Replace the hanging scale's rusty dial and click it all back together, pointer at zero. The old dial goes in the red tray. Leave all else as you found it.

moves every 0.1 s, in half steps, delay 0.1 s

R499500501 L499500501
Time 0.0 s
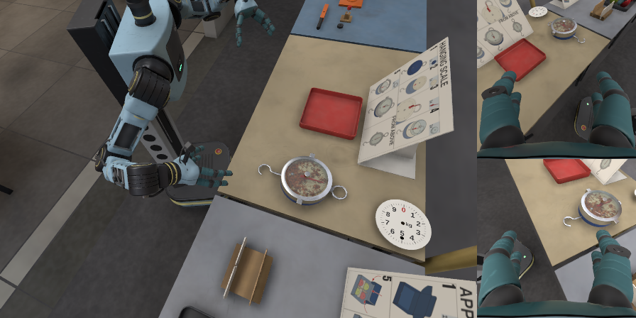C559 R469655340560563549567494426112t519434631i519566631m481566631r481434631e385661353 L508634466531560427407505464112t519566631i519434631m481434631r481566631e456649554

R499492501 L499494501
R499480501e500482500 L499480501e500482500
R499462501e500464500 L497462500e500464500
R499450501e499450501 L497450500e500450500
R497450500e500448503 L497450500e497448500
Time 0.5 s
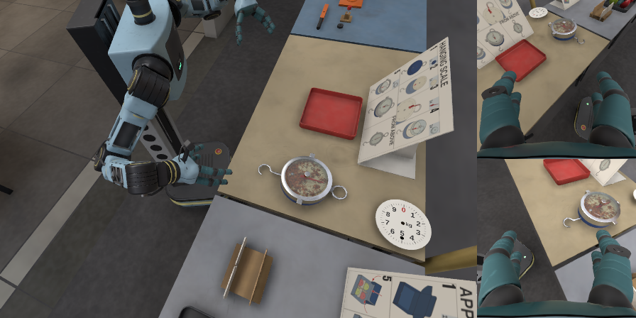C559 R469652340560563549567494426112t519434631i519566631m481566631r481434631e385657352 L508630466531560427407505464112t519566631i519434631m481434631r481566631e456645554

R497462500e500460503 L499462501e497460500
hold
hold
hold
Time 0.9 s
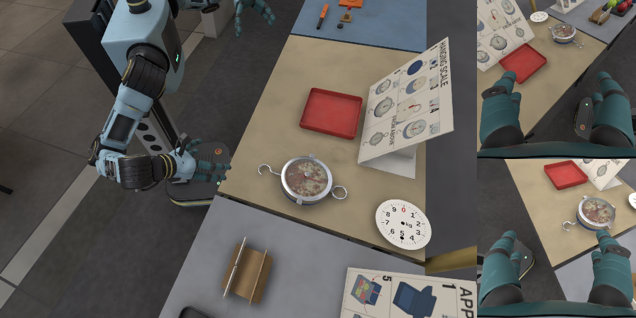C559 R469646340560563549567494426112t519434631i519566631m481566631r481434631e385652353 L508624466531560427407505464112t519566631i519434631m481434631r481566631e456640554

hold
B501498495
L497498500 B502494485
B504490472
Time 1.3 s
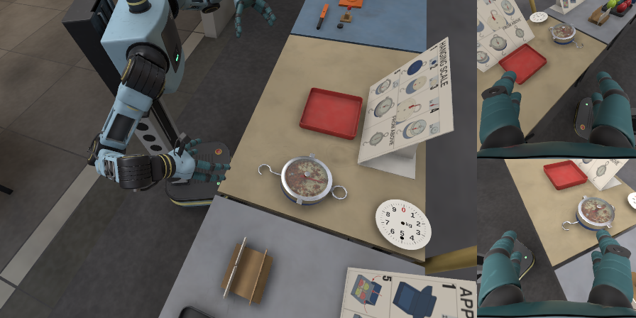C559 R467645338561564547565493424112t519434631i519566631m481566631r481434631e384652352 L509624463529560426406505467112t519566631i519434631m481434631r481566631e458640552

B506485460
B507480448
B508476438
B509474431
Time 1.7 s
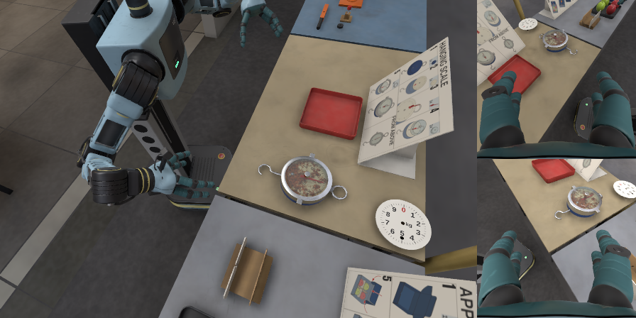C559 R455646324567564539555494417112t519434631i519566631m481566631r481434631e374652349 L513624442519560422402505480112t519566631i519434631m481434631r481566631e476640536

B509472425
B509470421
R497498501 B510469419
B510470420
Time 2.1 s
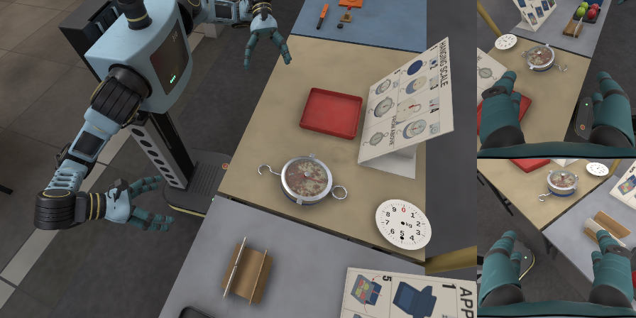C559 R431646304574563523535494406112t519434631i519566631m481566631r481434631e358652346 L514624406501560420400505502112t519566631i519434631m481434631r481566631e499640507

B510471423
B509473429
B508476436
B507479445
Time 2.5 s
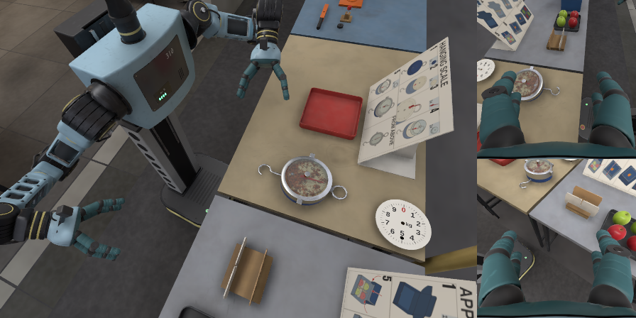C559 R405646290577563507515494401112t519434631i519566631m481566631r481434631e342652347 L508624373485560422403505523112t519566631i519434631m481434631r481566631e514639475

B506483455
B505488467
B503493480
hold
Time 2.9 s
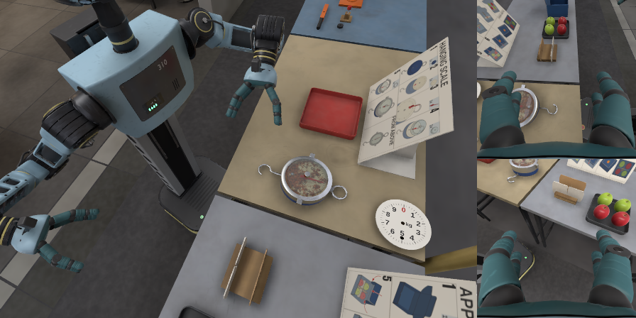C559 R391646285577563499504494400112t519434631i519566631m481566631r481434631e335652349 L502624357477560424406505533112t519566631i519434631m481434631r481566631e519639458

hold
hold
hold
hold
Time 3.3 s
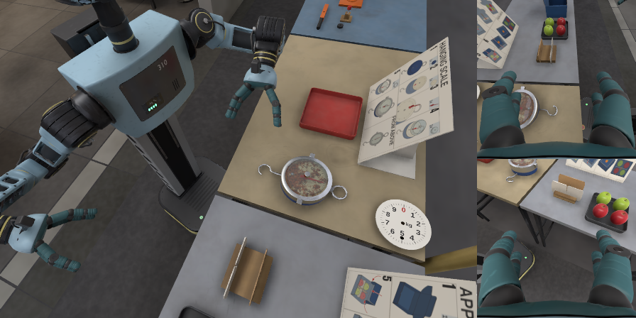C559 R392646286577563499504494400112t519434631i519566631m481566631r481434631e335652349 L502624358477560424406505533112t519566631i519434631m481434631r481566631e519640458

hold
E511500
E537501
E571503
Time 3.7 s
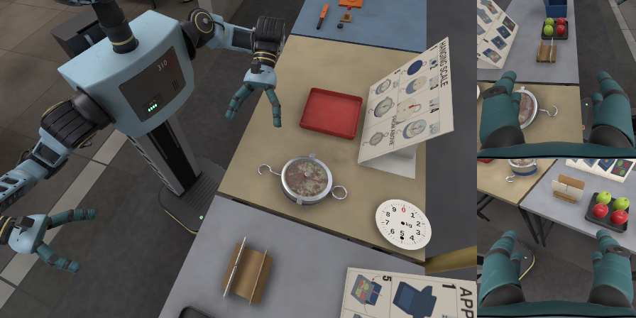C559 R392646286577563499504494400112t519434631i519566631m481566631r481434631e335652349 L502624357477560424406505533112t519566631i519434631m481434631r481566631e519640458

E604504
E627505
E636505
E628505
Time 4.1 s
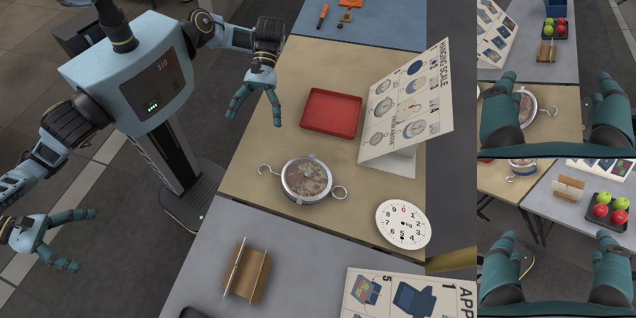C559 R392646286577563499504494400112t519434631i519566631m481566631r481434631e335652349 L502624357477560424406505533112t519566631i519434631m481434631r481566631e519640458

E604504
E568502
hold
hold
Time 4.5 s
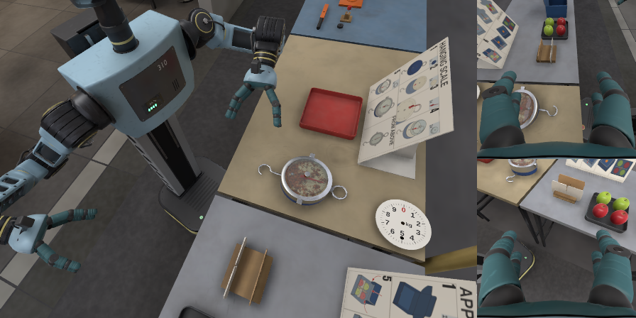C559 R392646286577563499504494400112t519434631i519566631m481566631r481434631e335652349 L502624357477560424406505533112t519566631i519434631m481434631r481566631e519640458

hold
hold
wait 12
L496498501498502501500
L483494497494506506500
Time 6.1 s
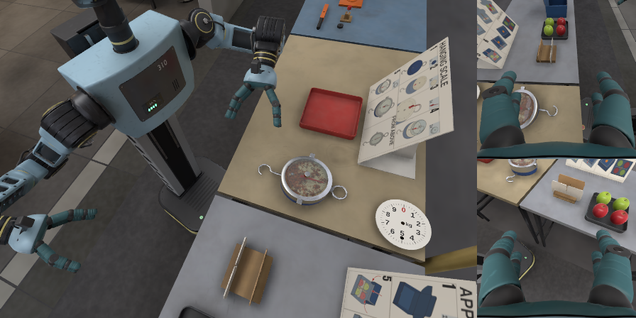C559 R392646286577563499504494400112t519434631i519566631m481566631r481434631e335652349 L502624357477560424406505533112t519566631i519434631m481434631r481566631e519640458

L463484488487514516500e498506497
L440472482478522529500e496510498
L420454476467528541500e493514497
L410432475460530555500e488522493
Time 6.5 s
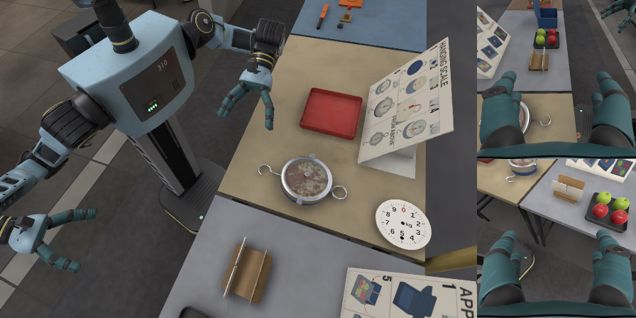C559 R392646286577563499504494400112t519434631i519566631m481566631r481434631e335652349 L493620354461548421409496542112t519566631i519434631m481434631r481566631e519641457

L409408478451530571500e486526493
L423384481444526587500e482532490
L452366486442516602500e477538491
L499360484445504617500e473542489
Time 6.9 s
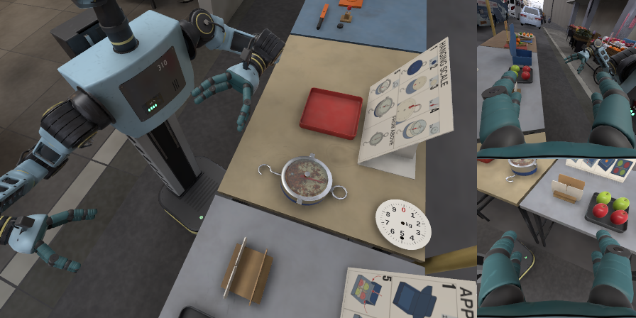C559 R392646286577563499504494400112t519434631i519566631m481566631r481434631e335652349 L479598350438493422427469561112t519566631i519434631m481434631r481566631e516645456

L555374478457488631500e469546489
L613412464473474645500e467548486
L665470445495462654500e465548482
L702544425523458664500e467544476
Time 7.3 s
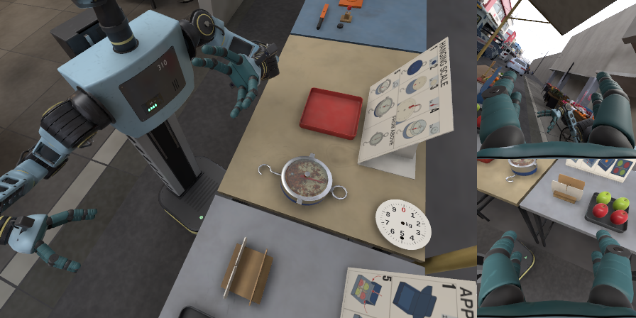C559 R392646286577563499504494400112t519434631i519566631m481566631r481434631e335652349 L498583344477444420461430560112t519566631i519434631m481434631r481566631e512652454

L724620408548462676500e475534466
L731680404562468694500e492520451
L724716411561474714500e510500431
L700722429551472732500e528478415
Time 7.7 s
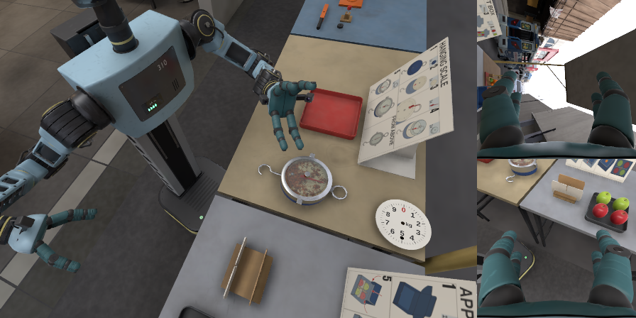C559 R392646286577563499504494400112t519434631i519566631m481566631r481434631e335652349 L534607329532477408536413534112t519566631i519434631m481434631r481566631e510655447

L657700452538464741500e539454403
L602666477534452731500e544436399
L543636496540444703500e539428403
L497618514557448661500e532428410
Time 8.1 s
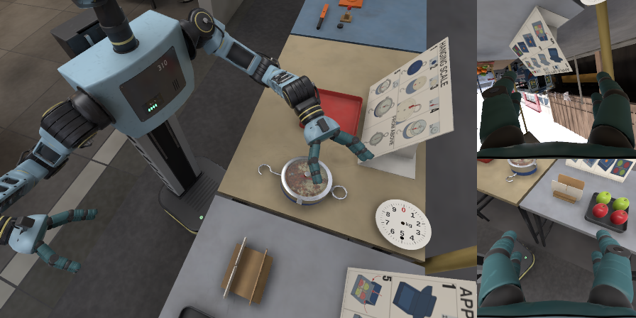C559 R392646286577563499504494400112t519434631i519566631m481566631r481434631e335652349 L555640322534550420591505542112t519566631i519434631m481434631r481566631e516647431

L472614530574460614500e520434418
L466614546585476568500
L473610561590492535500
L482596567583504513500
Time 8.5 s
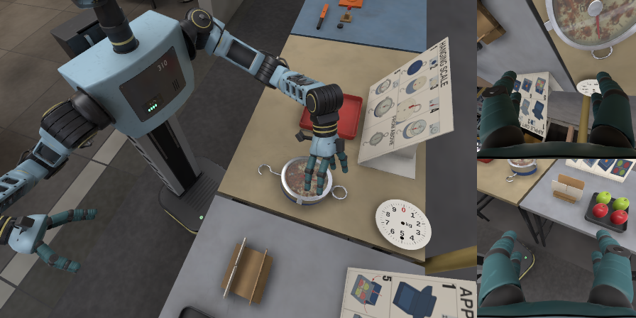C559 R392646286577563499504494400112t519434631i519566631m481566631r481434631e335652349 L550663331508593463572521567112t519566631i519434631m481434631r481566631e519638419

L491574566570510502500
L496550553554510498500
L499528534534506497500
hold
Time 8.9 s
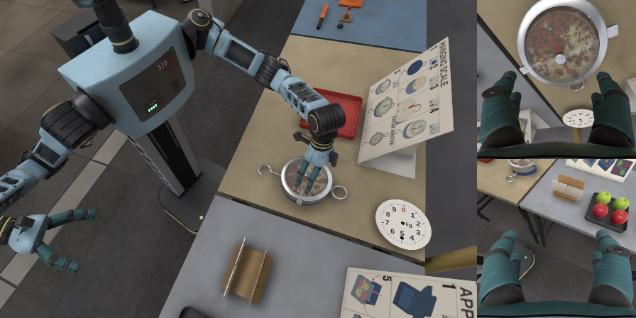C559 R392646286577563499504494400112t519434631i519566631m481566631r481434631e335652349 L549671339507599491575501567112t519566631i519434631m481434631r481566631e518634414

hold
hold
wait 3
L501498504
hold
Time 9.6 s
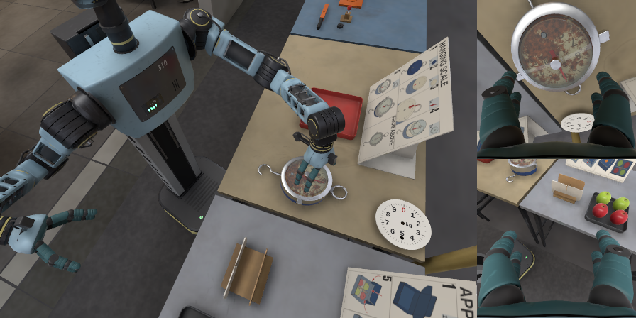C559 R392646286577563499504494400112t519434631i519566631m481566631r481434631e335652349 L549672340507599492575500566112t519566631i519434631m481434631r481566631e518634414

hold
hold
L498510501t500497500i500504500m500504500r500496500
L497520502t500488500i500512500m500512500r500488500
L496528501500502500500t500488500i500512500m500512500r500488500
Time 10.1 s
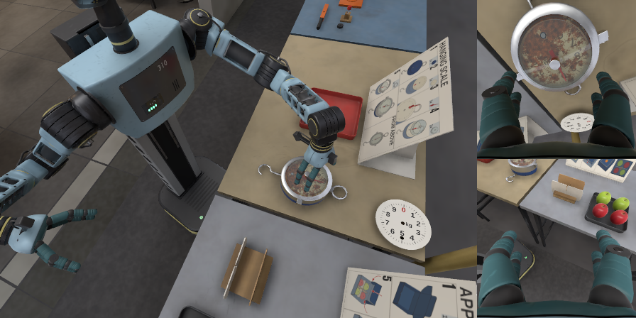C559 R392646286577563499504494400112t519434631i519566631m481566631r481434631e335652349 L549672340507599492575500566112t519564631i519436631m481436631r481564631e518635414

L498530501t500489500i500511500m500511500r500489500
L498530501t500489500i500511500m500511500r500489500
L498530501t500489497i500511498m500511498r500489498
L498532501t500489492i500511494m500511494r500489494
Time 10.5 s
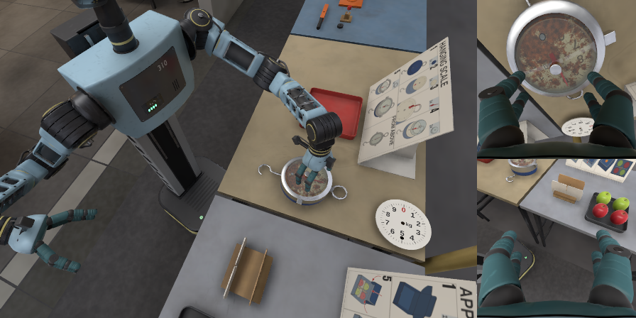C559 R392646286577563499504494400112t519434631i519566631m481566631r481434631e335652349 L549678339507599492575500566083t519549631i519450631m481450631r481550631e517637414

L498534501t500486485i500512487m500512487r500488487
L498542501t500485484i500516483m500516483r500484483
L498546501t500488487i500514485m500514485r500486485
L499536503t500491491i500511489m500511489r500489489
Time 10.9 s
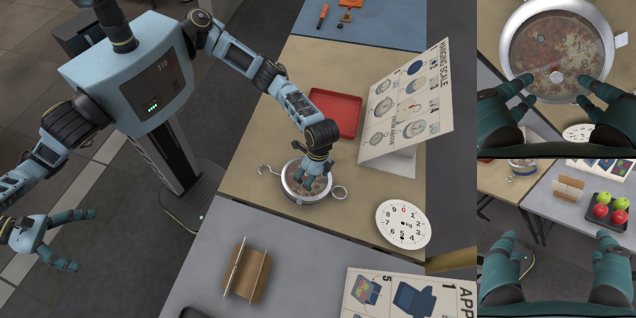C559 R391646286577563499504494400112t519434631i519566631m481566631r481434631e335652349 L548684339507599492575500566045t519529614i519468616m481469616r481531616e516639414

L501524504500500500500t500492495i500510494m500509493r500491493
L503516505t500497499m500506497r500494497
Lt500491495i500515492m500516490r500484490
Lt500485490i500522484m500522482r500478482
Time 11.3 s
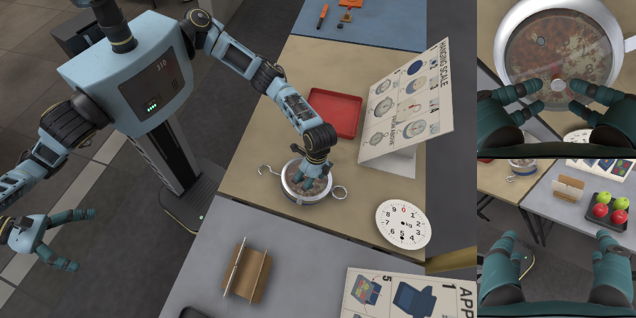C559 R391646286577563499504494400112t519434631i519566631m481566631r481434631e335652349 L548686339506599492575500566029t519522608i519477608m481477610r481523610e516639414

Lt500487492i500518488m500518486r500482486
Lt500488492i500515490m500512492r500488492
Lt500489492i500514490m500506496r500494496
L501504502t500485491i500518488m500508496r500491496
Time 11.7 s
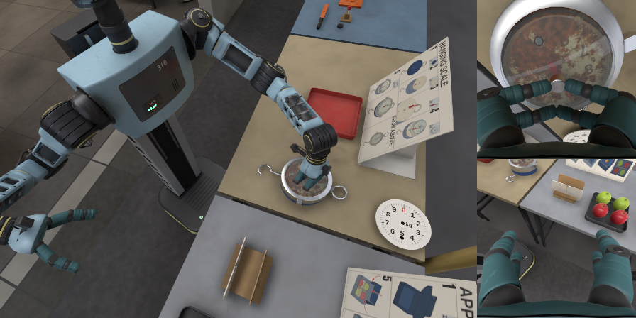C559 R391646286577563499504494400112t519434631i519566631m481566631r481434631e335652349 L548687339507599493575499566012t519516606i519487605m481494600r481506600e516639414

L501500502t500485490i500518487m500508496
L501496502
L498494501t500486491i500519486m500509494r500492494
L498492501
Lt500488492i500516488m500506495r500495495
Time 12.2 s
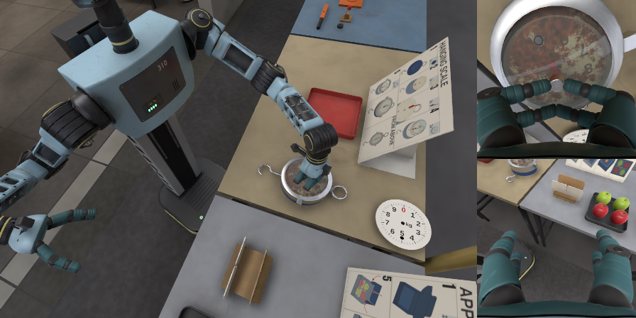C559 R392646286577563499504494400112t519434631i519566631m481566631r481434631e335652349 L548686339507599492575500566012t519515608i519487606m481495602r481505602e516639414

Lt500491495i500513492m500502499r500498499
Lt500493496i500509494m500499501r500502501
hold
Li500510494
L499496503
L499494503
L499490503
L499488503t500491494i500512491m500502498r500497498
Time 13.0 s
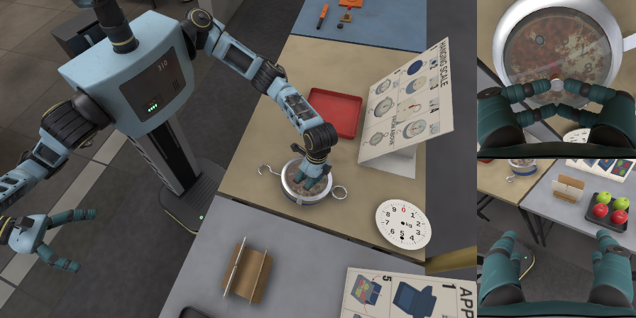C559 R392646286577563499504494400112t519434631i519566631m481566631r481434631e335652349 L548686339507599492575500566013t519515609i519486607m481493604r481507604e516639414

L499486503t500490492i500515488m500504496r500495496
L499484503t500488491i500516486m500506495r500493495
L499484503t500487490i500518484m500507494r500492494
Lt500487489i500518483m500509493r500491493
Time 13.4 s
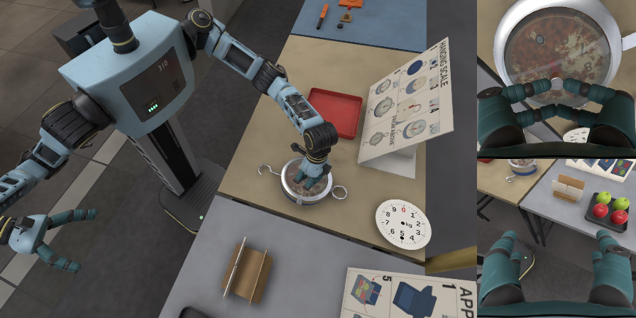C559 R392646286577563499504494400112t519434631i519566631m481566631r481434631e335652349 L549684339507599492575500566009t519513607i519488607m481494602r481505602e516639414

Li500518482m500509492
hold
Lt500486490i500520481m500511492r500489492
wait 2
L499492503
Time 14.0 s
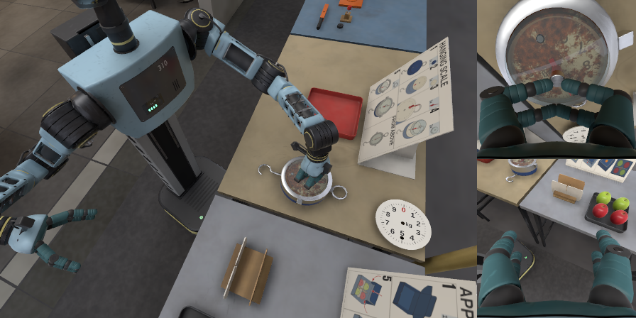C559 R392646286577563499504494400112t519434631i519566631m481566631r481434631e335652349 L549684339507599492575500566008t519513608i519488608m481495603r481505603e516639414

L499490503
L499486503i500520478m500511490r500489490
L499484503
L499484503
L498492504t500488491i500518482m500508494r500492494
hold
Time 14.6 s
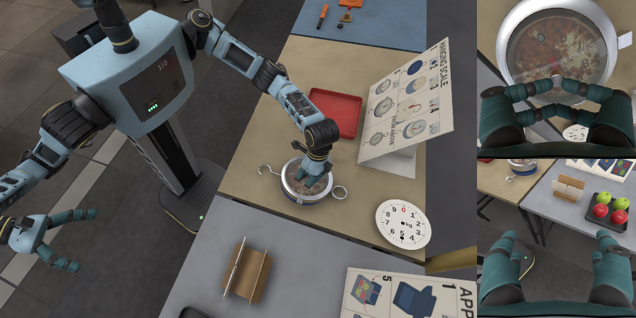C559 R392646286577563499504494400112t519434631i519566631m481566631r481434631e335652349 L549682339507599492575500566008t519513609i519488608m481495603r481505603e516638414

Lt500487490i500519480m500510492r500491492
Lt500486488i500521477m500512489r500489489
hold
L499486503t500486490i500520479m500510491r500490491
L499468503t500487490i500519480m500509492r500491492
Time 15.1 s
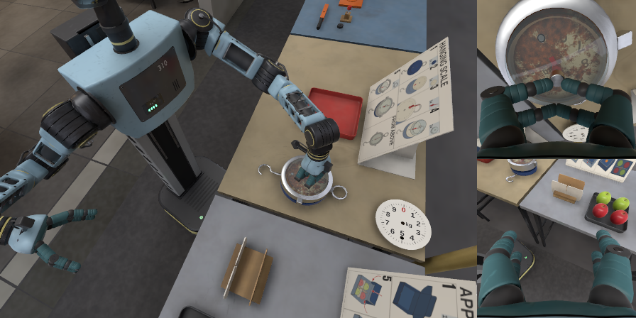C559 R392646286577563499504494400112t519434631i519566631m481566631r481434631e335652349 L549682339507599492575500566008t519513609i519488608m481495604r481505604e516638414

L495446510t500487491i500518481
L484430527501498502500m500509493r500492493
L470438553501496502500t500487490m500508493
L455460582501494502500
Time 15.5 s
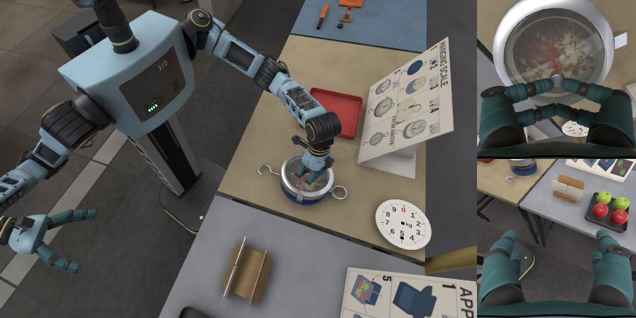C559 R392646286577563499504494400112t519434631i519566631m481566631r481434631e335652349 L547673341507599492575500566008t519513610i519489607m481495604r481505604e518637417

L445484603500492500500i500516484e520520607
L439496614501490502500i500516486r500492494e524500625
L436500618501490502500e525476634
L433502618503490505500i500515487m500508494e517470628
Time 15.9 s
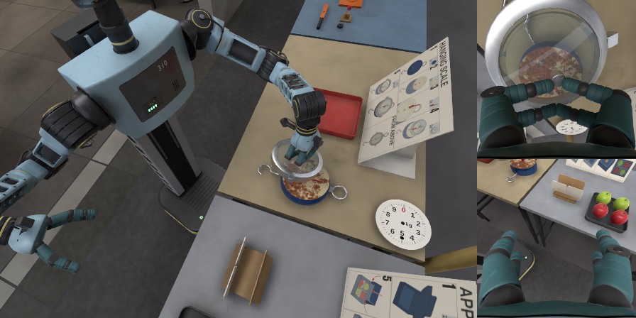C559 R392646286577563499504494400112t519434631i519566631m481566631r481434631e335652349 L537670360509599491571500570008t519514610i519490606m481495604r481505604e522638437

L433504618503492505500e503476622
L432506616503492505500e490482616
L439524607502492503500
L450554588502492503500
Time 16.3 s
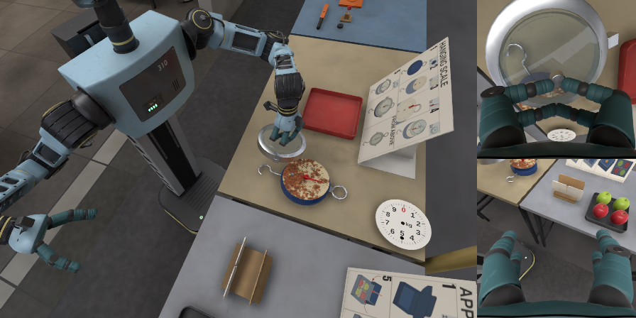C559 R392646286577563499504494400112t519434631i519566631m481566631r481434631e335652349 L528671377509599492568500573008t519514610i519490606m481495604r481505604e522635457

L466580561
L481592534
L490584514
L496568505
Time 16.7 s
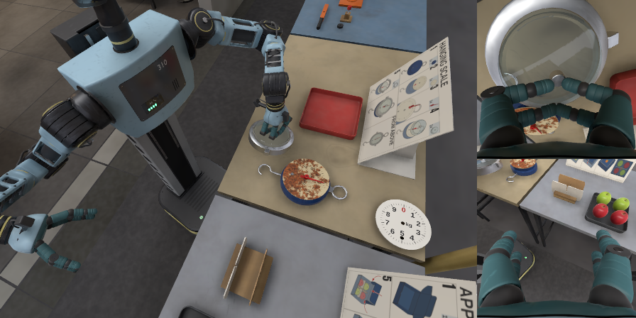C559 R392646286577563499504494400112t519434631i519566631m481566631r481434631e335652349 L523685386508599493566500575008t519514610i519489606m481495604r481505604e518636466

L497554502e488522503
L498548501
L498536501
L498522501
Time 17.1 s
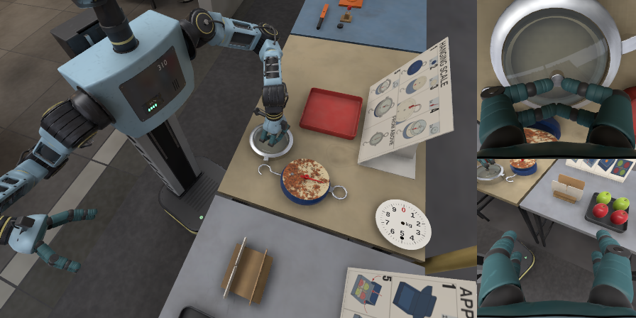C559 R392646286577563499504494400112t519434631i519566631m481566631r481434631e335652349 L523694386507600493566500575008t519513609i519488608m481495604r481505604e516640466

Li500517483
hold
Lt500489491
hold
Lt500491494i500514488m500506495r500494495
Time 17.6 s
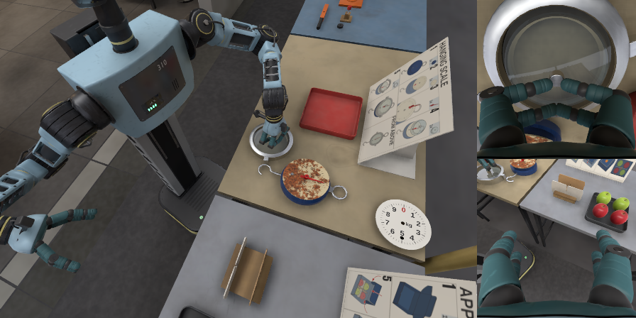C559 R391646286577563499504494400112t519434631i519566631m481566631r481434631e335652349 L523695386507600494566500575009t519513608i519488608m481494605r481506605e516640466

Lt500497499i500505497m500502499r500498499
L499504503t500501500i500499500m500499500r500501500
Lt500503500i500496500m500497500r500503500
L499500503t500506501i500494501m500495500r500505500
L499480503t500510501i500489501m500489502r500511502
L500454500t500508501i500491501m500489503r500511503
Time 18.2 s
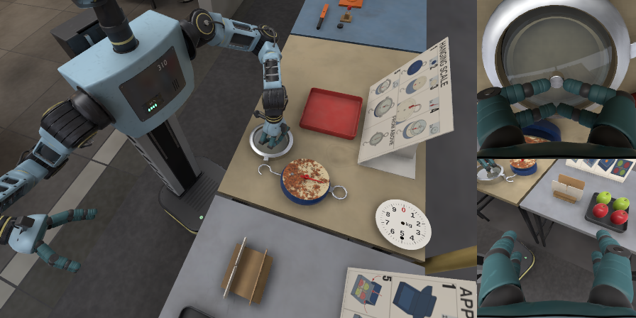C559 R392646286577563499504494400112t519434631i519566631m481566631r481434631e335652349 L523694386507600493566500575019t519518609i519483608m481489605r481511605e516640466

L508426487500496500500t500503500i500496501m500490503r500510503
L518416469501494502500m500494503
L537436440502488503500r500503502
L553466413503482505500r500502501
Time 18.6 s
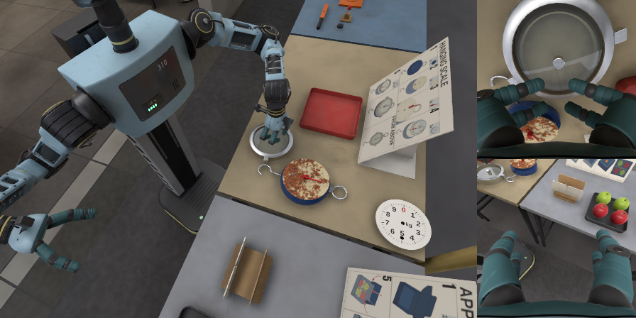C559 R392646286577563499504494400112t519434631i519566631m481566631r481434631e335652349 L525682382507600494563500577027t519521609i519478609m481480609r481520608e519638461

L563492395504478507500r500501501
L568502389503476505500
L568506389503476505500
L566506390502476503500
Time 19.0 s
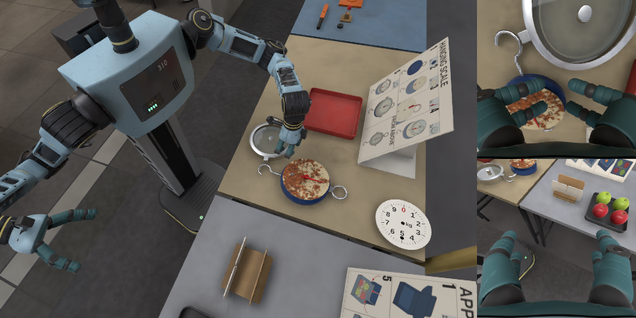C559 R392646286577564499504494400112t519434631i519566631m481566631r481434631e335652349 L538682361502600498551500586026t519521609i519478609m481480609r481521609e521640439

L564506394502476503500
L560508398502478503500
L552506416501482502500
L539504436500486500500
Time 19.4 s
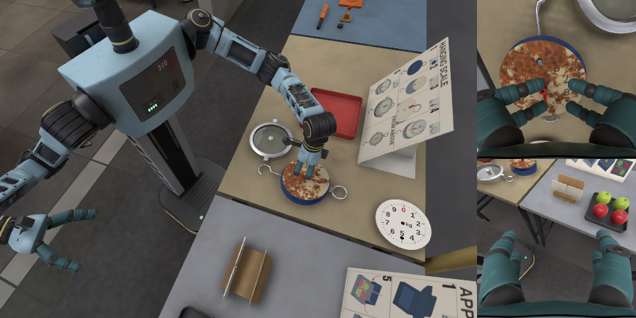C559 R392646286577563499504494400112t519434631i519566631m481566631r481434631e335652349 L546683346499600501541500591026t519521609i519478609m481480609r481521609e519635417

L524502463
hold
hold
hold
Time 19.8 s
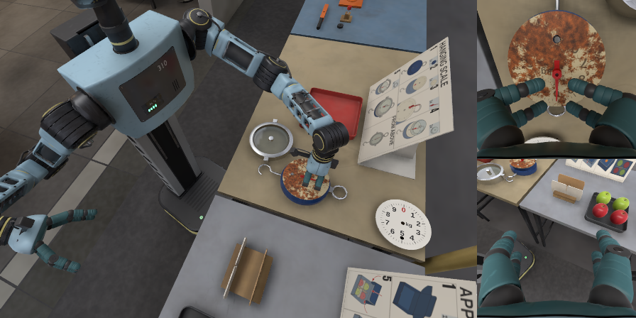C559 R392646286577563499504494400112t519434631i519566631m481566631r481434631e335652349 L549683341499600500538500593026t519521609i519478609m481480609r481521609e517632410

hold
hold
L499518503t500499500i500502499m500502499r500498499
L499536503499498498500t500497498i500505497m500505497r500495497
L499548503t500499500i500502499m500502499r500498499
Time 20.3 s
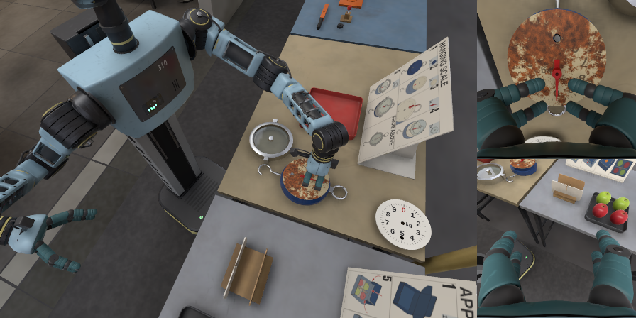C559 R392646286577563499504494400112t519434631i519566631m481566631r481434631e335652349 L549685341500600500538500593025t519521609i519479609m481480609r481520609e517633411

L499546503t500497499i500505498m500505498r500495498
L499530503t500500502i500499502m500498502r500502502
L499516503t500500501r500502502
hold
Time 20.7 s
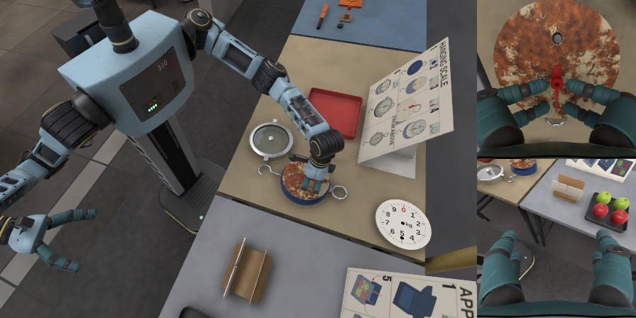C559 R392646286577563499504494400112t519434631i519566631m481566631r481434631e335652349 L549692341500600500537500593020t519519608i519482608m481482608r481518608e516636410

hold
Lt500501501
hold
Lt500496501i500504501m500504501r500496501
hold
Lt500495500i500505500m500505500r500495500
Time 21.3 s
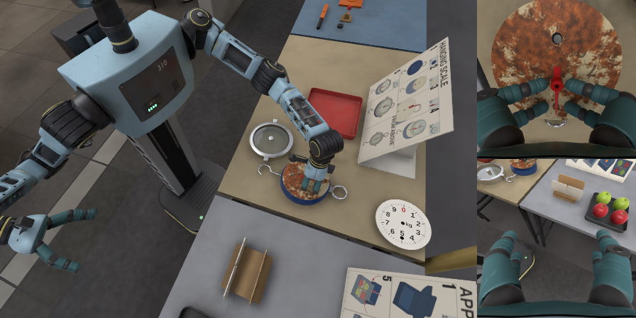C559 R391646286577563499504494400112t519434631i519566631m481566631r481434631e335652349 L549692341500600500537500593016t519516609i519484609m481484609r481517609e516635410

Lt500495500i500505500m500505500r500495500
Lt500500501i500505500m500505500r500495500
Lt500501500i500499500m500505500r500495500
Li500499500m500505500r500495500
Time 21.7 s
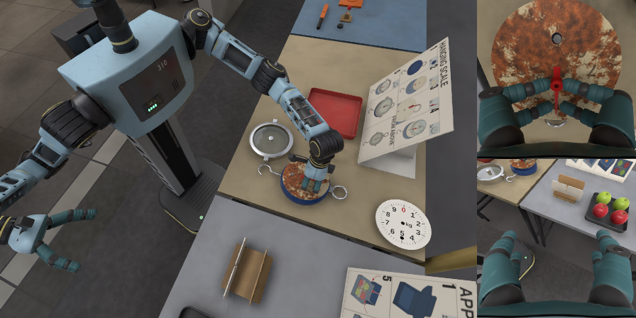C559 R391646286577563499504494400112t519434631i519566631m481566631r481434631e335652349 L549692341500600500537500593012t519515609i519486609m481490609r481510609e516635410

Lm500505500r500495500
Lm500505500r500495500
Lt500499500i500502499m500501499r500499499
Lt500496498i500506496m500504496r500496496
Lt500497499i500505498m500502498r500498498
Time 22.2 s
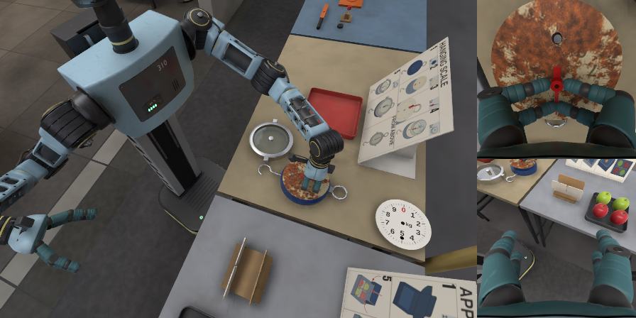C559 R392646286577563499504494400112t519434631i519566631m481566631r481434631e335652349 L549692341500600500537500593011t519514608i519487608m481494608r481507608e516636410

L499500503t500498499i500504498
L499496503i500504498m500502499r500498499
Lt500498498i500505497
hold
Lt500496498i500506496m500503498r500497498
Lt500496498i500507496r500496498
L499492503t500496497i500507495m500504497r500496497
L499482503t500495497i500508495r500495497
L505470511500498500500i500508494m500505497
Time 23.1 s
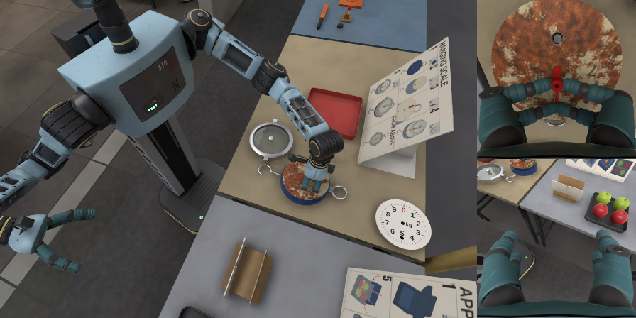C559 R392646286577563499504494400112t519434631i519566631m481566631r481434631e335652349 L550691341500600500537500593010t519514608i519487608m481494607r481506607e516635411

L515464523500496500500t500495497i500509494m500505496r500494496
L533468547500490500500
L554484575501484502500t500494496i500510493m500507495r500493495
L568498597501480502500
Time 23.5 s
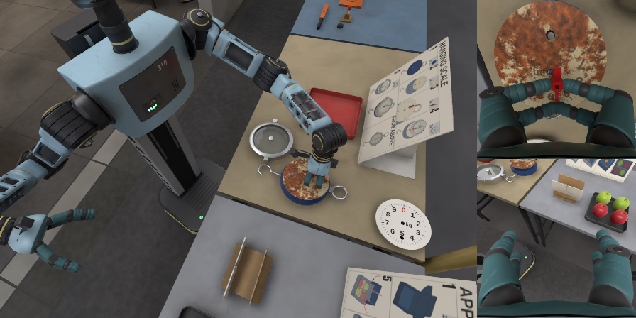C559 R392646286577563499504494400112t519434631i519566631m481566631r481434631e335652349 L554686347500600500533500595009t519513608i519488608m481494607r481506608e519634416

L577506607501478502500t500493495i500511492m500508494r500492494
L579508611500478500500
L579512611500476500500
L568534597500480500500
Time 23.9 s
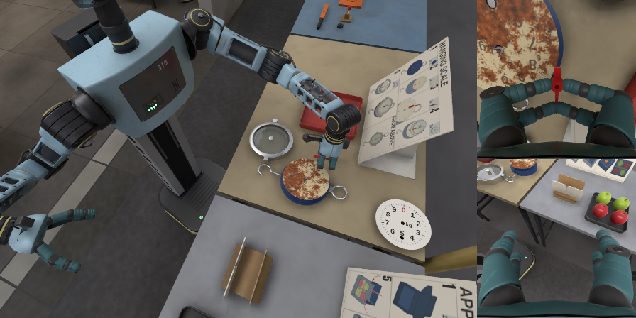C559 R392646286577563499504494400112t519434631i519566631m481566631r481434631e335652349 L566687363500600500522500598009t519513607i519488608m481494608r481506608e522635427

L549564571500484500500m500509493
L527582542r500491493
L513580520
L503558508
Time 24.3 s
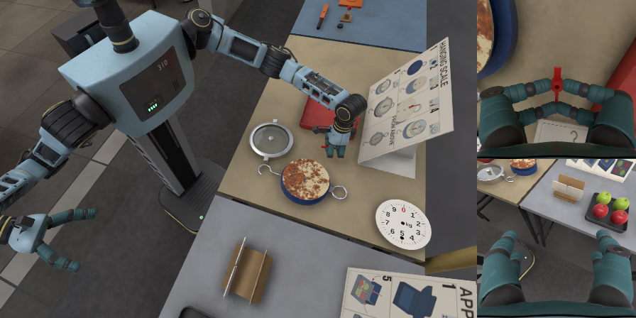C559 R392646286577563499504494400112t519434631i519566631m481566631r481434631e335652349 L574697374499600500513500599009t519513607i519488608m481494608r481506608e522637429

L498532501501500497500
L498512501
hold
hold
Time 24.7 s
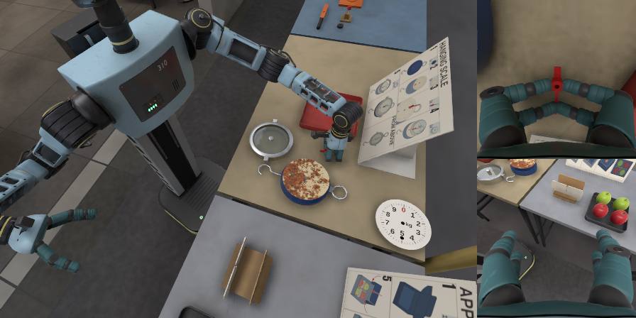C559 R391646286577563499504494400112t519434631i519566631m481566631r481434631e335652349 L574702375500600500513500599009t519513607i519488608m481494607r481506607e521639429

hold
Lt500497498i500506496m500505496r500495496
L498500501t500500499i500500501m500500501r500499500
Lt500502500i500498500m500498500r500502500
L498496501t500504500i500495500m500495500r500505500e504492502
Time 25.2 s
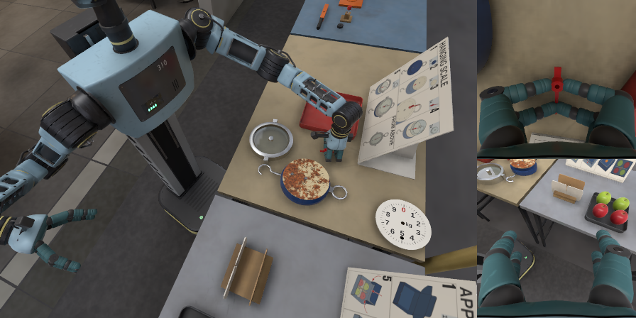C559 R392646286577563499504494400112t519434631i519566631m481566631r481434631e335652349 L575702375500600500513500599011t519515608i519488608m481494607r481506608e521639429

L498476501t500507500i500492500m500486500r500514500
L498450501t500508501i500491501m500486501r500513501
L498420501t500503501i500495501m500490501
L498404501t500499501i500499501r500504501
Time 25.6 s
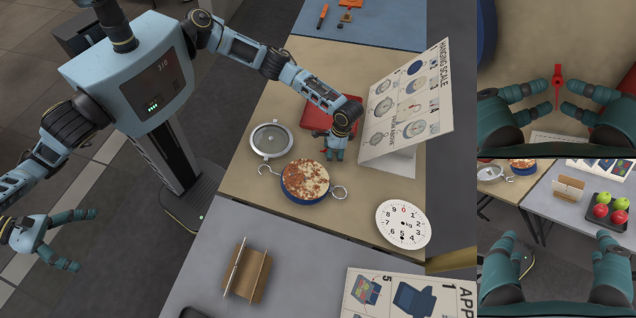C559 R392646286577563499504494400112t519434631i519566631m481566631r481434631e335652349 L575698375500600500513500599026t519522608i519480608m481483608r481517608e522636431

L498406501
L498422501
L498452501m500500501
L498476501
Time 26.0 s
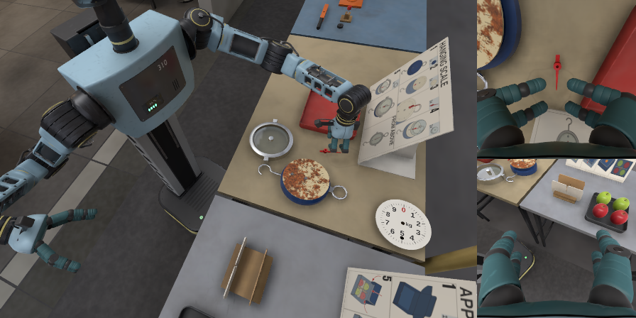C559 R392646286577563499504494400112t519434631i519566631m481566631r481434631e335652349 L574682374500600500513500599024t519520609i519480609m481480609r481520609e524632432

hold
hold
hold
hold
Lt500506507i500495507m500495507r500506507
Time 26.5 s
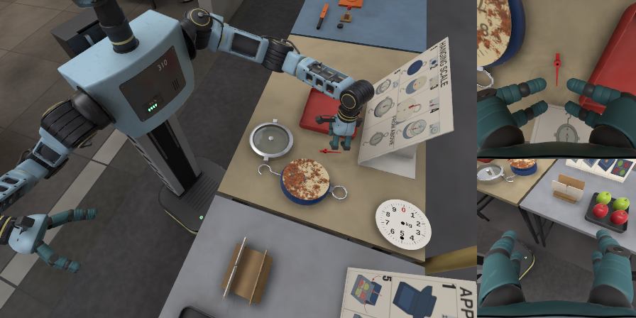C559 R392646286577563499504494400112t519434631i519566631m481566631r481434631e335652349 L574682375500600500513500599023t519520609i519480609m481480609r481520609e524632432

Lt500519518i500481518m500480518r500520519
Lt500534521i500464521m500464521r500536522
Lt500538515i500463516m500463516r500537516
Lt500526506i500469506m500470506r500530506
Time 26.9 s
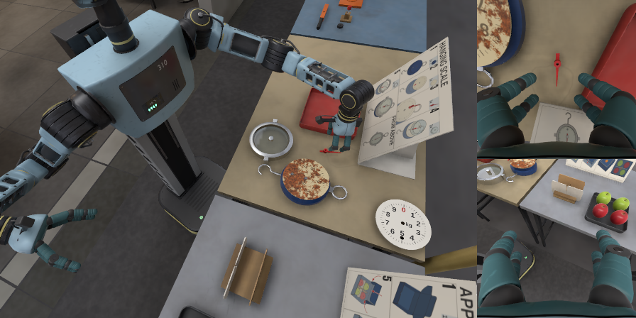C559 R392646286577563499504494400112t519434631i519566631m481566631r481434631e335652349 L574682375500600500513500599084t519552631i519451630m481451630r481549631e524632432

Lt500513501i500483501
Lt500505499
hold
L497500502498500501500t500496499i500506500m500507500r500494500
L490500499491500501500t500488500i500512500m500513500r500488500
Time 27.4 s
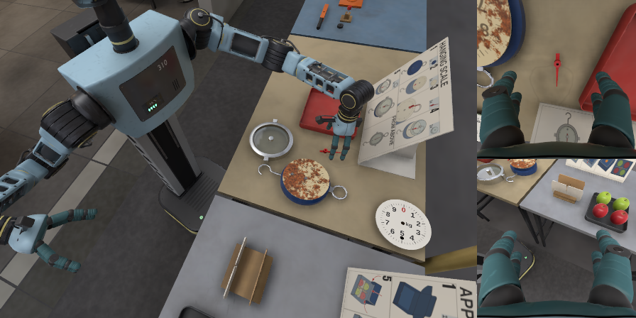C559 R392646286577563499504494400112t519434631i519566631m481566631r481434631e335652349 L574682375500600500513500599112t519565631i519434631m481434631r481566631e524632432

L482500498485502503500t500488500r500488500
L471498493474504505500t500488500i500511500m500511500r500489500
L463498491466506506500t500488500i500511500m500512500r500489500
L457498490459506507500t500488500i500511500m500512500r500489500
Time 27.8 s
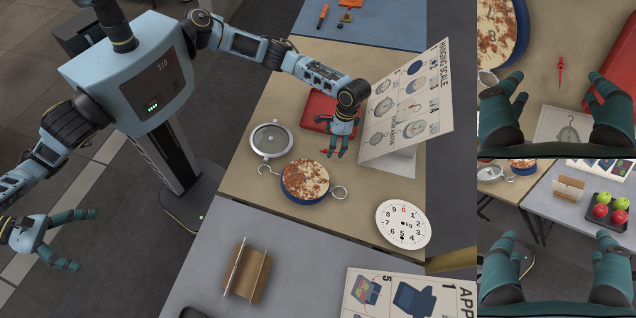C559 R392646286577563499504494400112t519434631i519566631m481566631r481434631e335652349 L571682373498600490514510599087t519551631i519447631m481448631r481552631e524635439

L453498490458506508500t500488500i500511500m500512500r500489500
L452498488456506510500t500488500i500511500m500512500r500489500
L451500487455506508500t500488500i500511500m500512500r500489500
L451500487455506508500t500488500i500511500m500512500r500488500
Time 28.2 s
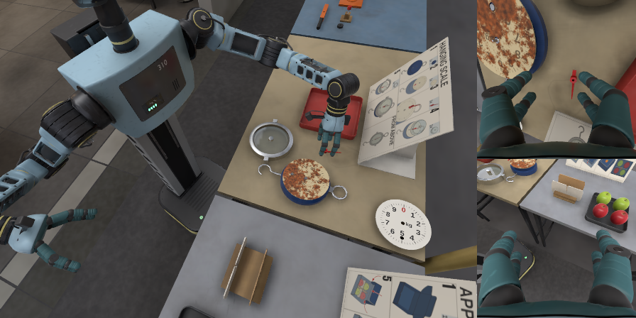C559 R392646286577563499504494400112t519434631i519566631m481566631r481434631e335652349 L563681371493594467516534593060t519536631i519460632m481462631r481540631e520641450

L451500487455506508500t500488500i500511500m500512500r500488500
L454500487456506510500t500488500i500512500m500512500r500488500e473522554
L456500488461506509500t500492500i500513500m500512500r500487500
L465500490467506507500t500494500i500513500m500506500r500488500
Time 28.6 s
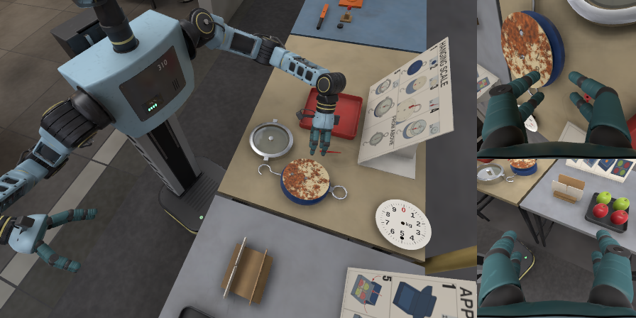C559 R392646286577563499504494400112t519434631i519566631m481566631r481434631e335652349 L555681368488583445517556581033t519521631i519472632m481476631r481526631e516645459

L471500493473504506500t500496500i500507500m500506500r500494500
Lt500498499i500503499m500502499r500498499
Lt500494498i500507497m500509497r500493497
Lt500499500i500502500m500502500r500498500
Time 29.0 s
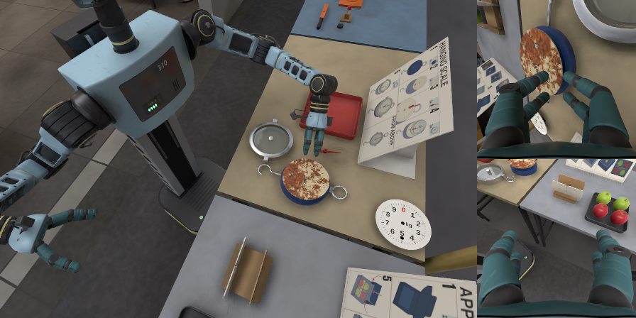C559 R392646286577563499504494400112t519434631i519566631m481566631r481434631e335652349 L551681366484574434517568572019t519517631i519481631m481482631r481518631e513647463

Li500501500
Lt500502501
hold
L496510498t500501500
L494530487503500498500
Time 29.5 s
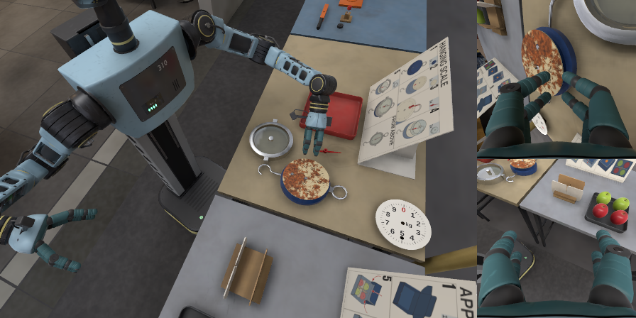C559 R392646286577563499504494400112t519434631i519566631m481566631r481434631e335652349 L551681366484573434517568571016t519516631i519483631m481484631r481516631e513647463

L491544479
L490540471505500497500
L490528473502500499500
L493512478496500501500
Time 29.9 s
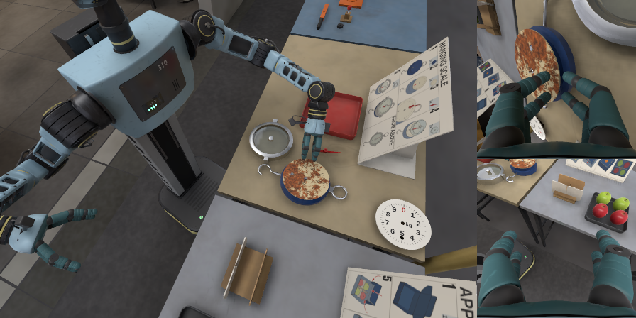C559 R392646286577563499504494400112t519434631i519566631m481566631r481434631e335652349 L550688362485575436518566573017t519516631i519483631m481484631r481517631e513649459

L495500489483500504500
L497492499473500506500
L499488506465500509500
L500484507461500509500
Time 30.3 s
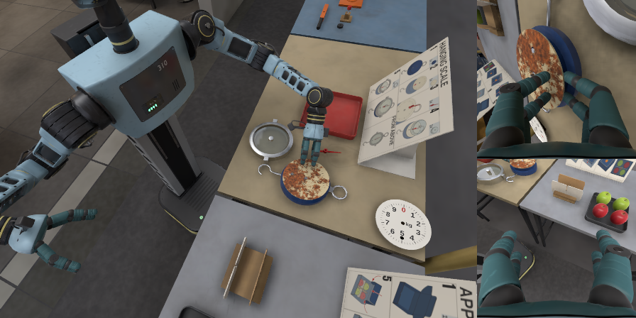C559 R392646286577563499504494400112t519434631i519566631m481566631r481434631e335652349 L549688360483568429516574566017t519517631i519483631m481484631r481517631e510652459

L502484506461500509500
L501486504467500507500
L499490503476500504500
L498492501487500502500
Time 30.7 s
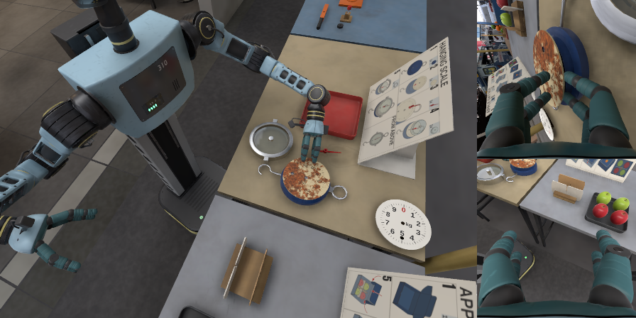C559 R392646286577563499504494400112t519434631i519566631m481566631r481434631e335652349 L549685361479550416512586549018t519518631i519483631m481484631r481517632e506655461

hold
Lt500498500r500499499
hold
Lr500498499
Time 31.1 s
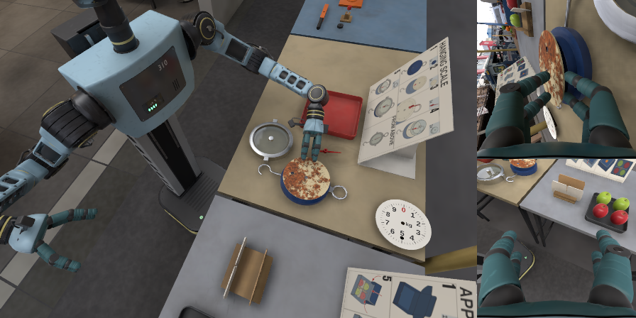C559 R392646286577563499504494400112t519434631i519566631m481566631r481434631e335652349 L549685361479547414512588546018t519518631i519483631m481484631r481517631e506656461

Lt500497499
Lt500493499i500505500m500505500r500499500
hold
Lm500505500r500501500
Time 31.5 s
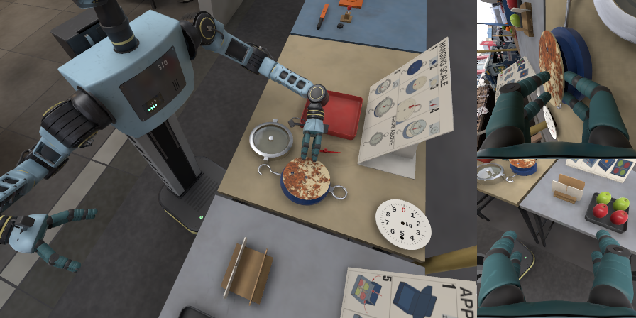C559 R392646286577563499504494400112t519434631i519566631m481566631r481434631e335652349 L549685361479547414512588546014t519516632i519486631m481486631r481517631e506656461

Lt500493499i500505500m500505500
Lt500501500i500505500m500505500r500501500
Lt500502500m500505500
Li500505500m500505500
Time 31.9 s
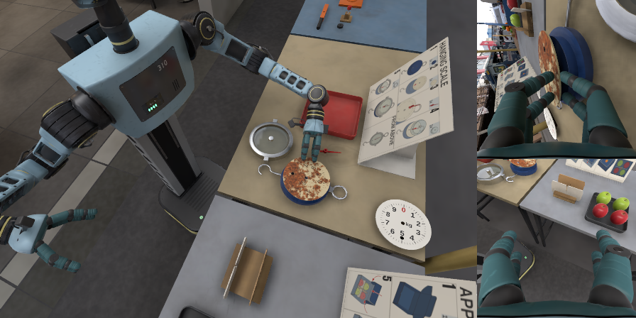C559 R392646286577563499504494400112t519434631i519566631m481566631r481434631e335652349 L549685360479547414512588546006t519513631i519491631m481491631r481517631e506656461

Li500505500m500504500
Lt500492497i500509496m500510495r500490497
Lt500482492i500521487m500522486r500476489
Lt500475486i500530476m500531475r500465478
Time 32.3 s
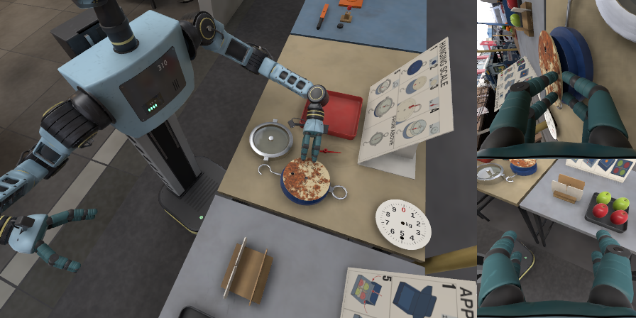C559 R392646286577563499504494400112t519434631i519566631m481566631r481434631e335652349 L549685360479547414511588546000t519511630i519497630m481498629r481513630e506656461

Li500530476
L499494503498500501500i500529478m500528478
L501478504492500503500i500528478m500527479r500469480
L501458504483500504500
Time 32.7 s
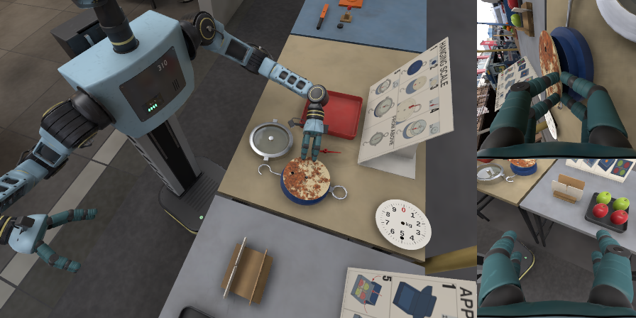C559 R392646286577563499504494400112t519434631i519566631m481566631r481434631e335652349 L549683361479545413511590543000t519510630i519498629m481499628r481512629e506656461

L498432501479500504500
L496416498477500505500
L497418495482500505500
L497434495485500503500
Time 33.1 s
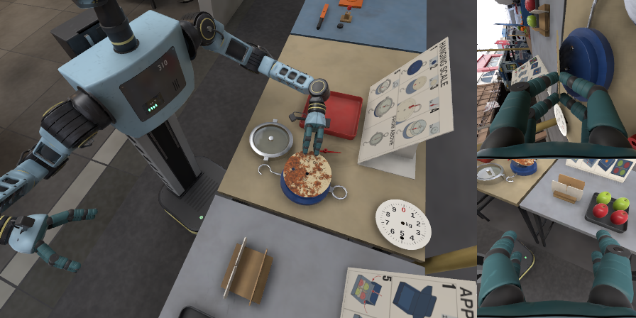C559 R392646286577563499504494400112t519434631i519566631m481566631r481434631e335652349 L549671360478535409508594534000t519509629i519497629m481499629r481511629e505656462

L498460497t500480489i500530476m500529477
hold
hold
hold
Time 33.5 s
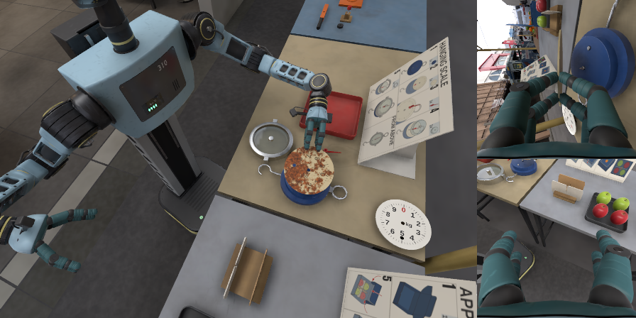C559 R392646286577563499504494400112t519434631i519566631m481566631r481434631e335652349 L549667359478531408508595530000t519509628i519497629m481499629r481511628e505656462

L502498518498492501500
L508500538498482501500e481494544
L514502562498470501500e465490571
L517502577498462501500
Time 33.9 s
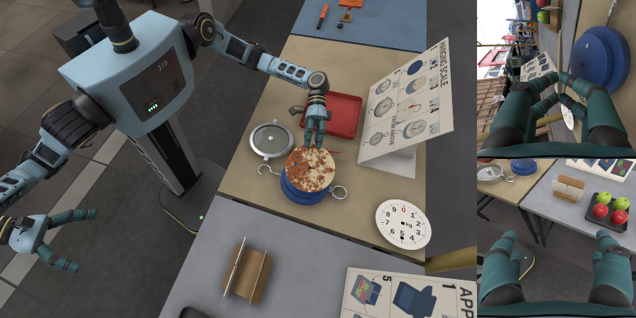C559 R392646286577563499504494400112t519434631i519566631m481566631r481434631e335652349 L551667364486531406505595531000t519509628i519497629m481499629r481511628e503655468

L520502585497458499500
L521502587497454499500
L521504587500454500500
L521504587500452500500
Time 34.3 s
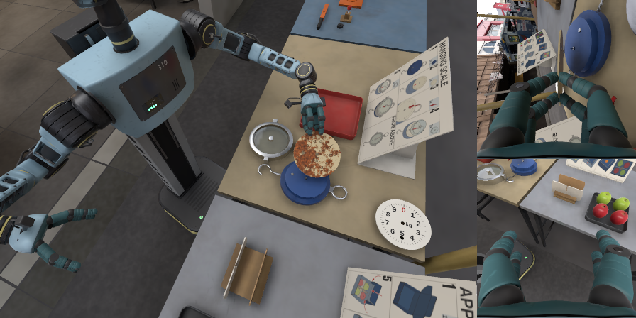C559 R392646286577563499504494400112t519434631i519566631m481566631r481434631e335652349 L555668380514531406495595531000t519509628i519497629m481499629r481511628e493652482

L523504586500452500500
L523502586497452499500
L523504586497452499500e440476547
L523504586498452501500e445470543
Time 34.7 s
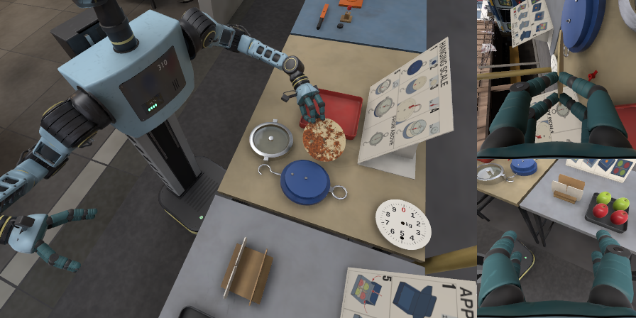C559 R392646286577563499504494400112t519434631i519566631m481566631r481434631e335652349 L560668395539531413487595528000t519509628i519497629m481499629r481511628e482649492

L523504583500452500500e450470537
L523504583498452501500
L523504583497452499500
L524504585497452499500
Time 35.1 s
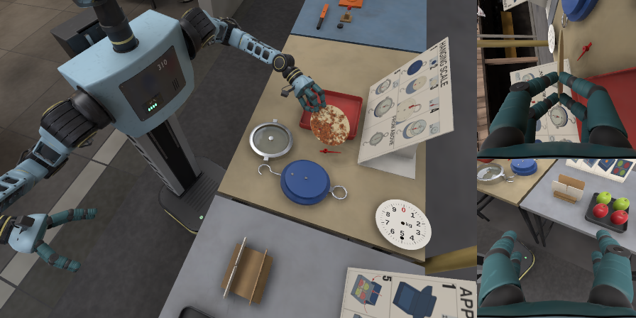C559 R392646286577563499504494400112t519434631i519566631m481566631r481434631e335652349 L565669409561531427480595523000t519509628i519497629m481499629r481511628e473646497

L524504587499452498500
L526508588501452502500
L524520580504456507500
L522536567509462513500
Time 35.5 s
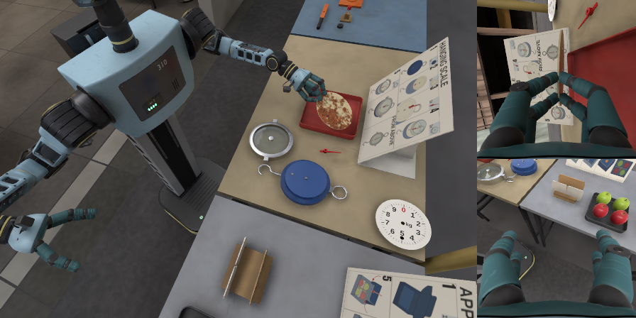C559 R391646286577563499504494400112t519434631i519566631m481566631r481434631e335652349 L569670422576532443474595518000t519509628i519497629m481499629r481511628e460656490

L516560542515474523500
L511574521522486533500t500481490i500531475m500529476r500471482
L506570506523494540500
L504554499523498542500
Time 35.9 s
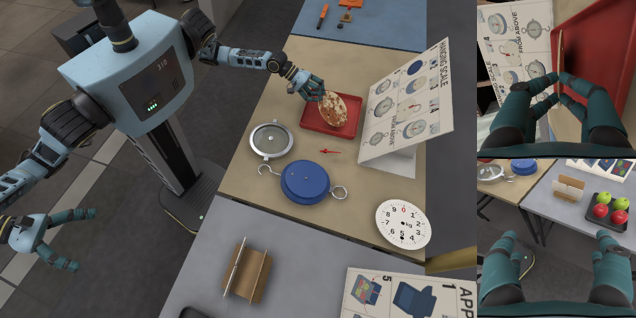C559 R391646286577563499504494400112t519434631i519566631m481566631r481434631e335652349 L571681428575549456457587525000t519509629i519497629m481499629r481511629e461661484

L503540498523500542500
L503532498523500540500
L503526498519500533500i500529477m500528478r500469480
L504520499515500526500t500478488i500528478m500527479
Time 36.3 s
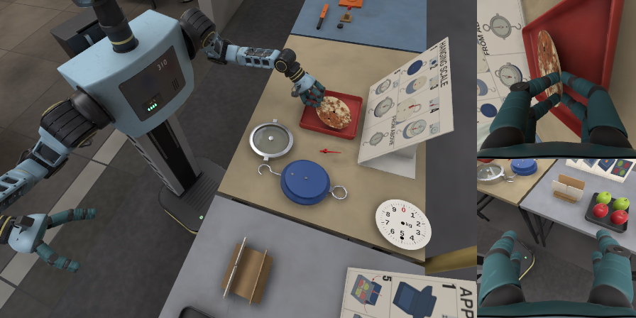C559 R391646286577563499504494400112t519434631i519566631m481566631r481434631e335652349 L571687427562569463440572535000t519511630i519499628m481500628r481512630e471660485

L503512501509500518500
Li500527480m500526480r500467478
hold
hold
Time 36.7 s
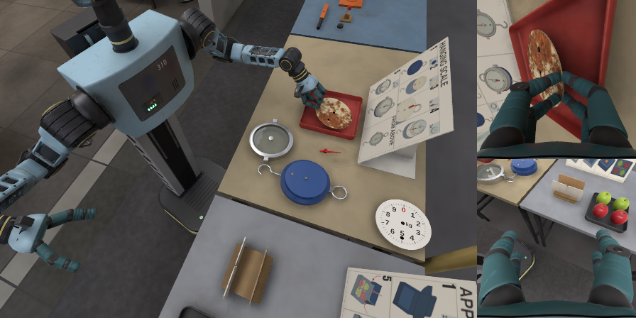C559 R391646286577563499504494400112t519434631i519566631m481566631r481434631e335652349 L571689428557574466435567537000t519512630i519499628m481500628r481513630e475659485

L503504498505500508500t500482490i500521486m500520486r500473484
L507506496510500515500t500494497i500507496m500507496r500490496
L512506492514500525500t500501500i500499500m500499500r500501500
L514508493518500531500t500502500i500496501m500497501r500503500
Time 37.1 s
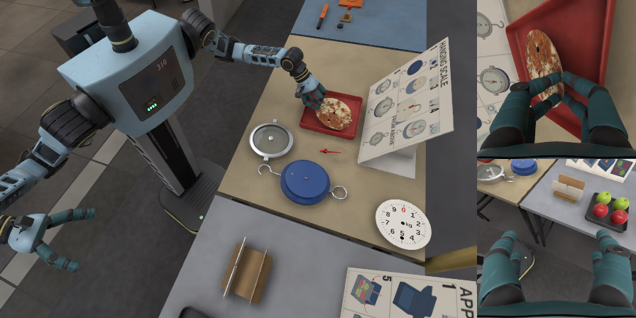C559 R391646286577563499504494400112t519434631i519566631m481566631r481434631e335652349 L572690427551581470430559540001t519515631i519498627m481499627r481516631e479658484

L513506494517500530500t500504500i500494501m500495501r500504500
L508504497515500526500t500507499i500483502m500482502r500508499
L502502499513500523500t500508500i500481503m500480503r500508500
L498500501511500521500t500504500i500487502m500486502r500503500
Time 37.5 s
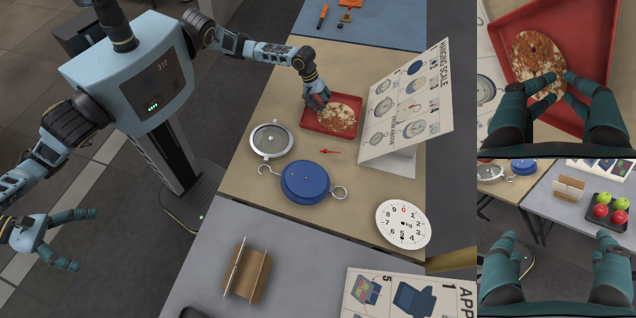C559 R392646286577563499504494400112t519434631i519566631m481566631r481434631e335652349 L573691426538590478422544545023t519522631i519483630m481483630r481523631e490654482

L497488502508500516500t500500501r500499500
L497470502t500498500i500499501m500498501r500497500
L495440503500500500500
L493418504496500493500
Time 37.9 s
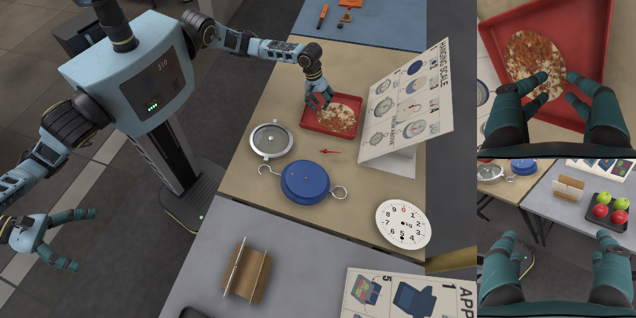C559 R392646286577563499504494400112t519434631i519566631m481566631r481434631e335652349 L573687427533592480420539546025t519521631i519480631m481480631r481521631e494652482

L492416503496500491500
L494430502496500493500
L497456502497500495500
L498478501
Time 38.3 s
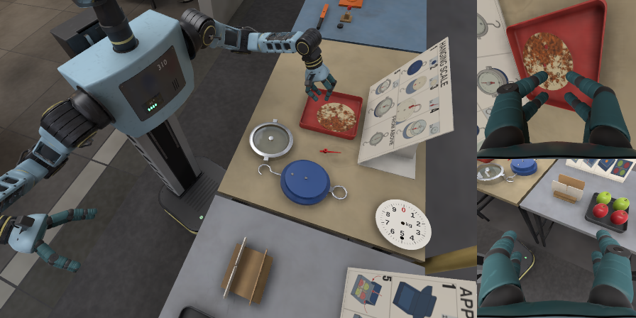C559 R392646286577563499504494400112t519434631i519566631m481566631r481434631e335652349 L572674427537590478422544545025t519521631i519480631m481479631r481521631e494650484

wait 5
L500500500
L499500498
hold
hold
hold
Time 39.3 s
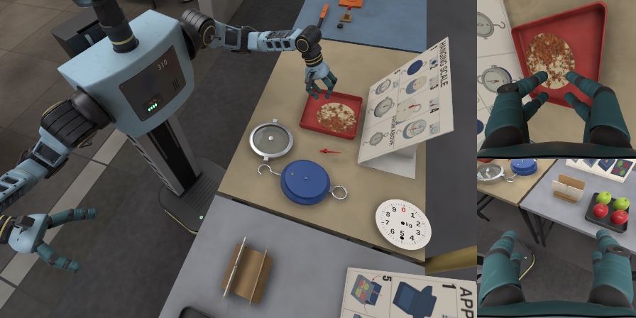C559 R392646286577563499504494400112t519434631i519566631m481566631r481434631e335652349 L572674427538590477422544545025t519521631i519480631m481479631r481521631e494650484

B500500499
B503500490
B507500473
B512500454
B515500442
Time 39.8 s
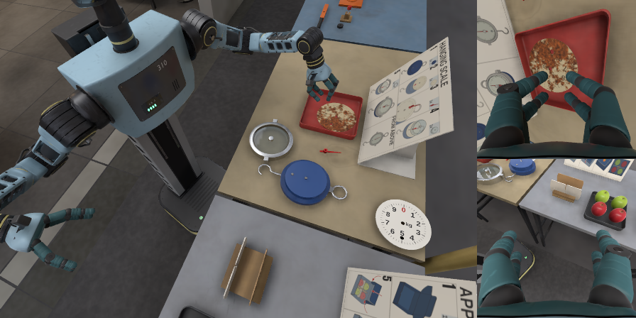C559 R387645286577563495499493400112t519434631i519566631m481566631r481434631e333652353 L574673418537590475424544548025t519521631i519480631m481479631r481521631e501650476

B517500437
B516500439
B514500449
B510500465
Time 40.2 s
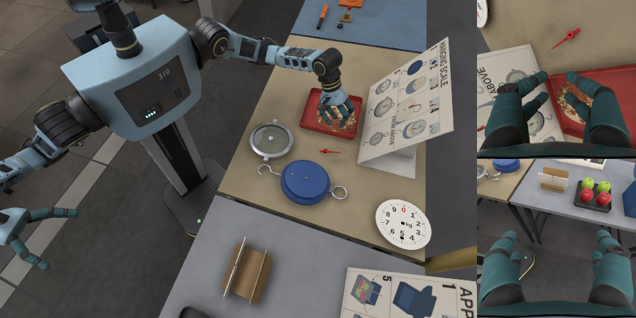C559 R372646287575563482482494402112t519434631i519566631m481566631r481434631e331652363 L579674385532590470434544561025t519521631i519480631m481479631r481521631e517650455

B504500484
hold
hold
hold
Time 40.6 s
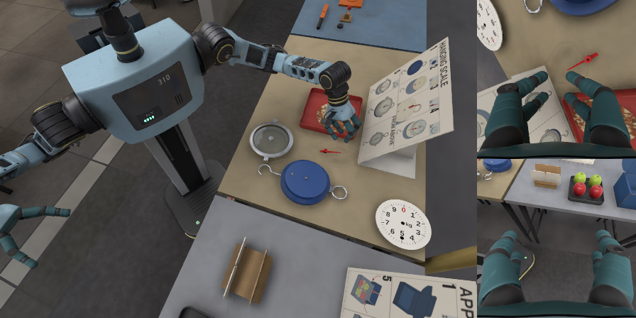C559 R368646288574563479477494403112t519434631i519566631m481566631r481434631e331652364 L579674376531590468437544564025t519521631i519480631m481479631r481521631e520650452

L501500498
hold
hold
hold
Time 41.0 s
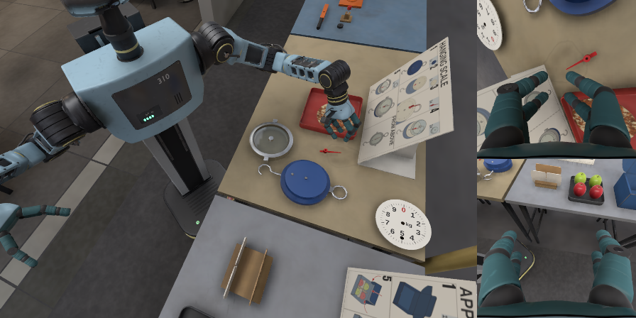C559 R368646288574563479478494403112t519434631i519566631m481566631r481434631e331652364 L580674376530590468437544564025t519521631i519480631m481479631r481521631e520650452

L503502479499496499500t500496500i500503500m500504500r500496500
L508508451498490496500t500494498i500510497m500510497r500491497
L517514417497482495500t500497500i500503500m500503500r500497500
L522520394495478493500t500493498i500512496m500512496r500489497
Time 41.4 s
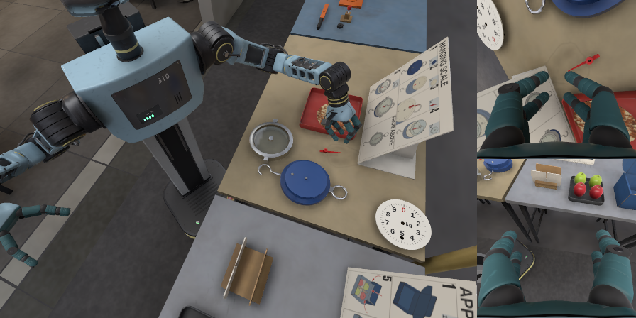C559 R368646289574563479478494403112t519434631i519566631m481566631r481434631e331652364 L581675370533589469434545560015t519516630i519485630m481485630r481515630e523650447

L525522378494474492500t500502501i500499501m500499501r500502501
L526522371494474489500t500501501i500497501m500497501
L524520367492472488500r500505502
L524520367492472488500
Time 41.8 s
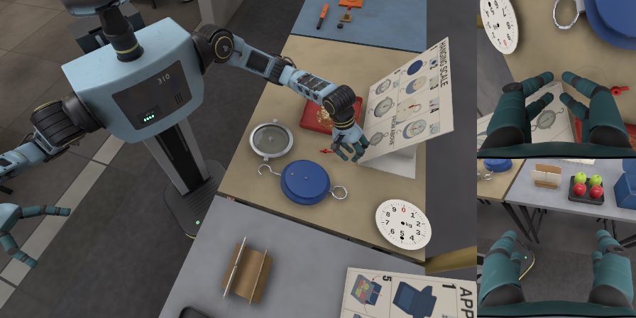C559 R368646288574563479478494403112t519434631i519566631m481566631r481434631e331652364 L585679352540587472429549550015t519517631i519486630m481485630r481515630e527652429

L523520365492472488500
L523520365492472488500
L523520368493474486500
L521518377494476489500
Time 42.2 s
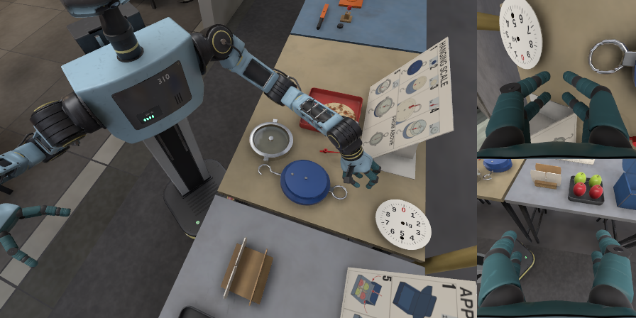C559 R368646288574564479477494403112t519434631i519566631m481566631r481434631e331652364 L590683330550584477424555536017t519517631i519483631m481483631r481517631e526652405

L516514397495480490500
L511510421495484490500
L507506453
hold
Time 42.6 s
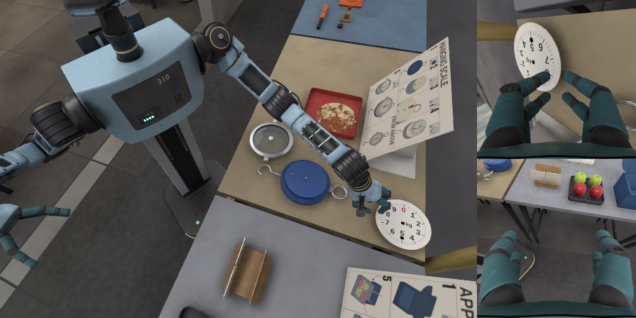C559 R368646288574563479478494403112t519434631i519566631m481566631r481434631e331652364 L593685313556581482424559526017t519517631i519483631m481483631r481517631e523647388

hold
hold
L499498501
hold
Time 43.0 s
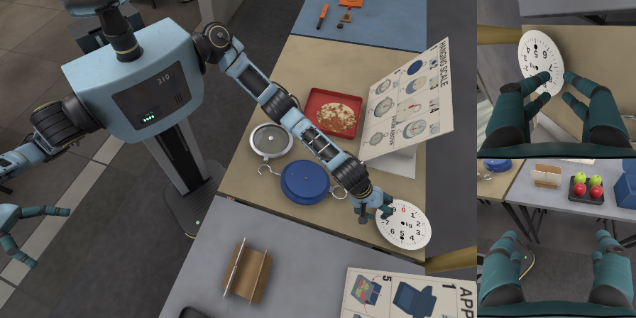C559 R368646288574563479478494403112t519434631i519566631m481566631r481434631e331652364 L593686311558580482424560525017t519517631i519483631m481483631r481517631e523646387

L503510500
L510534498
L515550495499498501500
L519552493
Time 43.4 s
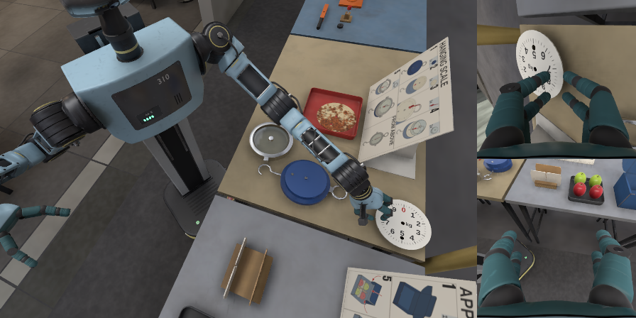C559 R368646288574563479478494403112t519434631i519566631m481566631r481434631e331652364 L594690310557580482424560524017t519517631i519483631m481483631r481517631e523646386

L521538492
L521522494499500499500
L517506496498500493500
L508498499496500483500
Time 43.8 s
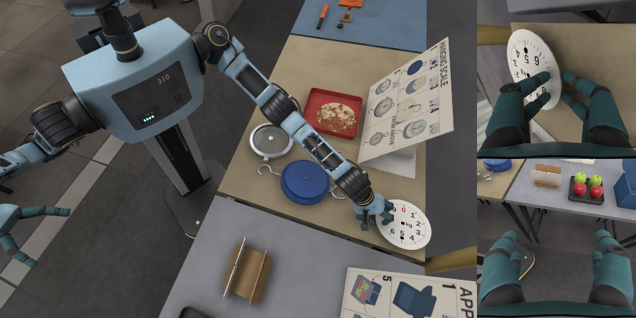C559 R368646288574563479478494403112t519434631i519566631m481566631r481434631e331652364 L598695309558579482424561523017t519516631i519483631m481483631r481516631e522642381

L501496501491500474500
L497492503489500464500r500501500
L496490504486500458500
L495488503486500456500
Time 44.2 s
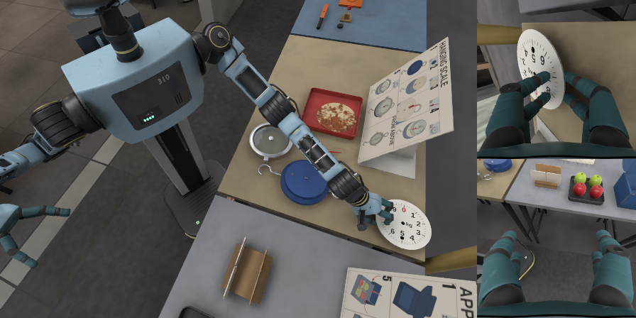C559 R368646288574563479478494403112t519434631i519566631m481566631r481434631e331652364 L598693309573564477439577519017t519517631i519483631m481483631r481517631e521649387

L495490503488500460500
L493492502489500467500
L494494500491500476500
L496496502
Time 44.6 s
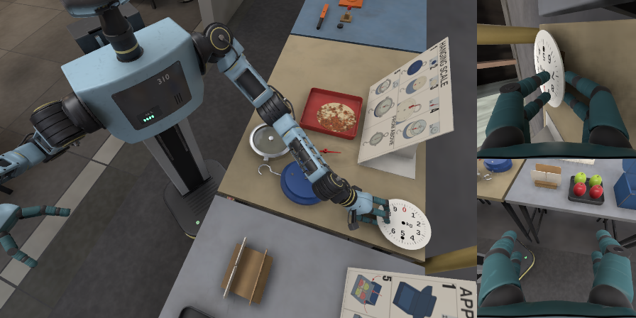C559 R368646288574563479478494403112t519434631i519566631m481566631r481434631e331652364 L598692309583549474453587514018t519517631i519483631m481483631r481517631e519654391

hold
hold
L500498503501500499500
hold
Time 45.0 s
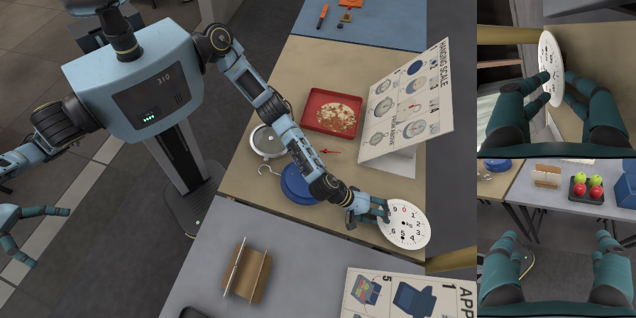C559 R368646288574563479478494403112t519434631i519566631m481566631r481434631e331652364 L598692309584547474455588514018t519517631i519483631m481483631r481517631e519654392

Lt499500500
Lt499494500i500505500m500505500r500495500
hold
Lt500494500i500505500r500495500
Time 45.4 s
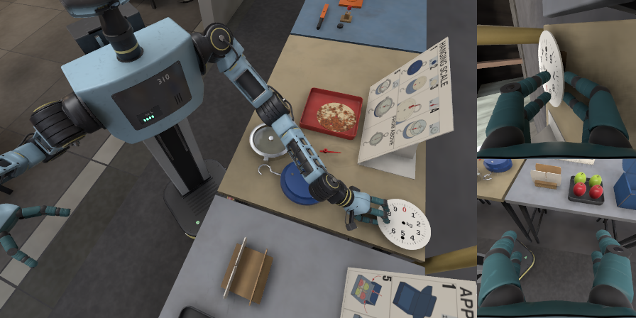C559 R368646288574563479478494403112t519434631i519566631m481566631r481434631e331652364 L598692309584547474455588514011t518514631i519486631m481486631r481515631e519654392

Lt501501500i500505500m500505500r500495500
Li500505500m500505500r500495500
Li500505500m500505500r500495500
Li500505500m500505500r500501500
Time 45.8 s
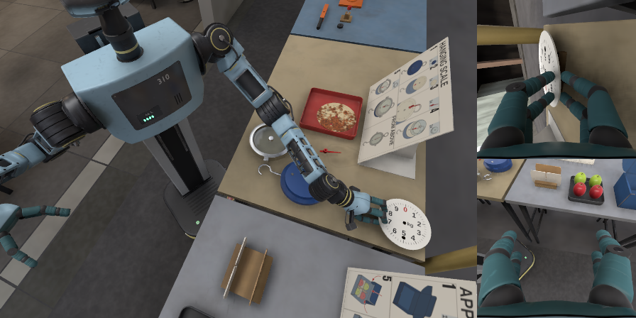C559 R368646288574563479478494403112t519434631i519566631m481566631r481434631e331652364 L598692309584547474455588514006t519514632i519491631m481491631r481510631e519654392

Li500505500m500505500r500501500
Lt500490496i500513494m500513494r500485493
Lt500480490i500525484m500524484r500471483
Lt500475485i500532474m500532474r500461473
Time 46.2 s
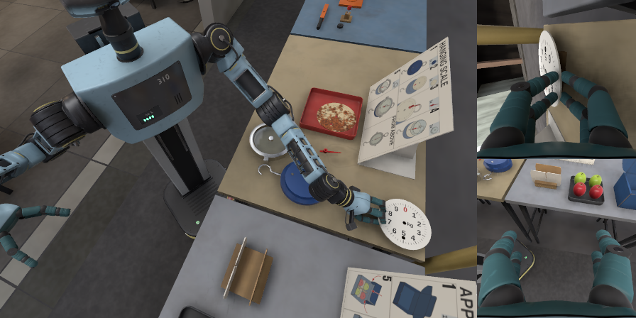C559 R368646288574563479478494403112t519434631i519566631m481566631r481434631e331652364 L598692309585547474455588514000t519510630i519497630m481496630r481509631e519654392

Lt500478487
L499496501i500530476m500530477r500464474
L499482501499500499500
L501464501497500495500
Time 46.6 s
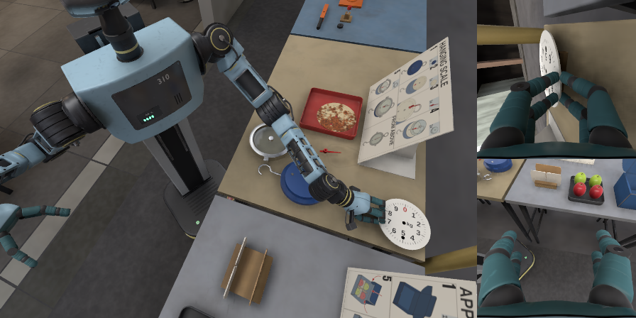C559 R368646288574563479478494403112t519434631i519566631m481566631r481434631e331652364 L598690309585546474456589514000t519510629i519497629m481497629r481509631e519654392

L501442501495500488500i500529477
L503424503493500483500
L501414501495500482500
L501416501495500482500t500480489i500530476m500531475e515492516
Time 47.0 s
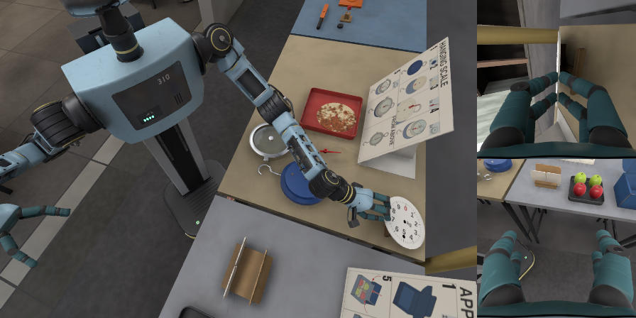C559 R368646288574563479478494403112t519434631i519566631m481566631r481434631e331652364 L598680309588539473462592511000t519508628i519496629m481495630r481507630e520654394

L503428503495500485500
L501444501495500488500
L501464501497500492500t500481490i500531475m500532474r500466476
hold
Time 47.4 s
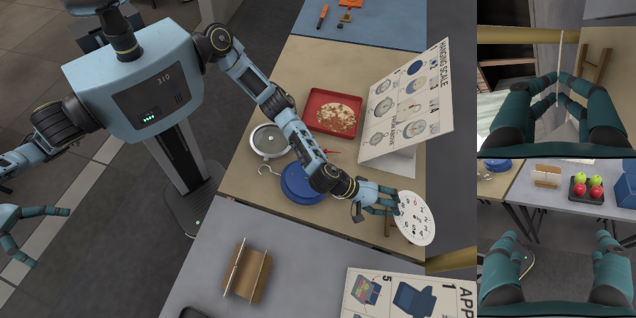C559 R368646288574563479478494403112t519434631i519566631m481566631r481434631e331652364 L599670309590532472469595509000t519508628i519496629m481495630r481507630e522653396

hold
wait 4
L499498504
Lt500482491m500533474
hold
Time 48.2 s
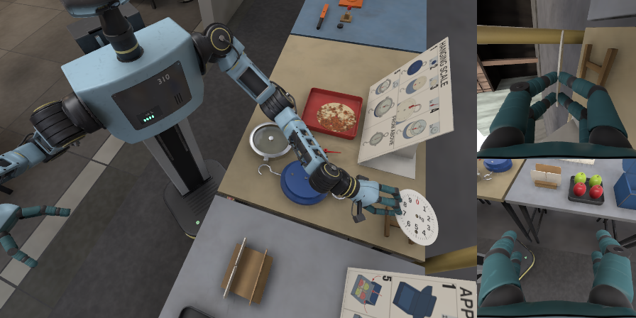C559 R368646288574563479478494403112t519434631i519566631m481566631r481434631e331652364 L599669309591531472470595509000t519508628i519496629m481495630r481507630e522653396

hold
L485498505501508499500
L468496506500518497500
L447494509499530499500
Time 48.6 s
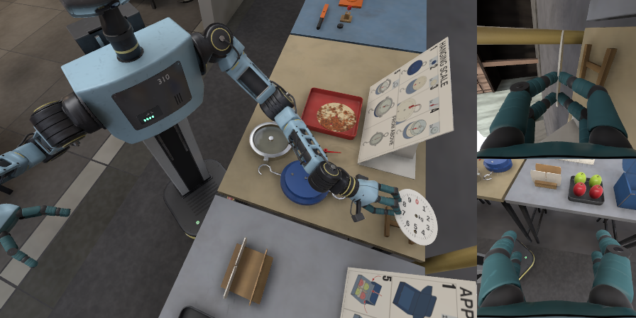C559 R368646288574563479478494403112t519434631i519566631m481566631r481434631e331652364 L596669309589531467471595511000t519508628i519496629m481495630r481507630e523654399

L433492510499538499500
L423492512500542500500
L417492512501546499500
L416492511501546499500
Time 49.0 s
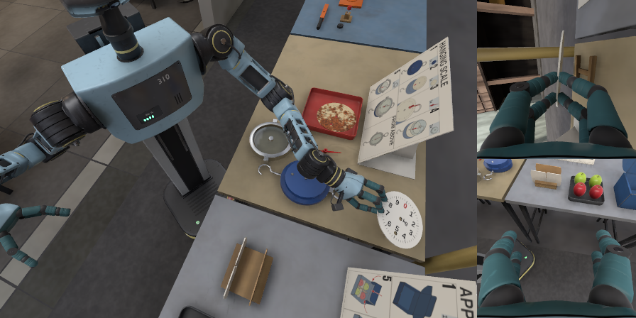C559 R368646288574563479478494403112t519434631i519566631m481566631r481434631e331652364 L583668310578531446474595518000t519508628i519496629m481495630r481507630e524656413

L416492511499548499500m500533473
L417492509499548499500e521474579
L418492511500548500500
L418492511500546500500
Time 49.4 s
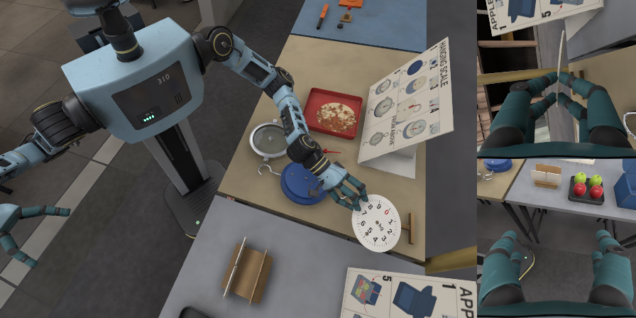C559 R368646288574563479478494403112t519434631i519566631m481566631r481434631e331652364 L570667311563531429480595523000t519508628i519496629m481495630r481507630e527653426

L423492509500544500500
L434494508500538500500
L449494506500530500500
L469496505
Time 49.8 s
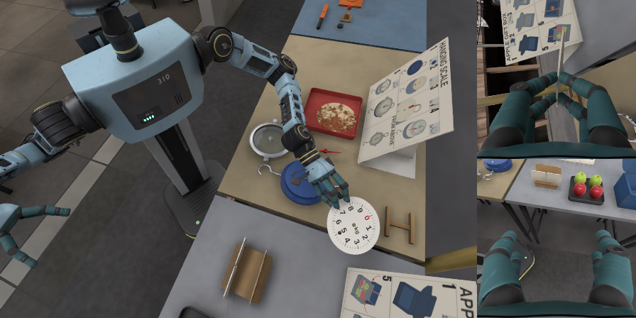C559 R368646288574563479478494403112t519434631i519566631m481566631r481434631e331652364 L557666312545531416486595528000t519508628i519496629m481495630r481507630e530648434

hold
L496498502t500483492m500534472
hold
hold
hold
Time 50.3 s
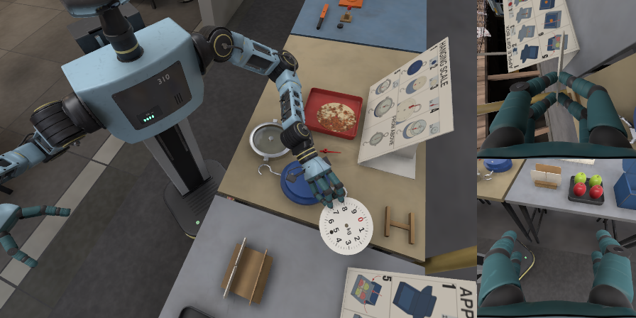C559 R368646288574563479478494403112t519434631i519566631m481566631r481434631e331652364 L556666312543531415486595528000t519509629i519496629m481495630r481507630e530647435

hold
B497504497
B493512493
B488522487
B484531482
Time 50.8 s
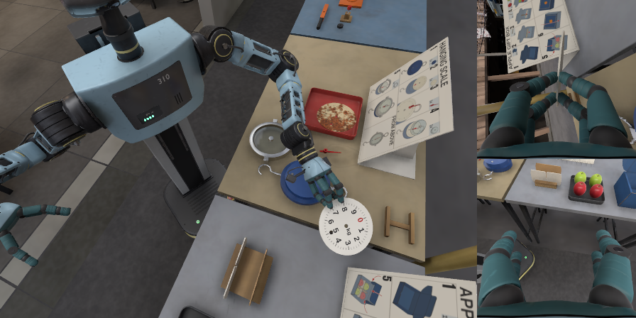C559 R368646293574563478476494403112t519434631i519566631m481566631r481434631e332652371 L556666314542531415487595529000t519509629i519496629m481495630r481507630e533647438

B479539477
B475545474
B472551470
B470557467
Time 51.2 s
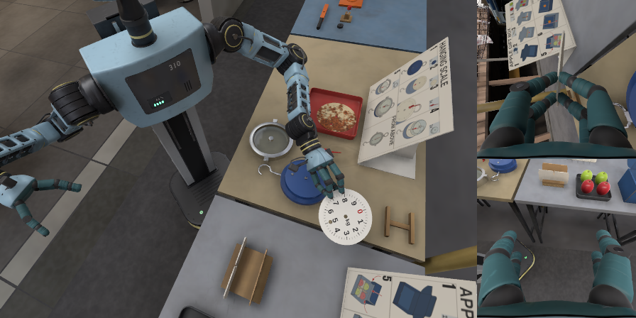C559 R369646316572563472469494405112t519434631i519566631m481566631r481434631e339652396 L559666323535531412489595529000t519509629i519496629m481495630r481507630e544647448

B469561464
B467563463
B467563463
B467562464
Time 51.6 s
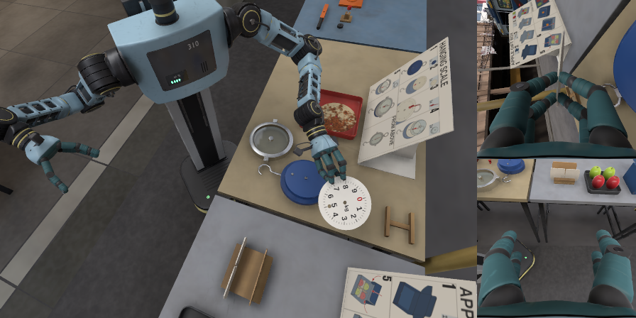C559 R374646348569563464459494409112t519434631i519566631m481566631r481434631e352652430 L564666335526531409492595530000t519509629i519496629m481495630r481507630e562647460

Lm500534471 B468560465
B470557466
B472553469
B475547473
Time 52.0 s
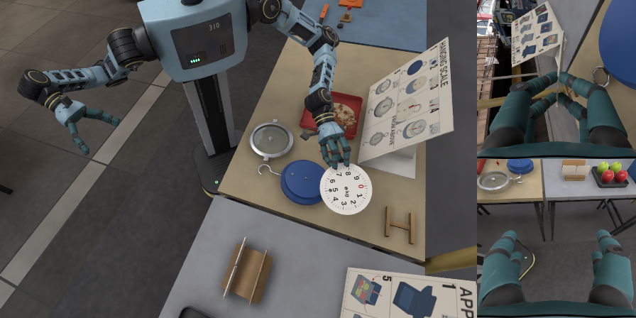C559 R381645374565563458451493413112t519434631i519566631m481566631r481434631e368652461 L568665344517531407495595531000t519509629i519496629m481495630r481507630e579647470

B479539477
B483531481
B488523487
B492514492
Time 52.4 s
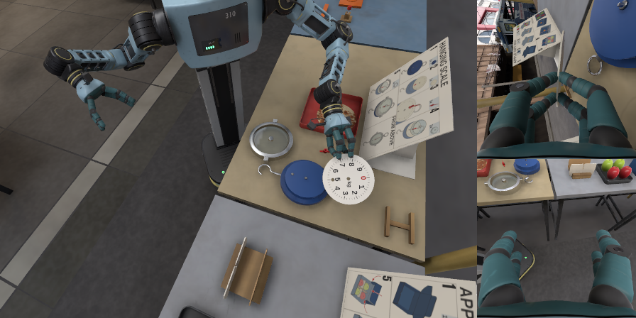C559 R387645393562563454446493416112t519434631i519566631m481566631r481434631e378652478 L572666351511531406496595531000t519509629i519496629m481495630r481507630e590647475

hold
hold
Lt500484493i500532475m500534470
hold
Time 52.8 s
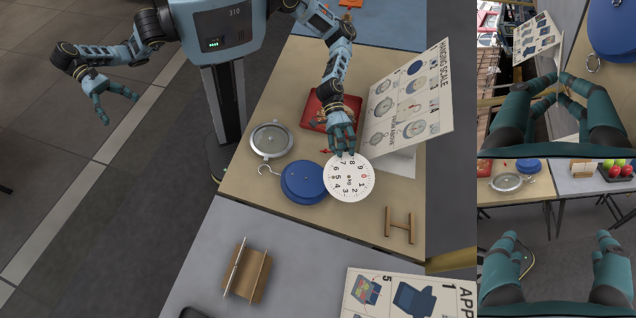C559 R388646395562563454445494417112t519434631i519566631m481566631r481434631e379652479 L572666351511531406497595531000t519509629i519496629m481495630r481507630e591647476

hold
hold
hold
hold
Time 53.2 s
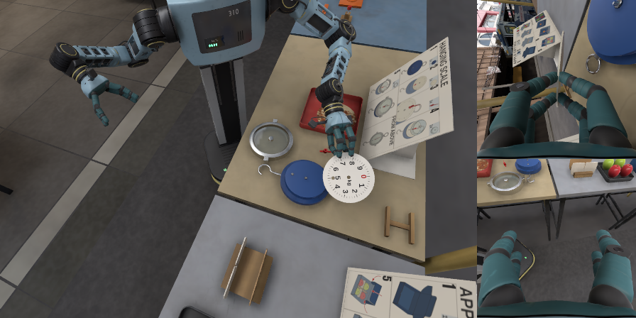C559 R388646395562563454445494417112t519434631i519566631m481566631r481434631e379652479 L572666351511531406497595531000t519509629i519496630m481496630r481507630e591647476

L487500506500506500500
L474500512500514500500
L459502518498524499500
L448502523498532499500
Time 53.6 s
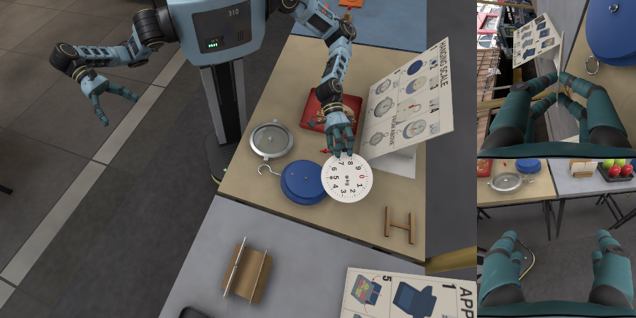C559 R388646395562563454445494417112t519434631i519566631m481566631r481434631e379652479 L570666352507532405498595532000t519509629i519496630m481496630r481507630e592645477

L439502526497536501500
L434502526499538502500
L435502524499538502500
L440502522500536500500
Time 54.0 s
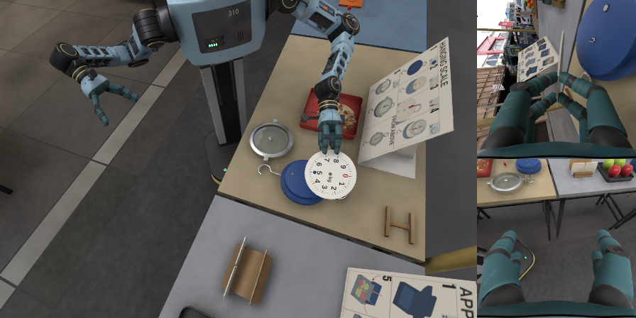C559 R388646395562563454445494417112t519434631i519566631m481566631r481434631e379652479 L559667356487531406504595531000t519509629i519496630m481496630r481507630e595641479

L450502519500532500500
L462502515500524500500
L477500510
hold
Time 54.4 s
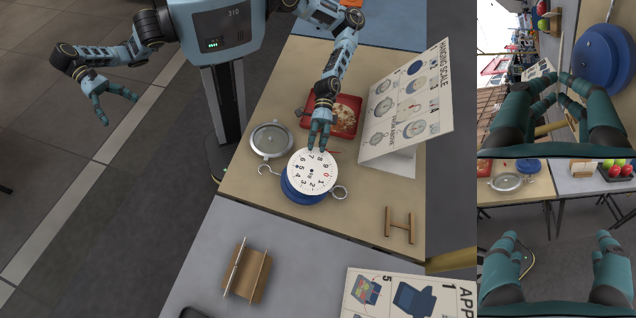C559 R388646395562563454445494417112t519434631i519566631m481566631r481434631e379652479 L551667359472531409509595530000t519509629i519496630m481496630r481507630e597636478

hold
hold
L499498502498502499500
hold
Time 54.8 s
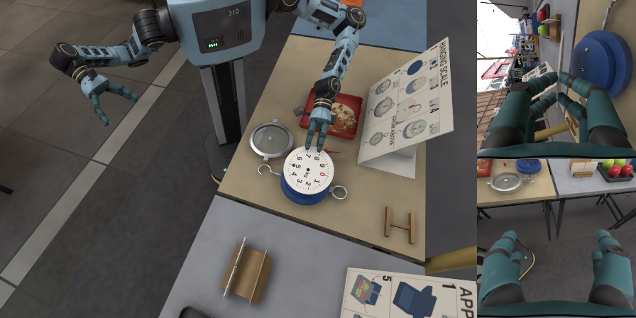C559 R388646395562563454445494417112t519434631i519566631m481566631r481434631e379652479 L550667359470531410510595530000t519509629i519496630m481496630r481507630e597636478

hold
hold
L501520503502496501500
L502540501504494500500
L501564503511492498500
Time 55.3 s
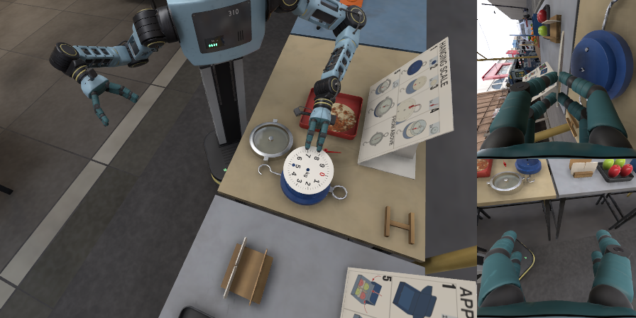C559 R388646395562563454445494417112t519434631i519566631m481566631r481434631e379652479 L550669359471531410510595530000t519509629i519496630m481496630r481507630e596638478

L501574503517492496500
L502572505521494495500
L502558505522498493500
L500542504522500493500
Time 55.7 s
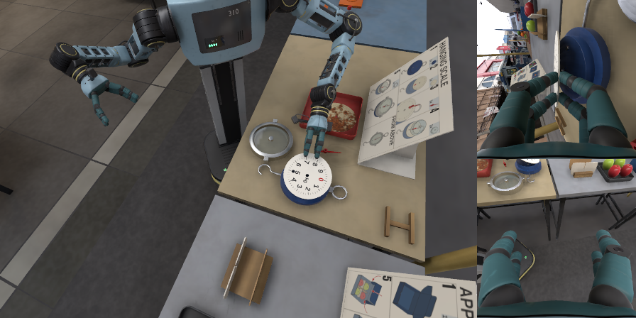C559 R388646395562563454445494417112t519434631i519566631m481566631r481434631e379652479 L550681360475540412511592539000t519509630i519497629m481496629r481508630e595641476

L501526503519500494500
L501514503
Lt500481490i500529476m500532472r500464473
L499502502503500499500
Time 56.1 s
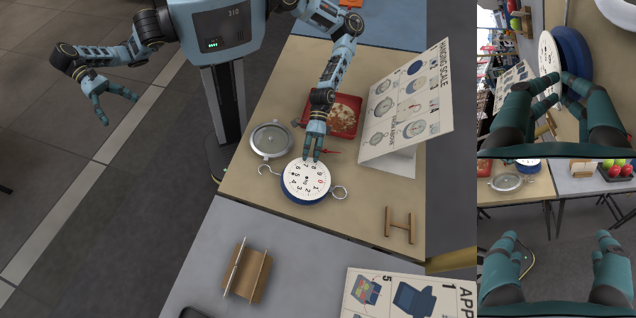C559 R388646395562563454445494417112t519434631i519566631m481566631r481434631e379652479 L551686360476549416513587547000t519511630i519498629m481497628r481509631e595639473

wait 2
Li500529477m500531473
Lt500486494i500522484m500526481r500469480
Lt500491496i500515490m500519487r500476486
Lt500493498i500511494m500515491r500481490
Lt500495498i500508496m500511494r500484492
L501498503t500497499i500506497m500508496r500487494
L502500507i500504498m500506497r500489495
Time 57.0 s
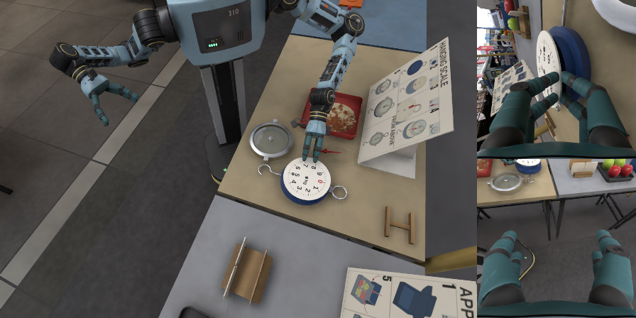C559 R388646395562563454445494417112t519434631i519566631m481566631r481434631e379652479 L551686360476550417513587548000t519511631i519496629m481496629r481509631e595639473

L503500510t500498499i500503499m500505498r500490496
L502498511i500502499m500504498r500491496
L502498511t500499499i500502499m500503499r500492496
L502498511500502500500i500501499
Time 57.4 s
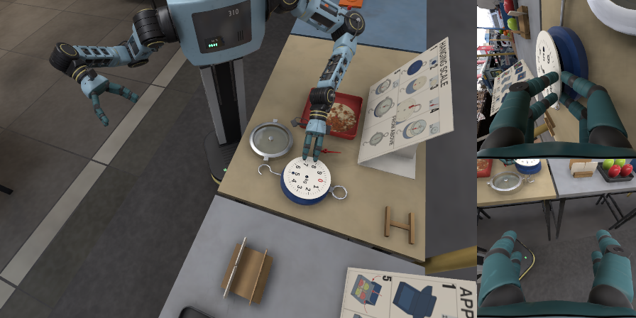C559 R388646395562563454445494417112t519434631i519566631m481566631r481434631e379652479 L551686361476550417513587548000t519512631i519495630m481495629r481510631e596638474

L501498513m500503499r500493497
L503498514i500502499m500503499r500494497
L503498514m500503499r500494498
Lt500499500
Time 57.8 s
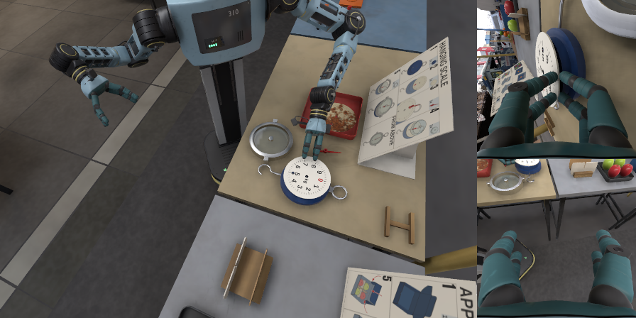C559 R388646395562563454445494417112t519434631i519566631m481566631r481434631e379652479 L551686363475550417514587548000t519511630i519495630m481493630r481509631e596637475

L500498504m500502499r500495498
L499500497i500501500
L498502495
hold
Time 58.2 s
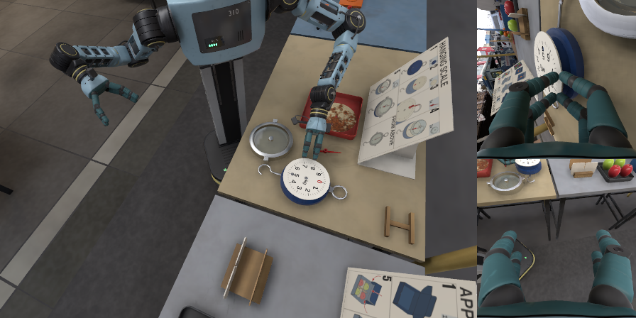C559 R388646395562563454445494417112t519434631i519566631m481566631r481434631e379652479 L551686363475550417514587548000t519511630i519495630m481493630r481507630e596637475

Lt500497501i500500502m500502502r500497501
hold
Lt500496501m500503501
L502502501501502498500t500494500i500501500
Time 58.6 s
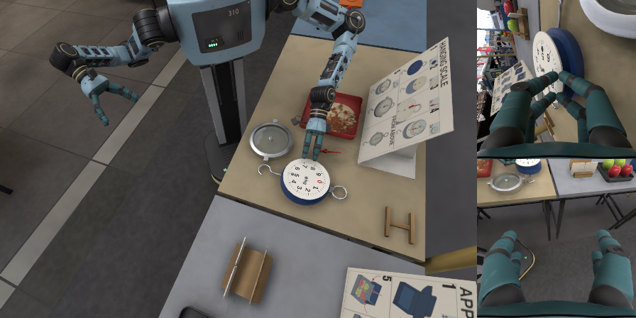C559 R388646395562563454445494417112t519434631i519566631m481566631r481434631e379652479 L551686363476550417514587548000t519509632i519495631m481493632r481506632e596638475

L502504501503504499500t500496498i500505498m500506497r500495498
L502510501505504498500t500494496i500510495m500511494r500490495
L501514498508502497500t499492495i500514493m500515492r500487493
L501514498510502497500
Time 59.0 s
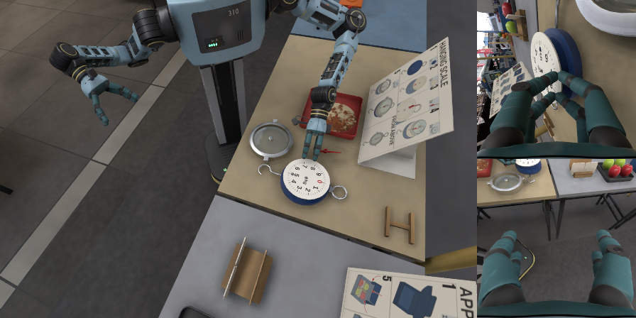C559 R388646395562563454445494417112t519434631i519566631m481566631r481434631e379652479 L551687363475552418516585550000t519508631i519496631m481492632r481503630e597636474

L500512496510500497500t500491496m500517492r500488494
L500510496509500499500
L500510496507500498500m500518492
hold
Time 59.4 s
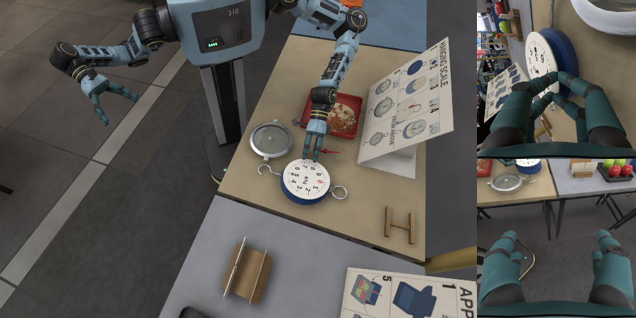C559 R388646395562563454445494417112t519434631i519566631m481566631r481434631e379652479 L551688363475556421517583554000t519507631i519496631m481490633r481500628e597635472

Lt500494498i500509496m500515494r500496499
Lt500496499i500507497m500513495r500498500
L500506496502500501500t500498499i500504498m500510496r500501501
Lr500502501
Li500504498m500510496
hold
Lm500509496r500502501
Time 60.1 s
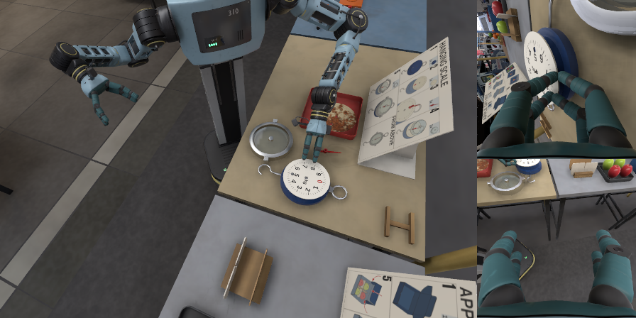C559 R388646395562563454445494417112t519434631i519566631m481566631r481434631e379652479 L551688363475557422518582554000t519508631i519496631m481489633r481500627e597635472

Lt500498499i500504498r500503501
L501506498502502501500
Li500503498
L501504498500504500500m500508497
L501504498r500504502
hold
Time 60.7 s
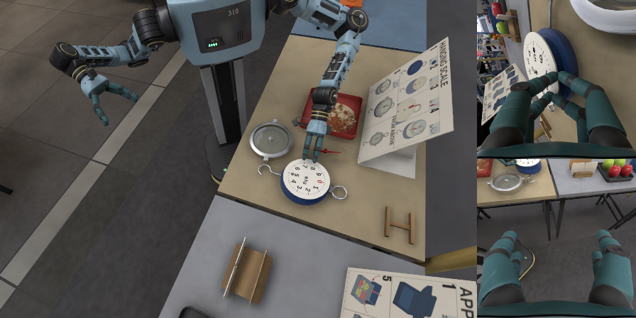C559 R388646395562563454445494417112t519434631i519566631m481566631r481434631e379652479 L551688363474557422518582554000t519509631i519495630m481490633r481500627e597635472

Lm500507497
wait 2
L501504496502500501500i500503499m500506497r500505502
Lt500504500i500496500m500501498r500510502
L502502494502498501500t500510501i500488501m500493499r500517503
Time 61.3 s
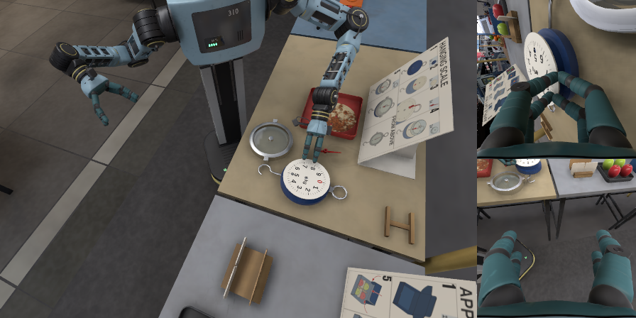C559 R388646395562563454445494417112t519434631i519566631m481566631r481434631e379652479 L551688363474557422519582554000t519508630i519497629m481490632r481501626e597634471

Lt500513501i500483502m500489500r500521504
L501502498t500509501m500490500r500522505
L500502504500498500500t500504500i500493501m500494500r500522507
L503496514504498500500i500498500m500499500r500523508
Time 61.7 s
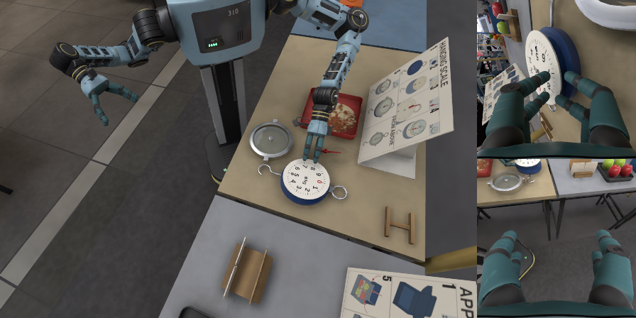C559 R388646395562563454445494417112t519434631i519566631m481566631r481434631e379652479 L552688362475557422518582554022t519519631i519481631m481480632r481507625e597634471

L507484522509498499500t500499500
L507456520517498496500m500502499r500503501
L505434515524500492500i500501500r500495499
L501420509531500491500t500499500r500493499
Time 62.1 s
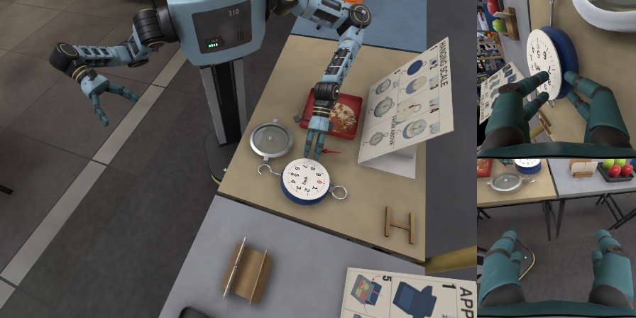C559 R388646395562563454445494417112t519434631i519566631m481566631r481434631e379652479 L553683365477564426519577561021t519519631i519482631m481481631r481524632e599630472

L499418504534502489500m500501500r500494499
L499430504531502491500
L497444503524502492500
L499466504m500501500
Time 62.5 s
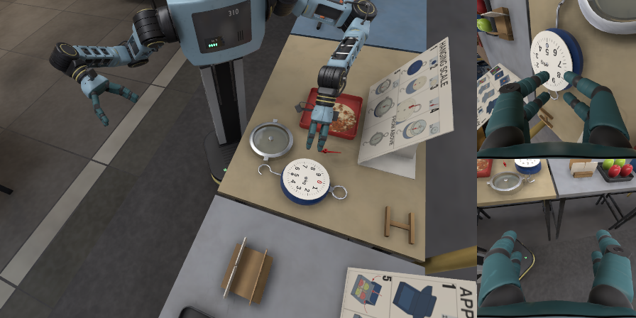C559 R388646395562563454445494417112t519434631i519566631m481566631r481434631e379652479 L553671366481577439523564573019t519518631i519482631m481482631r481518631e600625467

Lt500499500r500499500
hold
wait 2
Lt500503501i500498501m500498501r500502501
Lt500514504i500486504m500486504r500514504
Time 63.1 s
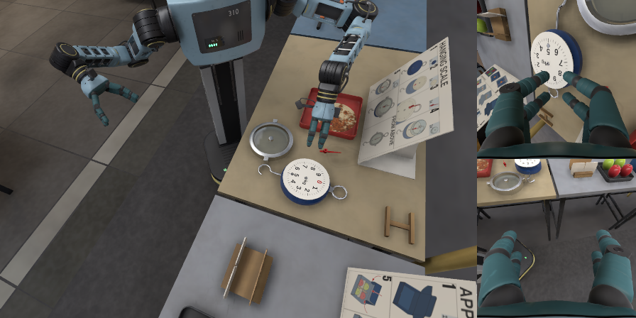C559 R388646395562563454445494417112t519434631i519566631m481566631r481434631e379652479 L553669366481579441524562575019t519517631i519482631m481482631r481518631e599625466

Lt500531504i500469504m500469504r500531504
Lt500540500i500458500m500458500r500542500
Lt500536496i500463496m500463496r500537497
Lm500476495
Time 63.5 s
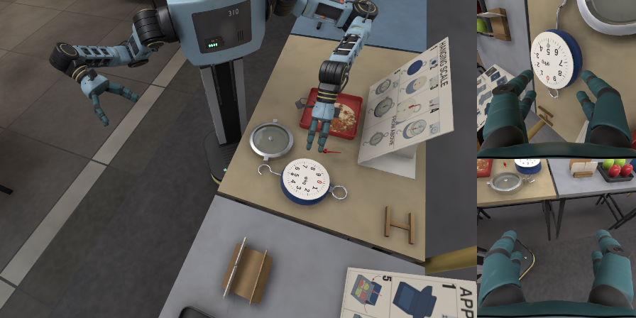C559 R388646395562563454445494417112t519434631i519566631m481566631r481434631e379652479 L553669366481579441524562575094t519556634i519446634m481446635r481554634e599625466

Lr500512497
hold
hold
L509508505509498499500t500488500i500512500m500512500r500489500
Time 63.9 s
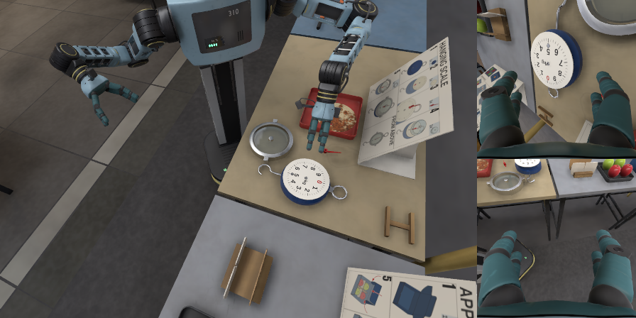C559 R388646395562563454445494417112t519434631i519566631m481566631r481434631e379652479 L553669366481579441524562575112t519566631i519435631m481435631r481566631e599625466

L518520509519496496500m500512500
L532534512528492494500t500489500i500512500m500511500r500489500
L541544516535490492500t500489499i500511499m500510499r500491499
L547550518542488490500t500489498i500511498m500511499r500490499
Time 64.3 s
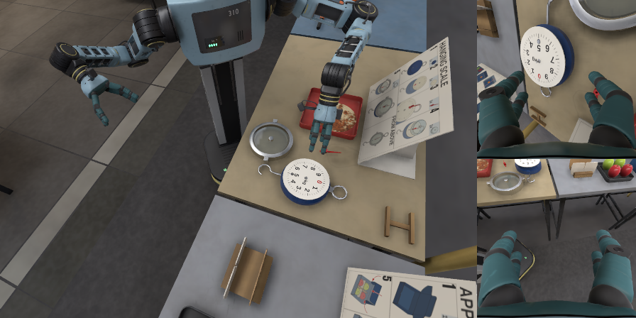C559 R388646395562563454445494417112t519434631i519566631m481566631r481434631e379652479 L558675368486588454522548585083t519550631i519450631m481449631r481552632e599625463

L549554519545488489500t500488493i500511493m500511495r500490498
L549554519547488490500t500485485i500514486m500512488r500489491
L549554519545488489500t500484483i500516483m500517482r500486485
L547554518545488489500t499488486i500514485m500514484r500484483
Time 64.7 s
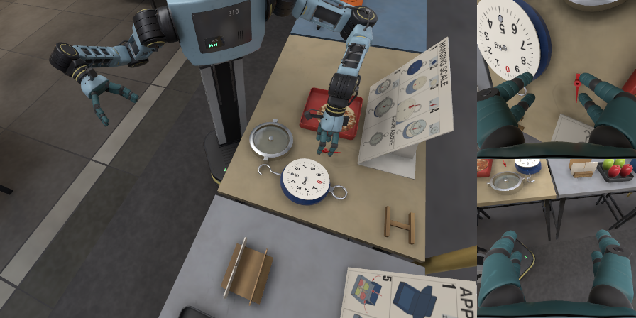C559 R388646395562563454445494417112t519434631i519566631m481566631r481434631e379652479 L567685372494597478518522596047t519531616i519467618m481466619r481537622e596627457

L545552517542488490500t500491491i500510489m500511488r500487486
L539544515535490492500t500492496i500509494m500509493r500491490
L529534513526492493500t500497498i500508497m500508496r500492494
L518520509517496496500t500497499i500503499m500503498r500493497
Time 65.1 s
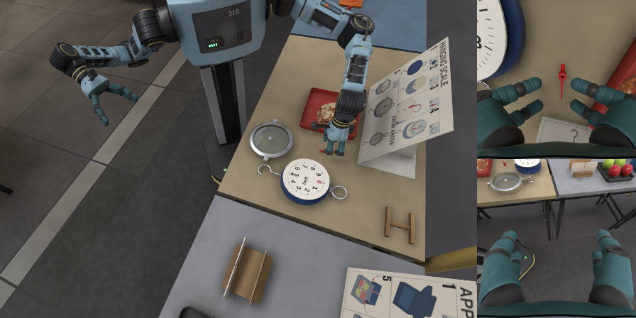C559 R388646395562563454445494417112t519434631i519566631m481566631r481434631e379652479 L573692374498600497514503599030t519523610i519477610m481476610r481526611e593629450

L509508505508498497500t500497499i500503499m500503499r500497498
Lt500499499i500501499m500501499r500499499
Lt500498499i500504498m500504498r500497498
Lt500500501i500501500m500501500r500499500
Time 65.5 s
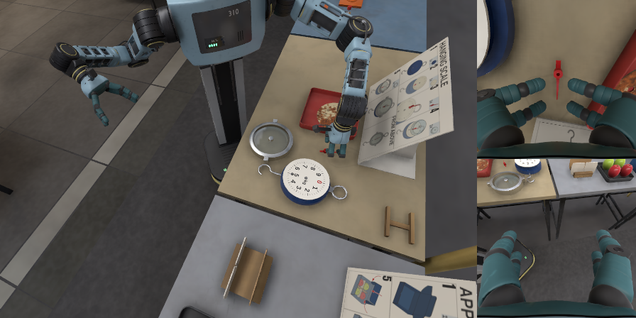C559 R388646395562563454445494417112t519434631i519566631m481566631r481434631e379652479 L574693375500600500513500599024t519521609i519481608m481480608r481521608e592629448

Lt500498500i500503499m500503499r500497499
L501510503t500499500i500501500m500501500r500499500e501496498
L503530503500502500500t500498499i500504499m500504499r500496499
L505548504t500500501i500499501m500500501r500500501
L503554503t500500501r500500501
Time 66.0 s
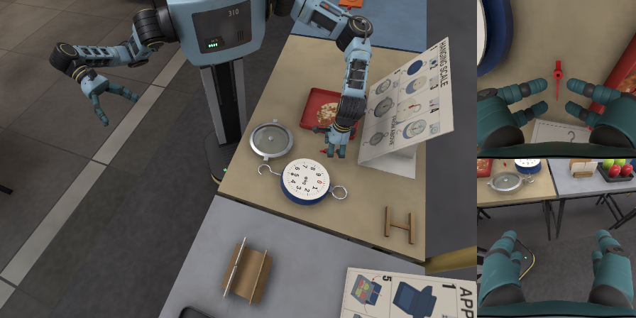C559 R388646395562563454445494417112t519434631i519566631m481566631r481434631e379652479 L574697375500600501514499599020t519519609i519483608m481482608r481519608e591629448

L503546503498502499500i500498501
hold
hold
hold
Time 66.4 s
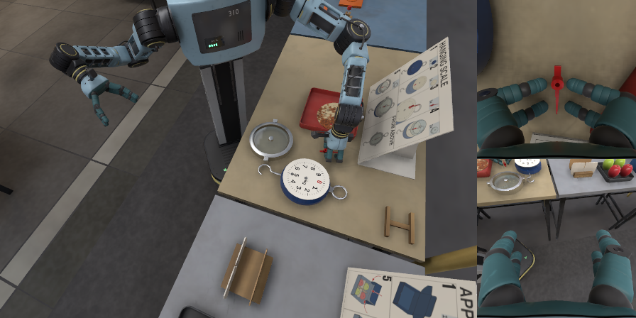C559 R388646395562563454445494417112t519434631i519566631m481566631r481434631e379652479 L575702375500600500514500599022t519519609i519481609m481481609r481519609e591631448

hold
L499504502t500495500i500505500m500505500r500495500
hold
Li500505500m500505500
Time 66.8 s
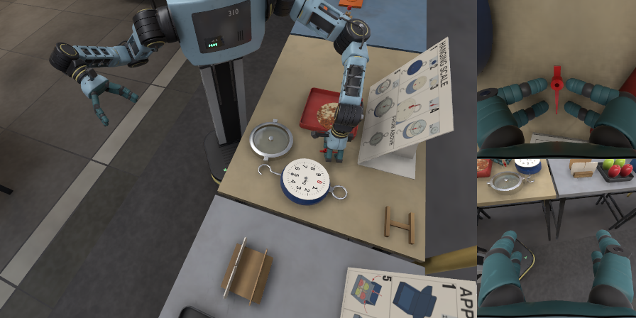C559 R388646395562563454445494417112t519434631i519566631m481566631r481434631e379652479 L575702375500600500515500599014t519515609i519484609m481484609r481516609e591631448

Lt500495500i500505500m500505500r500495500
Lt500500501i500500501m500505501r500496501
Lr500496500
Li500499500m500505500r500495500
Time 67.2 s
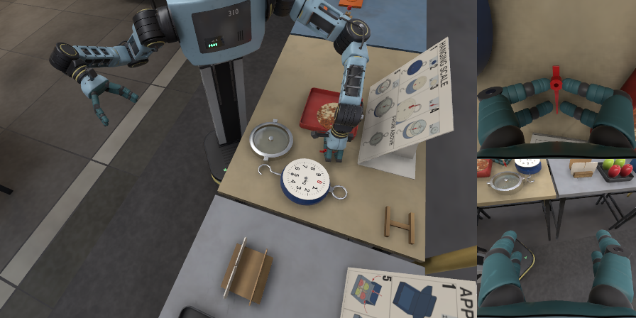C559 R388646395562563454445494417112t519434631i519566631m481566631r481434631e379652479 L575702375500600500515500599012t519514609i519486609m481489609r481512609e591631448

Lm500505500r500495500
Lm500505500r500495500
Lm500504500r500495500
Lt500499500i500502499m500501499r500499499
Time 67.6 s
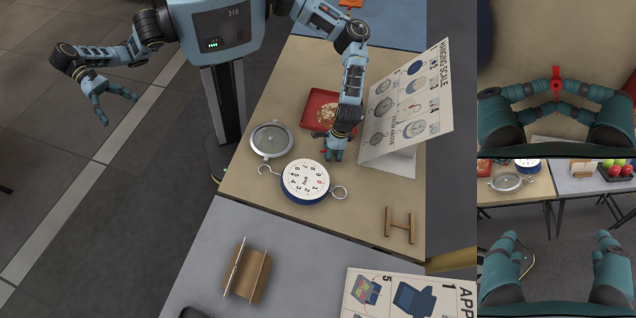C559 R388646395562563454445494417112t519434631i519566631m481566631r481434631e379652479 L575702375500600500515500599012t519513608i519485608m481494608r481506608e591631448

Lt500498499i500504498m500502498r500498498
L499500502
L499480502t500497499i500505498
L499456502
L495424496t500498499i500503499
L486408486500504500500i500502499m500501499r500500499
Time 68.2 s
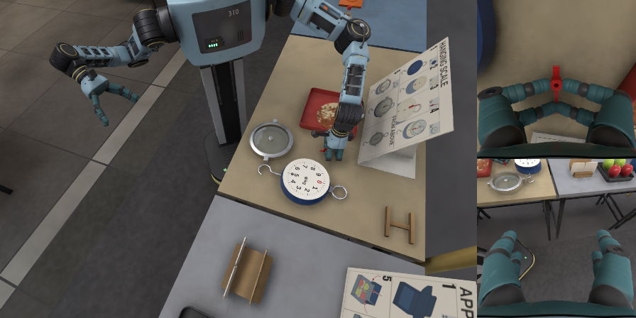C559 R388646395562563454445494417112t519434631i519566631m481566631r481434631e379652479 L574697375500600500515500599010t519513609i519486609m481494608r481506608e592629449

L465424457500510500500r500499499
L444452427502516501500i500503498m500502499
L428482408502520501500t500498499i500504498r500497499
L422494402501522498500
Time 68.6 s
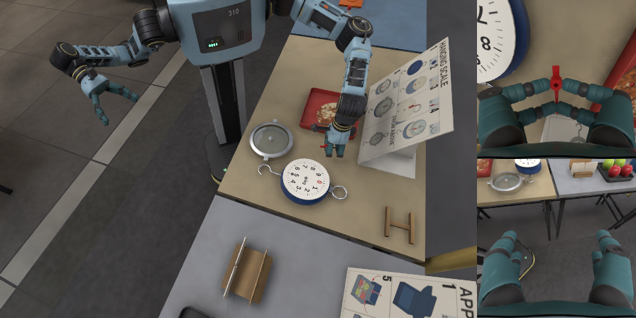C559 R388646395562563454445494417112t519434631i519566631m481566631r481434631e379652479 L569687367500600500520500598011t519513608i519486609m481494608r481507608e586627438

L422500402498524499500
L428500408498522499500m500503498
L439500425498518499500
L453500444496514499500
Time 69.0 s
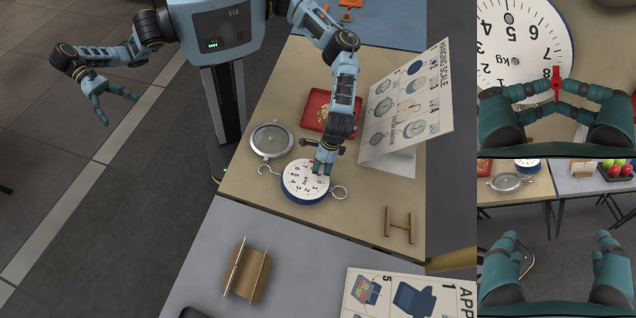C559 R388646395562563454445494417112t519434631i519566631m481566631r481434631e379652479 L556687350499600501533499594010t519513609i519486609m481494608r481506608e569626423

L472500468
hold
L497498497498502499500m500502498
L502500501i500502499m500501499r500499499
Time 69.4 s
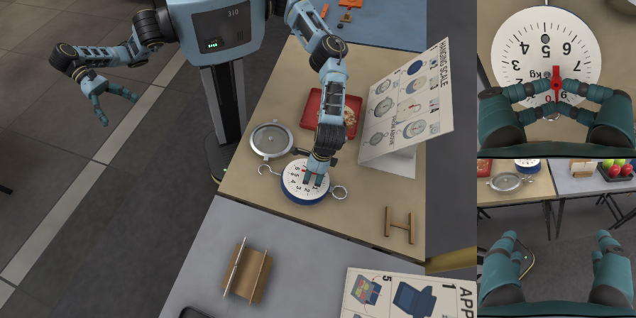C559 R387646395562563454445494417112t519434631i519566631m481566631r481434631e379652479 L551687345500600500538500593010t519513609i519486609m481494608r481506608e564625420

hold
hold
hold
hold
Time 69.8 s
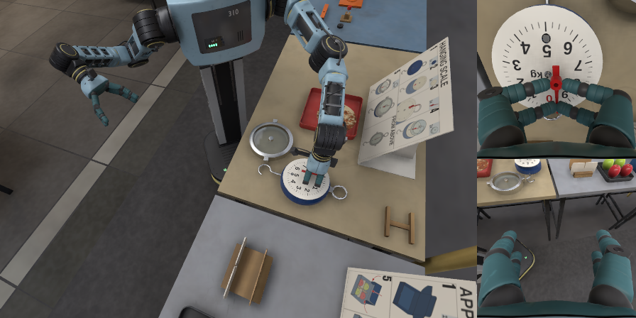C559 R388646395562563454445494417112t519434631i519566631m481566631r481434631e379652479 L551687344500600500538500593011t519513608i519486609m481494608r481507608e563625420

hold
L504498501
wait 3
L498504495497502501500
L494506487495506502500
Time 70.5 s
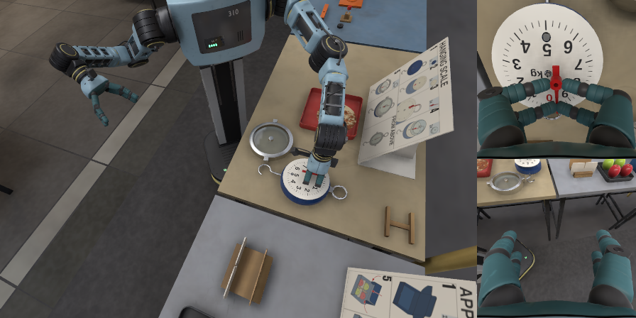C559 R388646395562563454445494417112t519434631i519566631m481566631r481434631e379652479 L551687344500600500538500592011t519513608i519486609m481494608r481507608e563625420

L493510485
L495508490496504500500
L498510495
L500510500
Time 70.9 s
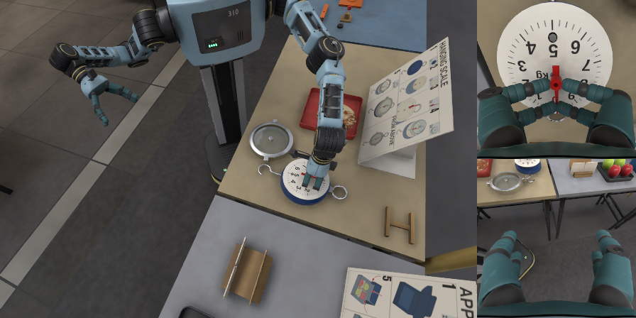C559 R387646395562563454445494417112t519434631i519566631m481566631r481434631e379652479 L550689342499600498540502591011t519513608i519486609m481494608r481507608e560626419

L502514501
L501514503
L501510503
hold
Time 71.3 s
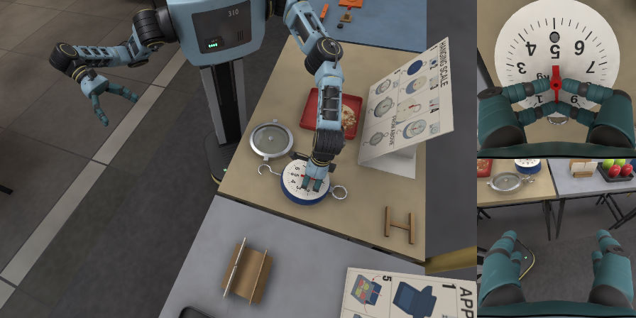C559 R388646395562563454445494417112t519434631i519566631m481566631r481434631e379652479 L550691341499600497540503591011t519513608i519486609m481494608r481507608e559627418

hold
L501500503t500499500
L501496503t500499500i500501500m500501500r500499500
L501486503t500501500i500499500m500498500r500502500
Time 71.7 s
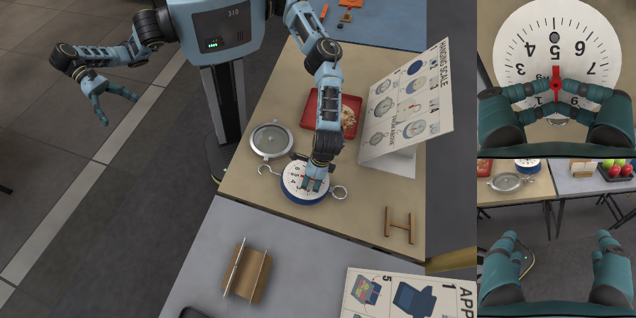C559 R387646395562563454445494417112t519434631i519566631m481566631r481434631e379652479 L550691341499600497540503591011t519513609i519486609m481494608r481506608e560627418

L501476503t500503500i500497500m500496501r500504501
L501474503503496499500t500506499i500495499m500494500r500506500
L499478502504492500500t500507500i500494500m500490501r500510501
Lt500502500i500498500
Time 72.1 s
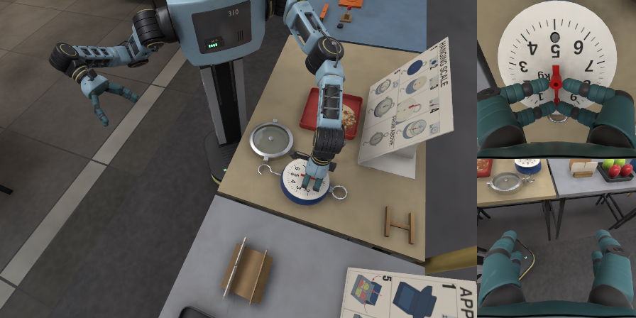C559 R388646395562563454445494417112t519434631i519566631m481566631r481434631e379652479 L550688341500600498540502592018t519517608i519482609m481490608r481510608e560625418

L499494502504496500500i500501500m500493500
Lr500503500
Lm500498500
hold
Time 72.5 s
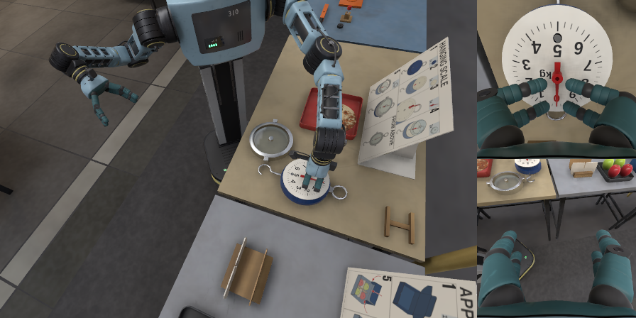C559 R388646395562563454445494417112t519434631i519566631m481566631r481434631e379652479 L550687341500600500537500593019t519518608i519482609m481482609r481518609e558624417

hold
Lt500496500i500505500m500505500r500495500
hold
Lt500496500i500505500r500495500
Lt500496500i500505500m500505500r500495500
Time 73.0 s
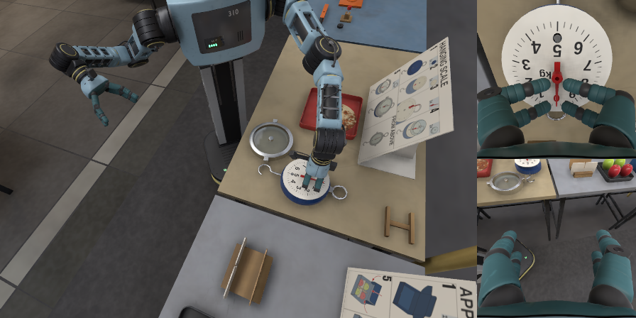C559 R388646395562563454445494417112t519434631i519566631m481566631r481434631e379652479 L550687341500600500537500593011t519514608i519486609m481486609r481513609e558624417

Lt500496500i500505500m500505500r500495500
Lt500496500i500505500m500505500r500495500
Lt500496500i500505500m500505500r500495500
Lt500496500i500505500m500505500r500495500
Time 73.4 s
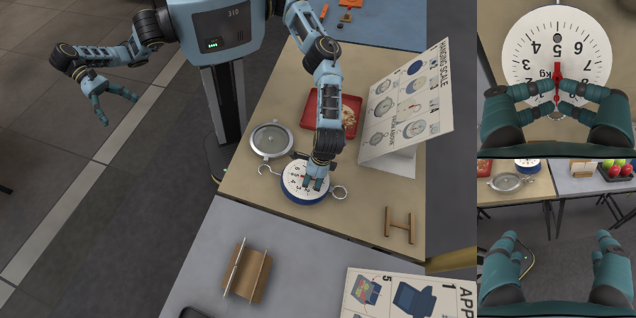C559 R388646395562563454445494417112t519434631i519566631m481566631r481434631e379652479 L550687341500600500537500593001t519509608i519492609m481491609r481508609e558624417

Lt500496500i500504500m500505500r500496500
Lt500500501i500501500m500501500r500499500
L501502503t500499499i500503498m500503498r500497498
L501508503t500498499
L501514503t500497498i500504497m500505497r500495497
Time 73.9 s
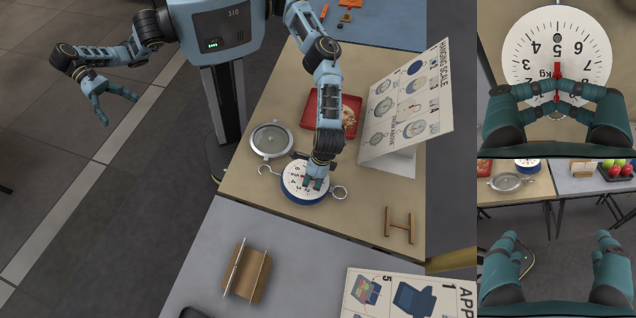C559 R388646395562563454445494417112t519434631i519566631m481566631r481434631e379652479 L550687341500600500537500593000t519507609i519494609m481493609r481506610e558624417

L501516503t500498499i500503498m500503498r500497498
L501518503r500497498
L501522503t500497499i500505497m500506496r500494496
L501524503t500495497i500508495m500509493r500491493
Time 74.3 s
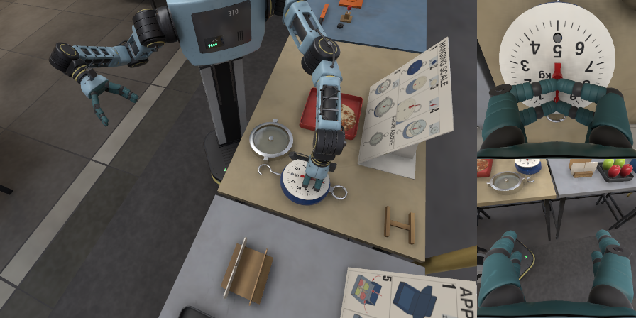C559 R387646395562563454445494417112t519434631i519566631m481566631r481434631e379652479 L550688341500600500537500593000t519506607i519495607m481494609r481506609e556625417

Li500509495m500510492r500490492
Lm500509493
hold
L501518503499500497500i500508497
hold
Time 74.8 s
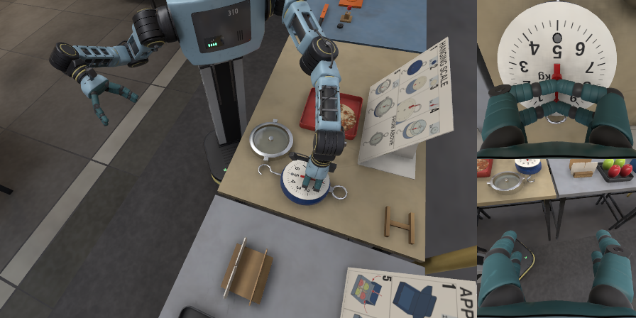C559 R387646395562563454445494417112t519434631i519566631m481566631r481434631e379652479 L550689341499600500537500593000t519506606i519495606m481495609r481505609e556625417

hold
hold
L501494503r500491493e510492502
L499470504501502498500t500501501i500502500m500503496r500497496
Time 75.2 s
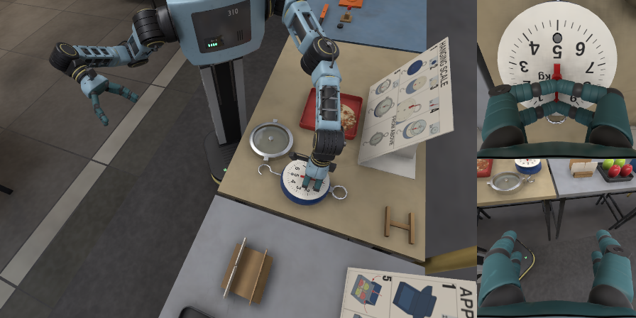C559 R387646395562563454445494417112t519434631i519566631m481566631r481434631e379652479 L550689341499600500537501593000t519506606i519495606m481495609r481505609e557625417

L490456515497512497500t500509502i500491502m500492499r500508499
L480450531493524495500t500514501i500484501m500485500r500515500
L470466546490536494500t500513502i500484502m500485501r500515501
L465484553488542493500
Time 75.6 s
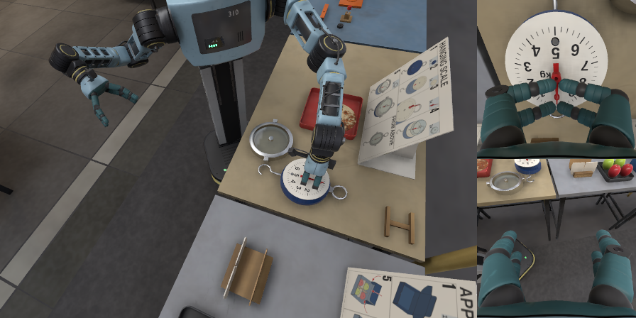C559 R387646395562563454445494417112t519434631i519566631m481566631r481434631e379652479 L547682345502600496547502588018t519518608i519483609m481483609r481516609e566624421

L462498554488544493500
L462502554490544494500i500498500
L462504554490544494500
L463504552490546494500
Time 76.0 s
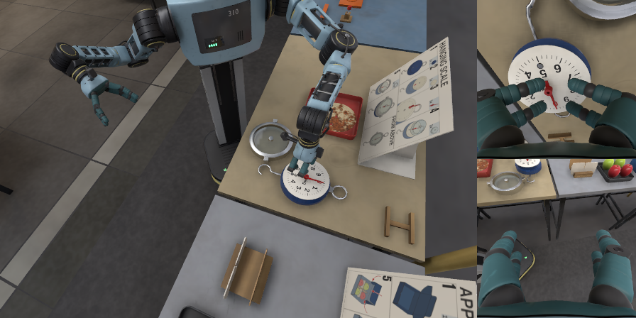C559 R388646395562563454445494417112t519434631i519566631m481566631r481434631e379652479 L541682352504599489566505575026t519521609i519478609m481478609r481521609e575626427

L463504552488546493500e535500531
L463504552490546494500
L463504552490544494500
L464504550490544494500
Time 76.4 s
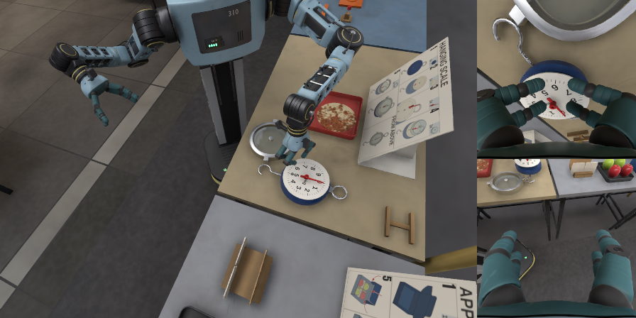C559 R388646395562563454445494417112t519434631i519566631m481566631r481434631e379652479 L535683360505598480583507555026t519521609i519478609m481478609r481521609e580626432

L464502550488544493500
L466502551488546493500
L464502550488546493500
L464504550490544494500
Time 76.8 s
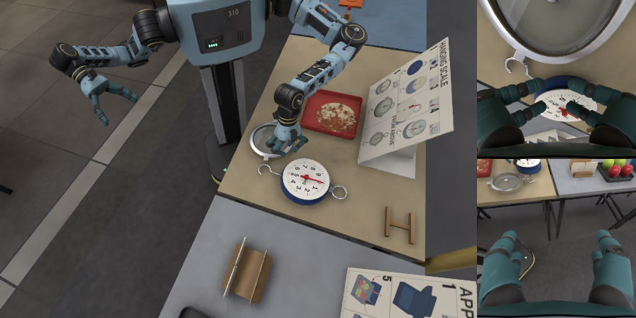C559 R388646395562563454445494417112t519434631i519566631m481566631r481434631e379652479 L529683368502596472595506531026t519521609i519478609m481478609r481521609e584626436

L464504550490544494500
L463504552488544493500
L466504551488544493500
L466504551490540494500
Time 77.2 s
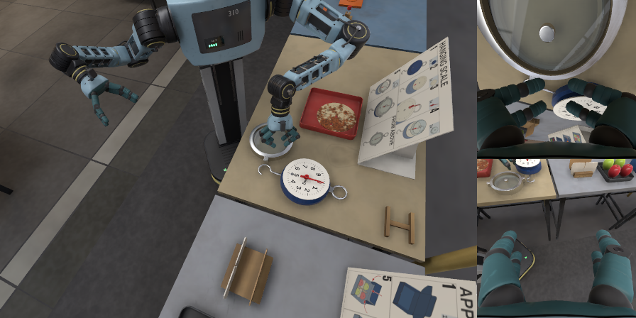C559 R388646395562563454445494417112t519434631i519566631m481566631r481434631e379652479 L522684377498593464600503501026t519521609i519478609m481478609r481521609e587627440

L471502542491534495500
L476502534493526497500
L486500520496516499500
hold
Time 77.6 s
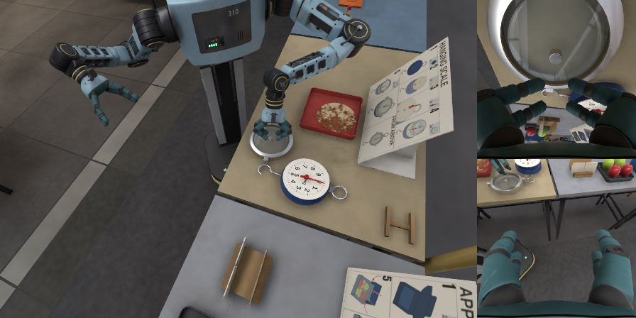C559 R388646395562563454445494417112t519434631i519566631m481566631r481434631e379652479 L518684383494592461599500485026t519521609i519478609m481478609r481521609e588627442

hold
hold
L505524498
L506546496
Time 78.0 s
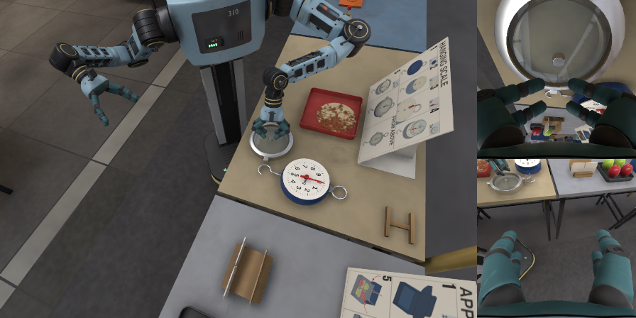C559 R388646395562563454445494417112t519434631i519566631m481566631r481434631e379652479 L518686383493592461599500483026t519521609i519478609m481478609r481521609e588628442

L505564498e493520502
L504562500
L501542503
L501522503
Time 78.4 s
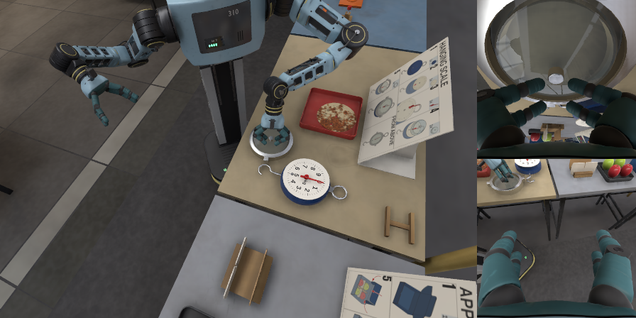C559 R388646395562563454445494417112t519434631i519566631m481566631r481434631e379652479 L518695383493592461599500483026t519521609i519479609m481478609r481521609e587631442

hold
Lt500501501
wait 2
Lt500496501i500504501m500505500r500495500
hold
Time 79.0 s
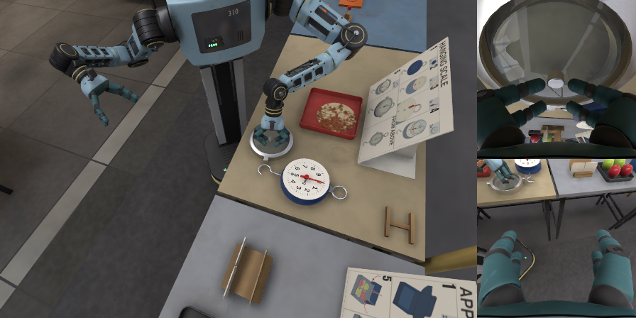C559 R387646395562563454445494417112t519434631i519566631m481566631r481434631e379652479 L518695383494592461599500483025t519521608i519479608m481479609r481521609e587631442

Lm500505500r500495500
Lt500496501i500504501m500505500r500495500
Lt500496501i500504501m500505500r500495500
Lt500498501i500499501m500505500r500495500
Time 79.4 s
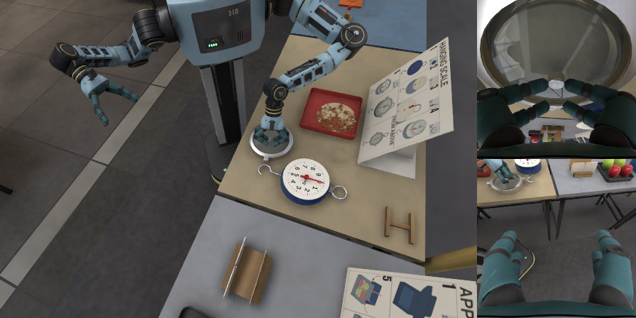C559 R387646395562563454445494417112t519434631i519566631m481566631r481434631e379652479 L518695383493592461599500483016t519516608i519483608m481484609r481515609e587631442

Lt500502501m500505500r500495500
Lm500505500r500495500
Lm500505500r500495500
Lm500505500r500495500
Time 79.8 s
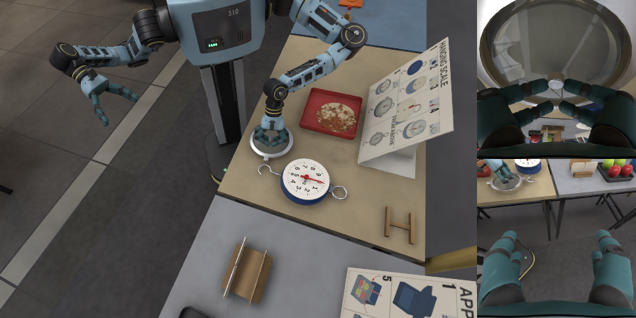C559 R387646395562563454445494417112t519434631i519566631m481566631r481434631e379652479 L518695383493592461599500483015t519515607i519483607m481490609r481510609e587631442

Lm500505500r500495500
Lt500499500i500502500m500503497r500497497
Lt500494497i500510495m500509491r500491491
Lt500490493i500516488m500515484r500485484
L501494503t500489493i500517488m500515485r500485485
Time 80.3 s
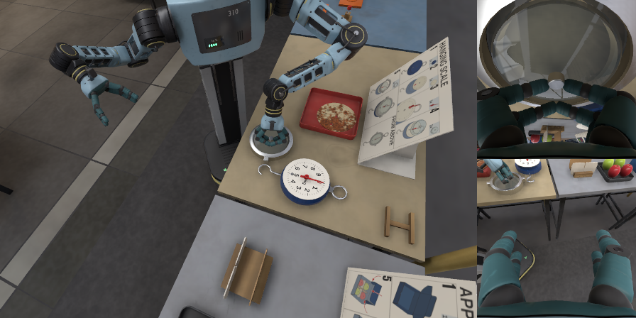C559 R387646395562563454445494417112t519434631i519566631m481566631r481434631e379652479 L518695383493592461599500483012t519514606i519485606m481495606r481505607e587631442

L501474503r500485486
L501452503m500515487
L501432503t500491495i500514491m500512490r500487489
L503416499
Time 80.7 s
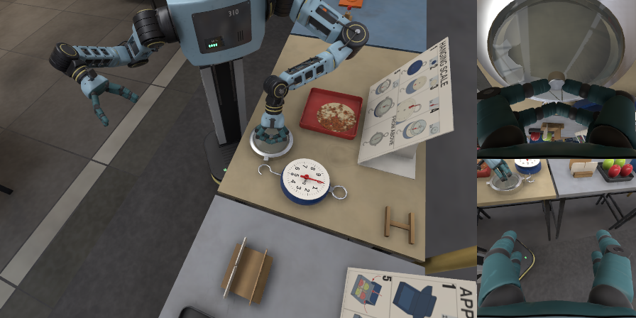C559 R388646395562563454445494417112t519434631i519566631m481566631r481434631e379652479 L518689383493592461599500483012t519514606i519486607m481495606r481505607e588629442

L505396491t500490494i500515489m500514488r500486488
L518400469t500489493i500516487m500515487r500485487
L537426437500504500500t500489492i500517486r500484486
L555458407500506500500
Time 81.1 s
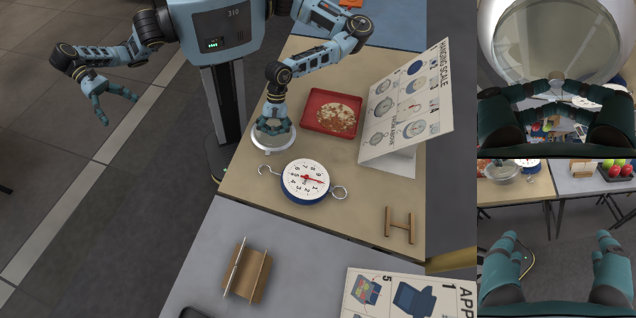C559 R388646395562563454445494417112t519434631i519566631m481566631r481434631e379652479 L520674378493592461599500483011t519513607i519486607m481495607r481505607e589622441

L567482391500506500500e493482485
L570494383498506499500e484486475
L573500382498506499500e479490471
L570500385498506499500
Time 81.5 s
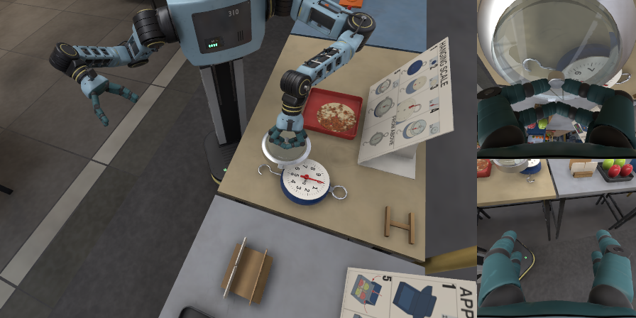C559 R388646395562563454445494417112t519434631i519566631m481566631r481434631e379652479 L533673356491592462598500479011t519513607i519486607m481495607r481504607e587620437

L568498389498506499500
L561498401496506499500
L550498420
L533500446496502499500
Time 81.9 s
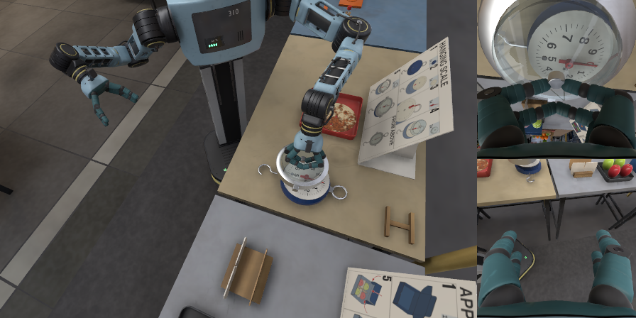C559 R388646395562563454445494417112t519434631i519566631m481566631r481434631e379652479 L542673341490592462597500475011t519513607i519486607m481495607r481504607e581620431

L519498473
hold
hold
hold
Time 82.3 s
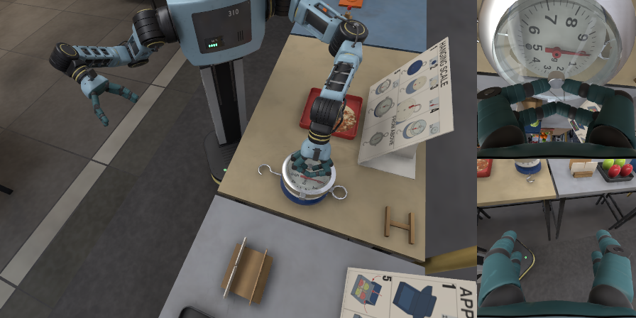C559 R388646395562563454445494417112t519434631i519566631m481566631r481434631e379652479 L544673337490592461597500475011t519513607i519486607m481495607r481504607e579620429

hold
L500514500502502501500
L500530500502504501500
L500538500
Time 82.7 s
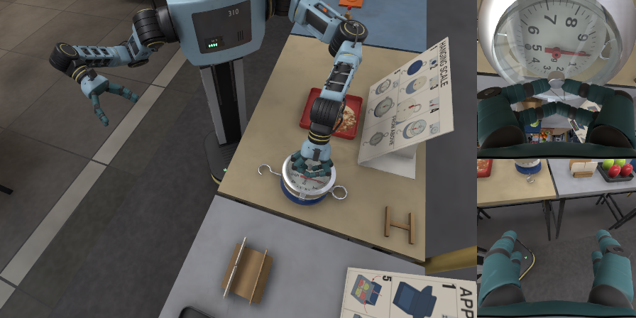C559 R388646395562563454445494417112t519434631i519566631m481566631r481434631e379652479 L544676337489592462596500474011t519513607i519486607m481495607r481504607e579621429

L499536502
L499530502500502500500
L500528504
L501526503
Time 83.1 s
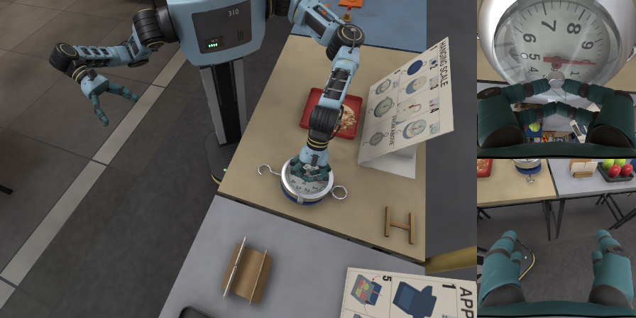C559 R388646395562563454445494417112t519434631i519566631m481566631r481434631e379652479 L544681337489592462596500473011t519513607i519486607m481495607r481504607e578624429

L501526503
L501518503
L500510504
hold
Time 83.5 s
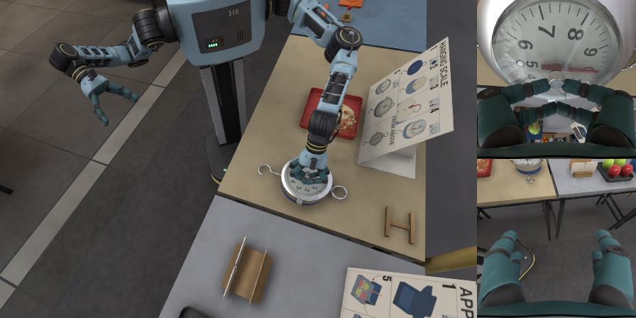C559 R387646395562563454445494417112t519434631i519566631m481566631r481434631e379652479 L544685337489592462596500473011t519513607i519486607m481495607r481504607e577625429

hold
Lt500492494i500513490m500512490r500488489
L500502504t500497498i500505497m500504497r500496497
Lt500501500i500499500m500499500r500501500
L501500503t500503500i500497500m500497500r500503500
L501484503t500505500i500495500m500495499r500505499
L501466503t500508501i500492501m500488500r500513500
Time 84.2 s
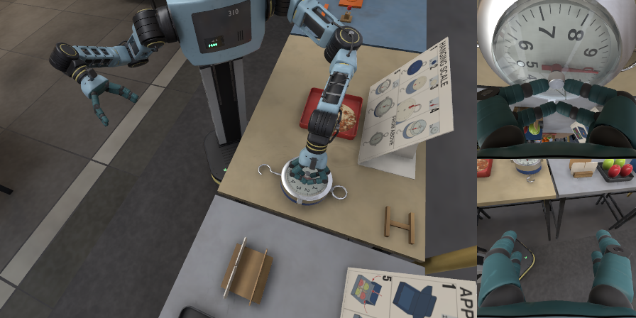C559 R388646395562563454445494417112t519434631i519566631m481566631r481434631e379652479 L544684337489592463596500473018t519517607i519483607m481492607r481508608e577625429

L501452503t500508501i500492501m500488501r500512501e508472497
L500452504t500502502i500498502e507476498
L501466503i500501501m500495501r500505501e503482497
L501482503t500497501
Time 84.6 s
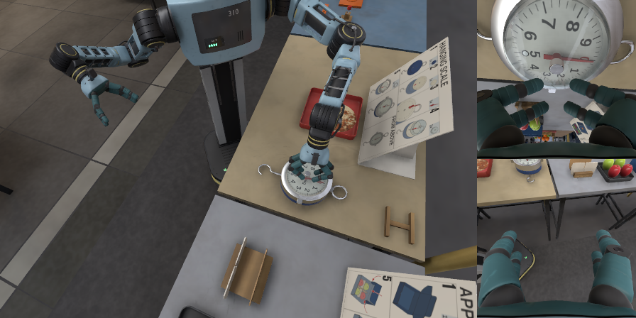C559 R388646395562563454445494417112t519434631i519566631m481566631r481434631e379652479 L544677337489592462596500473028t519522609i519478609m481481608r481519609e578621429

Li500502500
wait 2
Lt500503503i500497504m500497504r500504504
Lt500519513i500480514m500480514r500520514
Lt500540516i500452516m500452516r500548516
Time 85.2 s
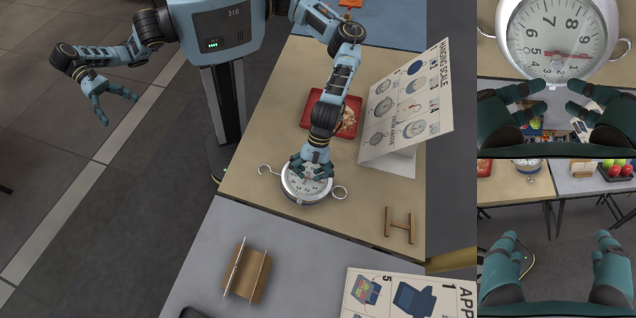C559 R388646395562563454445494417112t519434631i519566631m481566631r481434631e379652479 L544676337489592462596500473033t519525614i519475613m481476613r481524613e578621429

Lt500558507i500439506m500439506r500561506
Lt500556492i500443492m500443492r500557492
Lt500536487
Lt500516489i500483489m500482489r500518489
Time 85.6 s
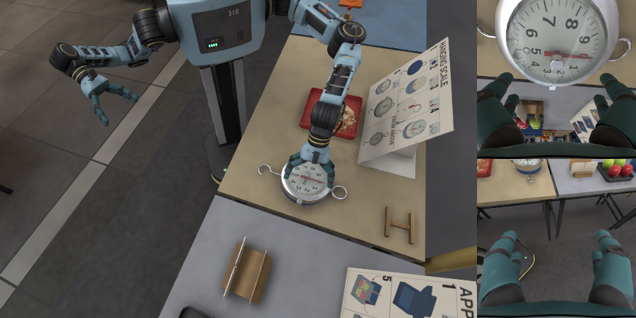C559 R388646395562563454445494417112t519434631i519566631m481566631r481434631e379652479 L544676337489592462596500473112t519590617i519412618m481413618r481587618e578621429

Lt500505496
hold
L501500503500496500500t500498502i500501501m500502502r500498502
L503502503500488500500t500490507i500509507m500512508r500489508
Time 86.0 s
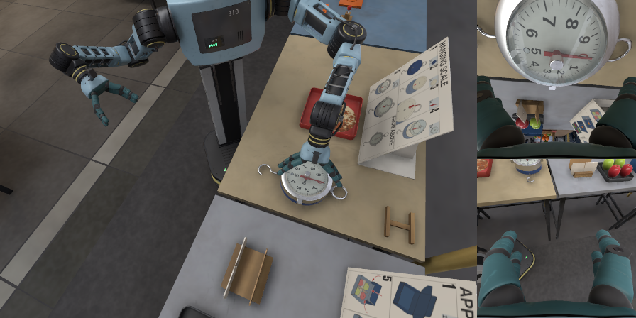C559 R388646395562563454445494417112t519434631i519566631m481566631r481434631e379652479 L544676337489592462596500473112t519594613i519408615m481410616r481593614e578621429

L502504505500476500500t500498502i500503503m500504503r500497503
L504506506500466500500t500493505i500516511m500516510r500485510
L506508507500460500500t500502498i500498498m500496497r500502498
L506508507500456500500t500494504i500507504m500507504r500492505
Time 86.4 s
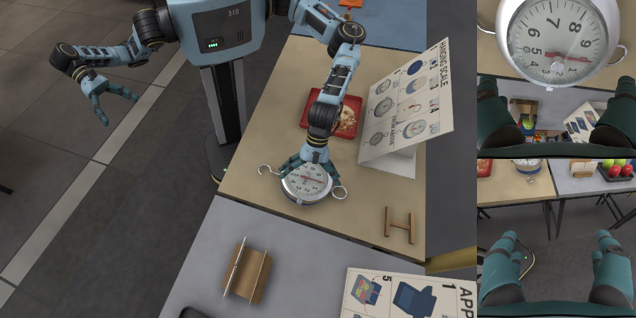C559 R388646395562563454445494417112t519434631i519566631m481566631r481434631e379652479 L544677337495592461599500487112t519588619i519416621m481419623r481584621e578621429

L506508507500454500500t500502498i500494495m500491494r500506495
L506508507500452500500
L506508507500452500500
L506508507500454500500
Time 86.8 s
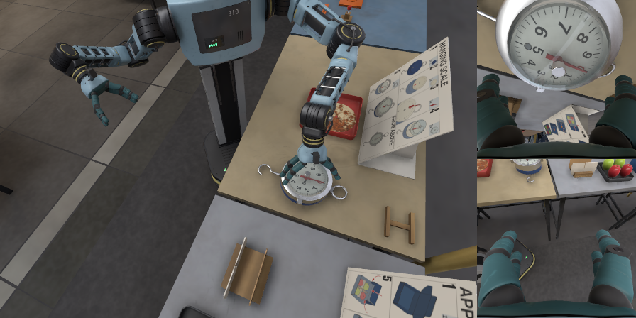C559 R388646395562563454445494417112t519434631i519566631m481566631r481434631e379652479 L546679338506592461598500517112t519588618i519413618m481413619r481587618e577622428

L506508507500454500500
L506508507500454500500
L506510507500452500500e480498484
L506510507500452500500
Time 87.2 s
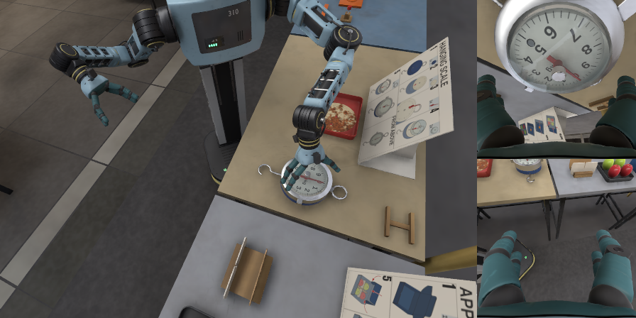C559 R388646395562563454445494417112t519434631i519566631m481566631r481434631e379652479 L547680339515592464592501540112t519589617i519412617m481411618r481588618e574623426

L504508506500454500500
L506506507500454500500
L506508507500454500500
L509508505501452498500
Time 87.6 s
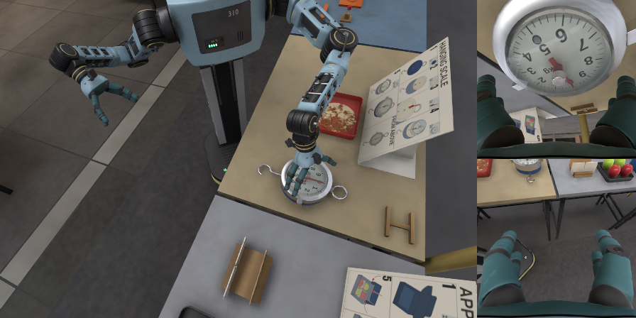C559 R388646395562563454445494417112t519434631i519566631m481566631r481434631e379652479 L548682340524592470577501564112t519589617i519412617m481411618r481588618e570623423

L507508505501454498500
L507508505500454500500
L506508507500456500500
L506508507500458500500
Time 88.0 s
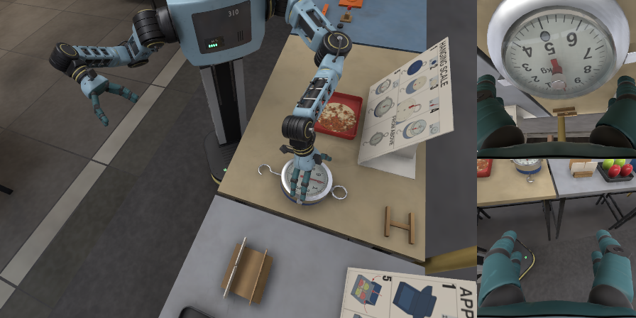C559 R387646395562563454445494417112t519434631i519566631m481566631r481434631e379652479 L549684340532592478557500582112t519589617i519412617m481411618r481588618e565624420

L506508507500466500500
L505510504500474500500
L503512503
L501516503500492500500
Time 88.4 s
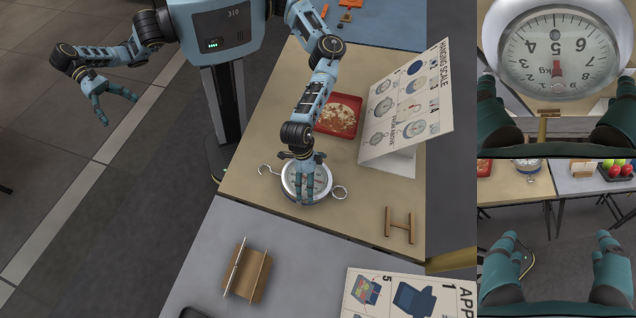C559 R387646395562563454445494417112t519434631i519566631m481566631r481434631e379652479 L550686341536592485539500592112t519589617i519412617m481411618r481588618e561625419

L501518503
L501524503
L501526503
hold
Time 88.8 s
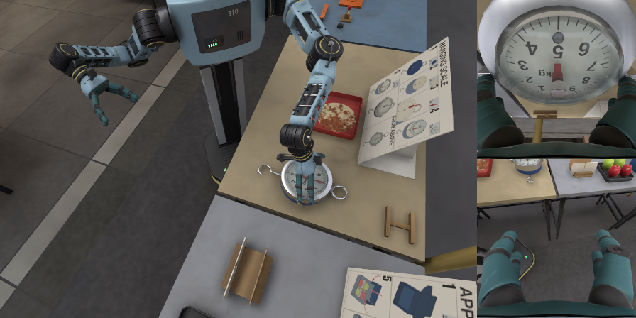C559 R387646395562563454445494417112t519434631i519566631m481566631r481434631e379652479 L550687341536592486537500593112t517590616i519410616m481411618r481588618e560626418

Lt502498501
Lt503498501
hold
Lt504499501i500502501
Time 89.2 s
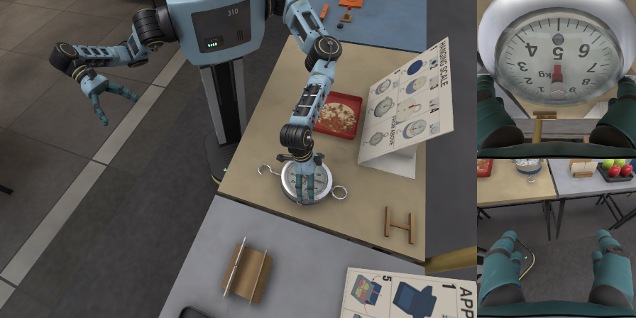C559 R387646395562563454445494417112t519434631i519566631m481566631r481434631e379652479 L550687341536592486537499593112t517589617i519410616m481411618r481588618e560626418

L502518501t504502498i500499499m500497497r500504497
L502502501t505502498
L502482501t505502498
L502450501t504503498
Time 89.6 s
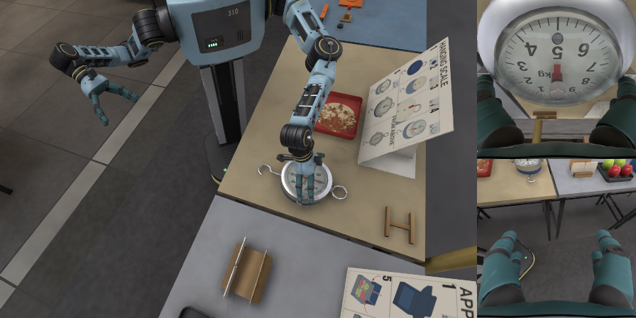C559 R388646395562563454445494417112t519434631i519566631m481566631r481434631e379652479 L550686341536593487537499593112t520589617i519410616m481410616r481591616e560626418

L499418502t503504497i500498499e516460498
L491394507t499502498r500501499
L485390511499500502500t497500500i500499499
L478394513
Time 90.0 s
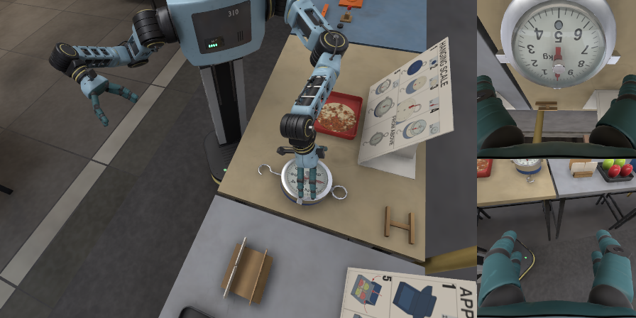C559 R387646395562563454445494417112t519434631i519566631m481566631r481434631e379652479 L548669342535592485537500593112t520591615i519408615m481410616r481590616e563619418

L476404512502500505500
L479420511
L484440509503500503500
L491464507
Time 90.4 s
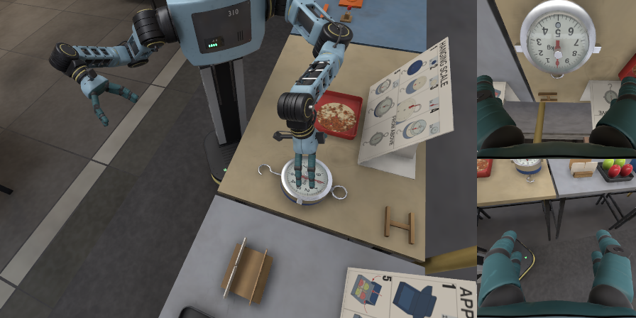C559 R387646395562563454445494417112t519434631i519566631m481566631r481434631e379652479 L544656343533593486537500593112t519592615i519409616m481410616r481590616e563613418

L496482505
hold
hold
hold
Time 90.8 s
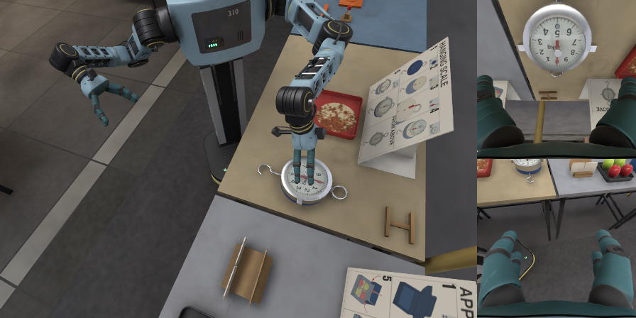C559 R388646395562563454445494417112t519434631i519566631m481566631r481434631e379652479 L544655343533593487537500593112t519592615i519409616m481410616r481590616e563612417

hold
hold
hold
hold
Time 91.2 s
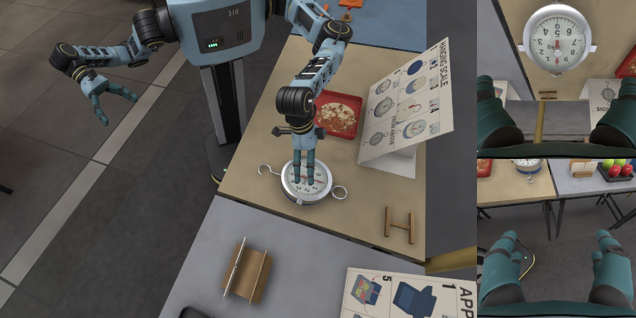C559 R388646395562563454445494417112t519434631i519566631m481566631r481434631e379652479 L544655343533593487537500593112t519592615i519409616m481410616r481590616e563612417

hold
hold
hold
hold
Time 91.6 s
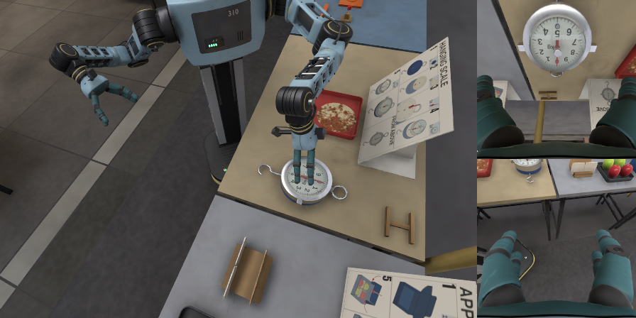C559 R388646395562563454445494417112t519434631i519566631m481566631r481434631e379652479 L544655343533593487537500593112t519592615i519409616m481410616r481590616e563612417

done
